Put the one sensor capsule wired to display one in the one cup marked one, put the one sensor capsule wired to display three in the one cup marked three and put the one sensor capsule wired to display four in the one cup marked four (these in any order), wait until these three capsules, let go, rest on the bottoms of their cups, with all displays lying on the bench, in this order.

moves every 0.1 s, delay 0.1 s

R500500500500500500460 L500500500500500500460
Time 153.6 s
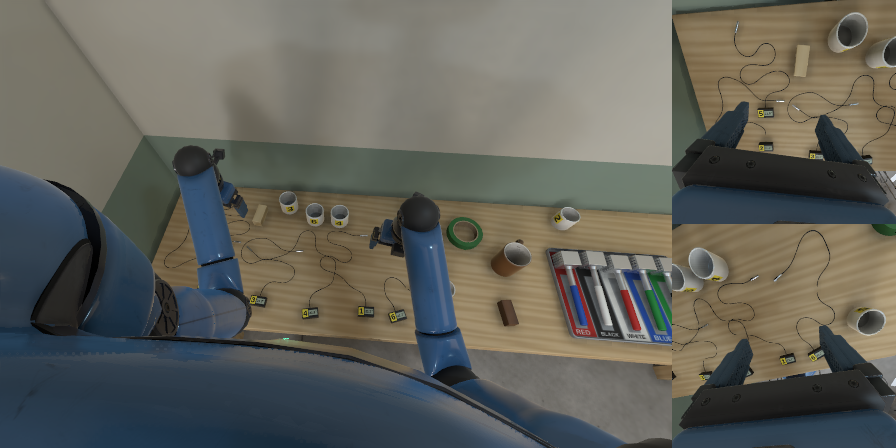C560 R537679336495599517597508479094e551649252 L423680368497599515595507469094e445648286

R497500507500502500460 L506500500500507501460
R493500518501505501460 L515500500500517502460
R488500532502509502500 L523500501500526503500
R484501544503513503500 L529500502501531504460
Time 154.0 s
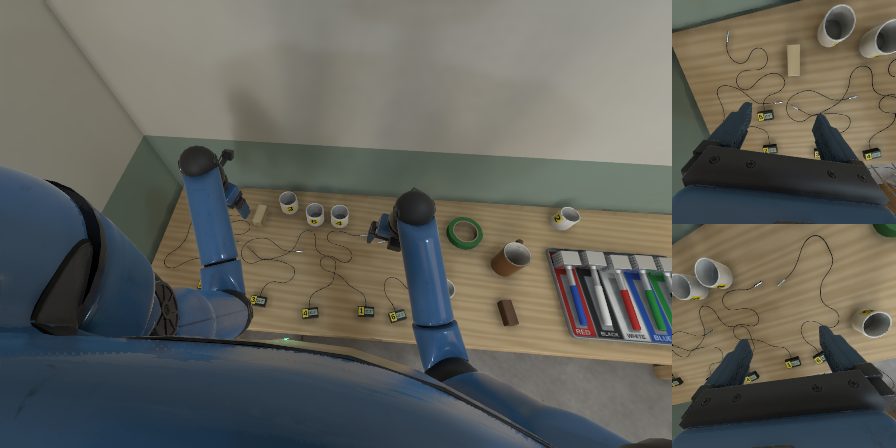C560 R534680341495598518596509474087e551648255 L427680368498599516588510453078e446649286

R482500549503515503460 L531500502501533504460
R482500548503514503465 L530500501501534504473
R484500539502511503500 L530501501501534504500
R489500527502508503500 L530500501501534505500
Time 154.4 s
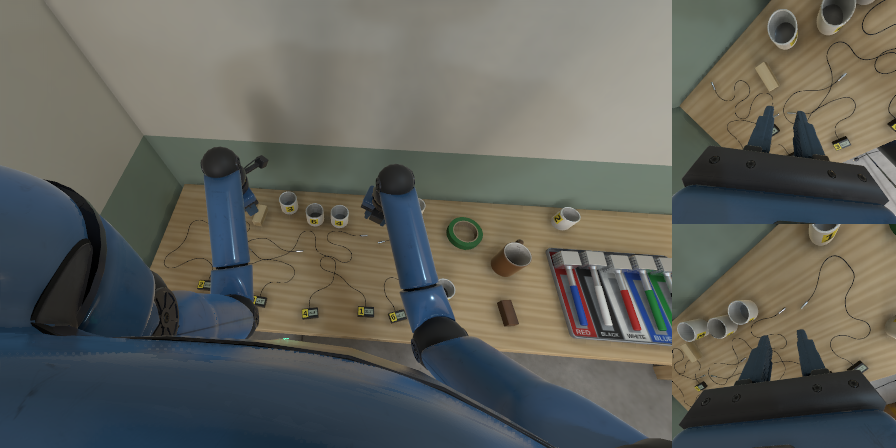C560 R526680363495597522588515454030e545640274 L442680368500598518548516414030e450649283

R494499516502505502500 L531499501502534505500
L531499501502534505500
L531500501502534505500
L531500501502534505500
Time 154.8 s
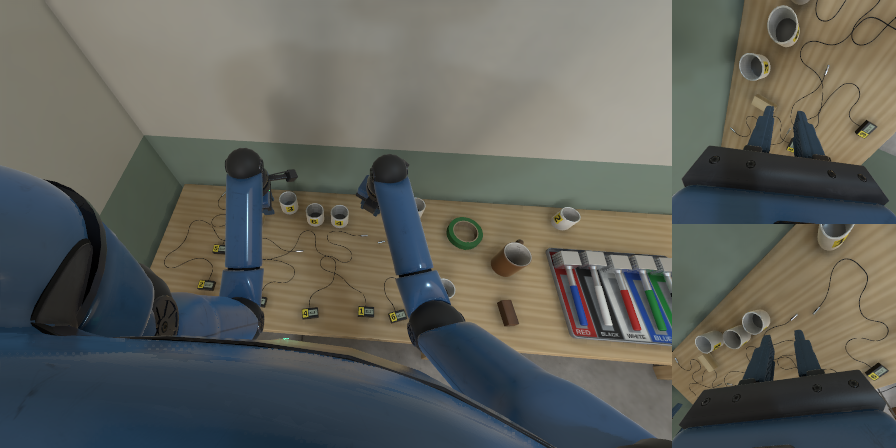C560 R525680367495597523585517450030e545638277 L455680369502598520497520402030e452650282

L530500501502534505500
L530500501502534506500
L530500501503533506500
L530500501503533505500
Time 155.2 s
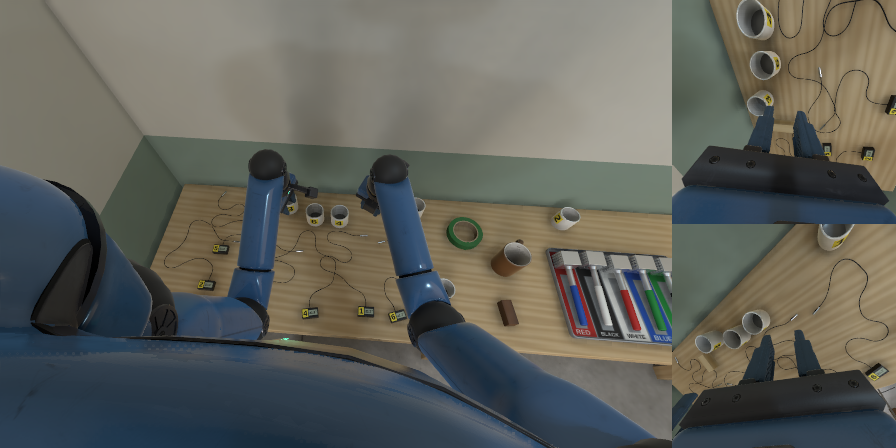C560 R525680367495597524585517450030e545639277 L467680369503598522452521414030e454650282

L527500501502529505500
L521499501502522504500
L512499500501513502500
L504500500
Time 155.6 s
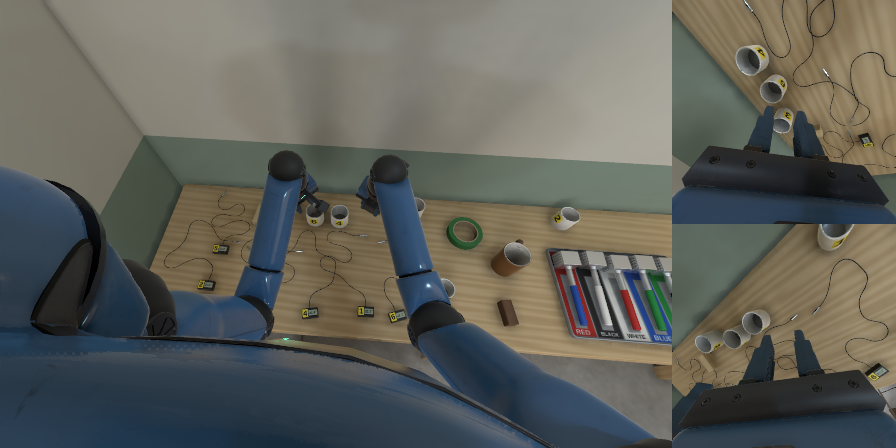C560 R525680367494597524585517450030e545639277 L477680370505597523422519440030e457649283

L500500500500501500500
hold
hold
B500500506
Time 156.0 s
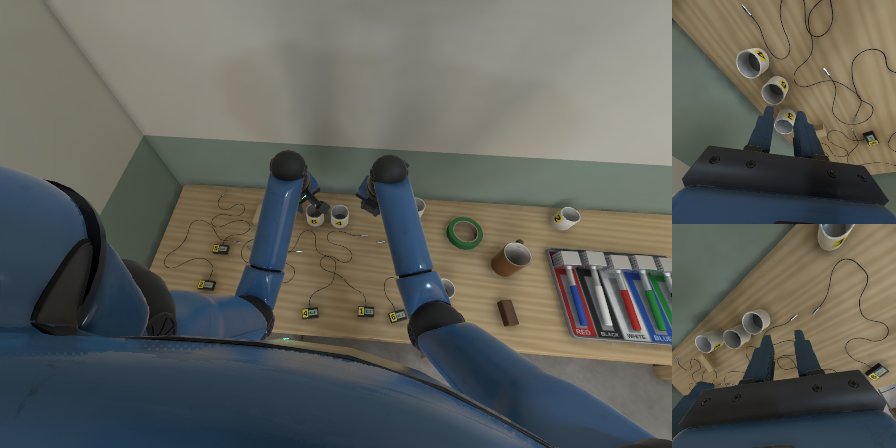C560 R525680367495597524585517450030e545639277 L478680370506597523421518442030e457649283

B500500520
B500500538
B500500551
B500500555
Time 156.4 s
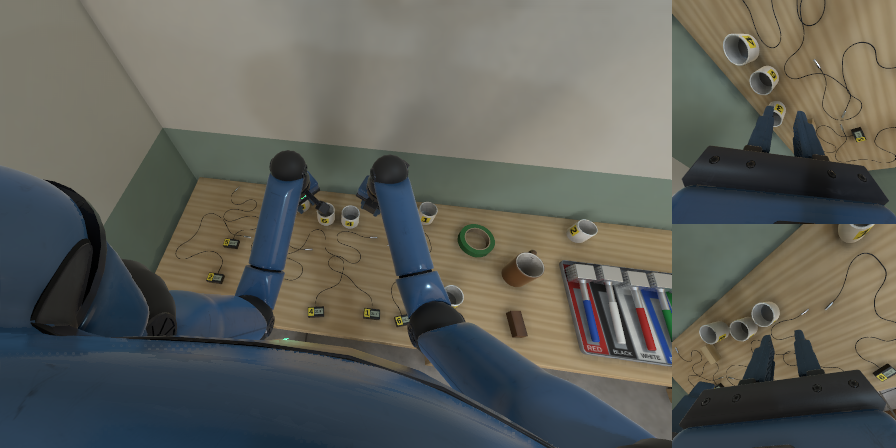C560 R524680367494597524585517450030e544639277 L478680370505597523421518442030e456649283

B500500551
B500500540
B500500523
hold
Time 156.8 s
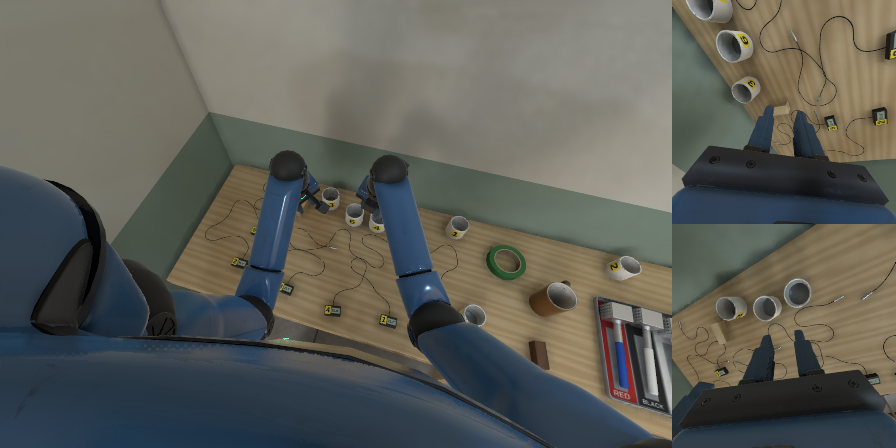C560 R525680367495597524585517450030e546639276 L478680370506597523421519442030e458649283

hold
hold
L500500500
hold
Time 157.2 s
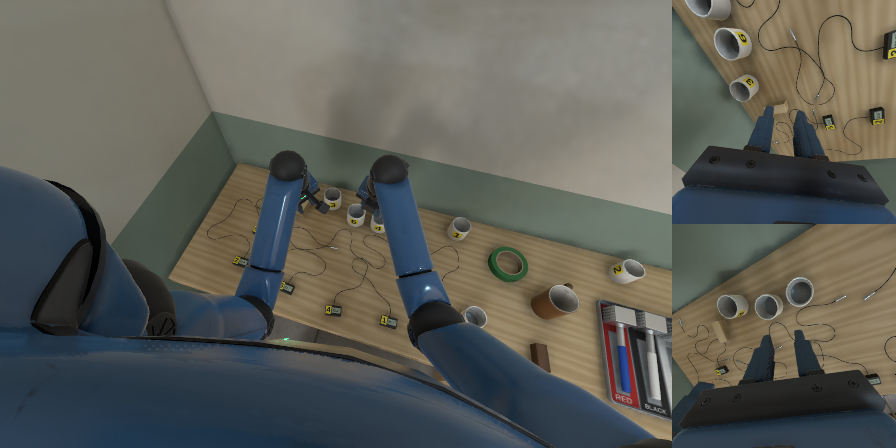C560 R525680367494597524585517450030e544639277 L478680370505597523421518442030e456649283

hold
hold
hold
hold
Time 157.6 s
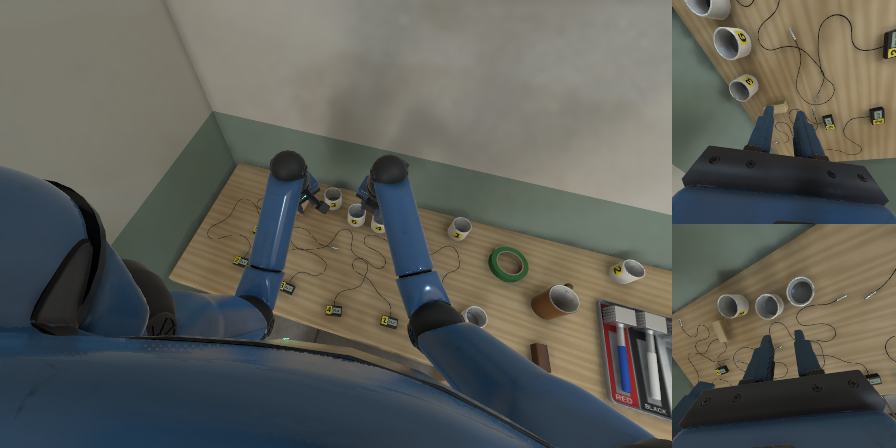C560 R525680367495597524585517450030e545639277 L478680370506597523421519442030e457649283

R500502500 L500502500
R500507500e500508500 L500507500e500508500
R500514500e500516500 L500514500e500516500
R500521500e500521500 L500521500e500521500
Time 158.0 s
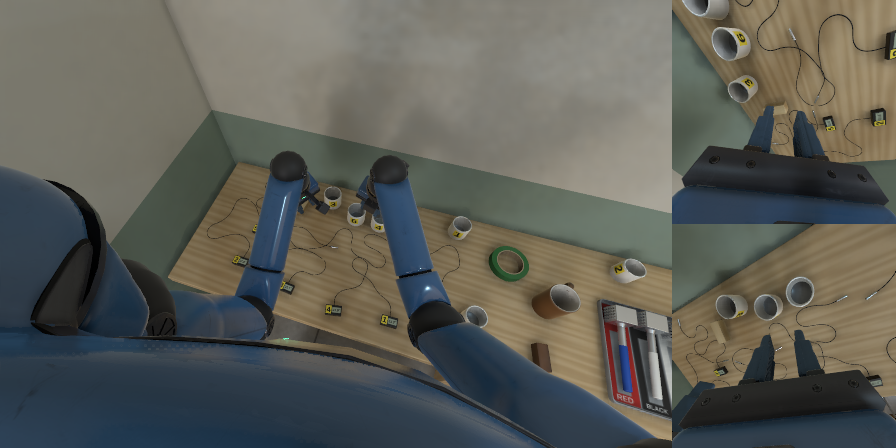C560 R525680367495597524585517450030e545639277 L478680370506597523421518442030e457649283

R500525500e500521499 L500525500e500521498
R500525500e500521499 L500525500e500521498
R500521499e500521500 L500521500e500520500
R500520499e500521500 L500520499e500521500
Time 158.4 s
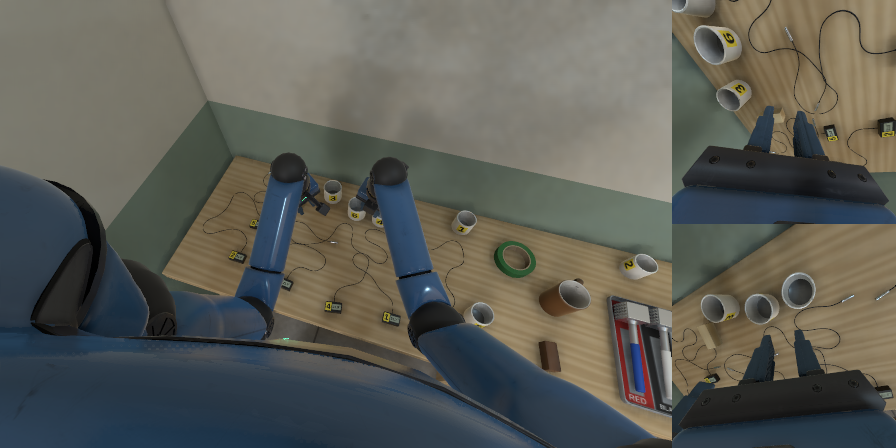C560 R525682367494597524585517450030e545638276 L478682370505597523421518442030e457648282

R500520500e500521500 L500520499e500521500
R500520500e500521500 L500520500e500521500
R500519500e500520500 L500519501e500520501
R500519500e500520500 L500519500e500520500
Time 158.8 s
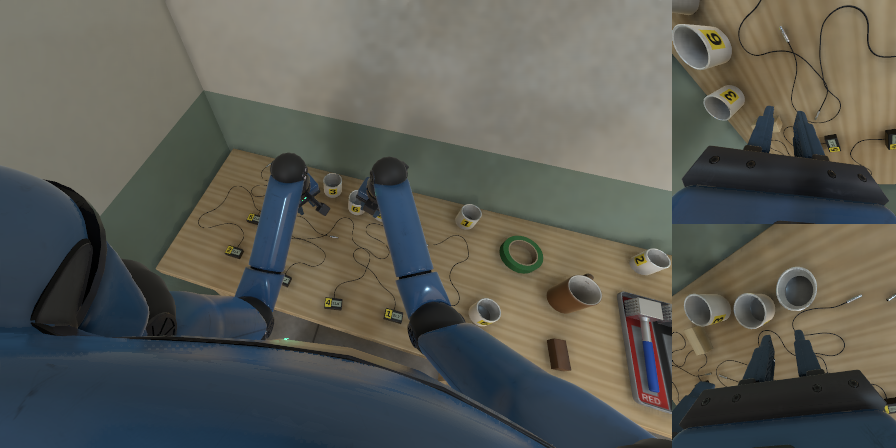C560 R525682367494597524585517450030e545638277 L478682370506597523421519442030e457648283

R500519500e500520500 L500519500e500520500
R500516500e500520501 L500516499e500520501
R500509499e500515501 L500509500e500515502
hold
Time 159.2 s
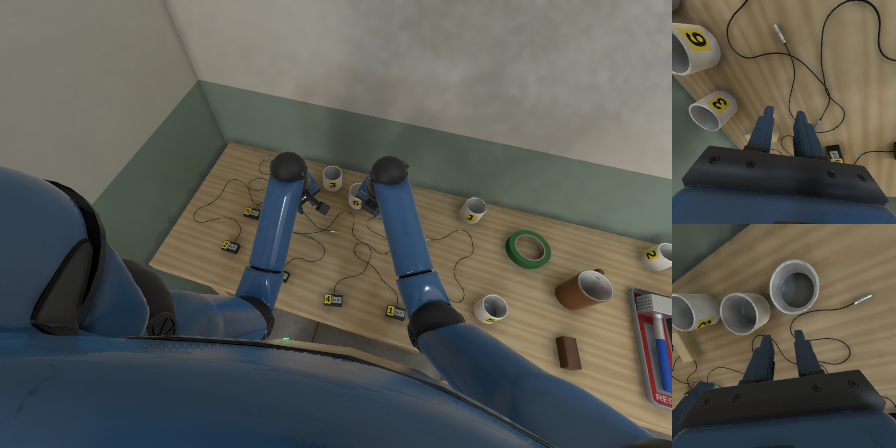C560 R525680367494597524585517450030e545639277 L478680370506597523421519442030e457649283

hold
R500500500 L500500499
hold
hold
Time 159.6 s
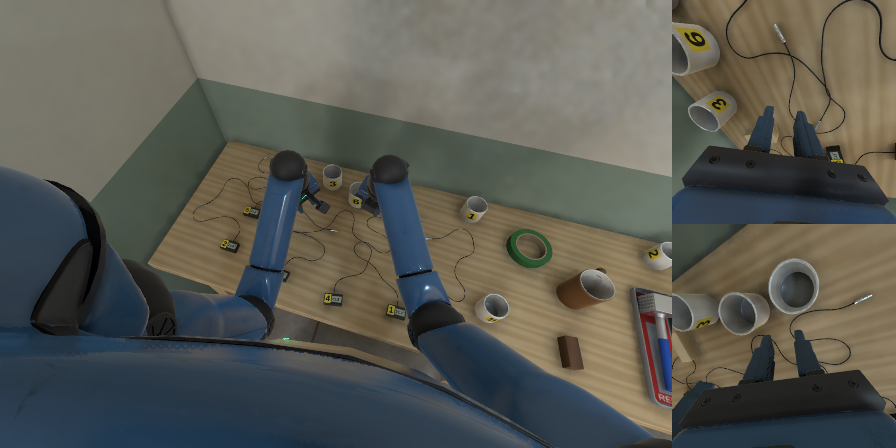C560 R525680367494597524585517450030e545639277 L478680370506597523421519442030e457649283

R502509501492505499488
R503519503485509498500
R503522504484509498500
R503521502486508497500
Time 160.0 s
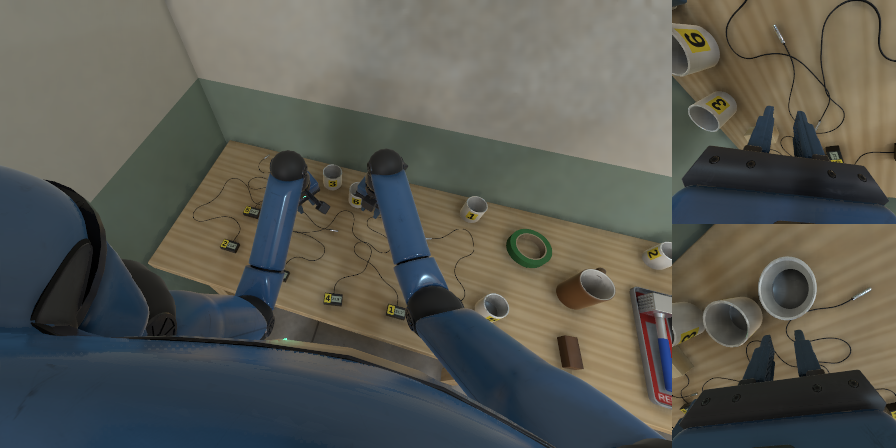C560 R526685368498599510581508442030e544635283 L478680370505597523421518442030e457649283

R502517500492505498500
R501512499
R501509499
R500507499
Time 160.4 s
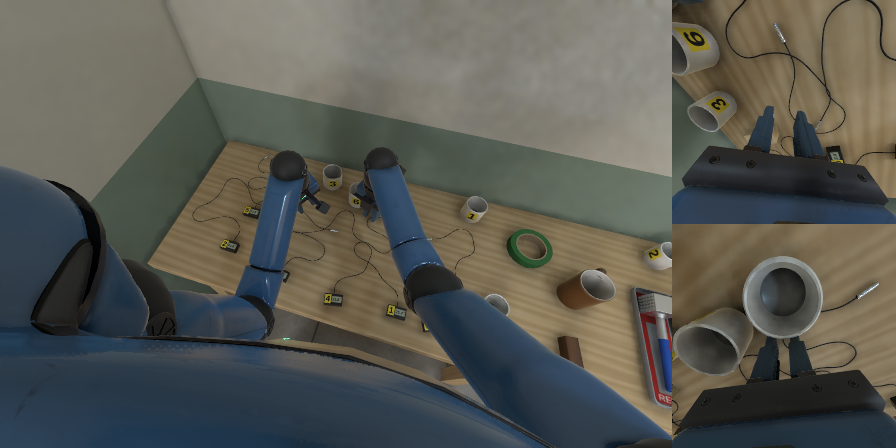C560 R526692368500600499577500436018e542628290 L478680370506597523421518442030e457649283

R500507500
R500507500
hold
hold
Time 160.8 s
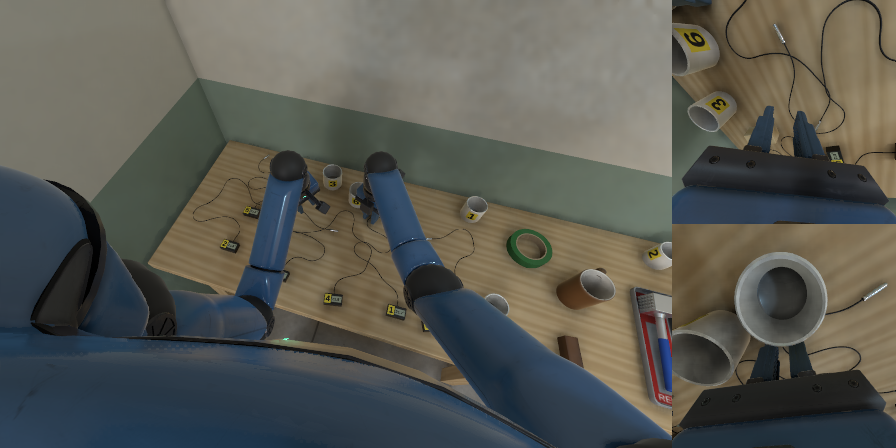C560 R526695368500600500577500437018e542628290 L478680370506597523421518442030e457649283

hold
R500500500
hold
R500502500
R500505500
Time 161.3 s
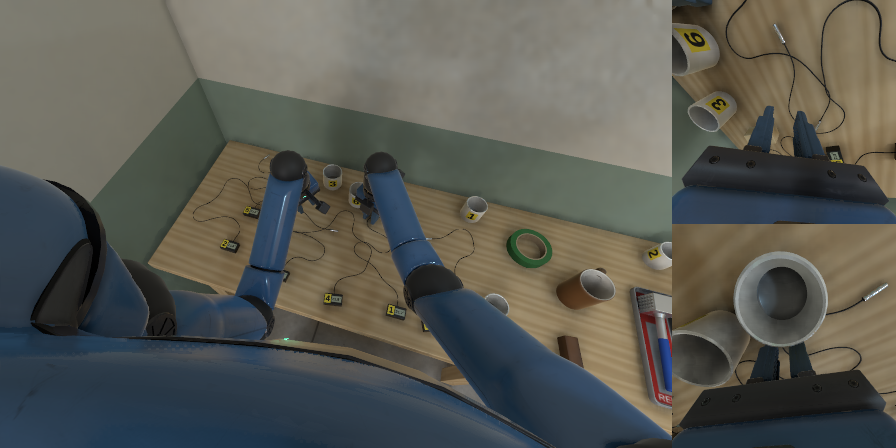C560 R526695368500600500577500437018e542628291 L478680370506597523421518442030e457649283

hold
R500505500
hold
hold
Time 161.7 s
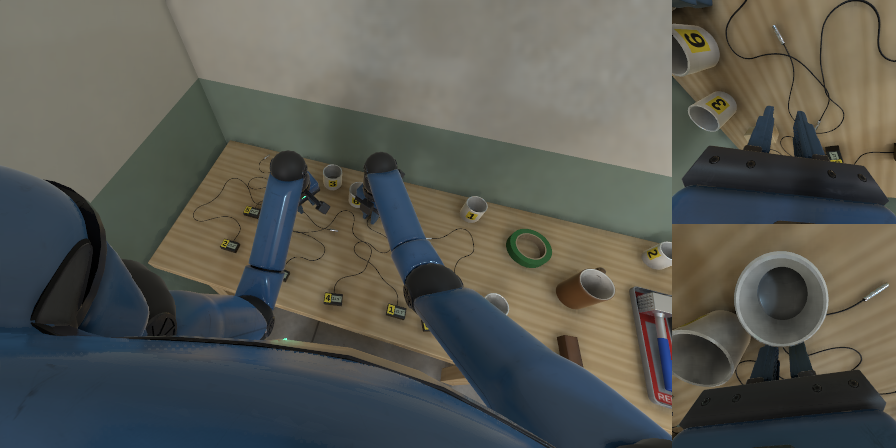C560 R526696369500600500577500437018e542628292 L478680370506597523421519442030e457649284

R500503500
R500502500500500500497
R500501500500500500496
hold
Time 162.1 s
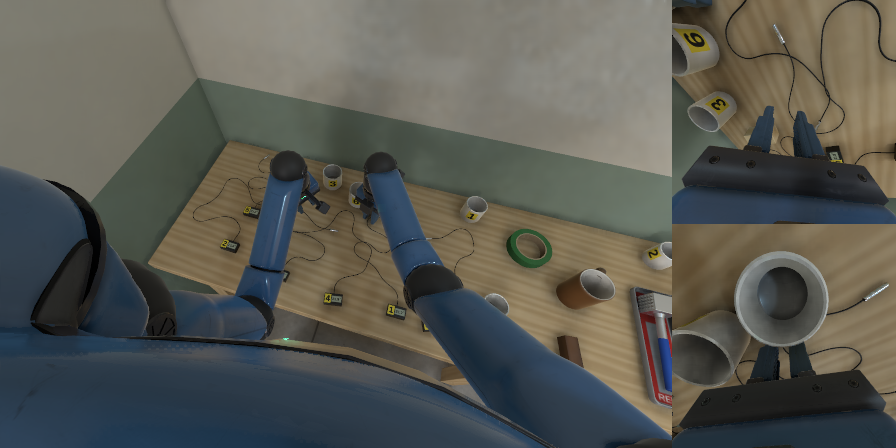C560 R526695369500600500577500437014e542628291 L478680370506597523421518442030e457649283

R500501500500500500497
hold
R500501500500500500497
hold
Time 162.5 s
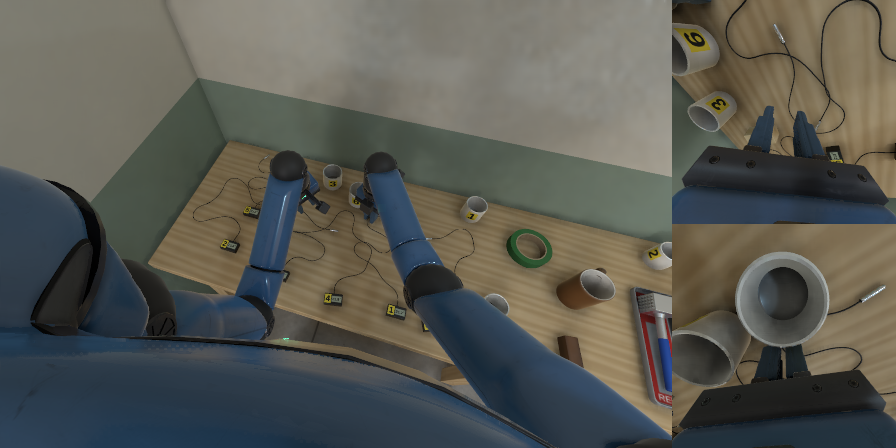C560 R526695369500600500577500437007e542628291 L478680370506597523421519442030e457649283

R500501499500500500497
hold
hold
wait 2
R501490499501501500496
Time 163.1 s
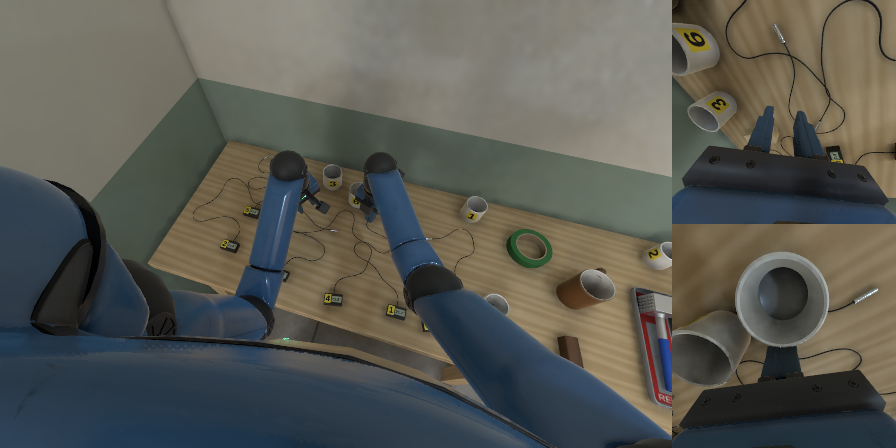C560 R526695369500600500577500437001e542628291 L478680370506597523421518442030e457649283

R502478500503502501500
R504467500508504502500
R506460500513506502500
R508456499515507503500
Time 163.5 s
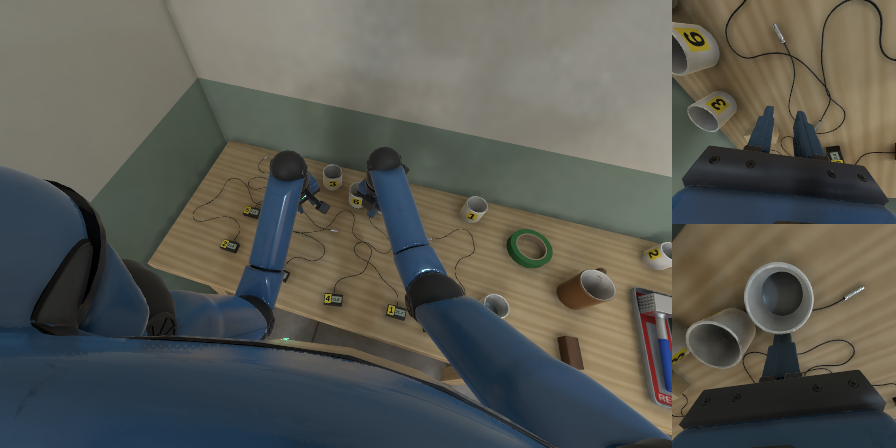C560 R527687368499600507575505434000e544632286 L478680370506597523421518442030e457649283

R508454499515507504500
R508453500515507504500
R510454501516507504500
R516457501517508505500
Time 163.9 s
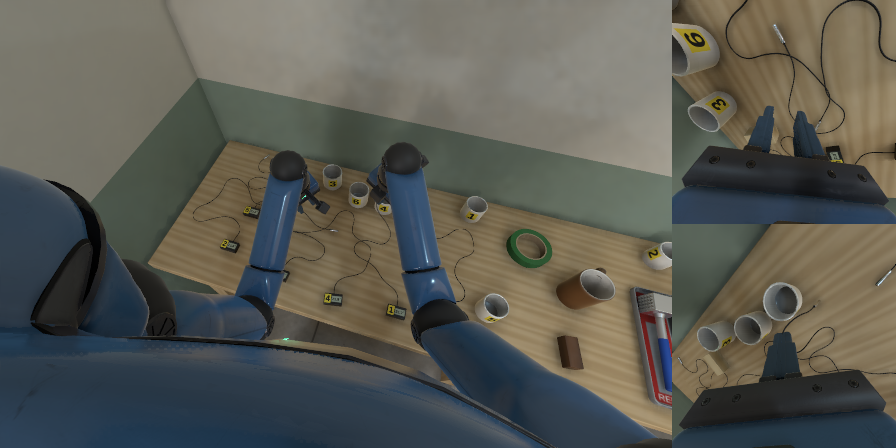C560 R531664368495594533566528430000e547640275 L478680370506597523421519442030e457649283

R524461501516508505500
R536471500512508503500
R546482499507509500500
R551491500505509498500
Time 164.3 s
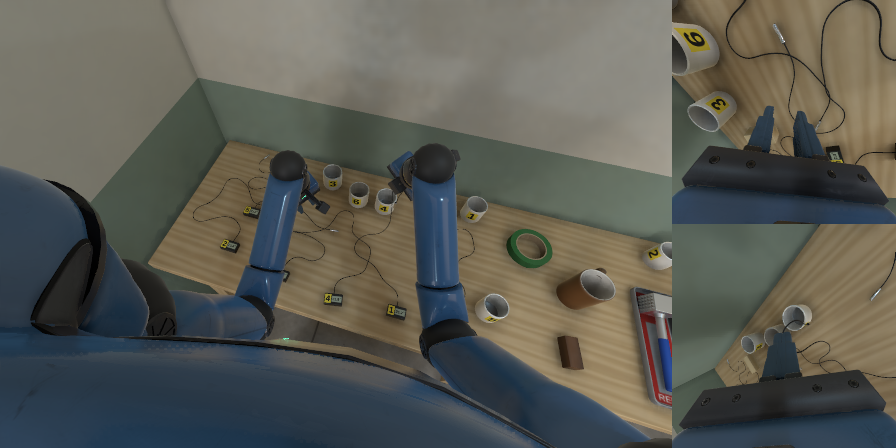C560 R541651368495586551557545431000e551642271 L478680370506597523421519442030e457649283

R552496500504508498500
R552498500503508497500
R552498499502509497500
R549498499500508497500
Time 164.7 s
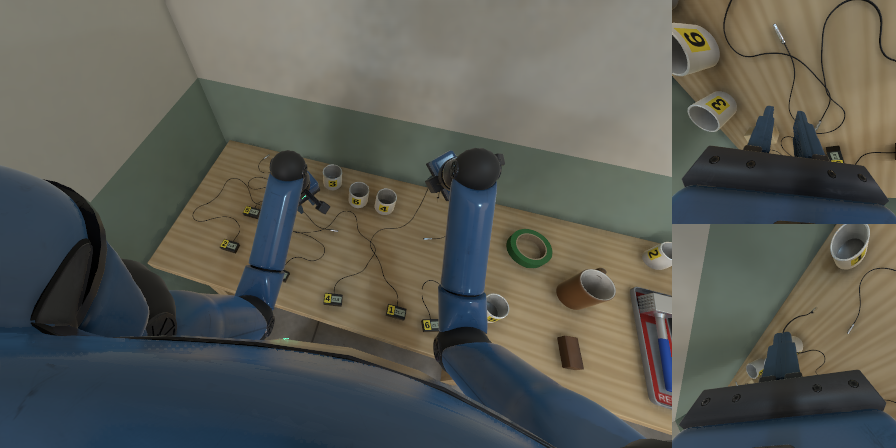C560 R567648368505582557548548426000e559644268 L478680370506597523421519442030e457649283

R545498500499507497500
R539498500500507497500
R533499499500506497500
R525499499500504498500
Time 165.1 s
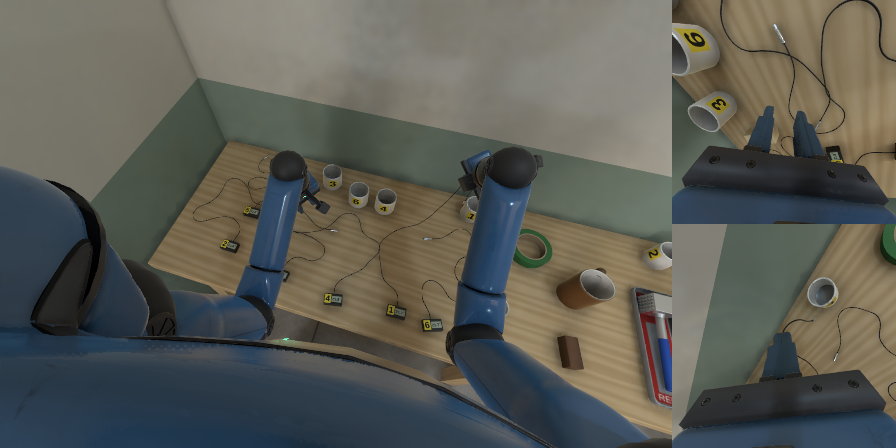C560 R584647368513582555542546422000e563643270 L478680370506597523421519442030e457649283

R517499500500503499500
R509499500500502499500
hold
hold
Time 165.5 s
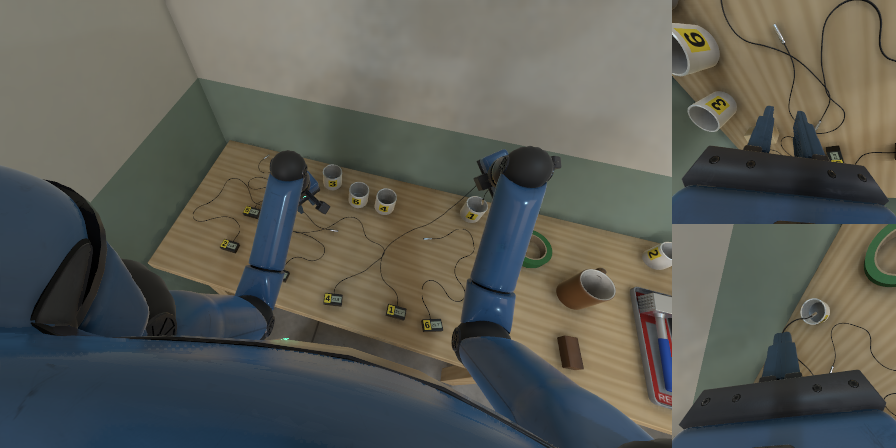C560 R592647368518582555539545420000e565642270 L478680370506597523421518442030e457649283

hold
hold
hold
hold
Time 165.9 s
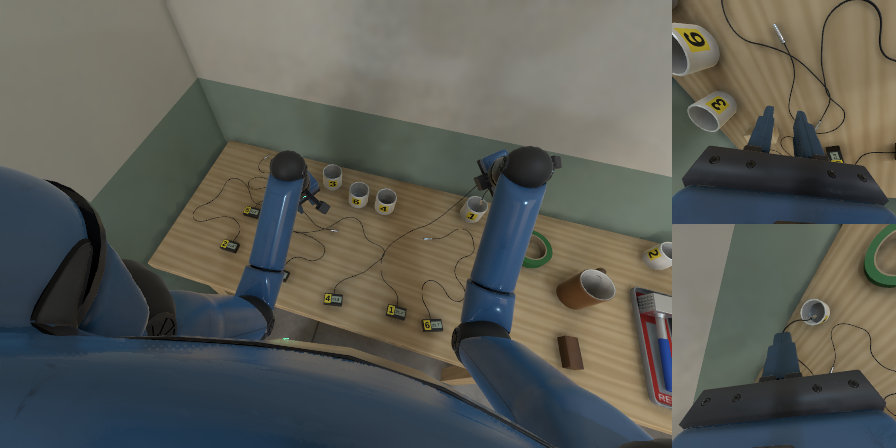C560 R592647368518582555539545420000e565642270 L478680370506597523421518442030e457649283

hold
hold
hold
hold
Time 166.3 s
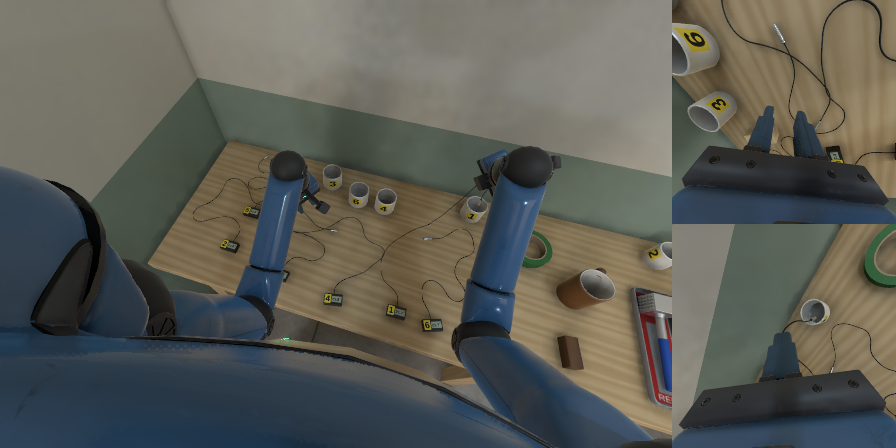C560 R592647368518582555539545420000e565642270 L478680370506597523421518442030e457649283

hold
hold
hold
hold
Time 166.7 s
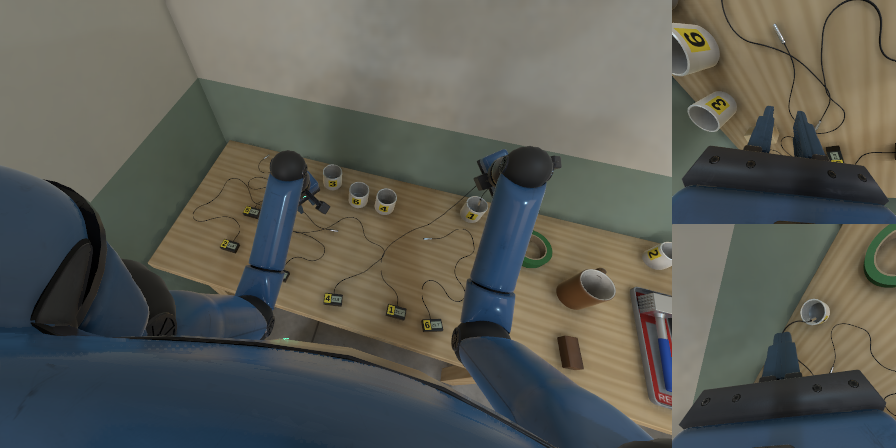C560 R592647368518582555539545420000e565642270 L478680370506597523421518442030e457649283

hold
hold
R506503505500500499500
R512508510
R509516508
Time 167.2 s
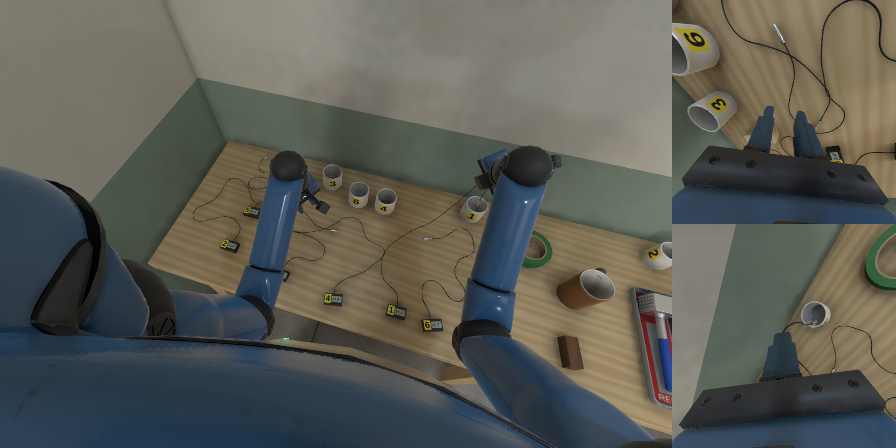C560 R594648370519582555540545420000e565642271 L478680370506597523421519442030e457649283

R503523503
R501525499
R502522498
R504518498
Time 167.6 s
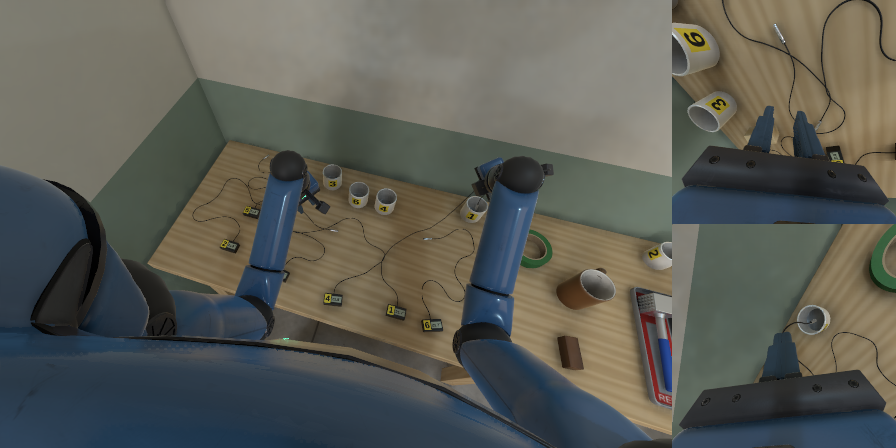C560 R596658371519582554540544420000e565643269 L478680370506597523421518442030e457649283

R505516498
R505515498
R505515498
R506515498
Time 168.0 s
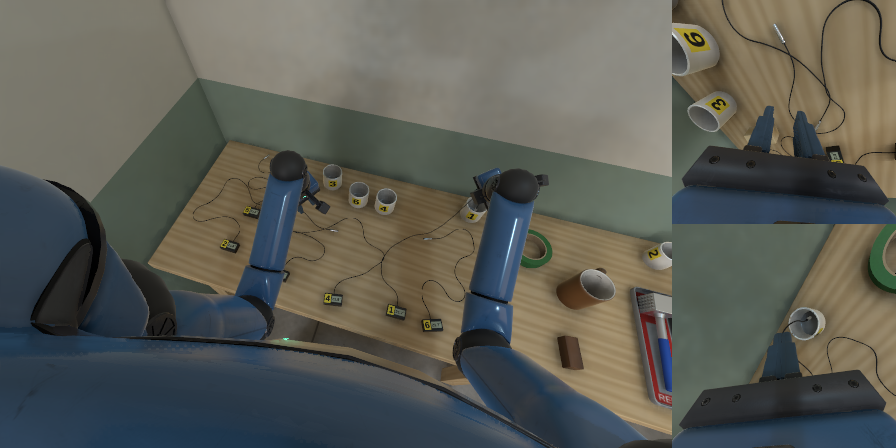C560 R598666370519582555540545420000e565644265 L478680370506597523421518442030e457649283

R505513498500500499536
R503507498
R501502499
hold
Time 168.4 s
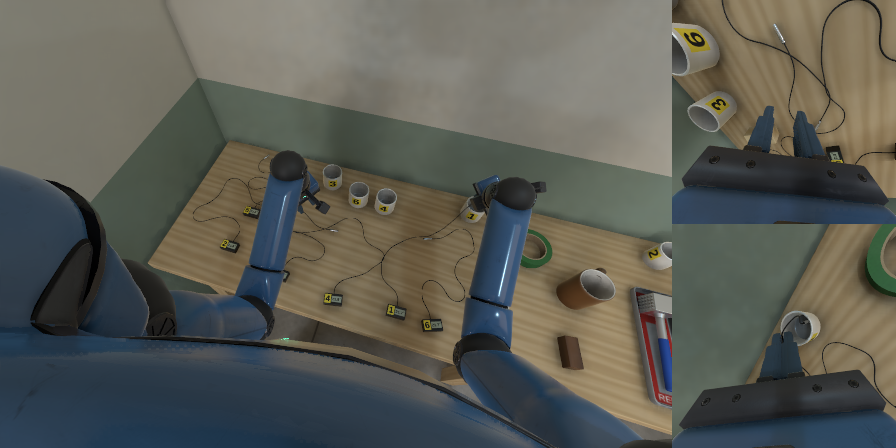C560 R599670369519582554540544420010e565645264 L478680370506597523421518442030e457649283

hold
R500500500
hold
hold
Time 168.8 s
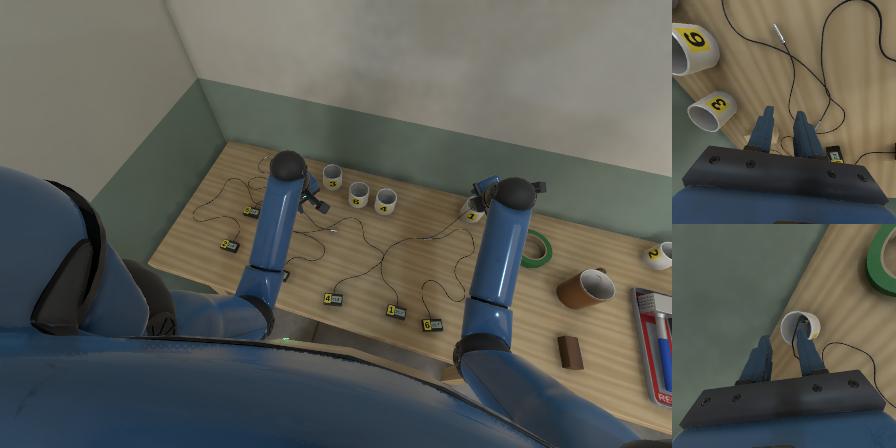C560 R599670369519582554540544420036e565645264 L478680370506597523421518442030e457649283

hold
hold
hold
hold
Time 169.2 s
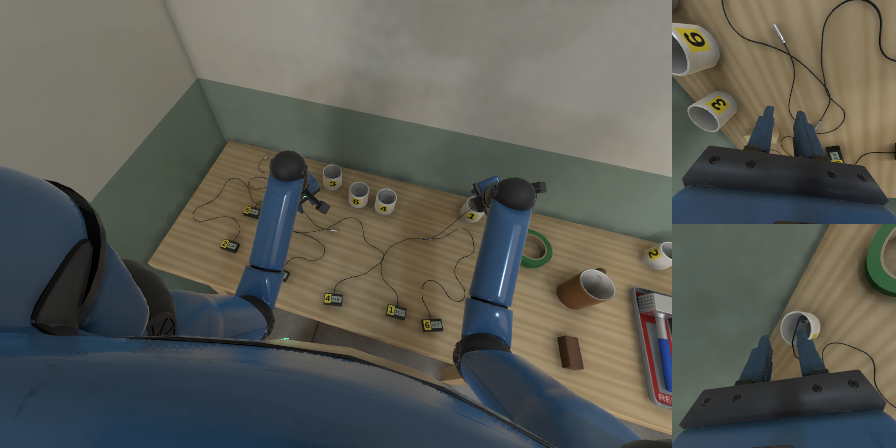C560 R599670369519582554540544420036e565645264 L478680370506597523421518442030e457649283

hold
R499487496500500501500 L500510499492500502488
R496475492 L500521499485499503500
R487470488500500502500 L501525500485499503500
R476473485500499504497 L501525499487500503500
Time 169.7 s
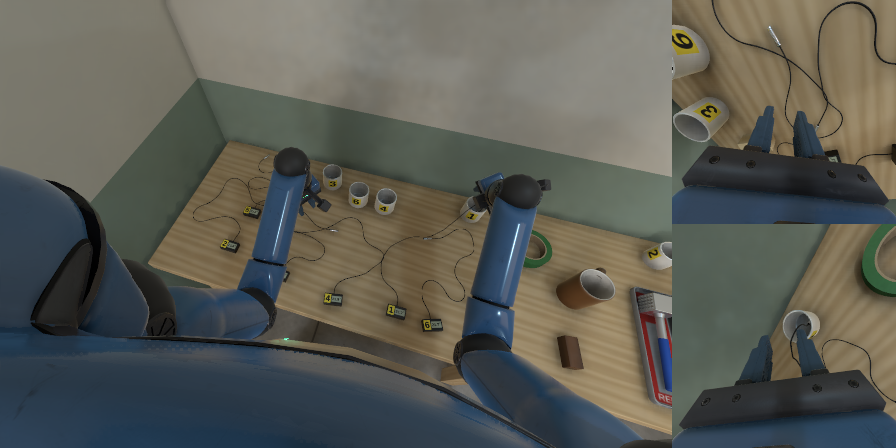C560 R599664368519582555540545420036e565645264 L478685370503599512421510440030e458648288

R461484483499499506500 L500520499492500502500
R448496481499499508496 L500515499
R443501481499499508500 L500510499
R442503481499499508500 L499507499
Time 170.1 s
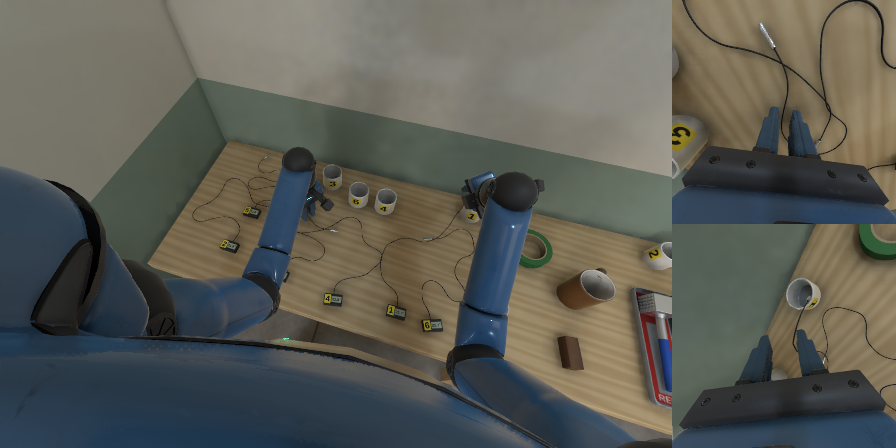C560 R580657359510583554536548420032e559647258 L478695369500600499421500439018e459646293

R442503481499499508500
R443503482499499508500 L500501500
R447503483499499508500
R453502485499499507500
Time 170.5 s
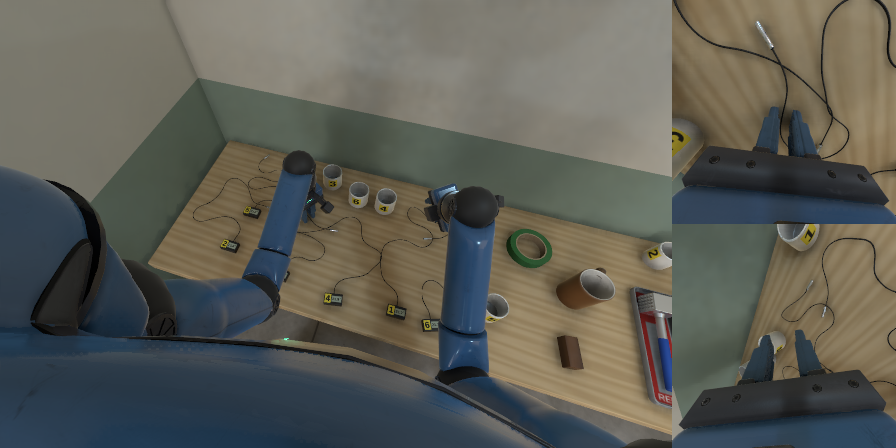C560 R558658353502584554532551420032e555649252 L478696370500600500421500439018e459647293

R464502489499499506497
R477501493499499504497
R489501497
R496500499500500501497
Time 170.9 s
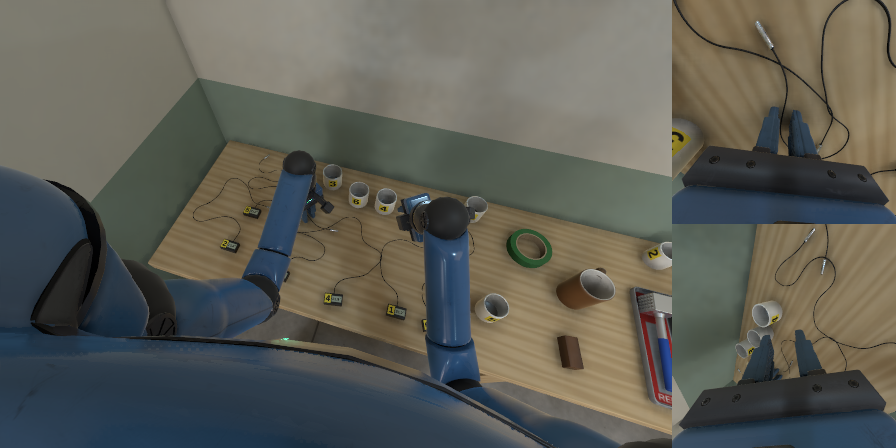C560 R542659347494585553529552419032e553650248 L478696370500600500421500439018e459647293

hold
hold
hold
hold
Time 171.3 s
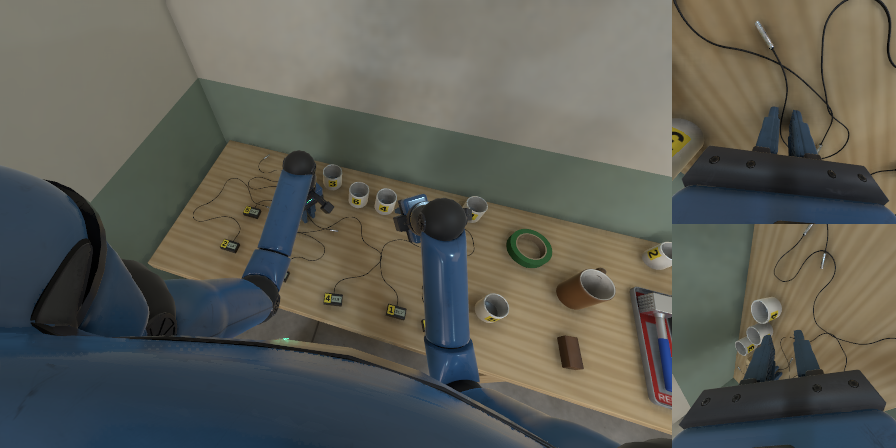C560 R541659347493585553528552419029e553650248 L478696370500600500421500439018e459647293

L500501500500500500497
hold
L500501500500500500496
hold
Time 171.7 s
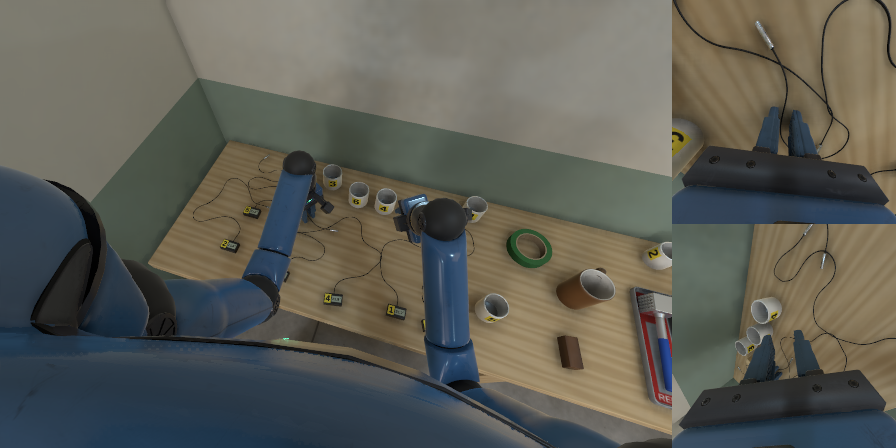C560 R541659347493585553528552419029e553650248 L478696370500600500421500439018e459647293

hold
L500501500500500500497
hold
L500501500500500500497
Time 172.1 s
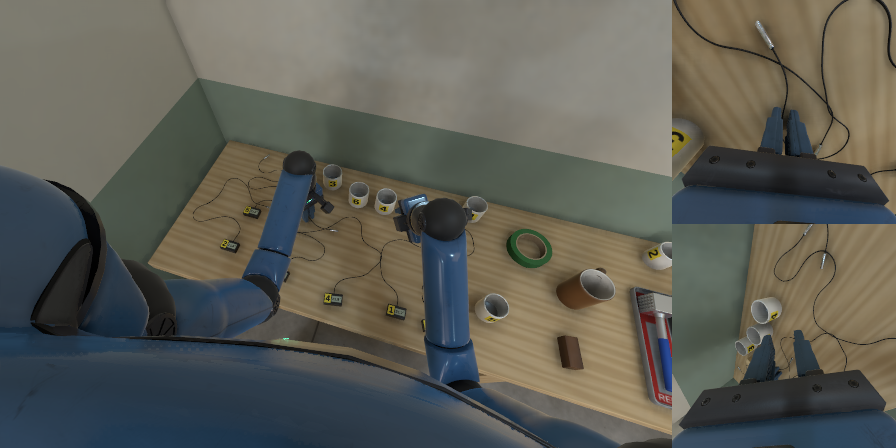C560 R541659347493585553528552419029e553650248 L478696370500600500421500439011e459647293

hold
L500501500500500500497
hold
hold
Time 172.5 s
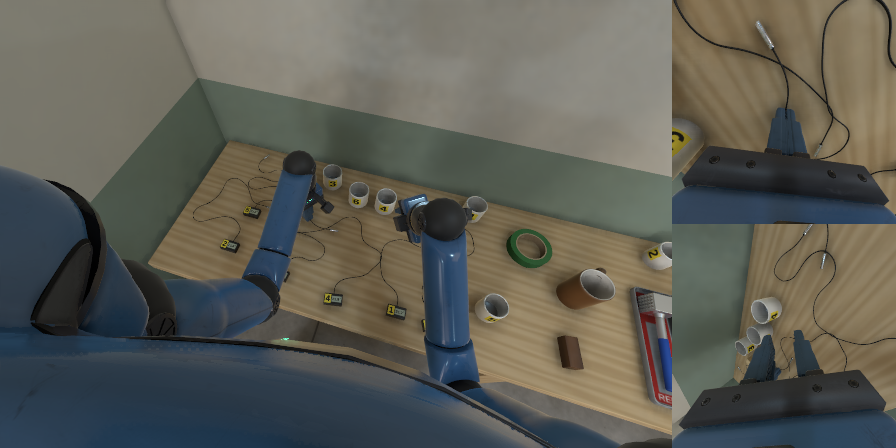C560 R541659347493585553528552419029e553650248 L478696370500600500421500439001e459647293

hold
hold
hold
hold
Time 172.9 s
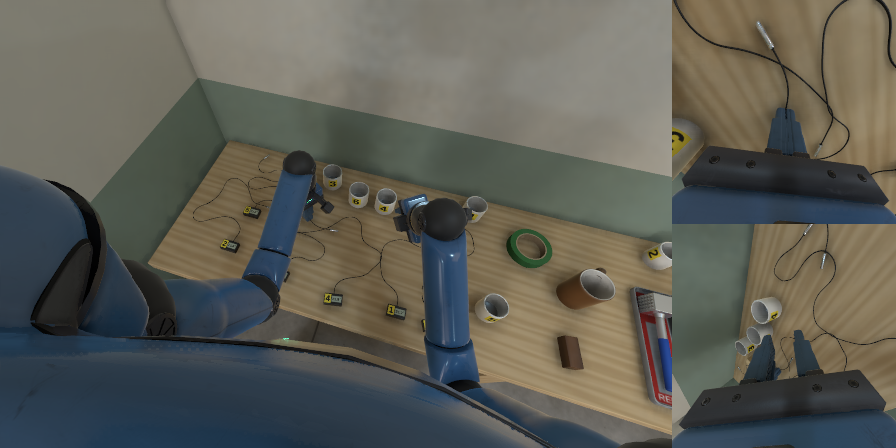C560 R541659347493585553528552419029e553650248 L478696370500600500421500439001e459647293

hold
hold
hold
hold
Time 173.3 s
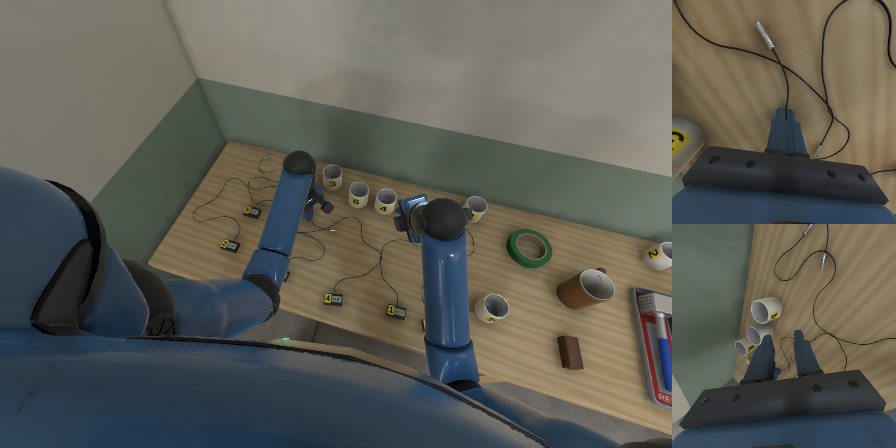C560 R541659347493585553528552419029e553650248 L478696370500600500421500439001e459647293

hold
hold
hold
hold
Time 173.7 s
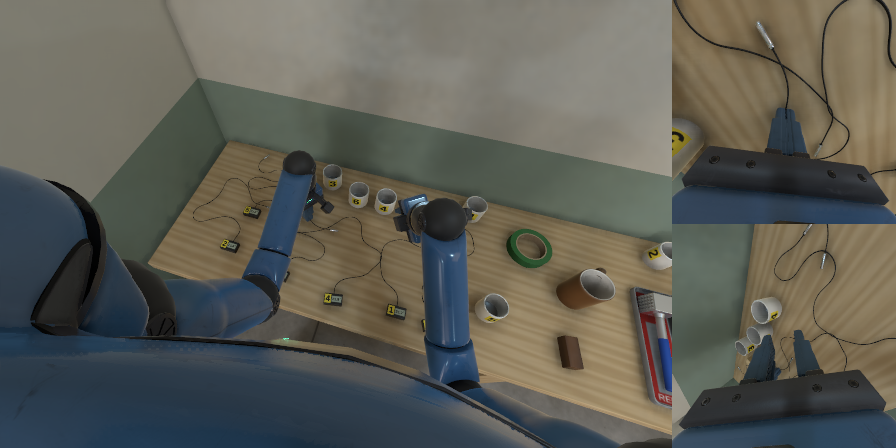C560 R541659347493585553528552419029e553650248 L478696370500600500421500439001e459647293

hold
hold
hold
hold
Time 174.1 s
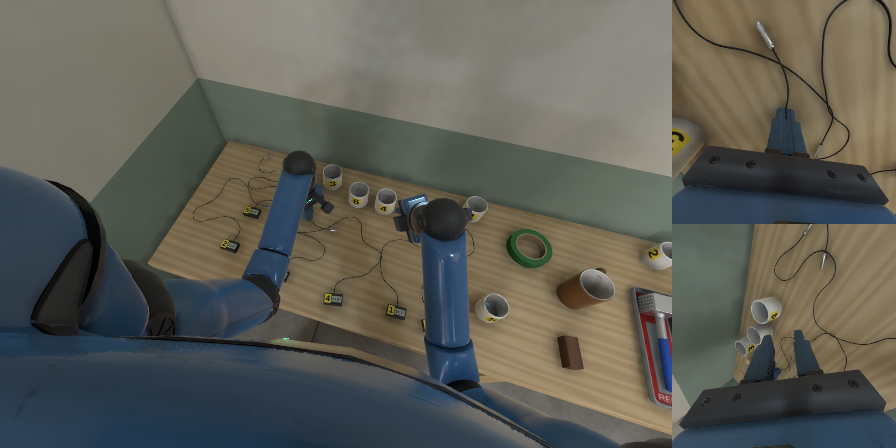C560 R541659347493585553528552419029e553650248 L478696370500600500421500439001e459647293

hold
hold
hold
hold
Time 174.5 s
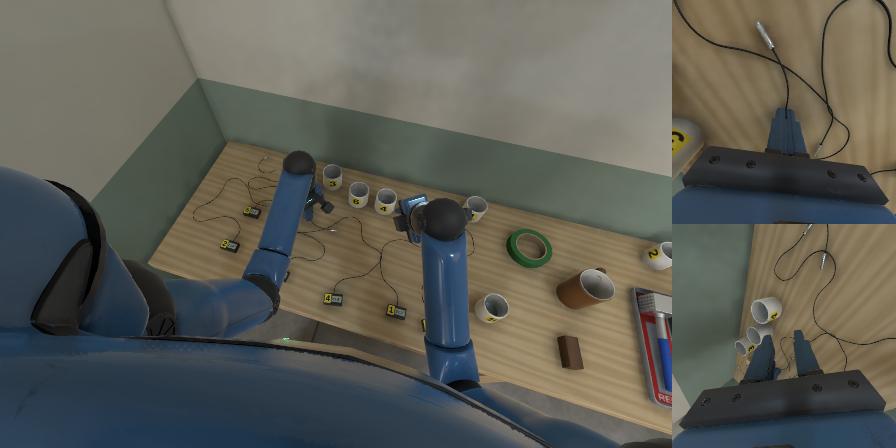C560 R541659347493585553528552419029e553650248 L478696370500600500421500439001e459647293

hold
hold
hold
hold
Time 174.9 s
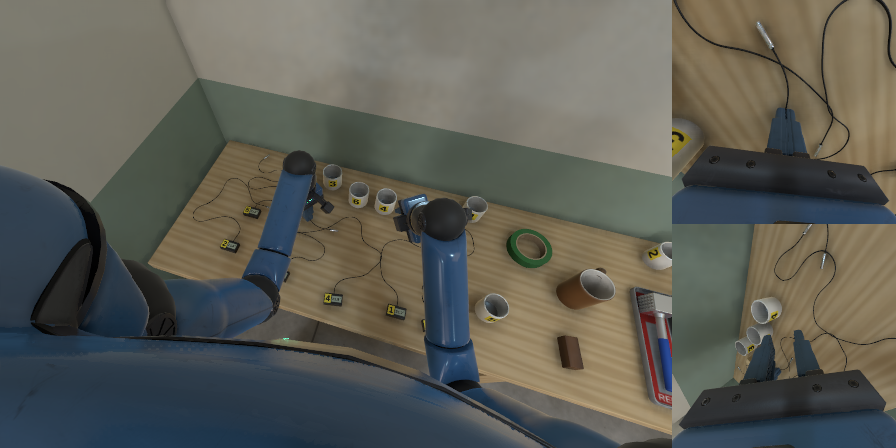C560 R541659347493585553528552419029e553650248 L478696370500600500421500439001e459647293

hold
hold
hold
hold
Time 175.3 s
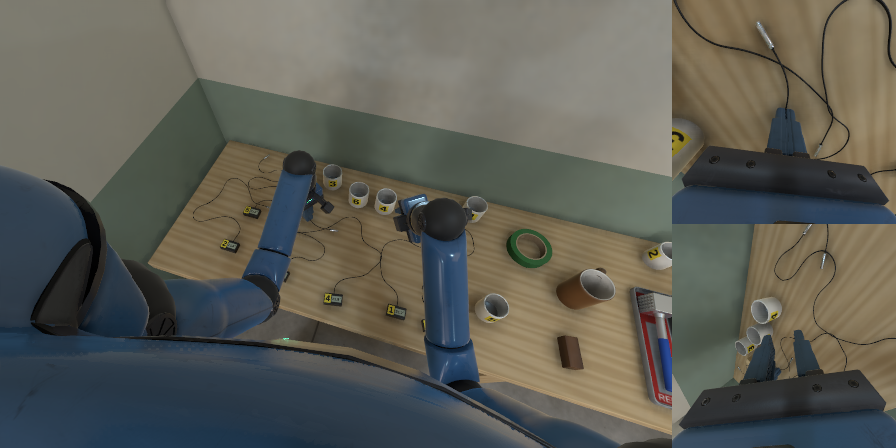C560 R541659347493585553528552419029e553650248 L478696370500600500421500439001e459647293

hold
hold
hold
hold
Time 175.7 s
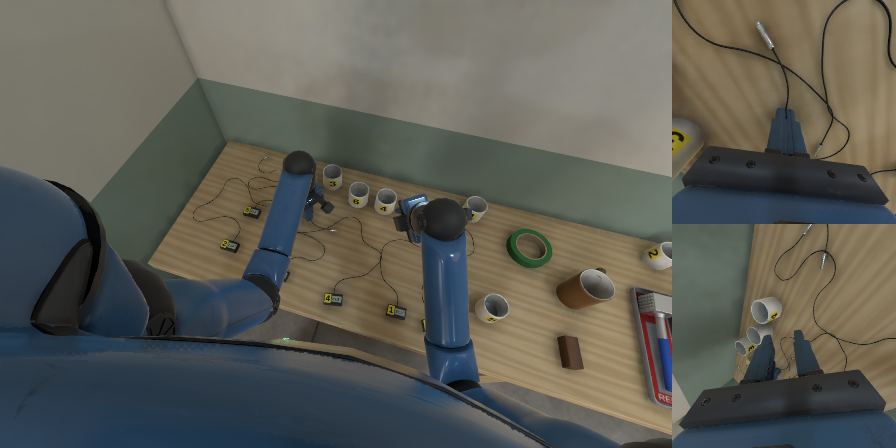C560 R541659347493585553528552419029e553650248 L478696370500600500421500439001e459647293

hold
hold
hold
hold
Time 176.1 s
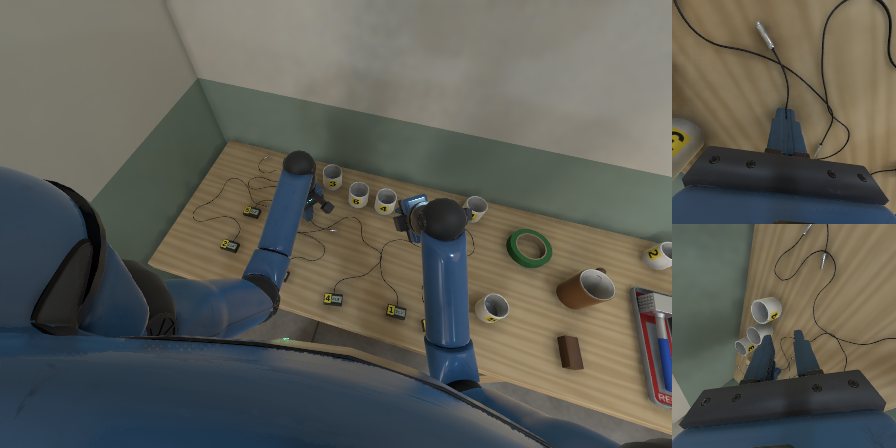C560 R541659347493585553528552419029e553650248 L478696370500600500421500439001e459647293

hold
hold
hold
hold
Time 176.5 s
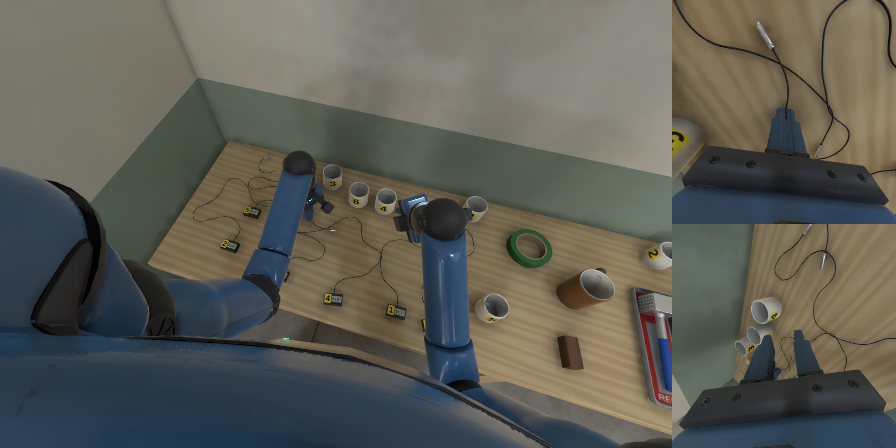C560 R541659347493585553528552419029e553650248 L478696370500600500421500439001e459647293

L499490500502499500500
L498479501505497499500
R500500500 L496469502512493497500
L493464502518489495500
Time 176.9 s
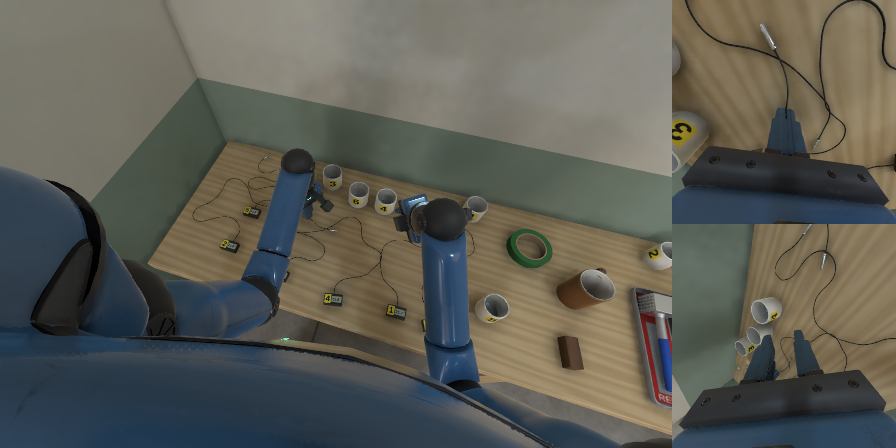C560 R541659347493585553528552419029e553650248 L478690370501600506423505436001e458648289

L490462503521487493500
R498500499499500500500 L487463504521486492500
R489504502498500500500 L483470504516484492500
R479509505496500501500 L481478505511481492500
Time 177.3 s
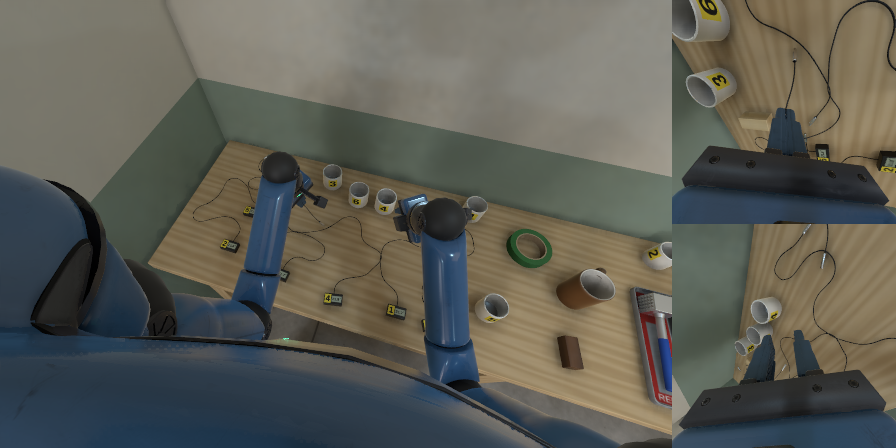C560 R540659347493585552528552419029e552650249 L473674372507593536439533428001e455651278

R468514506494500501500 L478485506507478492500
R461517507493501501500 L475489506504477492500
R457518507493501501500 L473492506503477492500
R456517507492500502500 L472493506504476492500
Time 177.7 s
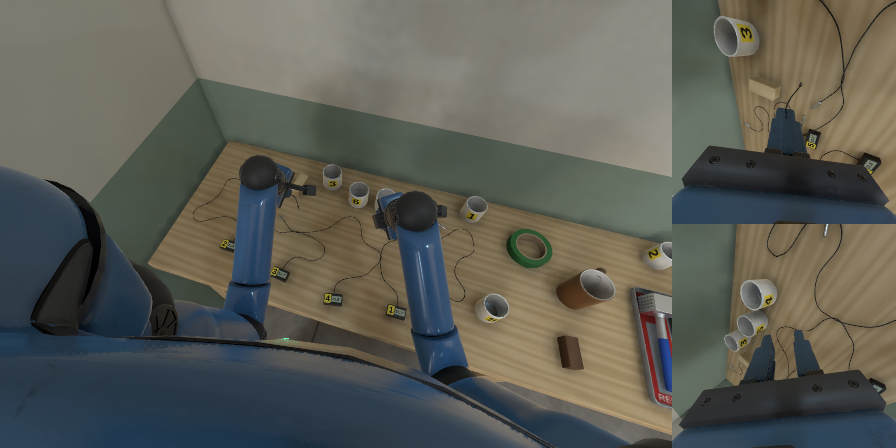C560 R528664350493589545527545415029e549649254 L464668373505589546466545417001e453651275

R457517507492500502500 L471493506504476491500
R458517507493501502500 L471493506505477491500
R458518508493501502500 L472493506505477490500
R458517508492500502500 L473494506505478490500
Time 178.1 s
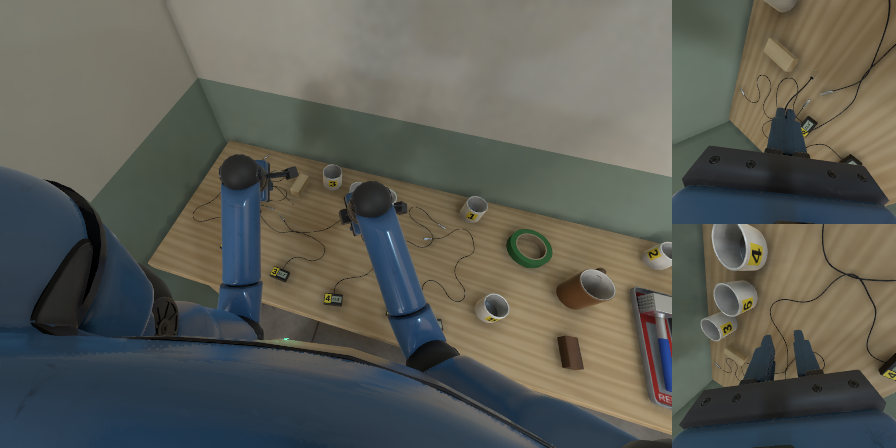C560 R507674353491594533525535409029e540644265 L450664376499585553508553415001e452651274

R459516507492500502500 L477494506505482492500
R461515506493501501500 L483496504503487494500
R470511504495501501500 L491497502502493497500
R481507503497500501500 L497499500
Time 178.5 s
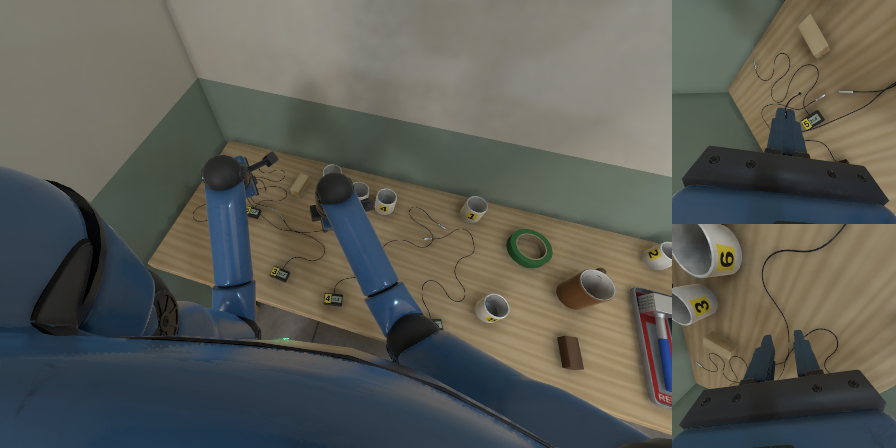C560 R489681356490597522523524406029e532637274 L441662379495582557534555424001e451651275

R491503502
L501499499500500500500
hold
hold
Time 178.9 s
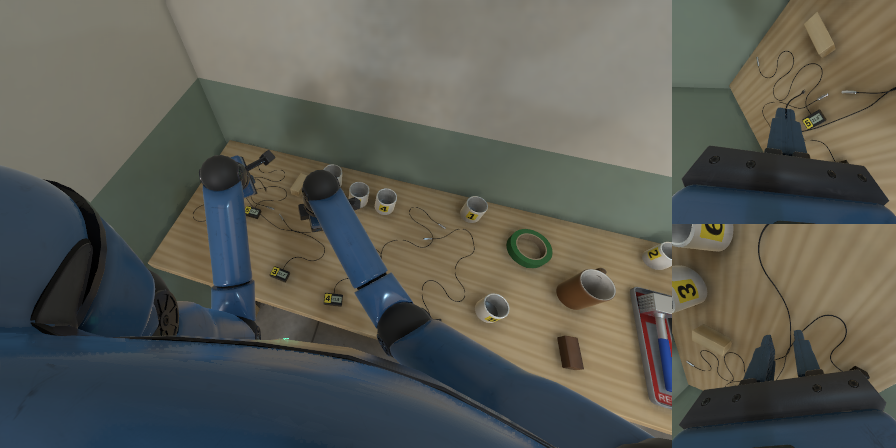C560 R486682357489597521523523405029e530636275 L441662379495582557535555424001e451651275

hold
hold
hold
hold
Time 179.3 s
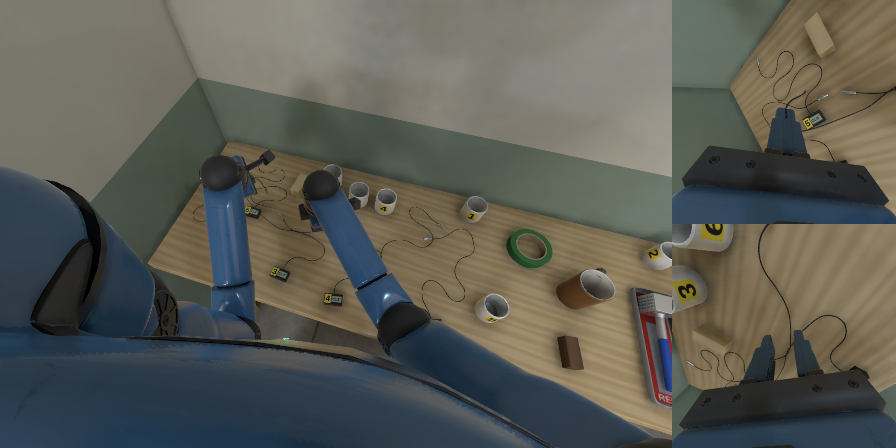C560 R486682357489597521523523405029e530636275 L441662379495582557535555424001e451651274

hold
R503510500493501497497
R506519501486502493496
R506522502485502492500
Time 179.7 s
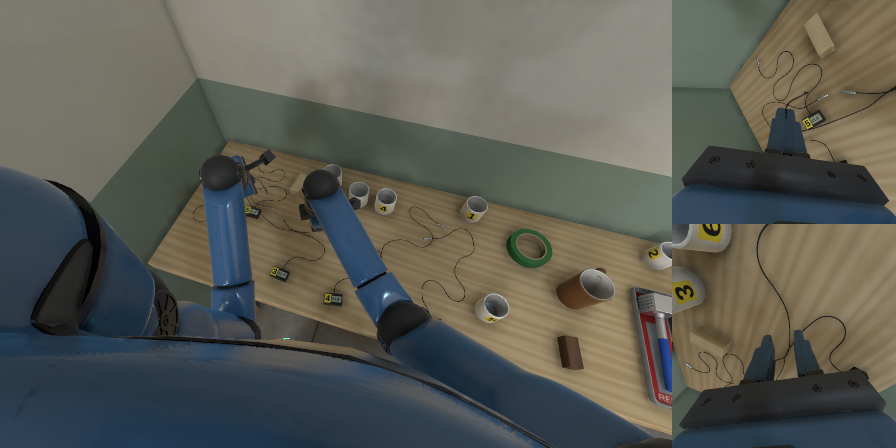C560 R486685357492599514523515404029e528632281 L441662379495582557535555424001e451651275

R505521502489502494500
R503518500494501497497
R501513499
R500509499500500500497
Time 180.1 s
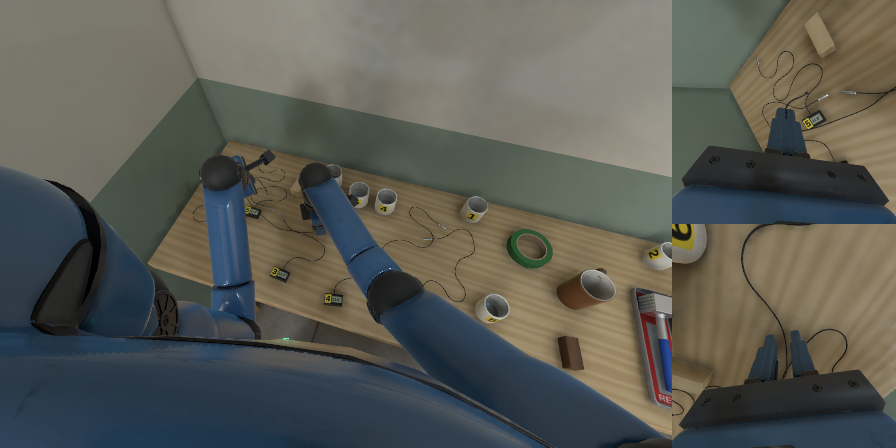C560 R488693357500600500521500402022e526626287 L441662378495582557535555424001e451651274

R500506500
R500504500
hold
hold
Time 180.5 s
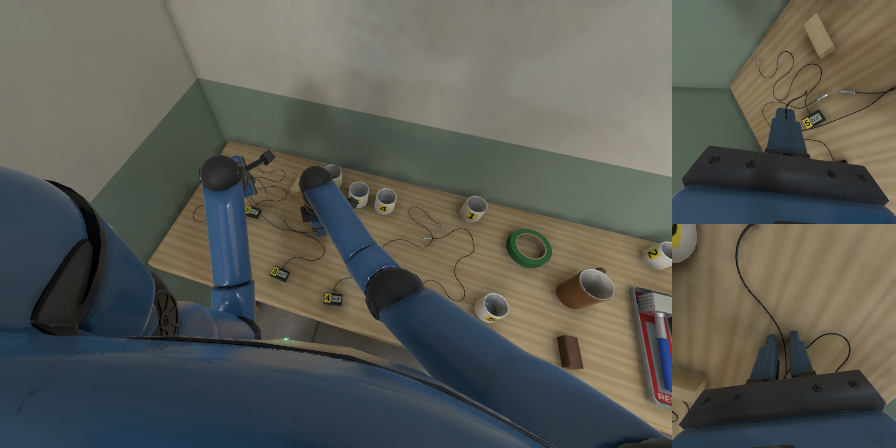C560 R488696358500600500521500402019e525625288 L441662379495582557535555424001e451651275

R500503500
R500502500500500500497
hold
hold
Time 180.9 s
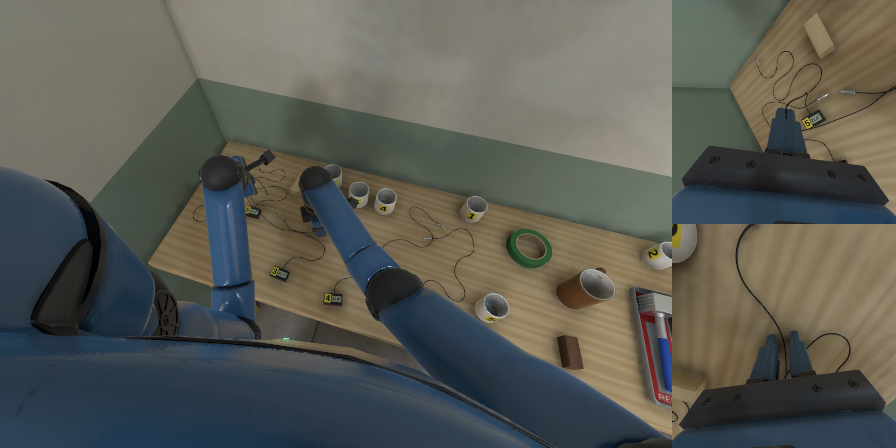C560 R488695358500600500521500402019e525625288 L441662379495582557535555424001e451651275

R500502500500500500497
hold
R500502499500500500497
hold
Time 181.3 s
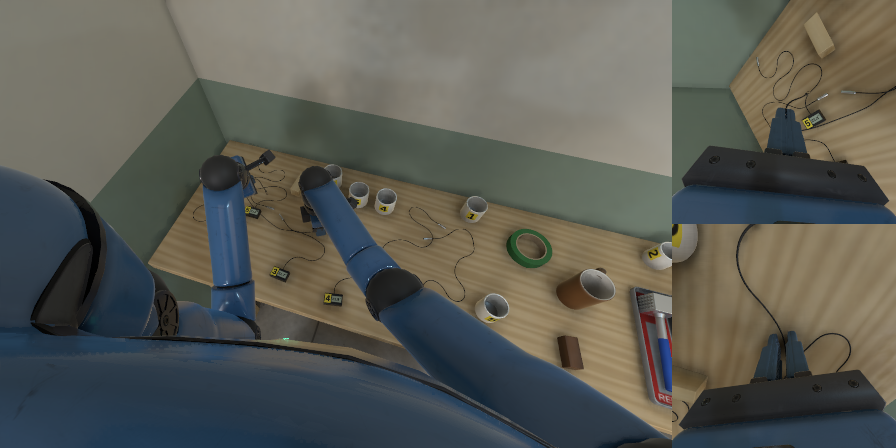C560 R488695358500600500521500402010e525625288 L441662379495582557535555424001e451651275

R500502500500500500497
hold
R500502499500500500497
hold
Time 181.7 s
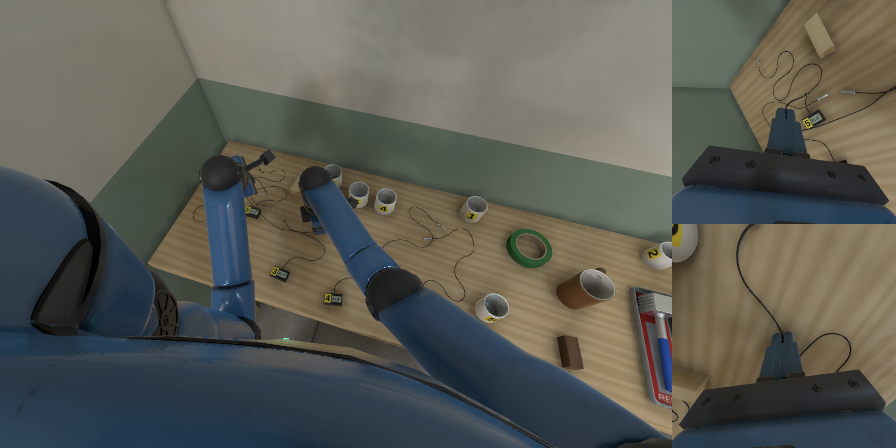C560 R488695358500600500521500402004e525625288 L441662379495582557535555424001e451651275

hold
R501491500501502501500
R502480500502504502500
R503471501506508504500
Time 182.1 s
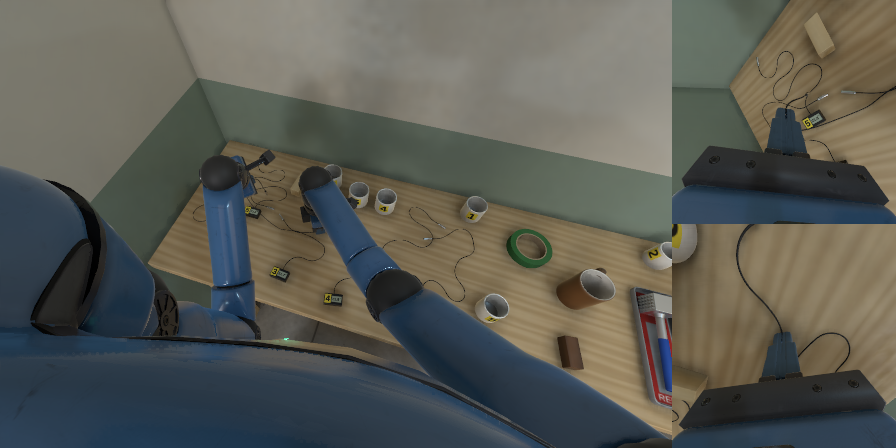C560 R489693358499600501519501402000e526627286 L441662378495582557535555424001e451651274

R504467501510513506500
R506464501511515507500
R507463501511516508500
R507464502510516509500
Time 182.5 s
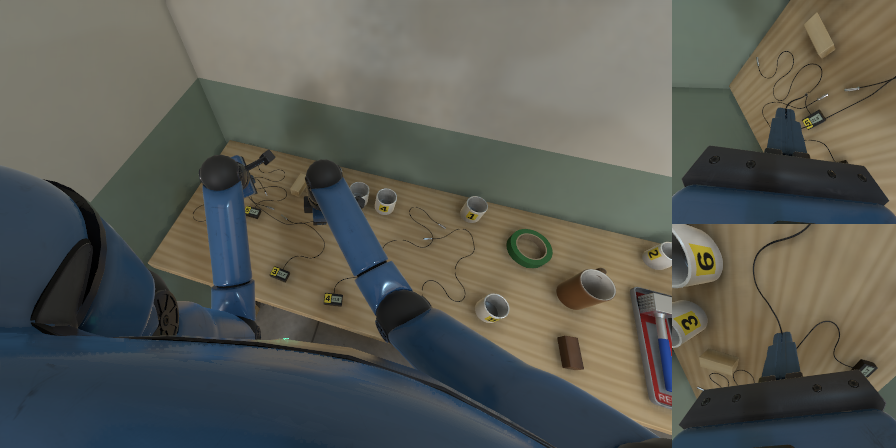C560 R490678358491598516500516401000e531635277 L441662379495582557535555424001e451651275

R507465502509516509500
R508468502507516508500
R509470502505517508500
R510470502504518509500
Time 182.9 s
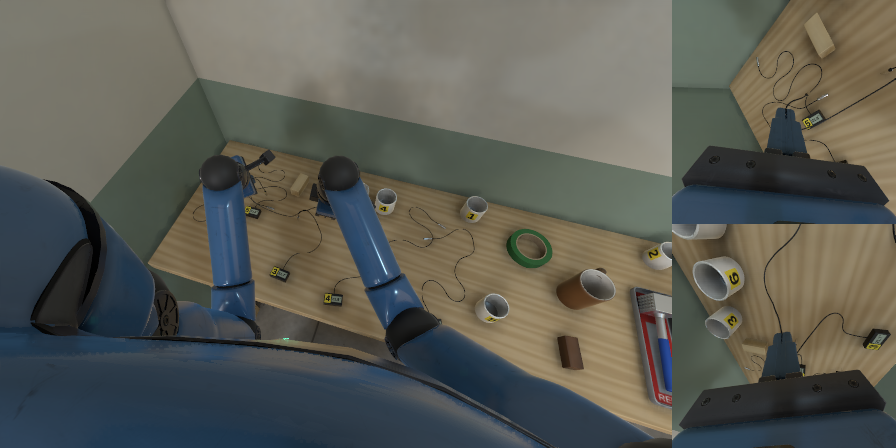C560 R493665359485594530476526406000e534638274 L441662379495582557535555424001e451651275

R510471502504518509500
R510472502504516509500
R510474501503515509500
R508479501502512507500
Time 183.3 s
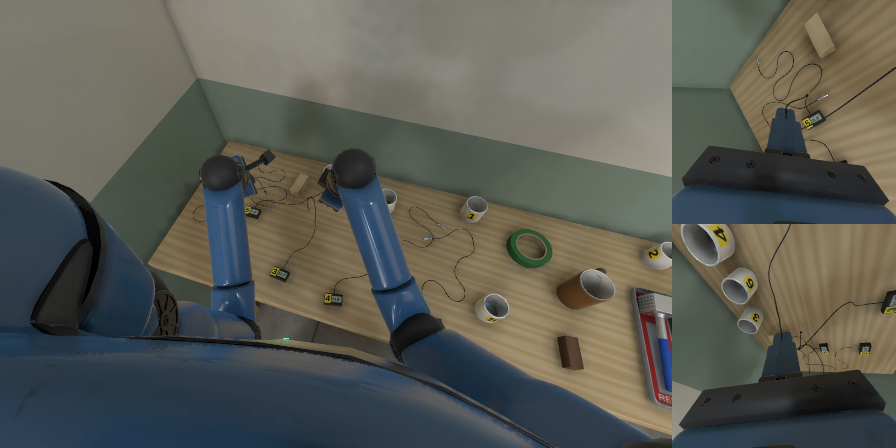C560 R498652360482590541449527418000e536639272 L441662379495582557535555424001e451651275

R505484501502509505500
R503491501501505503500
hold
hold
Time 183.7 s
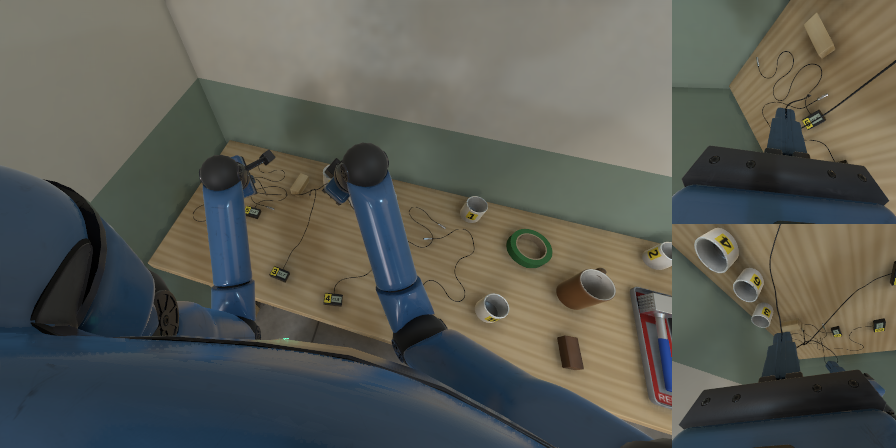C560 R500645360480587546436524427000e537640273 L441662379495582557535555424001e451651275

hold
hold
R500499500
hold
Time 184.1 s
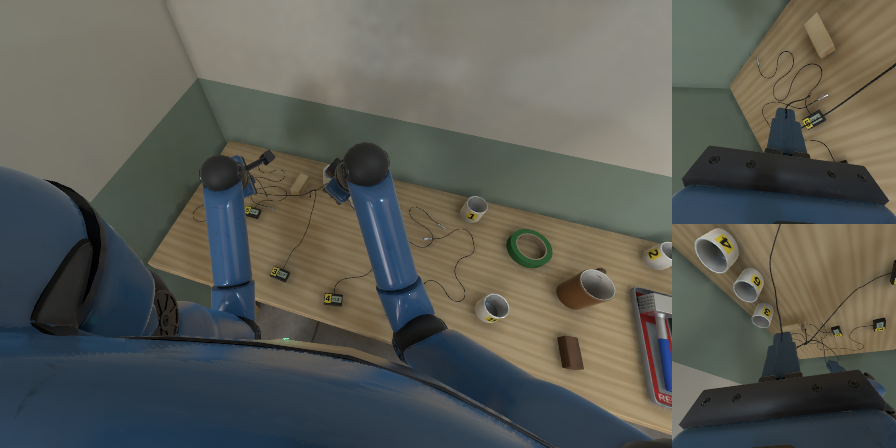C560 R500645360480587545436524427000e537640273 L441662379495582557535555424001e451651274

hold
hold
hold
hold
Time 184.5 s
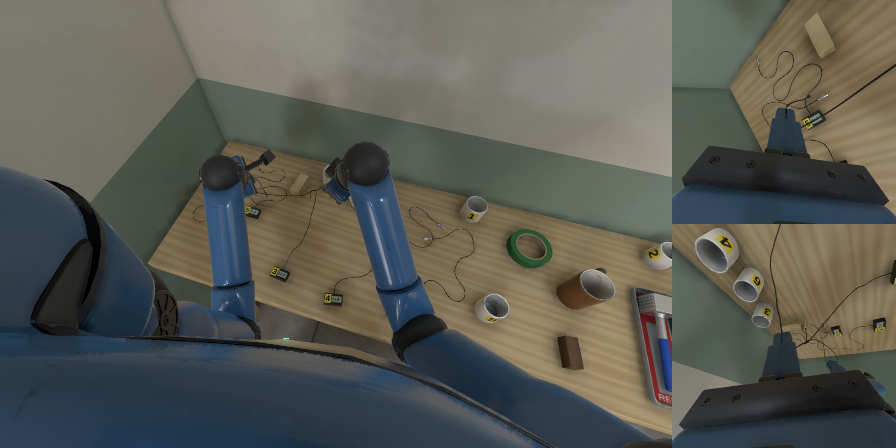C560 R500645360480587545436524427000e537639273 L441662379495582557535555424001e451651274

hold
hold
hold
hold
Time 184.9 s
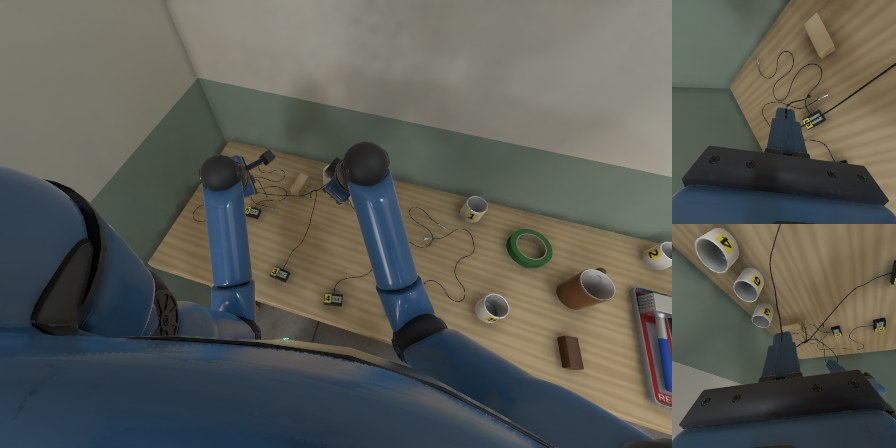C560 R500645360480587545436524427000e537639273 L441662379495582557535555424001e451651274

R501500499501500500500 L499500500500499499500
R504500498 L497500501500497499500
R505500498 L496500501500496499500
R506499498500500499500 L496500501500496498500
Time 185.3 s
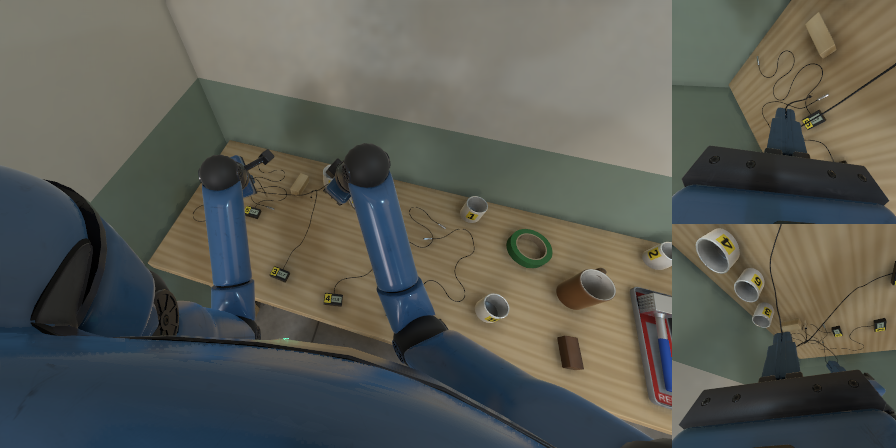C560 R501645360480587546436525427000e538640272 L440662379494582557537555425001e451651275

R506499498 L496500502500496498500
R505500498501500499500 L496500502500497498500
R505500498 L496500501500497498500
R506499498 L496500501500496498500
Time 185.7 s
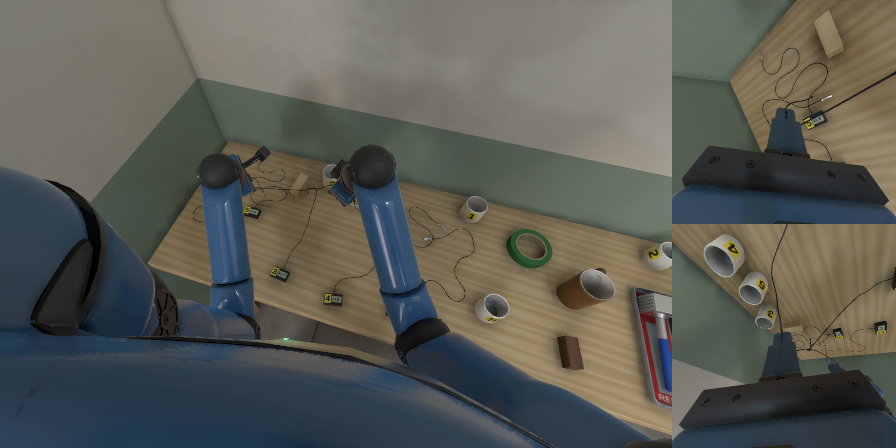C560 R504645359481586547436526427000e539641271 L439662380494582557543554427001e451651276

R506499498 L496500501500496498500
R505500498500500499500 L496500502500496498500
R505500498 L496500502501496498500
R506499498501500499500 L496500501501496498500
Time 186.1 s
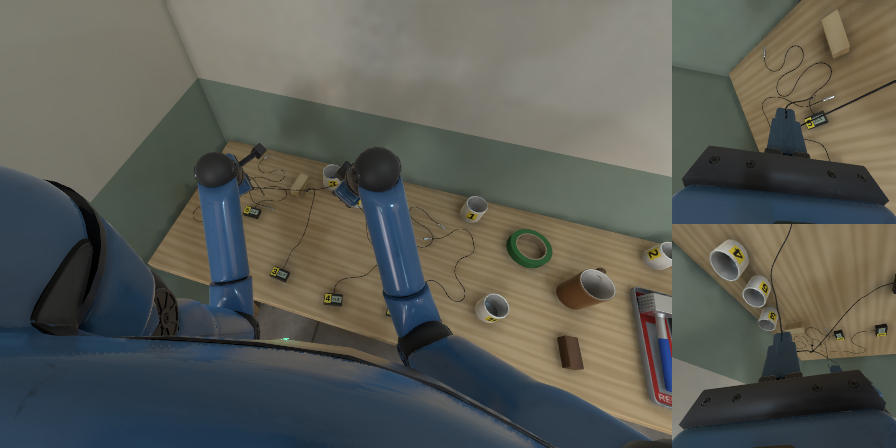C560 R506645358482586547437526427000e540641270 L437663380493582556549552430001e450651277

R506499498 L496500501500497498500
R506500498 L496500502500497498500
R506500499 L496500501500496499500
R505499499500500499500 L496500501500496499500
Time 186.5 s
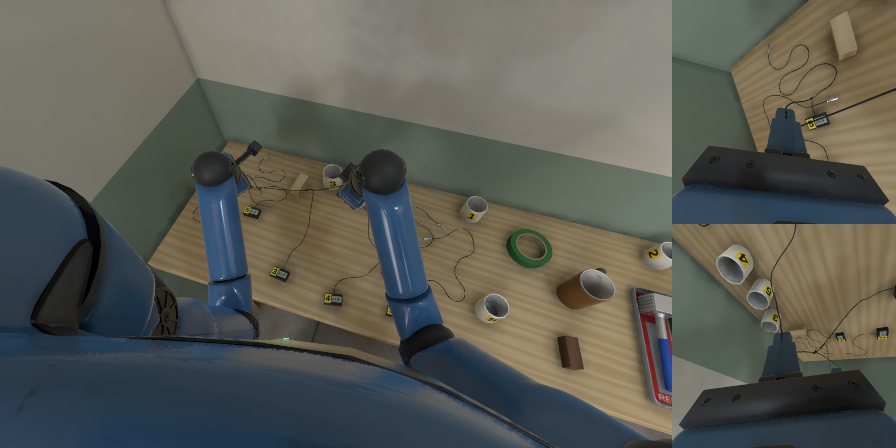C560 R509645358483586548437528427000e541642269 L435663381492582556555551433001e450651278

R505499498501500499500 L497500502500496498500
R505500498 L496500502500496498500
R506500498 L496500501500496498500
R506499498500500499500 L496500501500496498500
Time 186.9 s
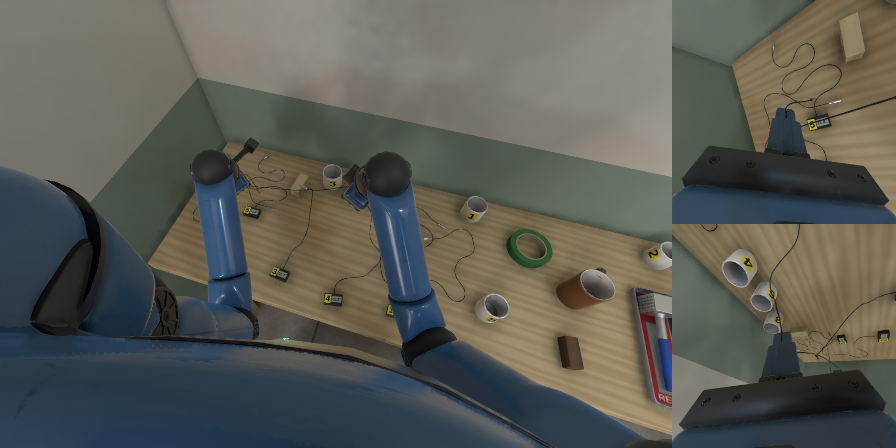C560 R511645357484586548437529428000e542643268 L433663382491583556560549437001e450650279

R506499498 L496500501500496498500
R505500498 L496500501501497498500
R505500498501500499500 L496500501501497498500
R505500498 L496500501500496498500
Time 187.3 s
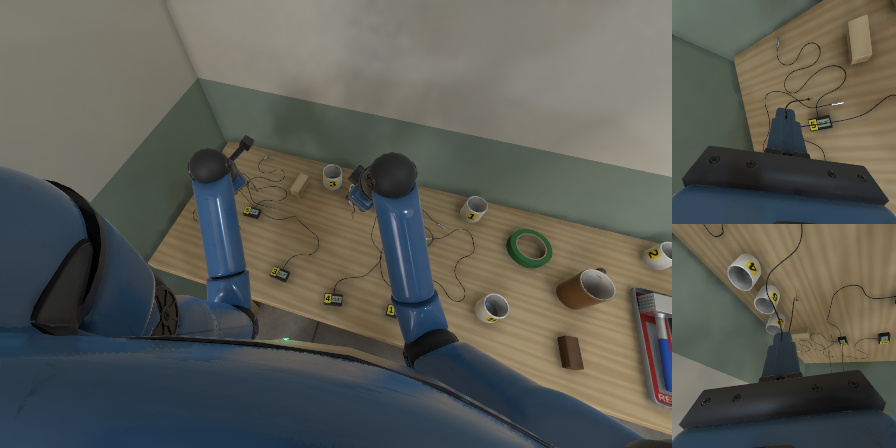C560 R513645356484586548437529428000e543643268 L432663382491583556564548440001e449650279

R506499498 L496500502500496498500
R506499498 L496500502500496498500
R505500498 L496500501500496498500
R505500498501499499500 L496500501500496498500
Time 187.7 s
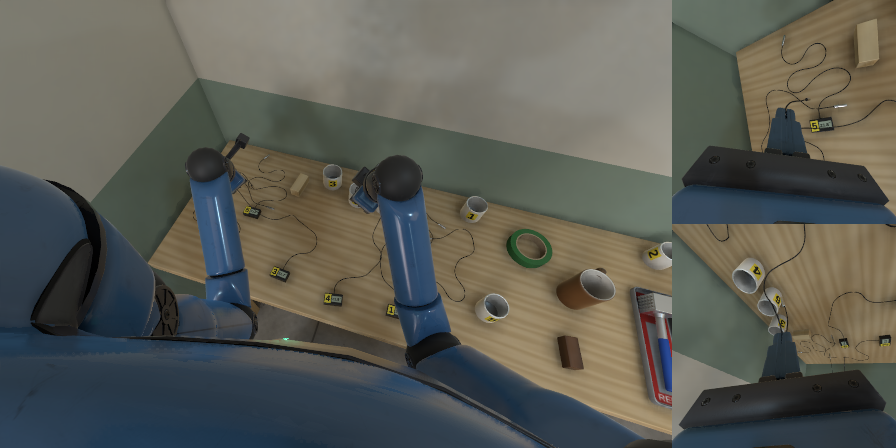C560 R516644355485586549438531428000e544644266 L430663383490583555570545445001e449650280

R506499498 L496500501500497498500
R506499498 L496500501500497499500
R505500498500500499500 L496500501500496499500
R505500498 L497500502500496498500
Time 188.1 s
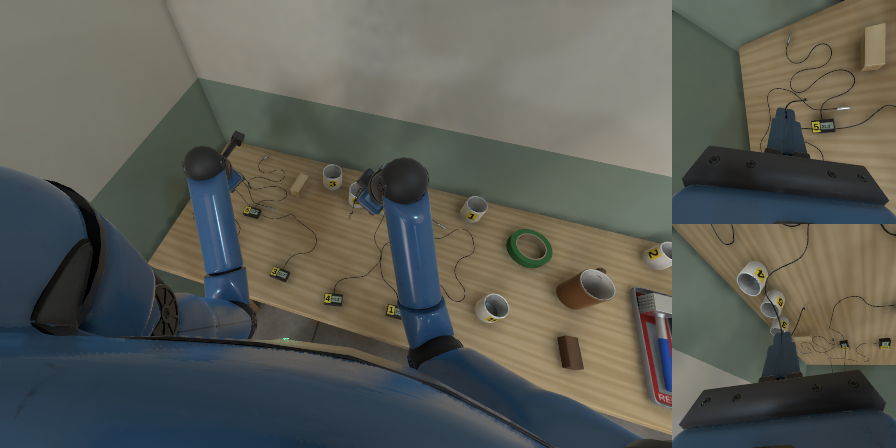C560 R519644355485585550439532428000e545644265 L428663384489583554574544449001e448650282

R506499498 L496500502500496498500
R506499498501500500500 L496500501500496498500
R505499499501500499500 L496500501501496498500
R505499498 L496500501501496498500
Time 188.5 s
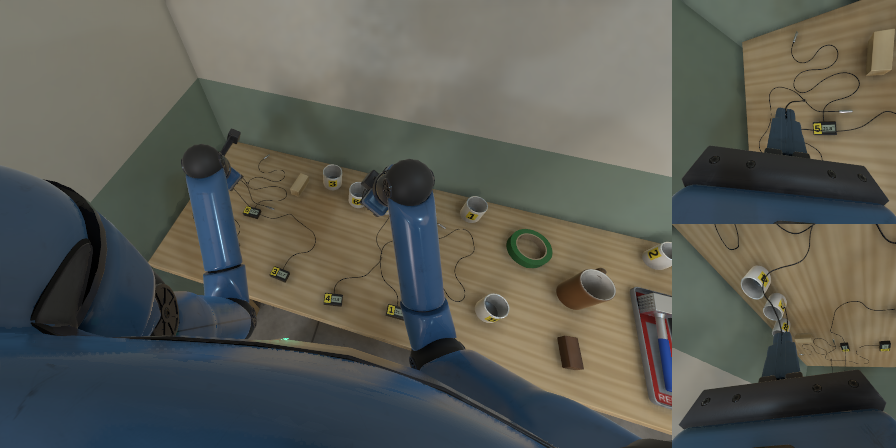C560 R521644354486585550439533428000e545645264 L426664384488583554578542453001e448650282

R506500498 L496500501500497498500
R506500498 L496500502500497498500
R505500498501500499500 L496500502500496498500
R505500498 L496500501500496498500
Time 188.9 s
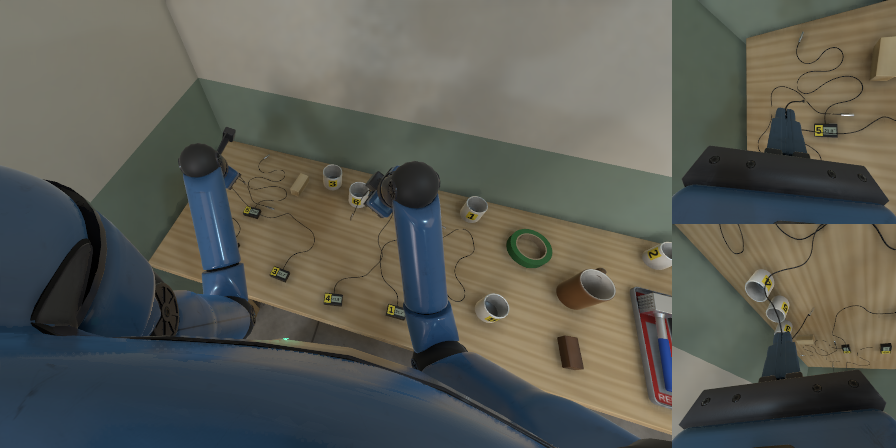C560 R523644353487585551439533428000e546645264 L425664385488583554581539457001e447649283

R505499498 L496500501500496498500
R506499498 L496500501500496498500
R506499499501500499500 L497500501500496498500
R505500499 L497500501
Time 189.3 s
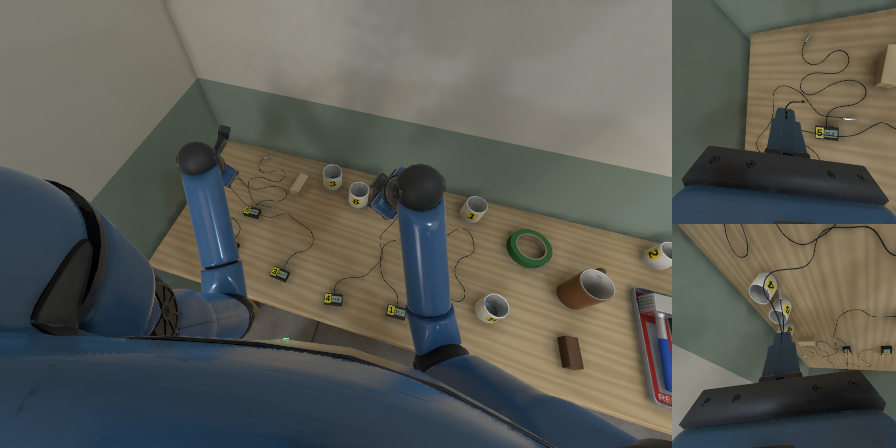C560 R525644352487585551440535428000e547646262 L423664386487584553585537462001e447649284

R502500499 L498500501500499500500
hold
hold
hold
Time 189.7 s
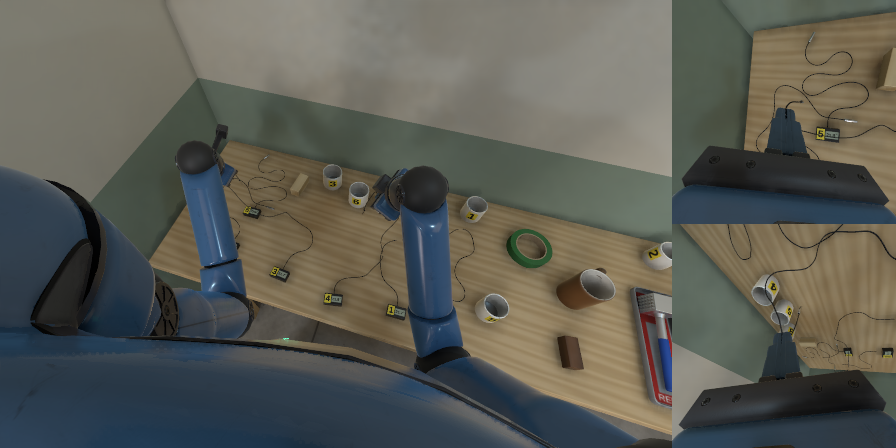C560 R527644352488584552440536429000e548646262 L422664386487584553586536464001e447649285

hold
hold
hold
hold
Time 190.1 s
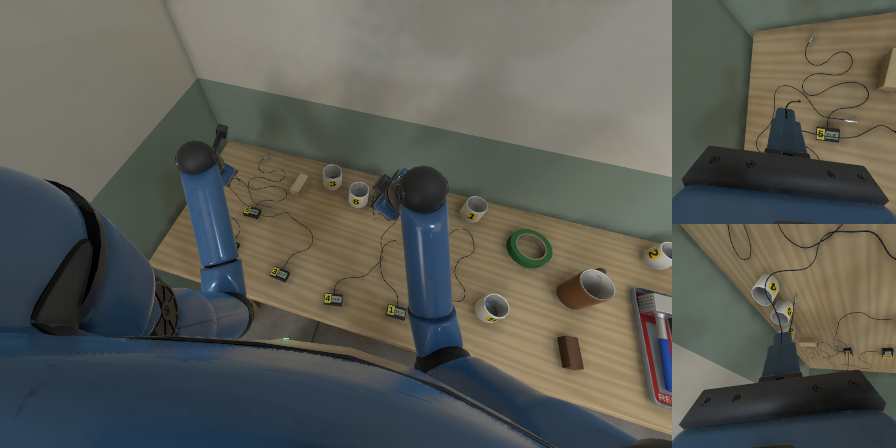C560 R527644352488585552440536429000e548646262 L422664386487584553586536464001e447649285

hold
R501500501500502501500 L513495501500502499500
R502500503500504502500 L527490502500503498500
R504500505499507504500 L537486503500505498500
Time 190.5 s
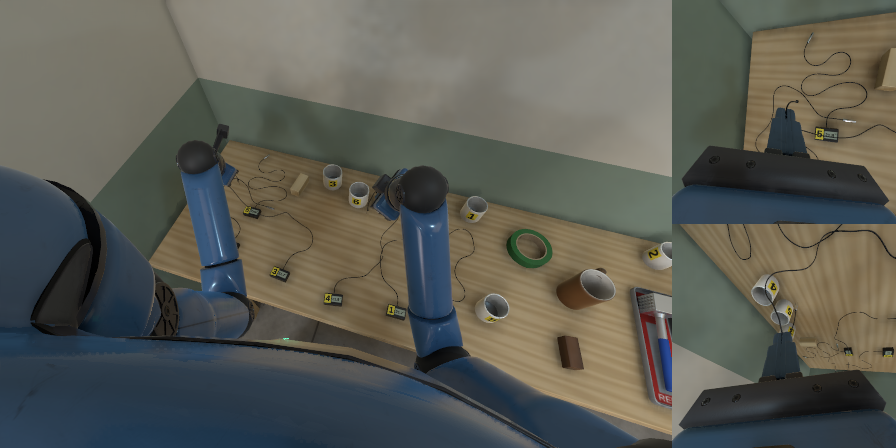C560 R527644352488584552439535429000e548646262 L424663386488584553586535463001e447649285

R506500508499510505500 L543485504499506497500
R508499511499514507500 L547486505499507496500
R509499512500516508500 L548489506498508495500
R510500514499518509500 L549493506497508493500
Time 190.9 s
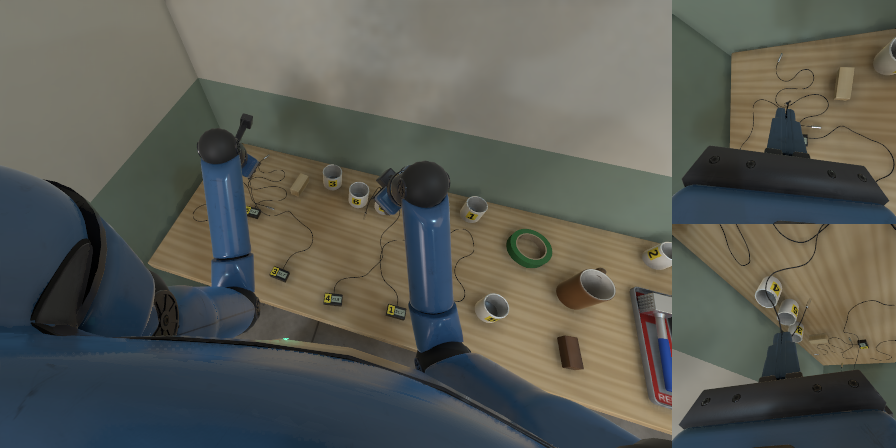C560 R529644356490584553426529439000e548645264 L442657388496585553584532456001e450648288

R510500515499520509500 L549496506495509492500
R510500515499520509500 L550498508494510491500
R510500515499520510500 L549499508495510490500
R510500514499519509500 L546500507496509490500
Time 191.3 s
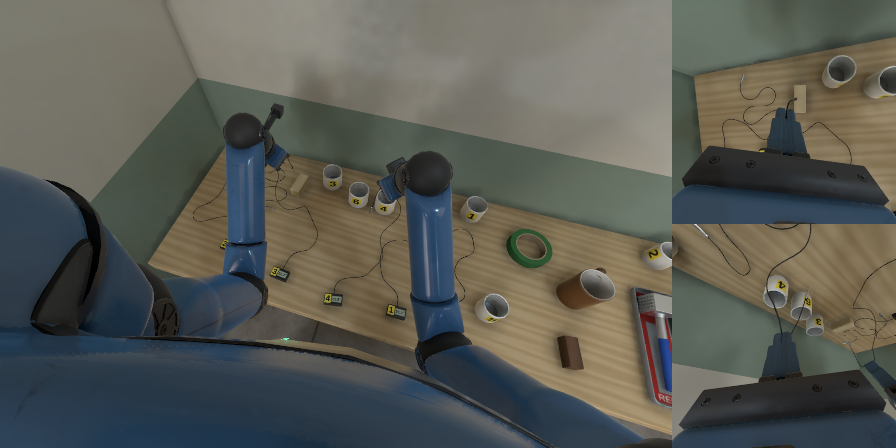C560 R534644363494584554407515466000e548643269 L467655391515588545579517441001e455645298

R509499513500517508500 L543499507496508491500
R508499510500515507500 L537498506497507492500
R507500508500512506500 L530499504498506494500
R504500506500508504500 L522499503499505495500
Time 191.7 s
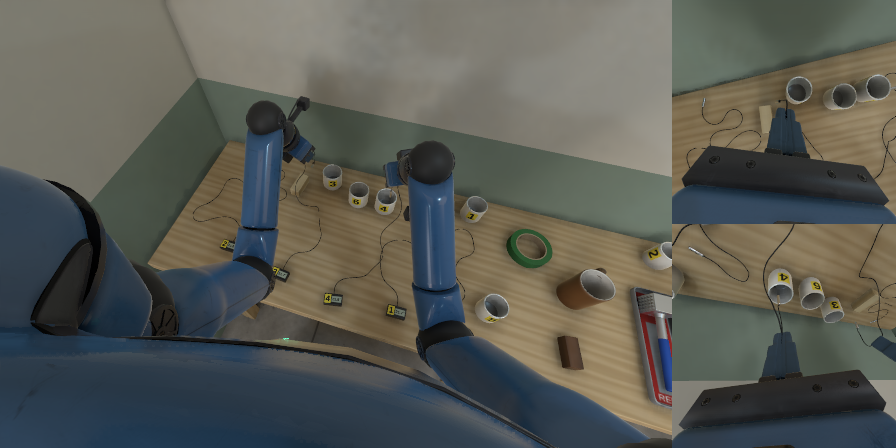C560 R537644368497584554401504488000e549642271 L483655394529588539574505433001e457643302

R502500503500505502500 L517499502499504496500
R501499501500502501500 L509499501
hold
hold
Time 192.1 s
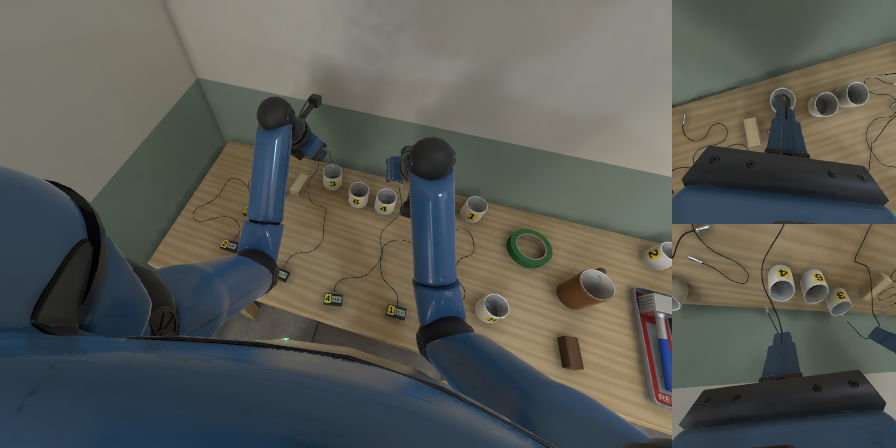C560 R539644370498584554400500497000e549641273 L491655395535587535570500429001e459641304

hold
hold
hold
hold
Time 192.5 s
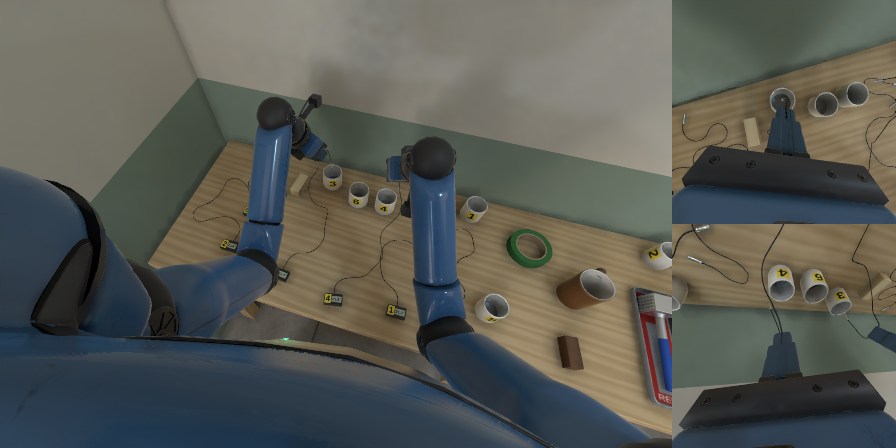C560 R539644370498584554400500497000e549641273 L490655395536587535570500429001e459642304

hold
hold
hold
hold
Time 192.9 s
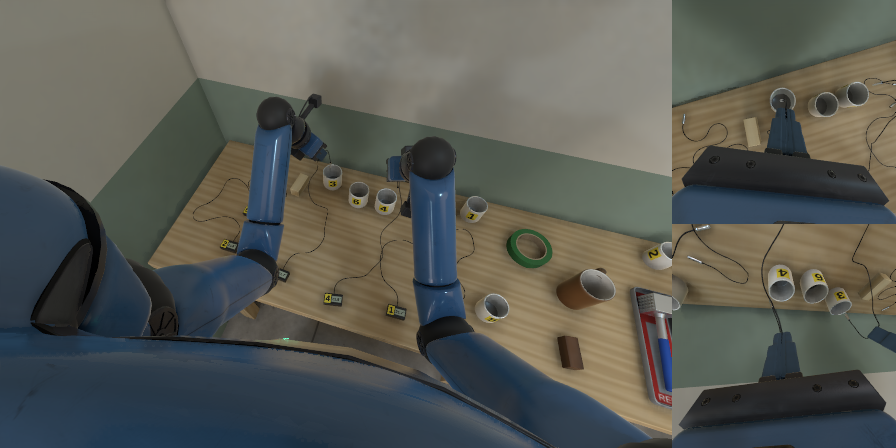C560 R539644370498584554400500497000e549641273 L490655395536587535570500429001e459642304

hold
hold
hold
hold
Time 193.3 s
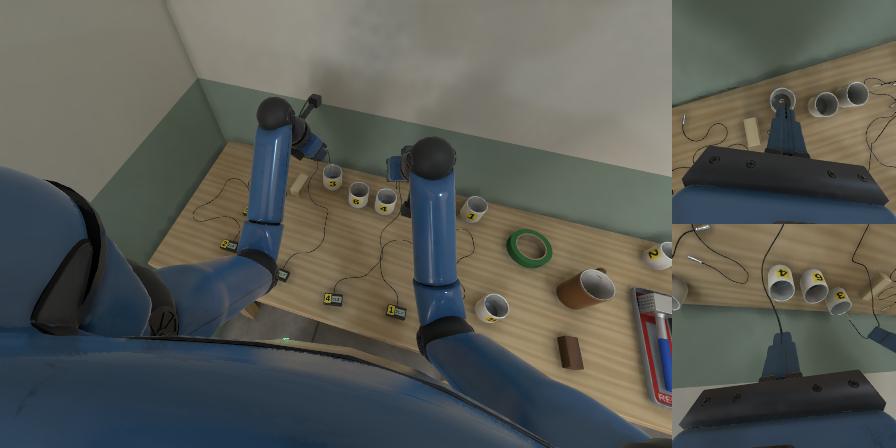C560 R539644370498584554400500497000e549641273 L490655395536587535570500429001e459642304

hold
hold
hold
hold
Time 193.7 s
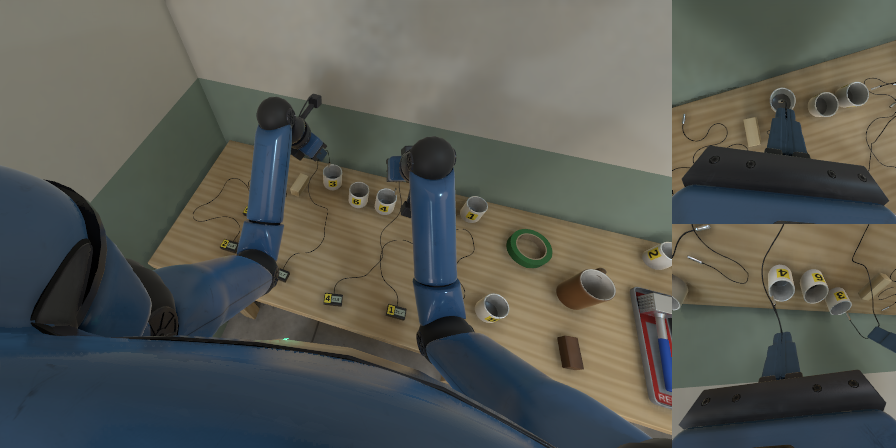C560 R539644370498584554400500497000e549641273 L490655395536587535570500429001e459642304

hold
hold
hold
hold
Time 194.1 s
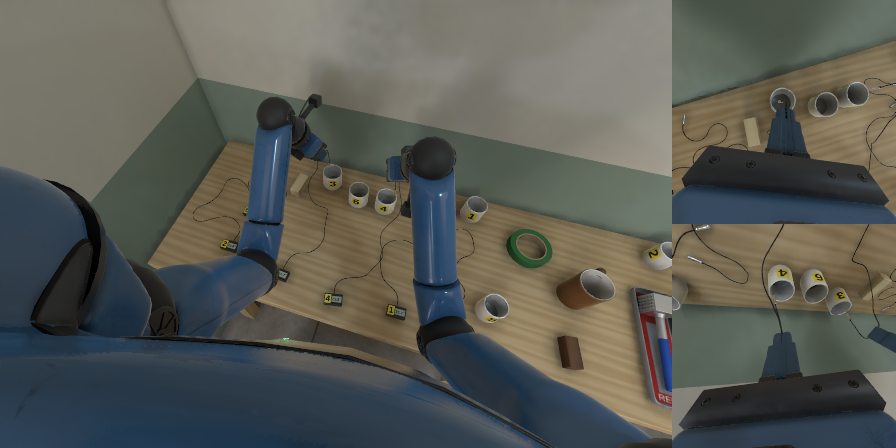C560 R539644370498584554400500497000e549641273 L490655395536587535570500429001e459642304

hold
hold
hold
hold
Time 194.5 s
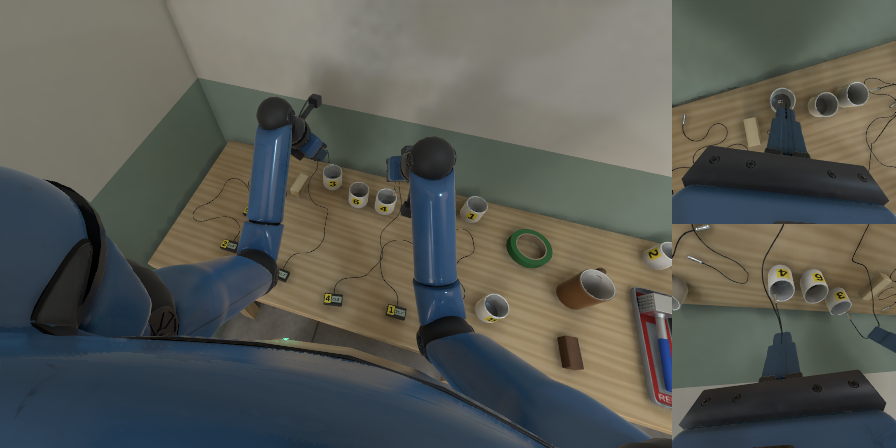C560 R539644370498584554400500497000e549641273 L490655395536587535570500429001e459642304

hold
R497501501 L504503501
R493502501 L507506501
R492503502 L506510501
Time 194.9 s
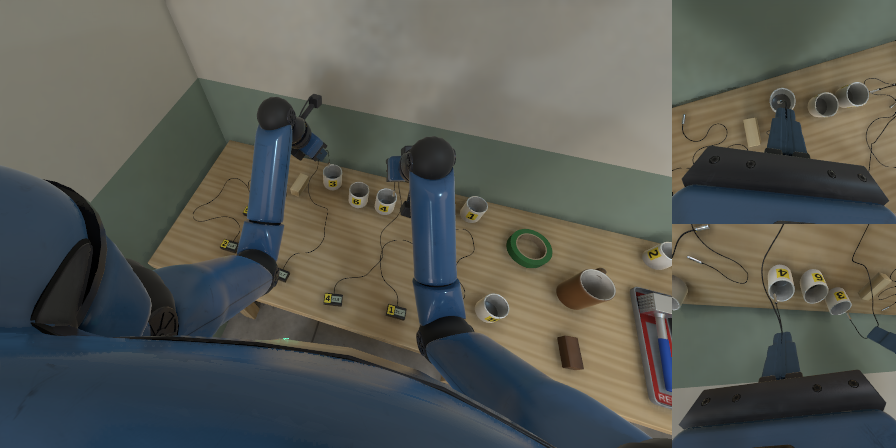C560 R538645370498584554400500497000e549641273 L491656395536586535570500429001e459642304

R492503502 L504515500
R493505501 L502518500
R495509501 L501520500
R497516500 L500519499
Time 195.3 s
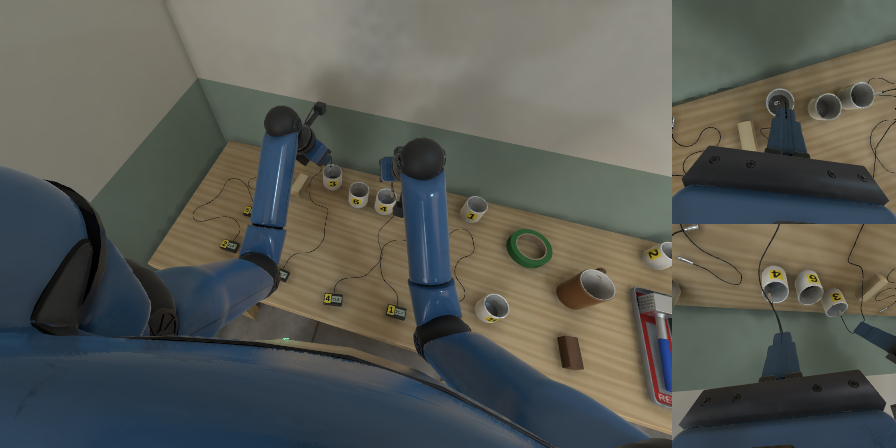C560 R535646370498584554400500497000e547641273 L493662396535587535570500429001e459642303

R499522499 L500517499
R501524500 L500515500
R501523501 L499513500
R501521501 L499513500
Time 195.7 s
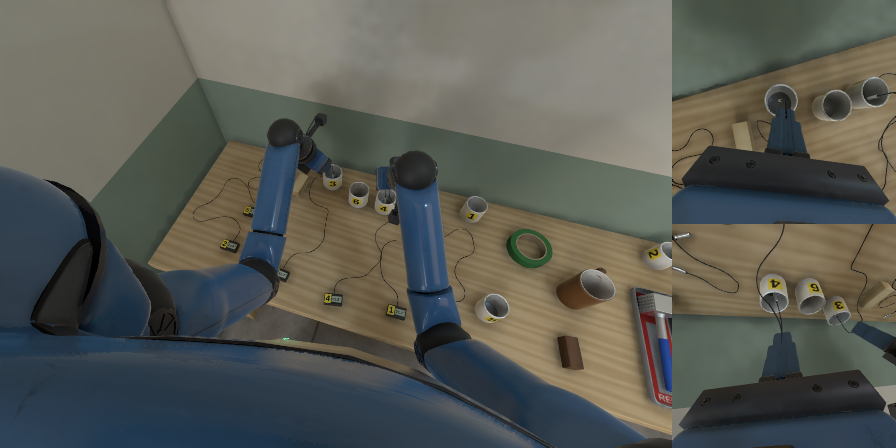C560 R534656371498584554400500497000e548643268 L493670396536587535570500429001e459644300

R501519501 L499513501
R501519500 L499513501
R501519497500501500500 L499511500
R499518492500504500500 L500506499
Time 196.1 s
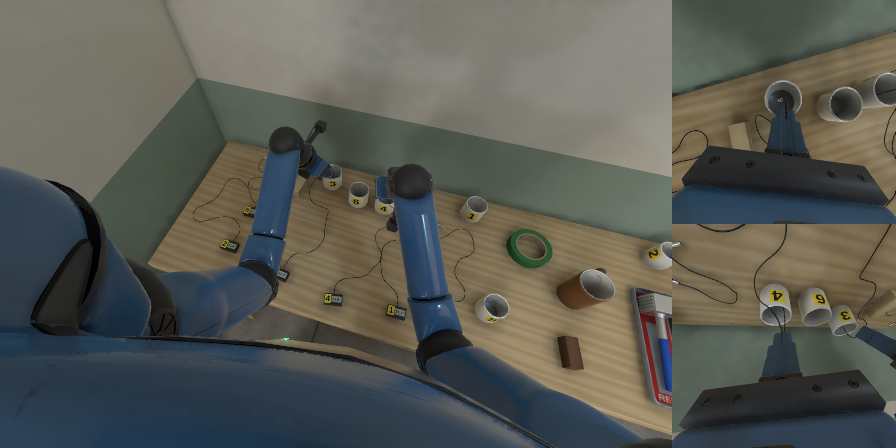C560 R535665371498584554400500497000e549645265 L493676396536587535570500429001e458644298

R497517487500507500500 L500501500
R496517484500508500500
R496516484500509500500
R496516484500509500500
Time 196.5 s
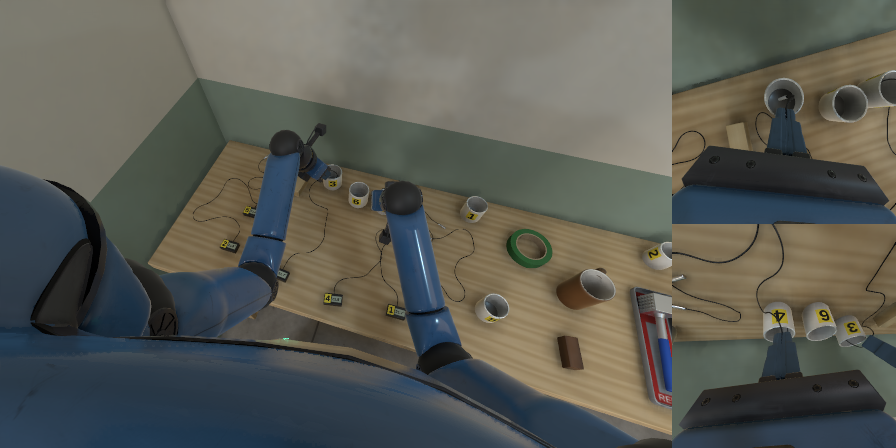C560 R534673366504584554400500508000e548647258 L493677396536587535570500429001e458644299

R496516484500508500500 L500500500
R496514485500507500500
R496512487500506500540 L500500499500500500540
R498507492500504500540 L500500499500500500540
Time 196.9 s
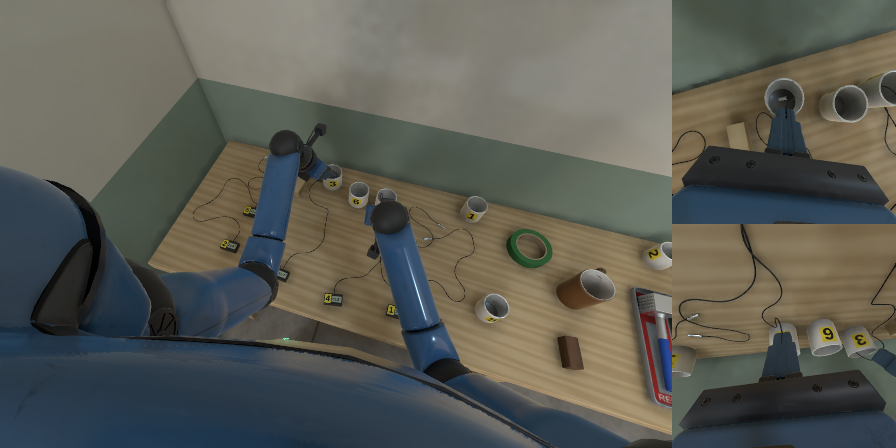C560 R532679360510584553402500518000e548649253 L493677396536587535570500429001e458644298

R500503497500502500540 L500499500500500500540
R500500500500500500540 L500499500500500500540
R500500500500499500540 L500500500500500500540
R500500500500500500538
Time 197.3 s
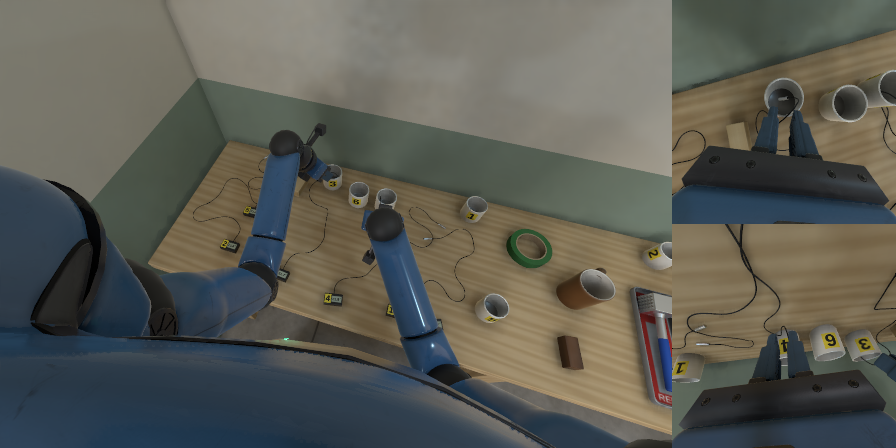C560 R532681358512584553402500522022e548649252 L493677396536587535570500429027e458644298

hold
hold
hold
hold
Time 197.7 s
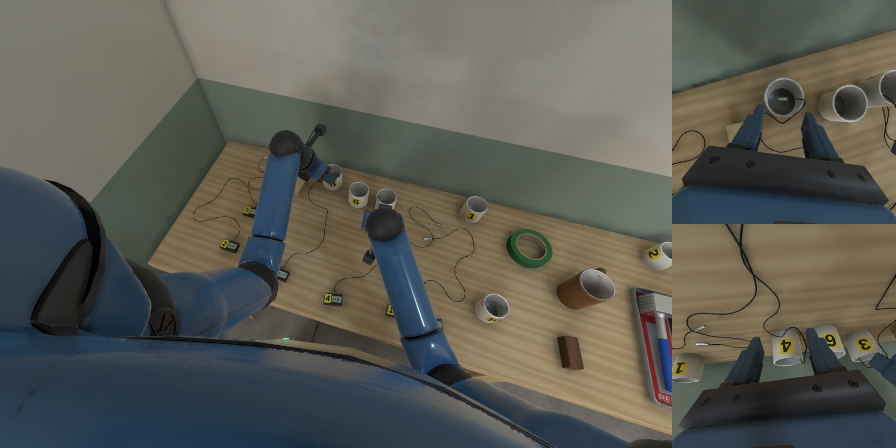C560 R532681358512584553402500522060e548649252 L492677396536587535570500429052e458644298

hold
hold
hold
hold
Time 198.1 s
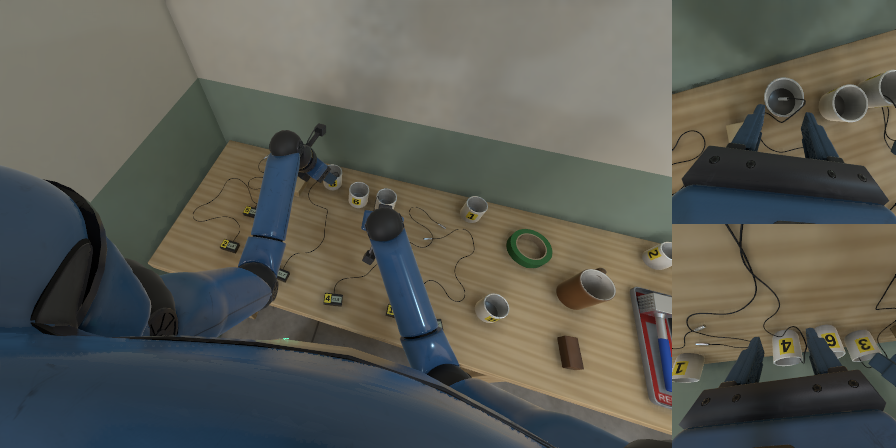C560 R532681358512584553402500522060e548649252 L492677396536587535570500429052e458644298

hold
hold
hold
hold
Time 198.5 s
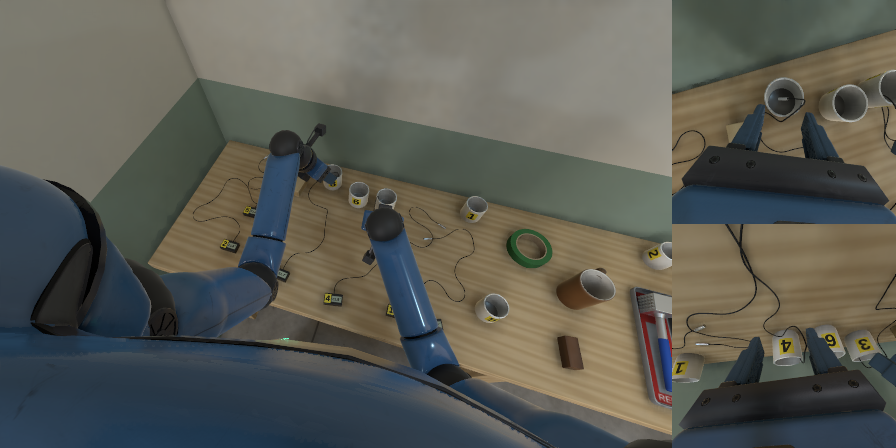C560 R532681358512584553402500522060e548649252 L492677396536587535570500429052e458644298

hold
hold
hold
hold
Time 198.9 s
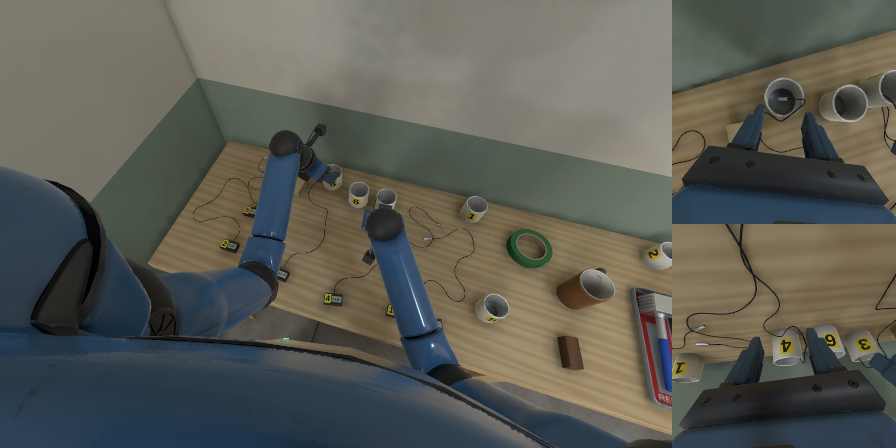C560 R532681358512584553402500522060e548649252 L492677396536587535570500429052e458644298

hold
hold
hold
hold
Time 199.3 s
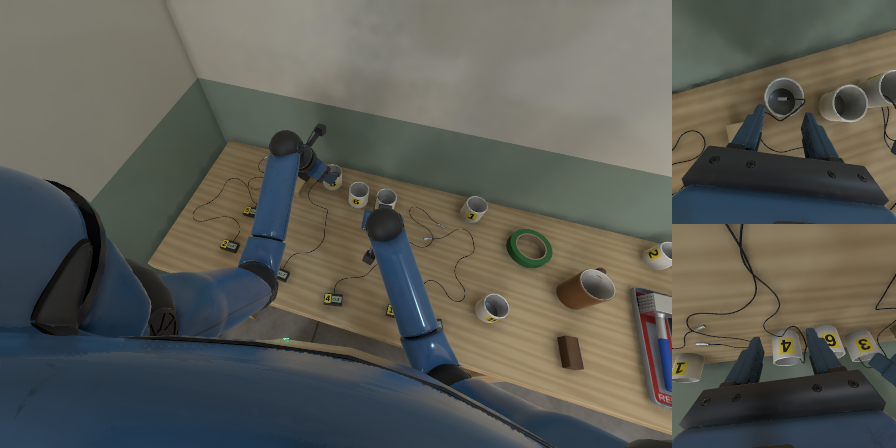C560 R532681358512584553402500522060e548649252 L492677396536587535570500429052e458644298

hold
R502491503499496499534 L499488499500500500540
R504484506497492498500 L498476496500500500540
R505482508497490498500 L495471493501500501540
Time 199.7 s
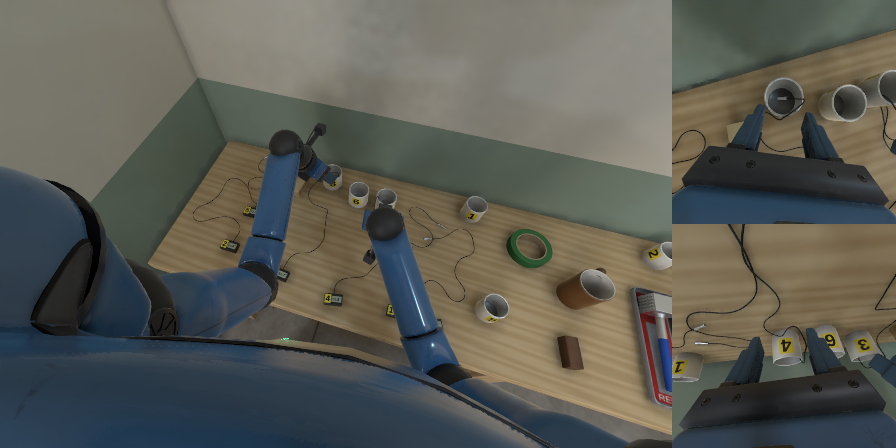C560 R532680358511584553402501519060e548649252 L492675396536586535570500429052e458644299

R505484508496489497500 L490471489502499502540
R506487510496486495500 L482474483505498506529
R505491512495482494500 L475478477509496510500
R505494512495481493500 L472481473510496512500
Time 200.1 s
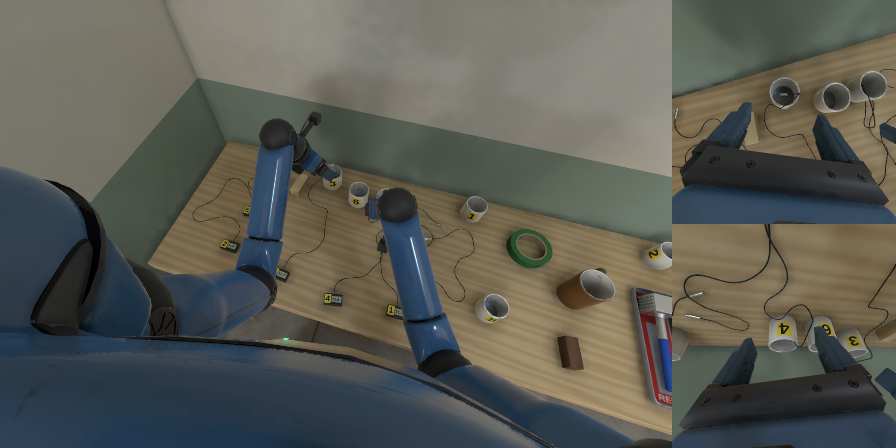C560 R534673362506587550400507501089e548647259 L488663391531586540571507430092e457646296

R505494513495480493500 L472482473510496512500
R506495513495480493500 L477486479508496510500
R506495513496480494500 L484491485506498507500
R505495514496480494500 L491496492503499504500
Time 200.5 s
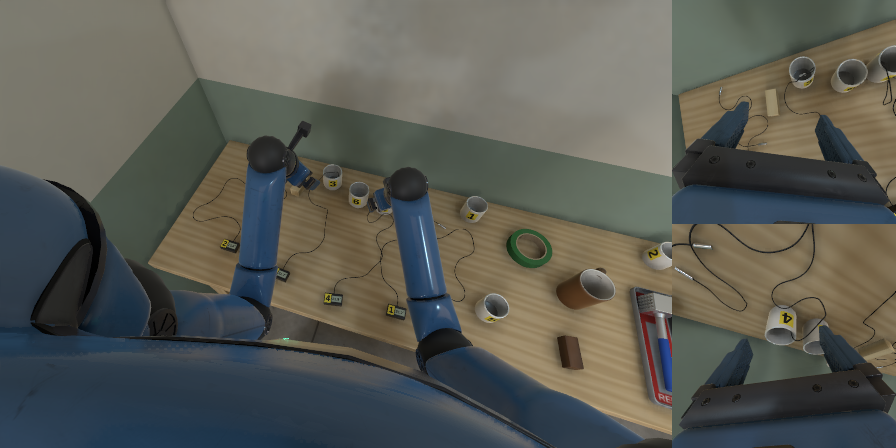C560 R537671368501590544406516471094e549644268 L476655380514583554573528437094e456650283

R505494514497480494500
R505495512497482495500
R504496510497484496500
R503497506499490498500
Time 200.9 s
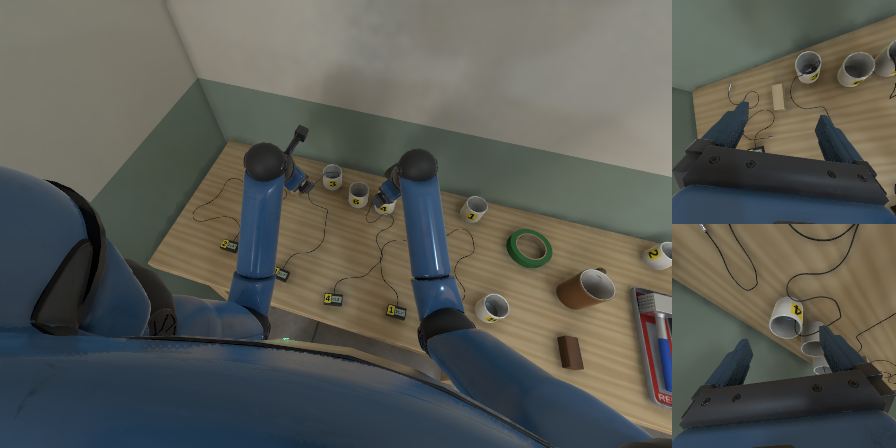C560 R539668373497592539420521443094e550640275 L474654378511582556572532439094e455650280

R501498502500497499500
hold
hold
hold
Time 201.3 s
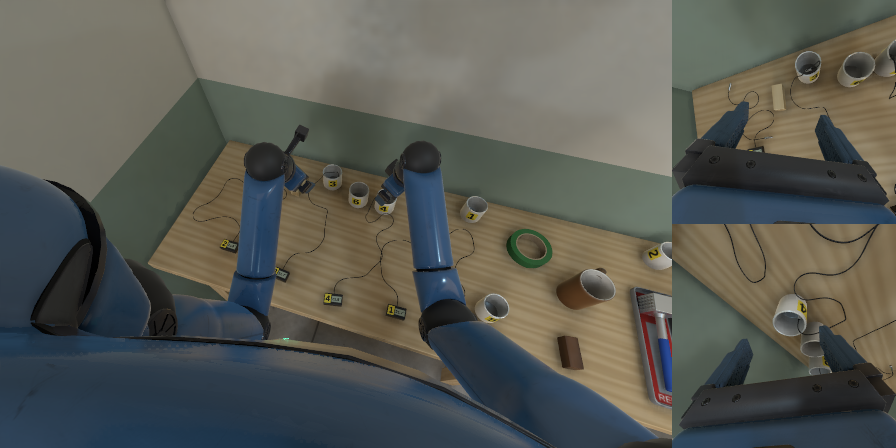C560 R540668375496593537426522436094e550638278 L474654378511582556572532439094e455650280

hold
hold
hold
hold
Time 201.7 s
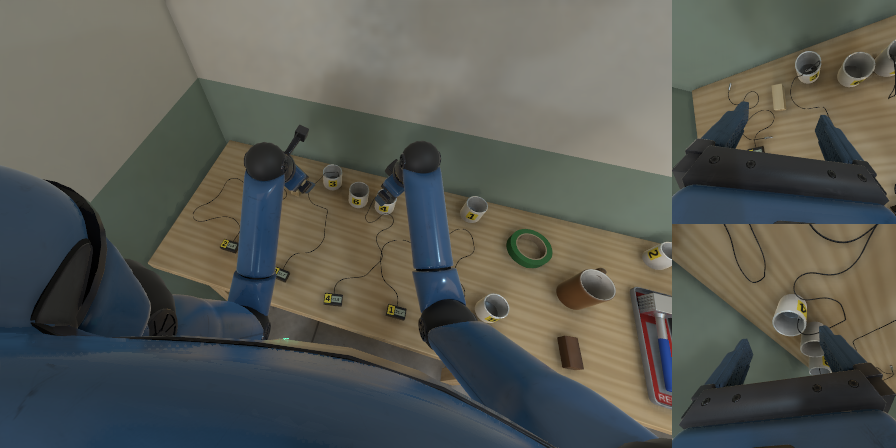C560 R539668375496593537426522437094e550638278 L474654378511582556572532439094e455650280

hold
hold
hold
hold
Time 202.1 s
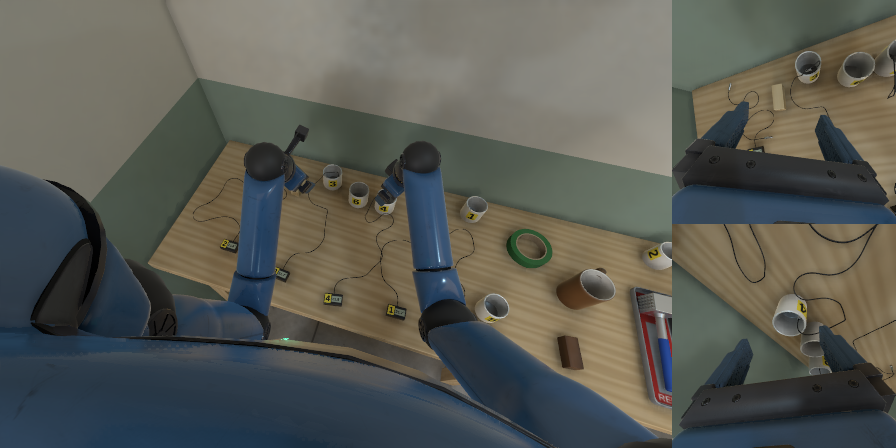C560 R539668375496593537426522437094e550638278 L474654378511582556572532439094e455650280

hold
hold
hold
R510501501498497498497
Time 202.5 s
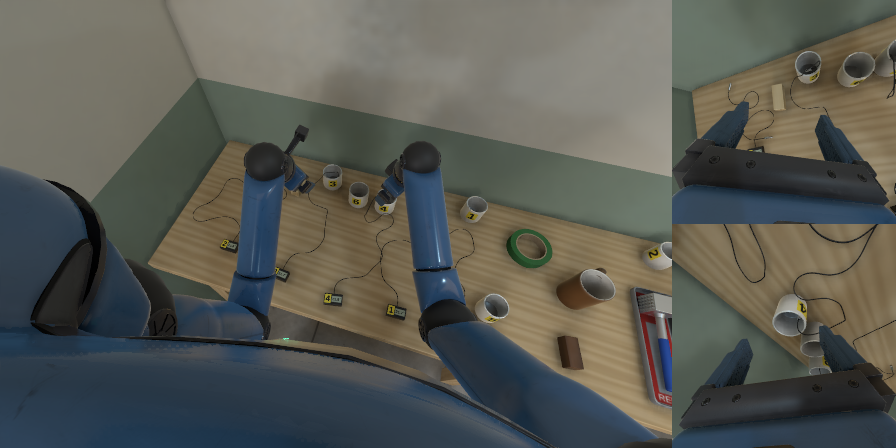C560 R539668375496593537426522437094e550638278 L474654378511582556572532439094e455650280

R522501502496493496500
R531501503495491495500
R536503504494490494497
R537506504493489493500
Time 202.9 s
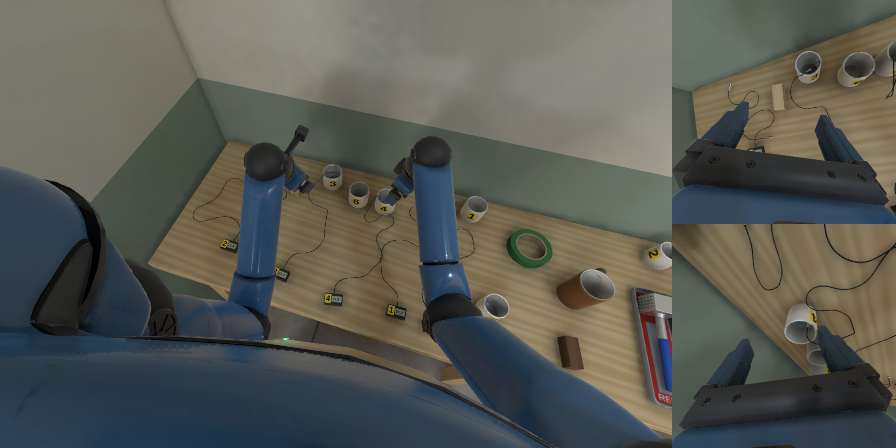C560 R550669376498595531434522428088e554636282 L474654378511582556572532439094e455650280

R534510503494490493497
R526518501497494496500
R518525500499498499497
R511524499
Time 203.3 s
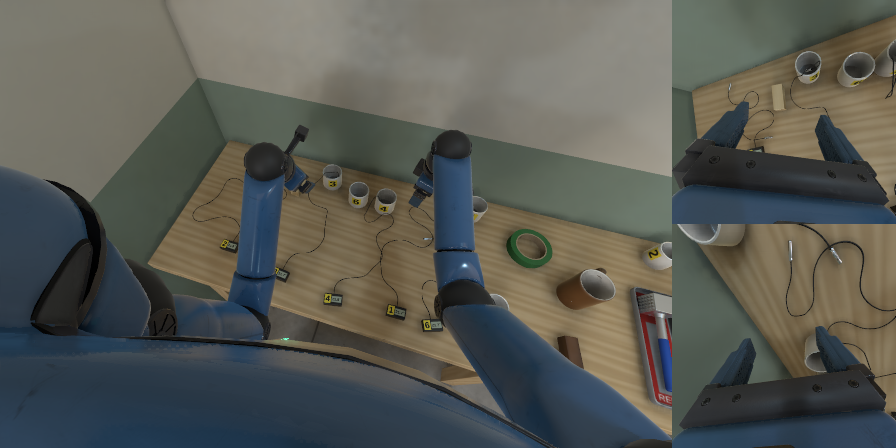C560 R562673377502597524445521419085e557634285 L474654378511582556572532439094e455650280

R507518499500501500497
R504510500
R501503500501500500497
hold
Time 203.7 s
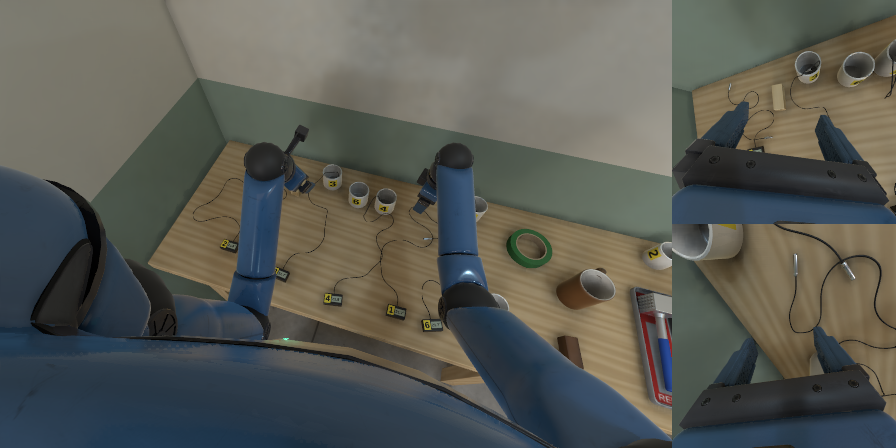C560 R566682377502597524445521419076e559634284 L474654378511582556572532439094e455650280

R500499500500500500497
R500499500
R500499500500500500497
hold
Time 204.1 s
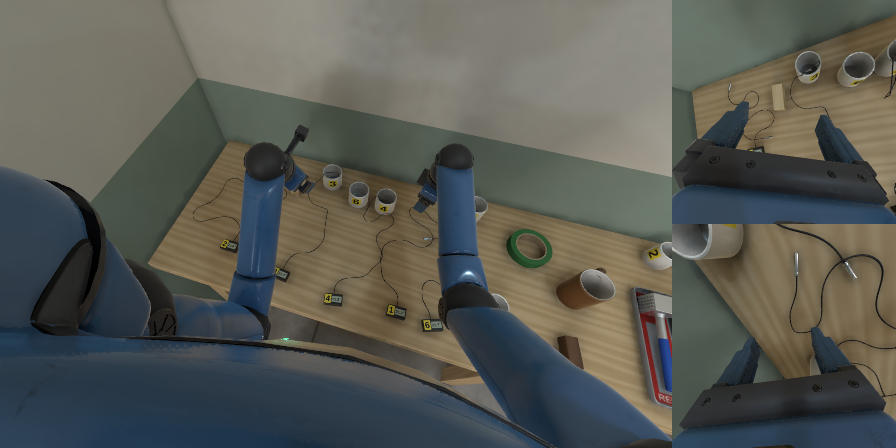C560 R566682377501597524445521419070e559635284 L474654378511582556572532439094e455650280

R499499500500500500497
hold
R500499500500500500497
hold
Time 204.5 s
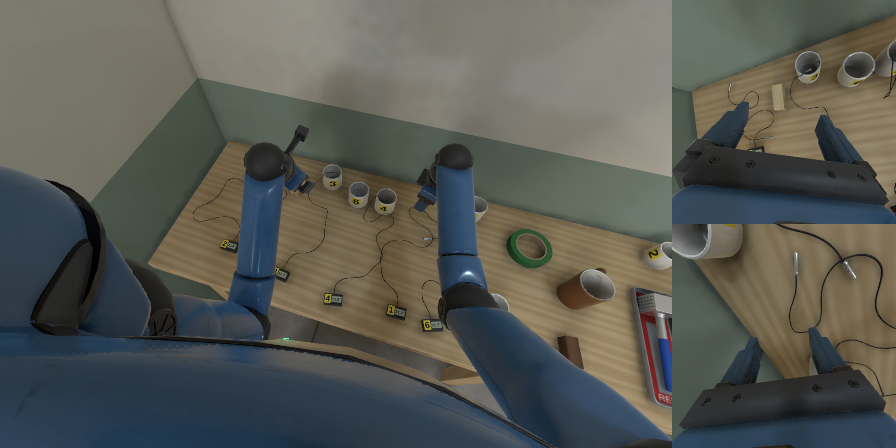C560 R565682377501597524445521419067e559634284 L474654378511582556572532439094e455650280

R500500500500500500497
hold
R500499500500500500497
hold
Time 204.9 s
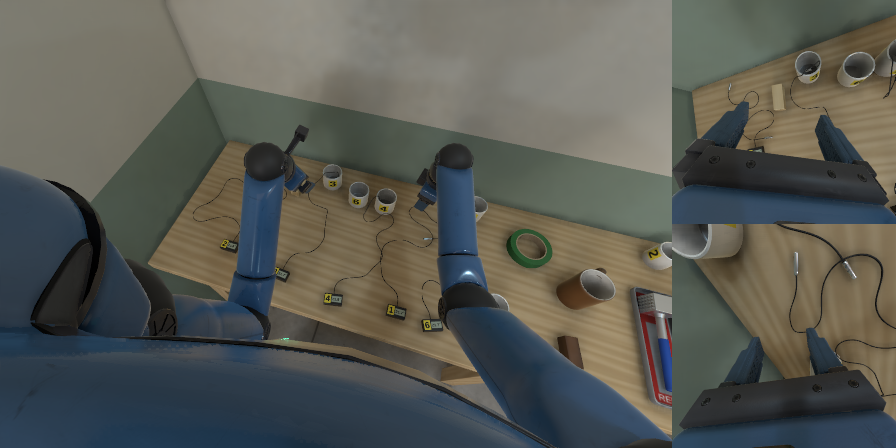C560 R565682377501597524445521419061e559634284 L474654378511582556572532439094e455650280

R500500499500500500497
hold
R500500500500500500497
hold
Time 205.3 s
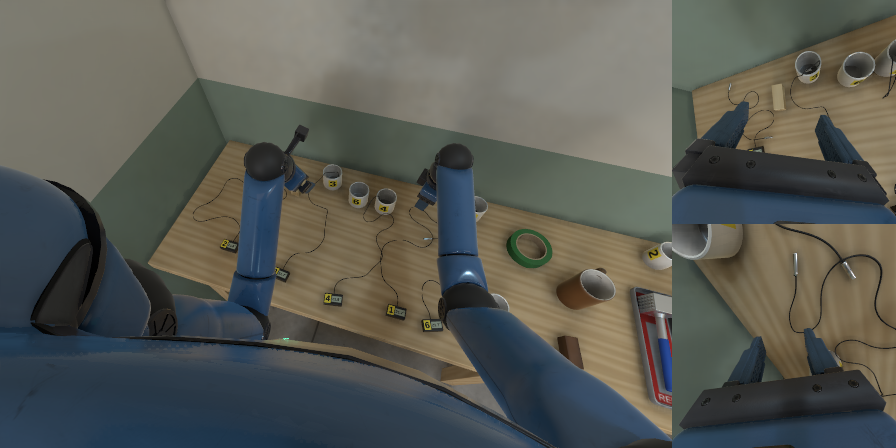C560 R566682377501597524445521419052e559634284 L474654378511582556572532439094e455650280

R500499500500500500497
hold
R500500500500500500497
hold
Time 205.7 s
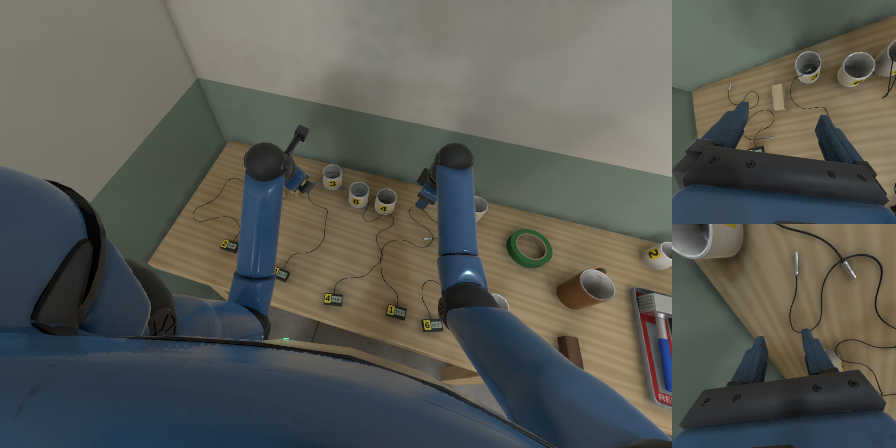C560 R566681377501597524445521419049e559634284 L474654378511582556572532439094e455650280

R500500500500500500497
hold
R500499499500500500497
hold
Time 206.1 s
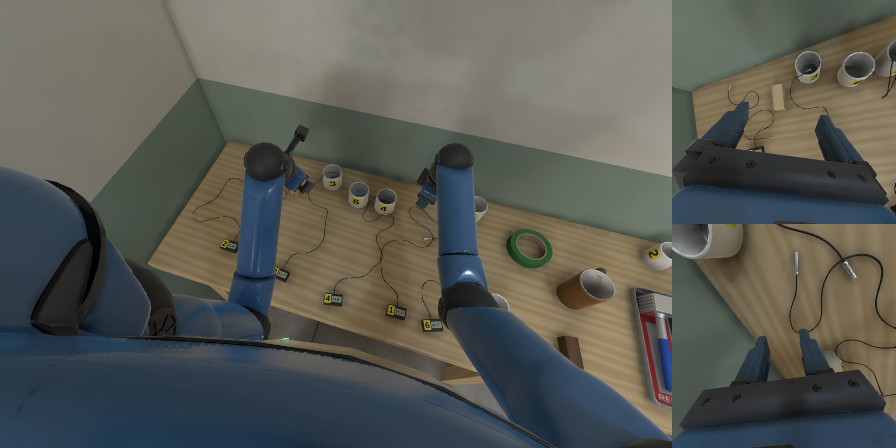C560 R566682377501597524445521419040e559634284 L474654378511582556572532439094e455650280

R500500500500500500497
hold
R500500500500500500497
hold
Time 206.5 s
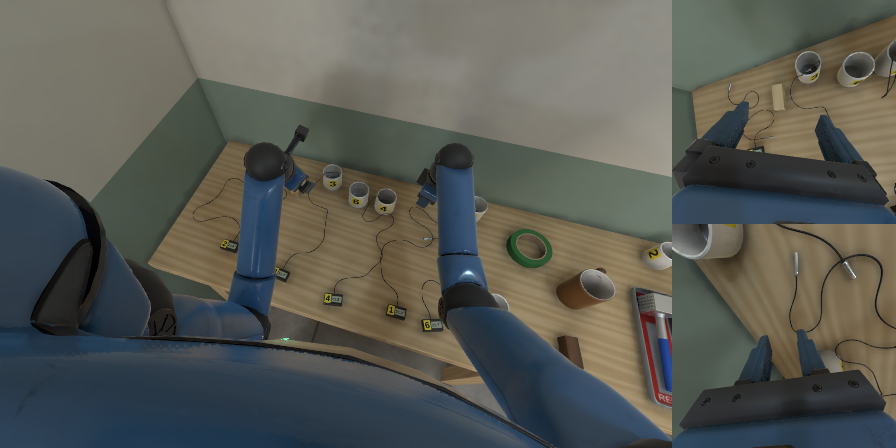C560 R566682377501597524445521419037e559634284 L474654378511582556572532439094e455650280

R500500500500500500484
R500506499494499500500
R500516498486498500500
R501521499484498500500
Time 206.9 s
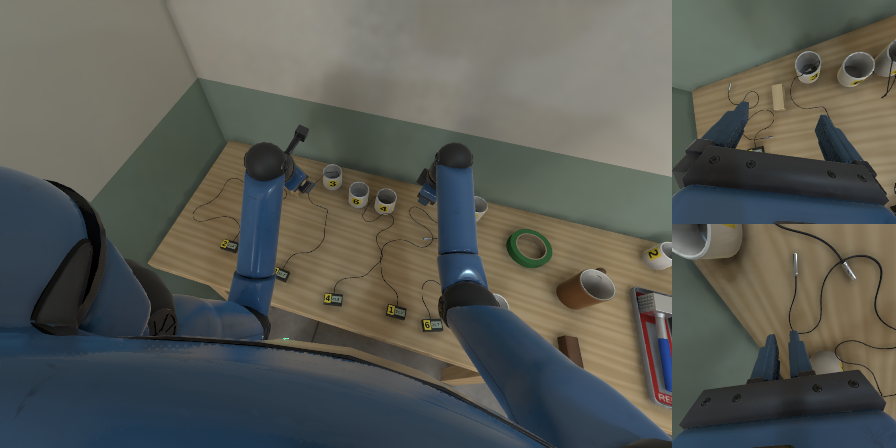C560 R566683377501598520445518418018e559633286 L474654378511582556572532439094e455650280

R501522499486498500500
R500519498491499501500
R500515498
R500511499
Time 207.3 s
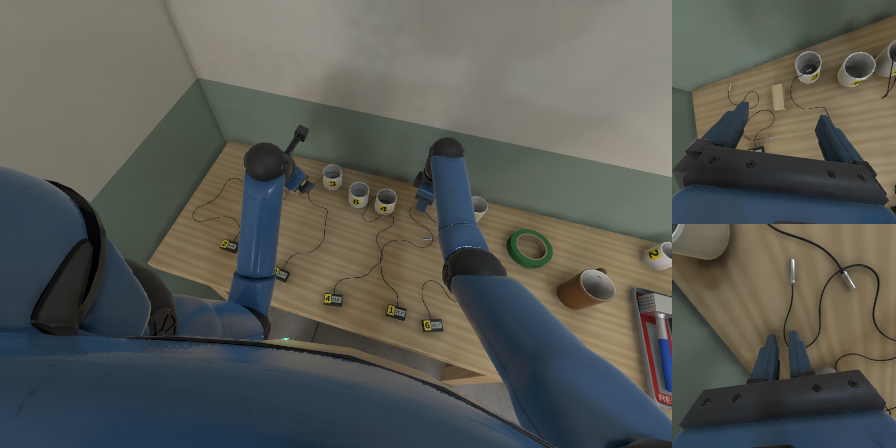C560 R566692376500600500448500415018e560623297 L474654378511582556572532439094e455650279

R500508499
R500504500
hold
hold
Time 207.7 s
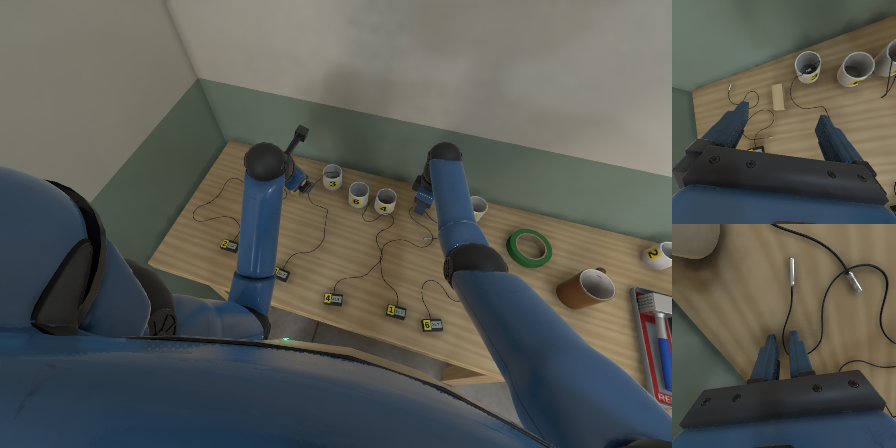C560 R566696377500600500448500415018e560622298 L474654378511582556572532439094e455650280

R500502500
R500501500500500500497
hold
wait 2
R500501500500500500497
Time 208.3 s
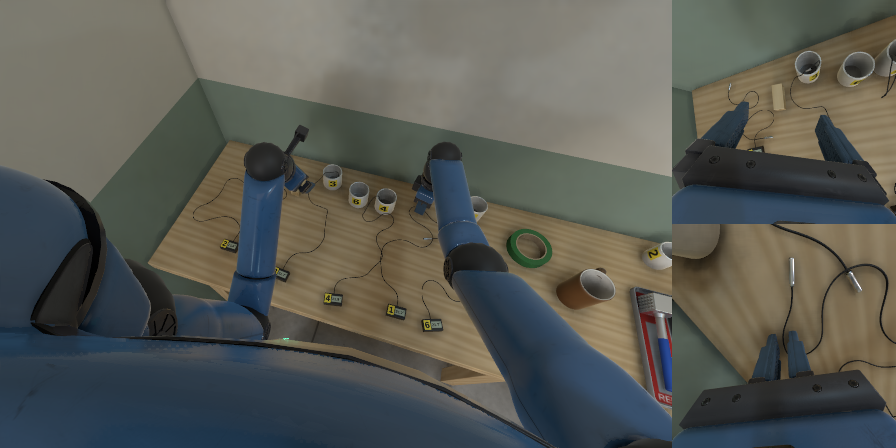C560 R566695377500600500448500415015e560622298 L474654378511582556572532439094e455650280

hold
R500501500500500500497
hold
R500501500500500500497
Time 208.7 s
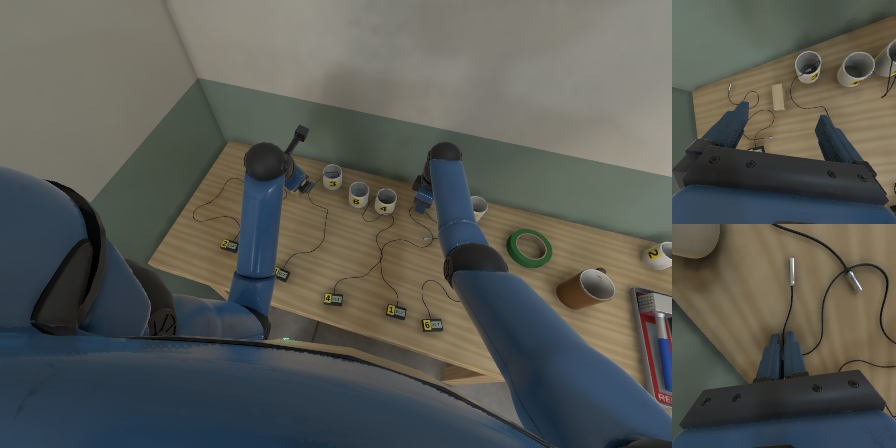C560 R566695377500600500448500415009e560622298 L474654378511582556572532439094e455650280

hold
R500501500500500500497
hold
hold
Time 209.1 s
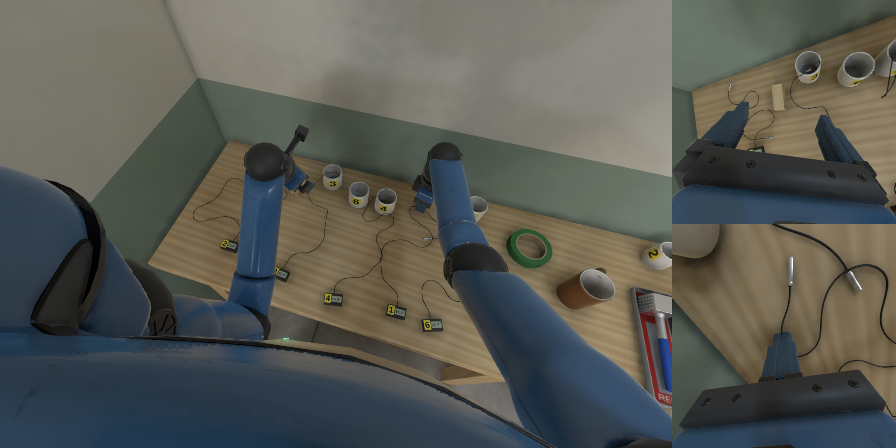C560 R566695377500600500448500415000e560622298 L474654378511582556572532439094e455650280

R501490500501498500500
R502478500503496499500
R503468499508493498500
R505463497513489498500
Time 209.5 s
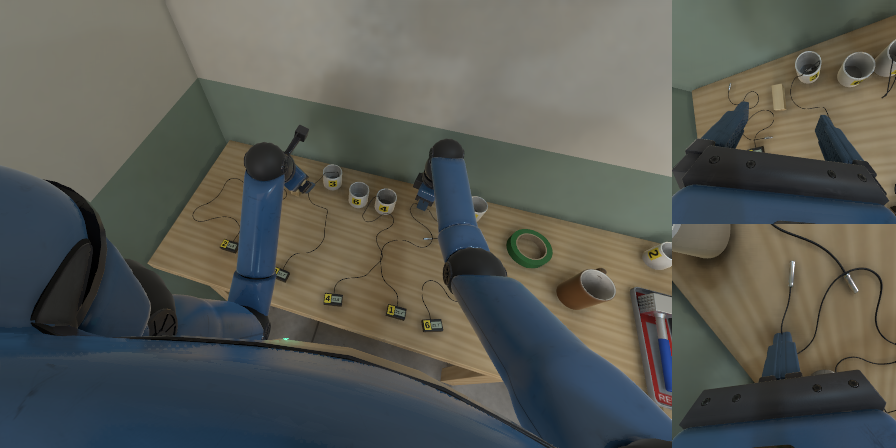C560 R566691376501600502450502413000e560624295 L474654378511582556572532439094e455650279

R506459496515487497500
R506457496515486496500
R509459497515486495500
R512464497514486494500
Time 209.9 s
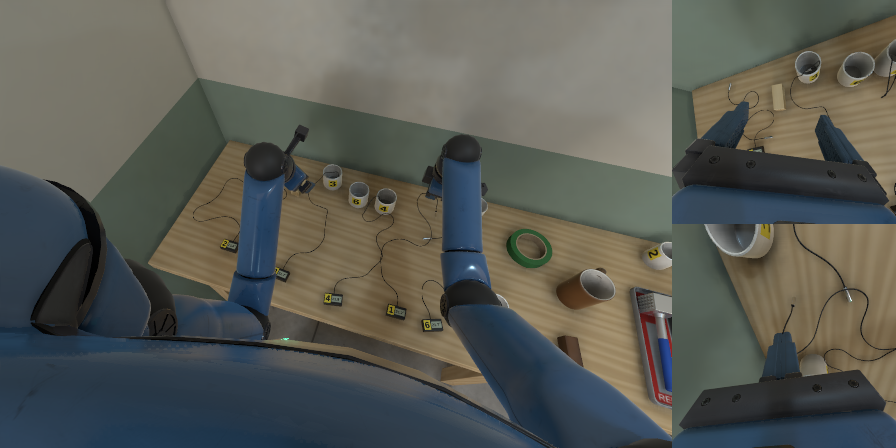C560 R568673376503597524467523408000e560635284 L474654378511582556572532439094e455650280

R514473496508486490500
R516482494502485486500
R519488493497484483500
R521492493494483481500
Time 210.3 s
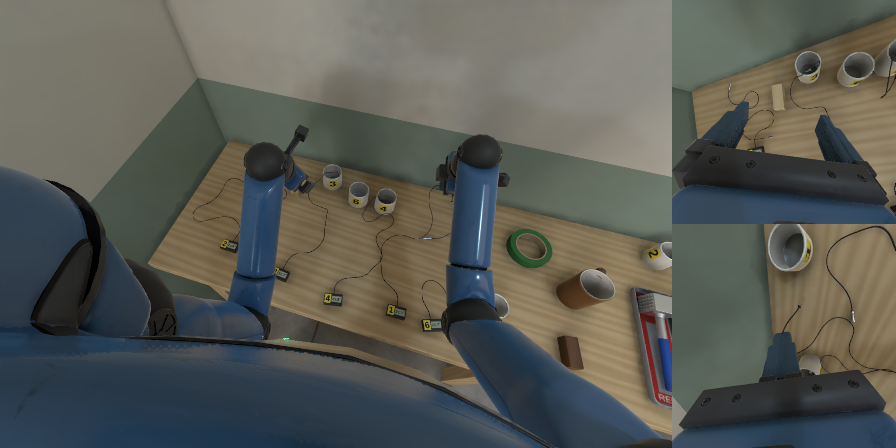C560 R576661373511592537496538407000e560638278 L474654378511582556572532439094e455650280

R522494493492483481500
R524496492490484481500
R525497491490484481500
R524497491489484482500
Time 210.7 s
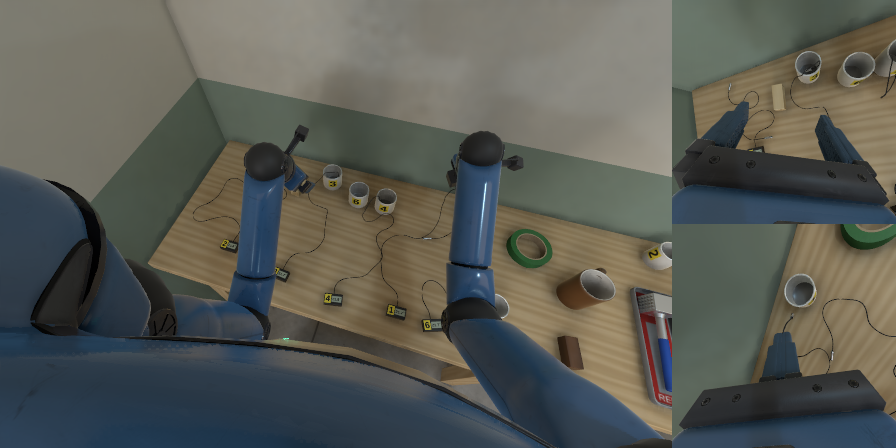C560 R586658370529591530529522407000e560638279 L474654378511582556572532439094e455650280

R521498492490486484500
R517498494492489487500
R510499496495494493500
hold
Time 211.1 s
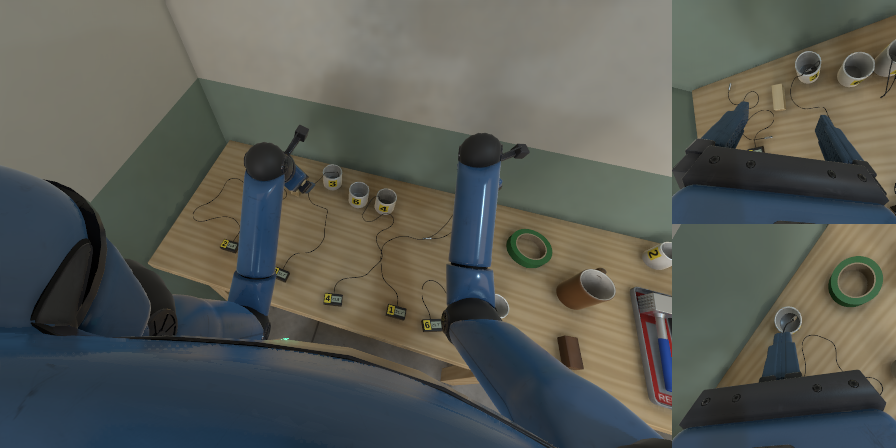C560 R594658366543587525549501413000e560638279 L474654378511582556572532439094e455650280

hold
R500499500
hold
hold
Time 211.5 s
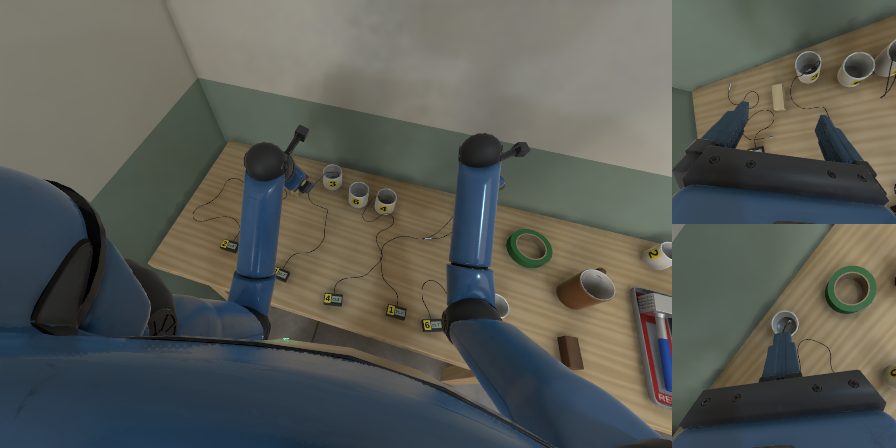C560 R595658366543587525550500413000e560638279 L474654378511582556572532439094e455650280

hold
hold
hold
hold
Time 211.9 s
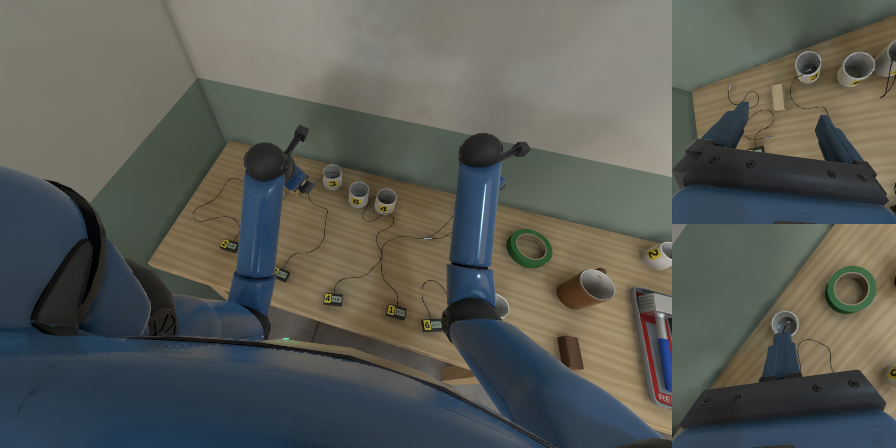C560 R595658366543587525550500413000e560638279 L474654378511582556572532439094e455650280

hold
hold
hold
hold
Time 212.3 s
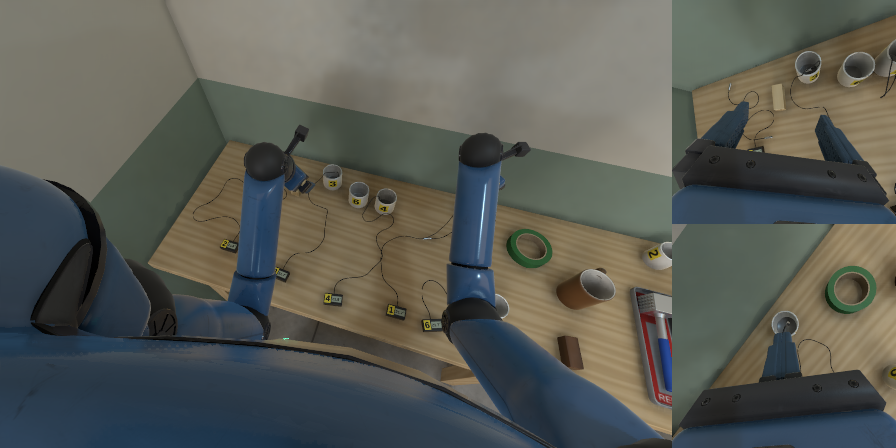C560 R595658366543587525550500413000e560638279 L474654378511582556572532439094e455650280

hold
hold
hold
hold
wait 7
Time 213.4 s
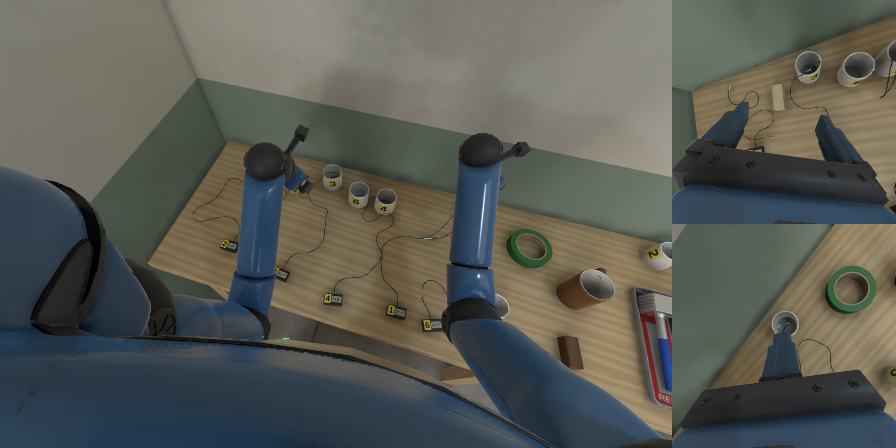C560 R595658366543587525550500413000e560638279 L474654378511582556572532439094e455650280

hold
hold
hold
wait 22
R502503503
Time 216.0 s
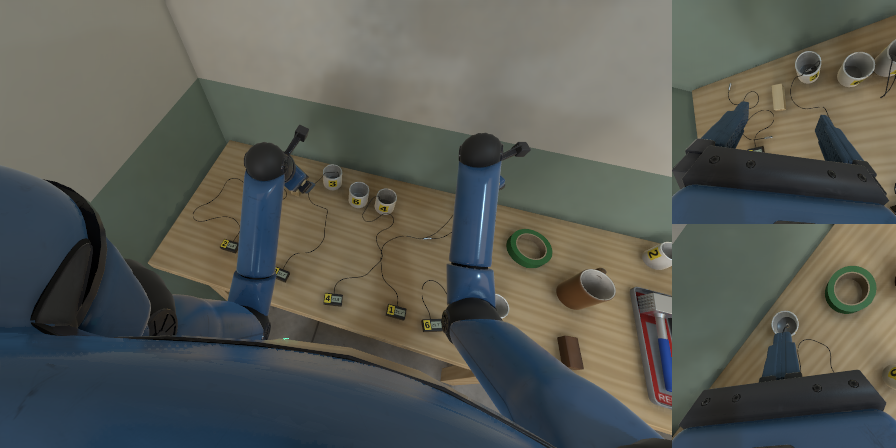C560 R595658366543587525550500413000e560638279 L474654378511582556572532439094e455650280

R504507505
R504512505
R502517503
R501521501
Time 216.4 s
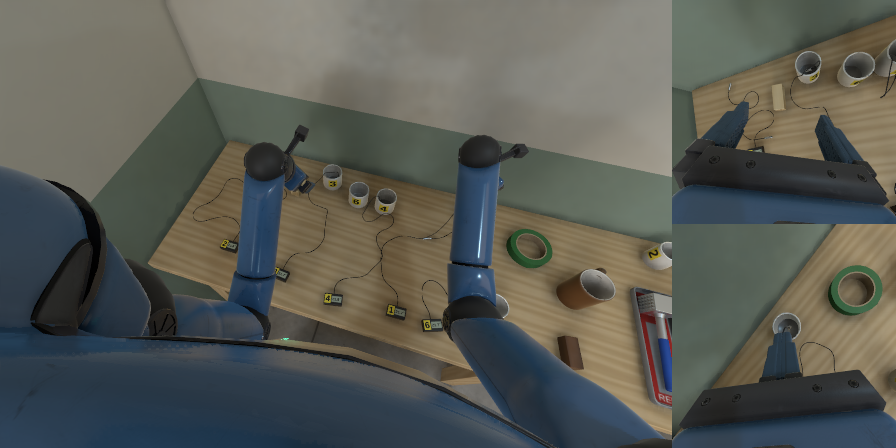C560 R596662368543587525550500413000e561637279 L474654378511582556572532439094e455650280

R501521500
R502518500
R503516501
R505514502
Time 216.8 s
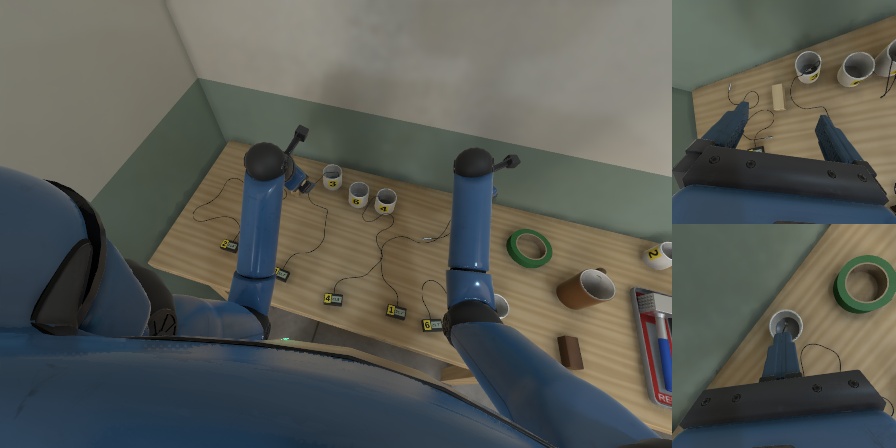C560 R597671369543587525550500413000e561639277 L474654378511582556572532439094e455650280

R506513502
R506512502
R505510502500500500540
R503506501500500500540
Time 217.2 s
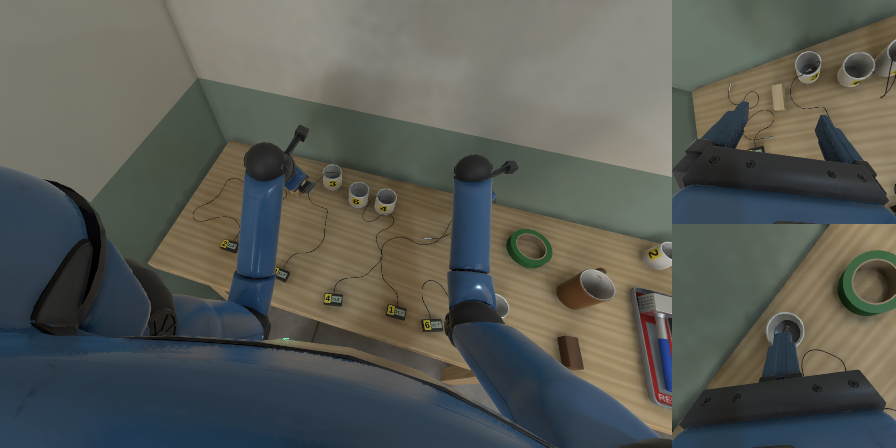C560 R599677370543587524549500413000e562639277 L474654378511582556572532439094e455650280

R501501500500500499540
R500499499500500499540
R499500500500500500540
R499500500500500500540
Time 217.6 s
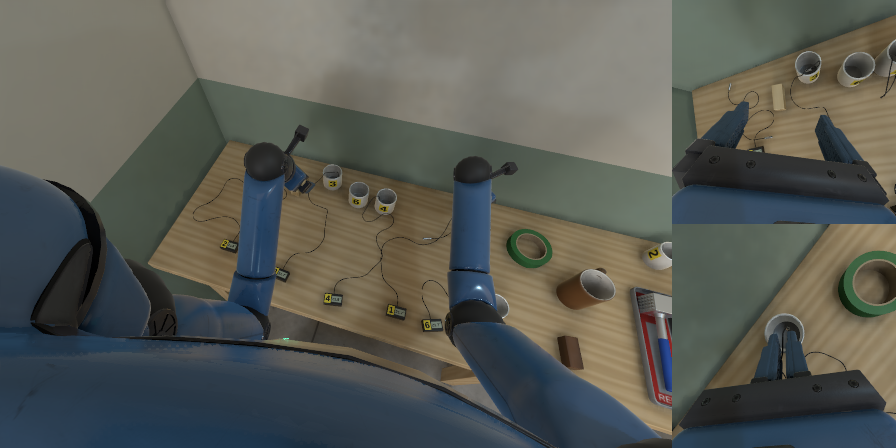C560 R600677370544586524549499413019e562639277 L474654378511582556572532439094e455650280

R500500500500500500540
hold
hold
hold
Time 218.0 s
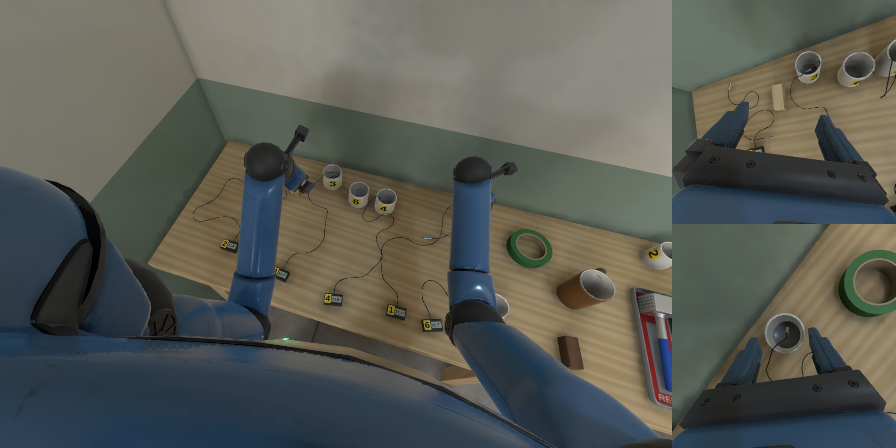C560 R600677370544586524549499413066e562639277 L474654378511582556572532439094e455650280

hold
hold
hold
hold
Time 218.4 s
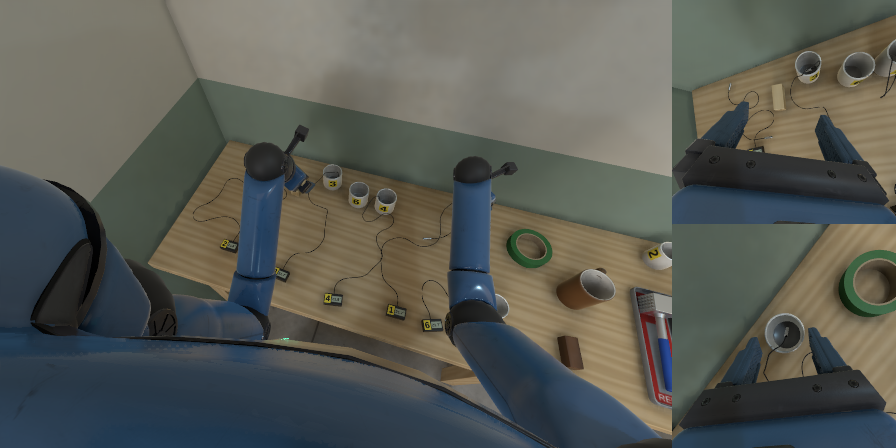C560 R600677370544586524549499413066e562639277 L474654378511582556572532439094e455650280

hold
hold
R499487499500500500528
R499475498
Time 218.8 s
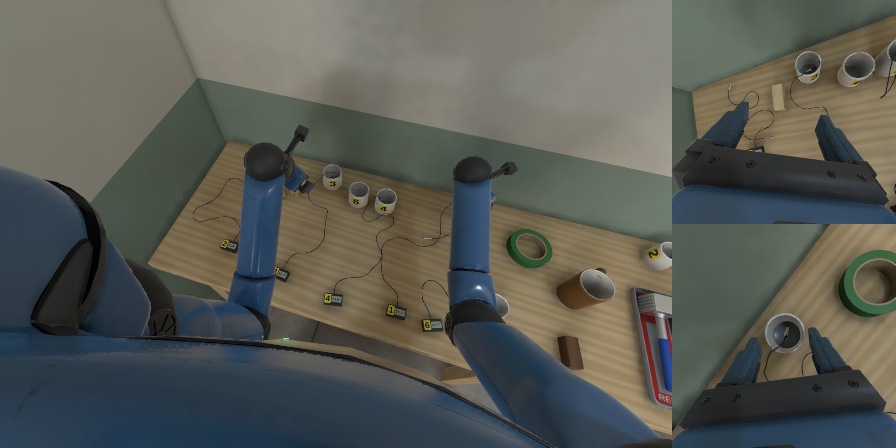C560 R600677370544587524549499413066e562639277 L474654378511582556572532439094e455650280

R499469495
R500468490501500501500
R500472480504498503500
R500478470508495506500
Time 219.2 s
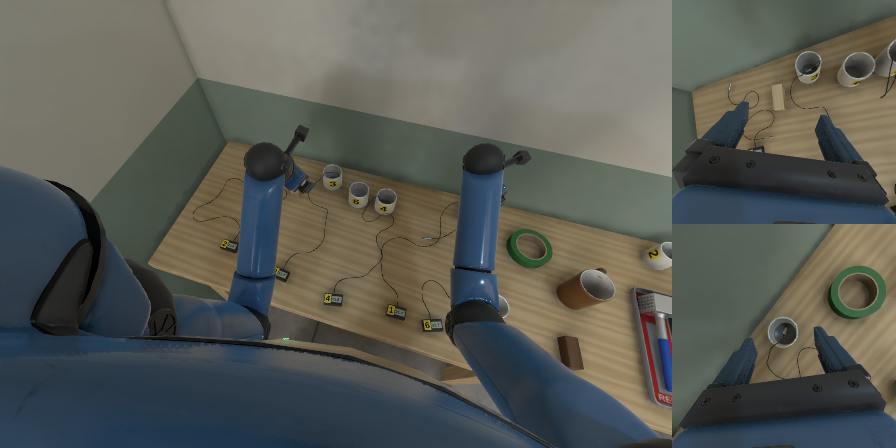C560 R599663366543587526550502413088e562639277 L474654378511582556572532439094e455650280

R501483462510494507500
R501485458510493507500
R501486458510493507500
R500487461509494506500
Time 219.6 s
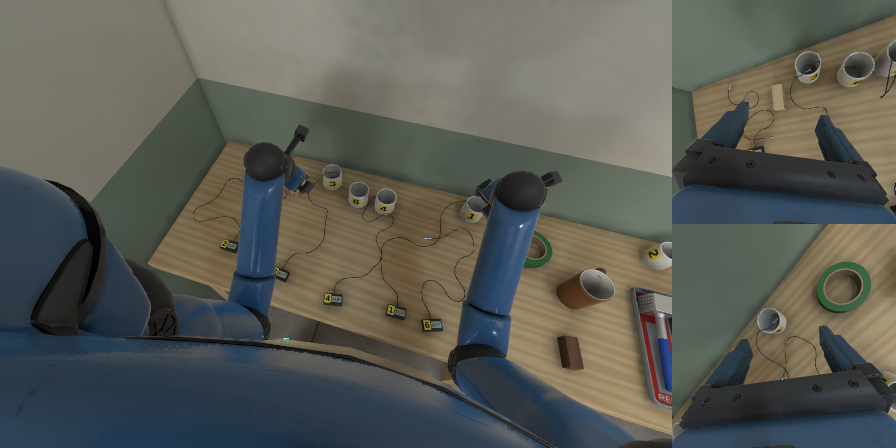C560 R599655348529585545558522421094e563648257 L474654378511582556572532439094e455650280

R500490469507496505500
R500493478505497503500
R500497489503498502500
R501499497
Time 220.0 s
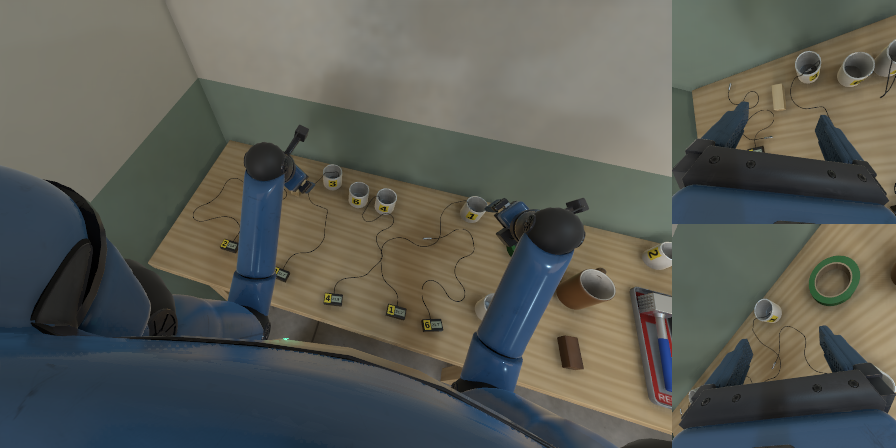C560 R599651338522582553560531427094e562650247 L474654378511582556572532439094e455650280

R501500500
hold
hold
hold
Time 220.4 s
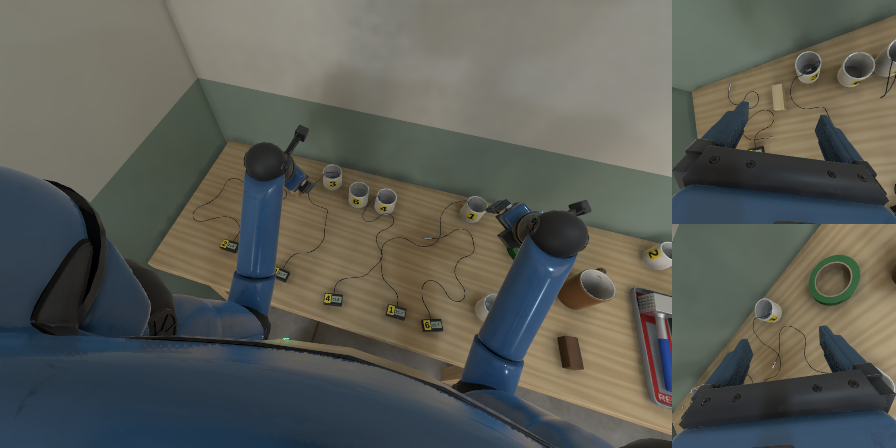C560 R599651337522582553560531427094e561650246 L474654378511582556572532439094e455650280

hold
hold
hold
hold
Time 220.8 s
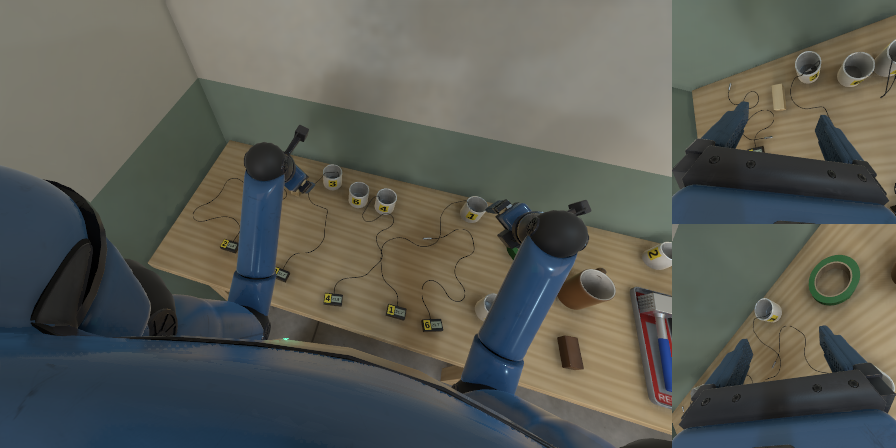C560 R599651338522582553560531427094e561650247 L474654378511582556572532439094e455650280

hold
hold
hold
hold
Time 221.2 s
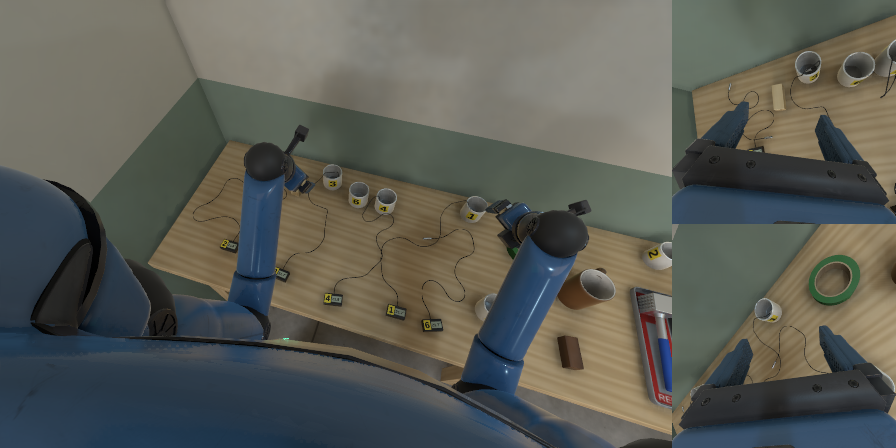C560 R599651337522582553560531427094e561650247 L474654378511582556572532439094e455650280

hold
hold
hold
hold
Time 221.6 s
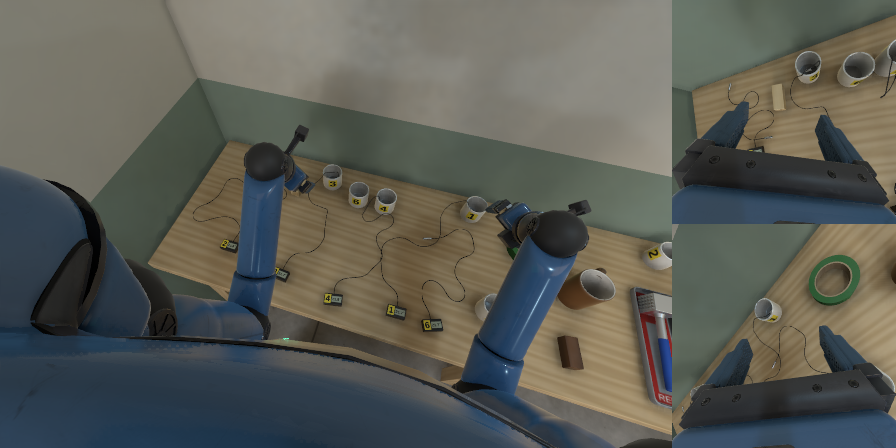C560 R599651337522582553560531427094e561650247 L474654378511582556572532439094e455650280

hold
hold
hold
hold
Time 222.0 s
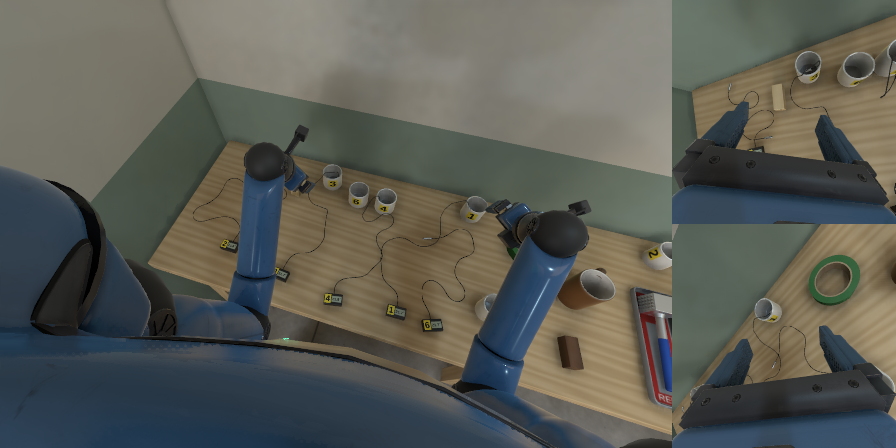C560 R599651337522582553560531427094e561650247 L474654378511582556572532439094e455650280

hold
hold
hold
hold
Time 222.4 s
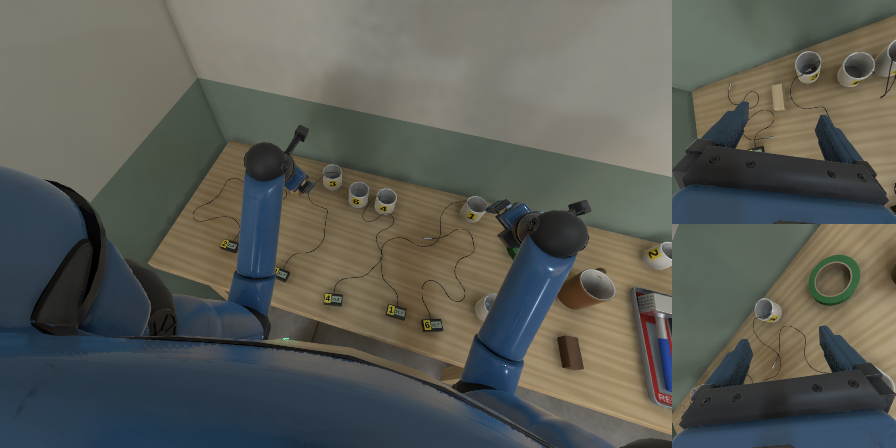C560 R599651337522582553560531427094e561650247 L474654378511582556572532439094e455650280

hold
hold
hold
hold
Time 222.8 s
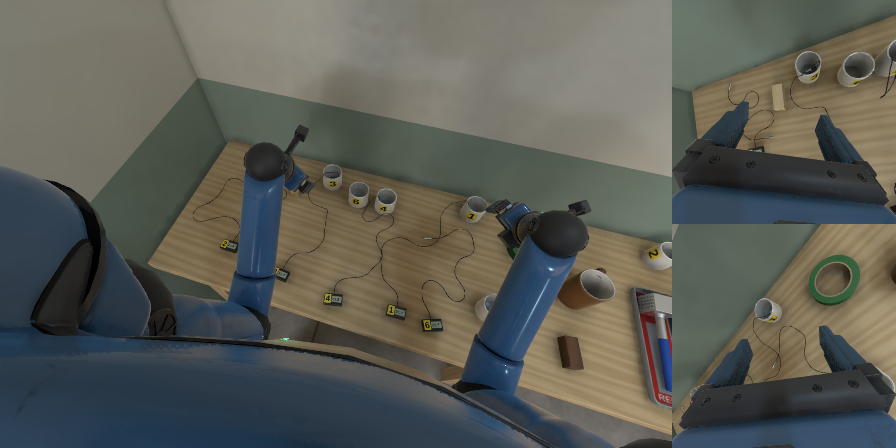C560 R599651337522582553560531427094e561650247 L474654378511582556572532439094e455650280

hold
hold
hold
hold
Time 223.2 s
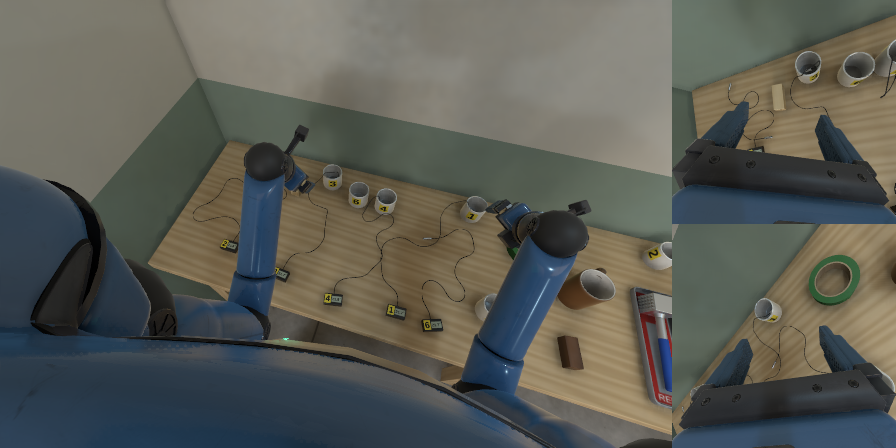C560 R599651337522582553560531427094e561650247 L474654378511582556572532439094e455650280

done
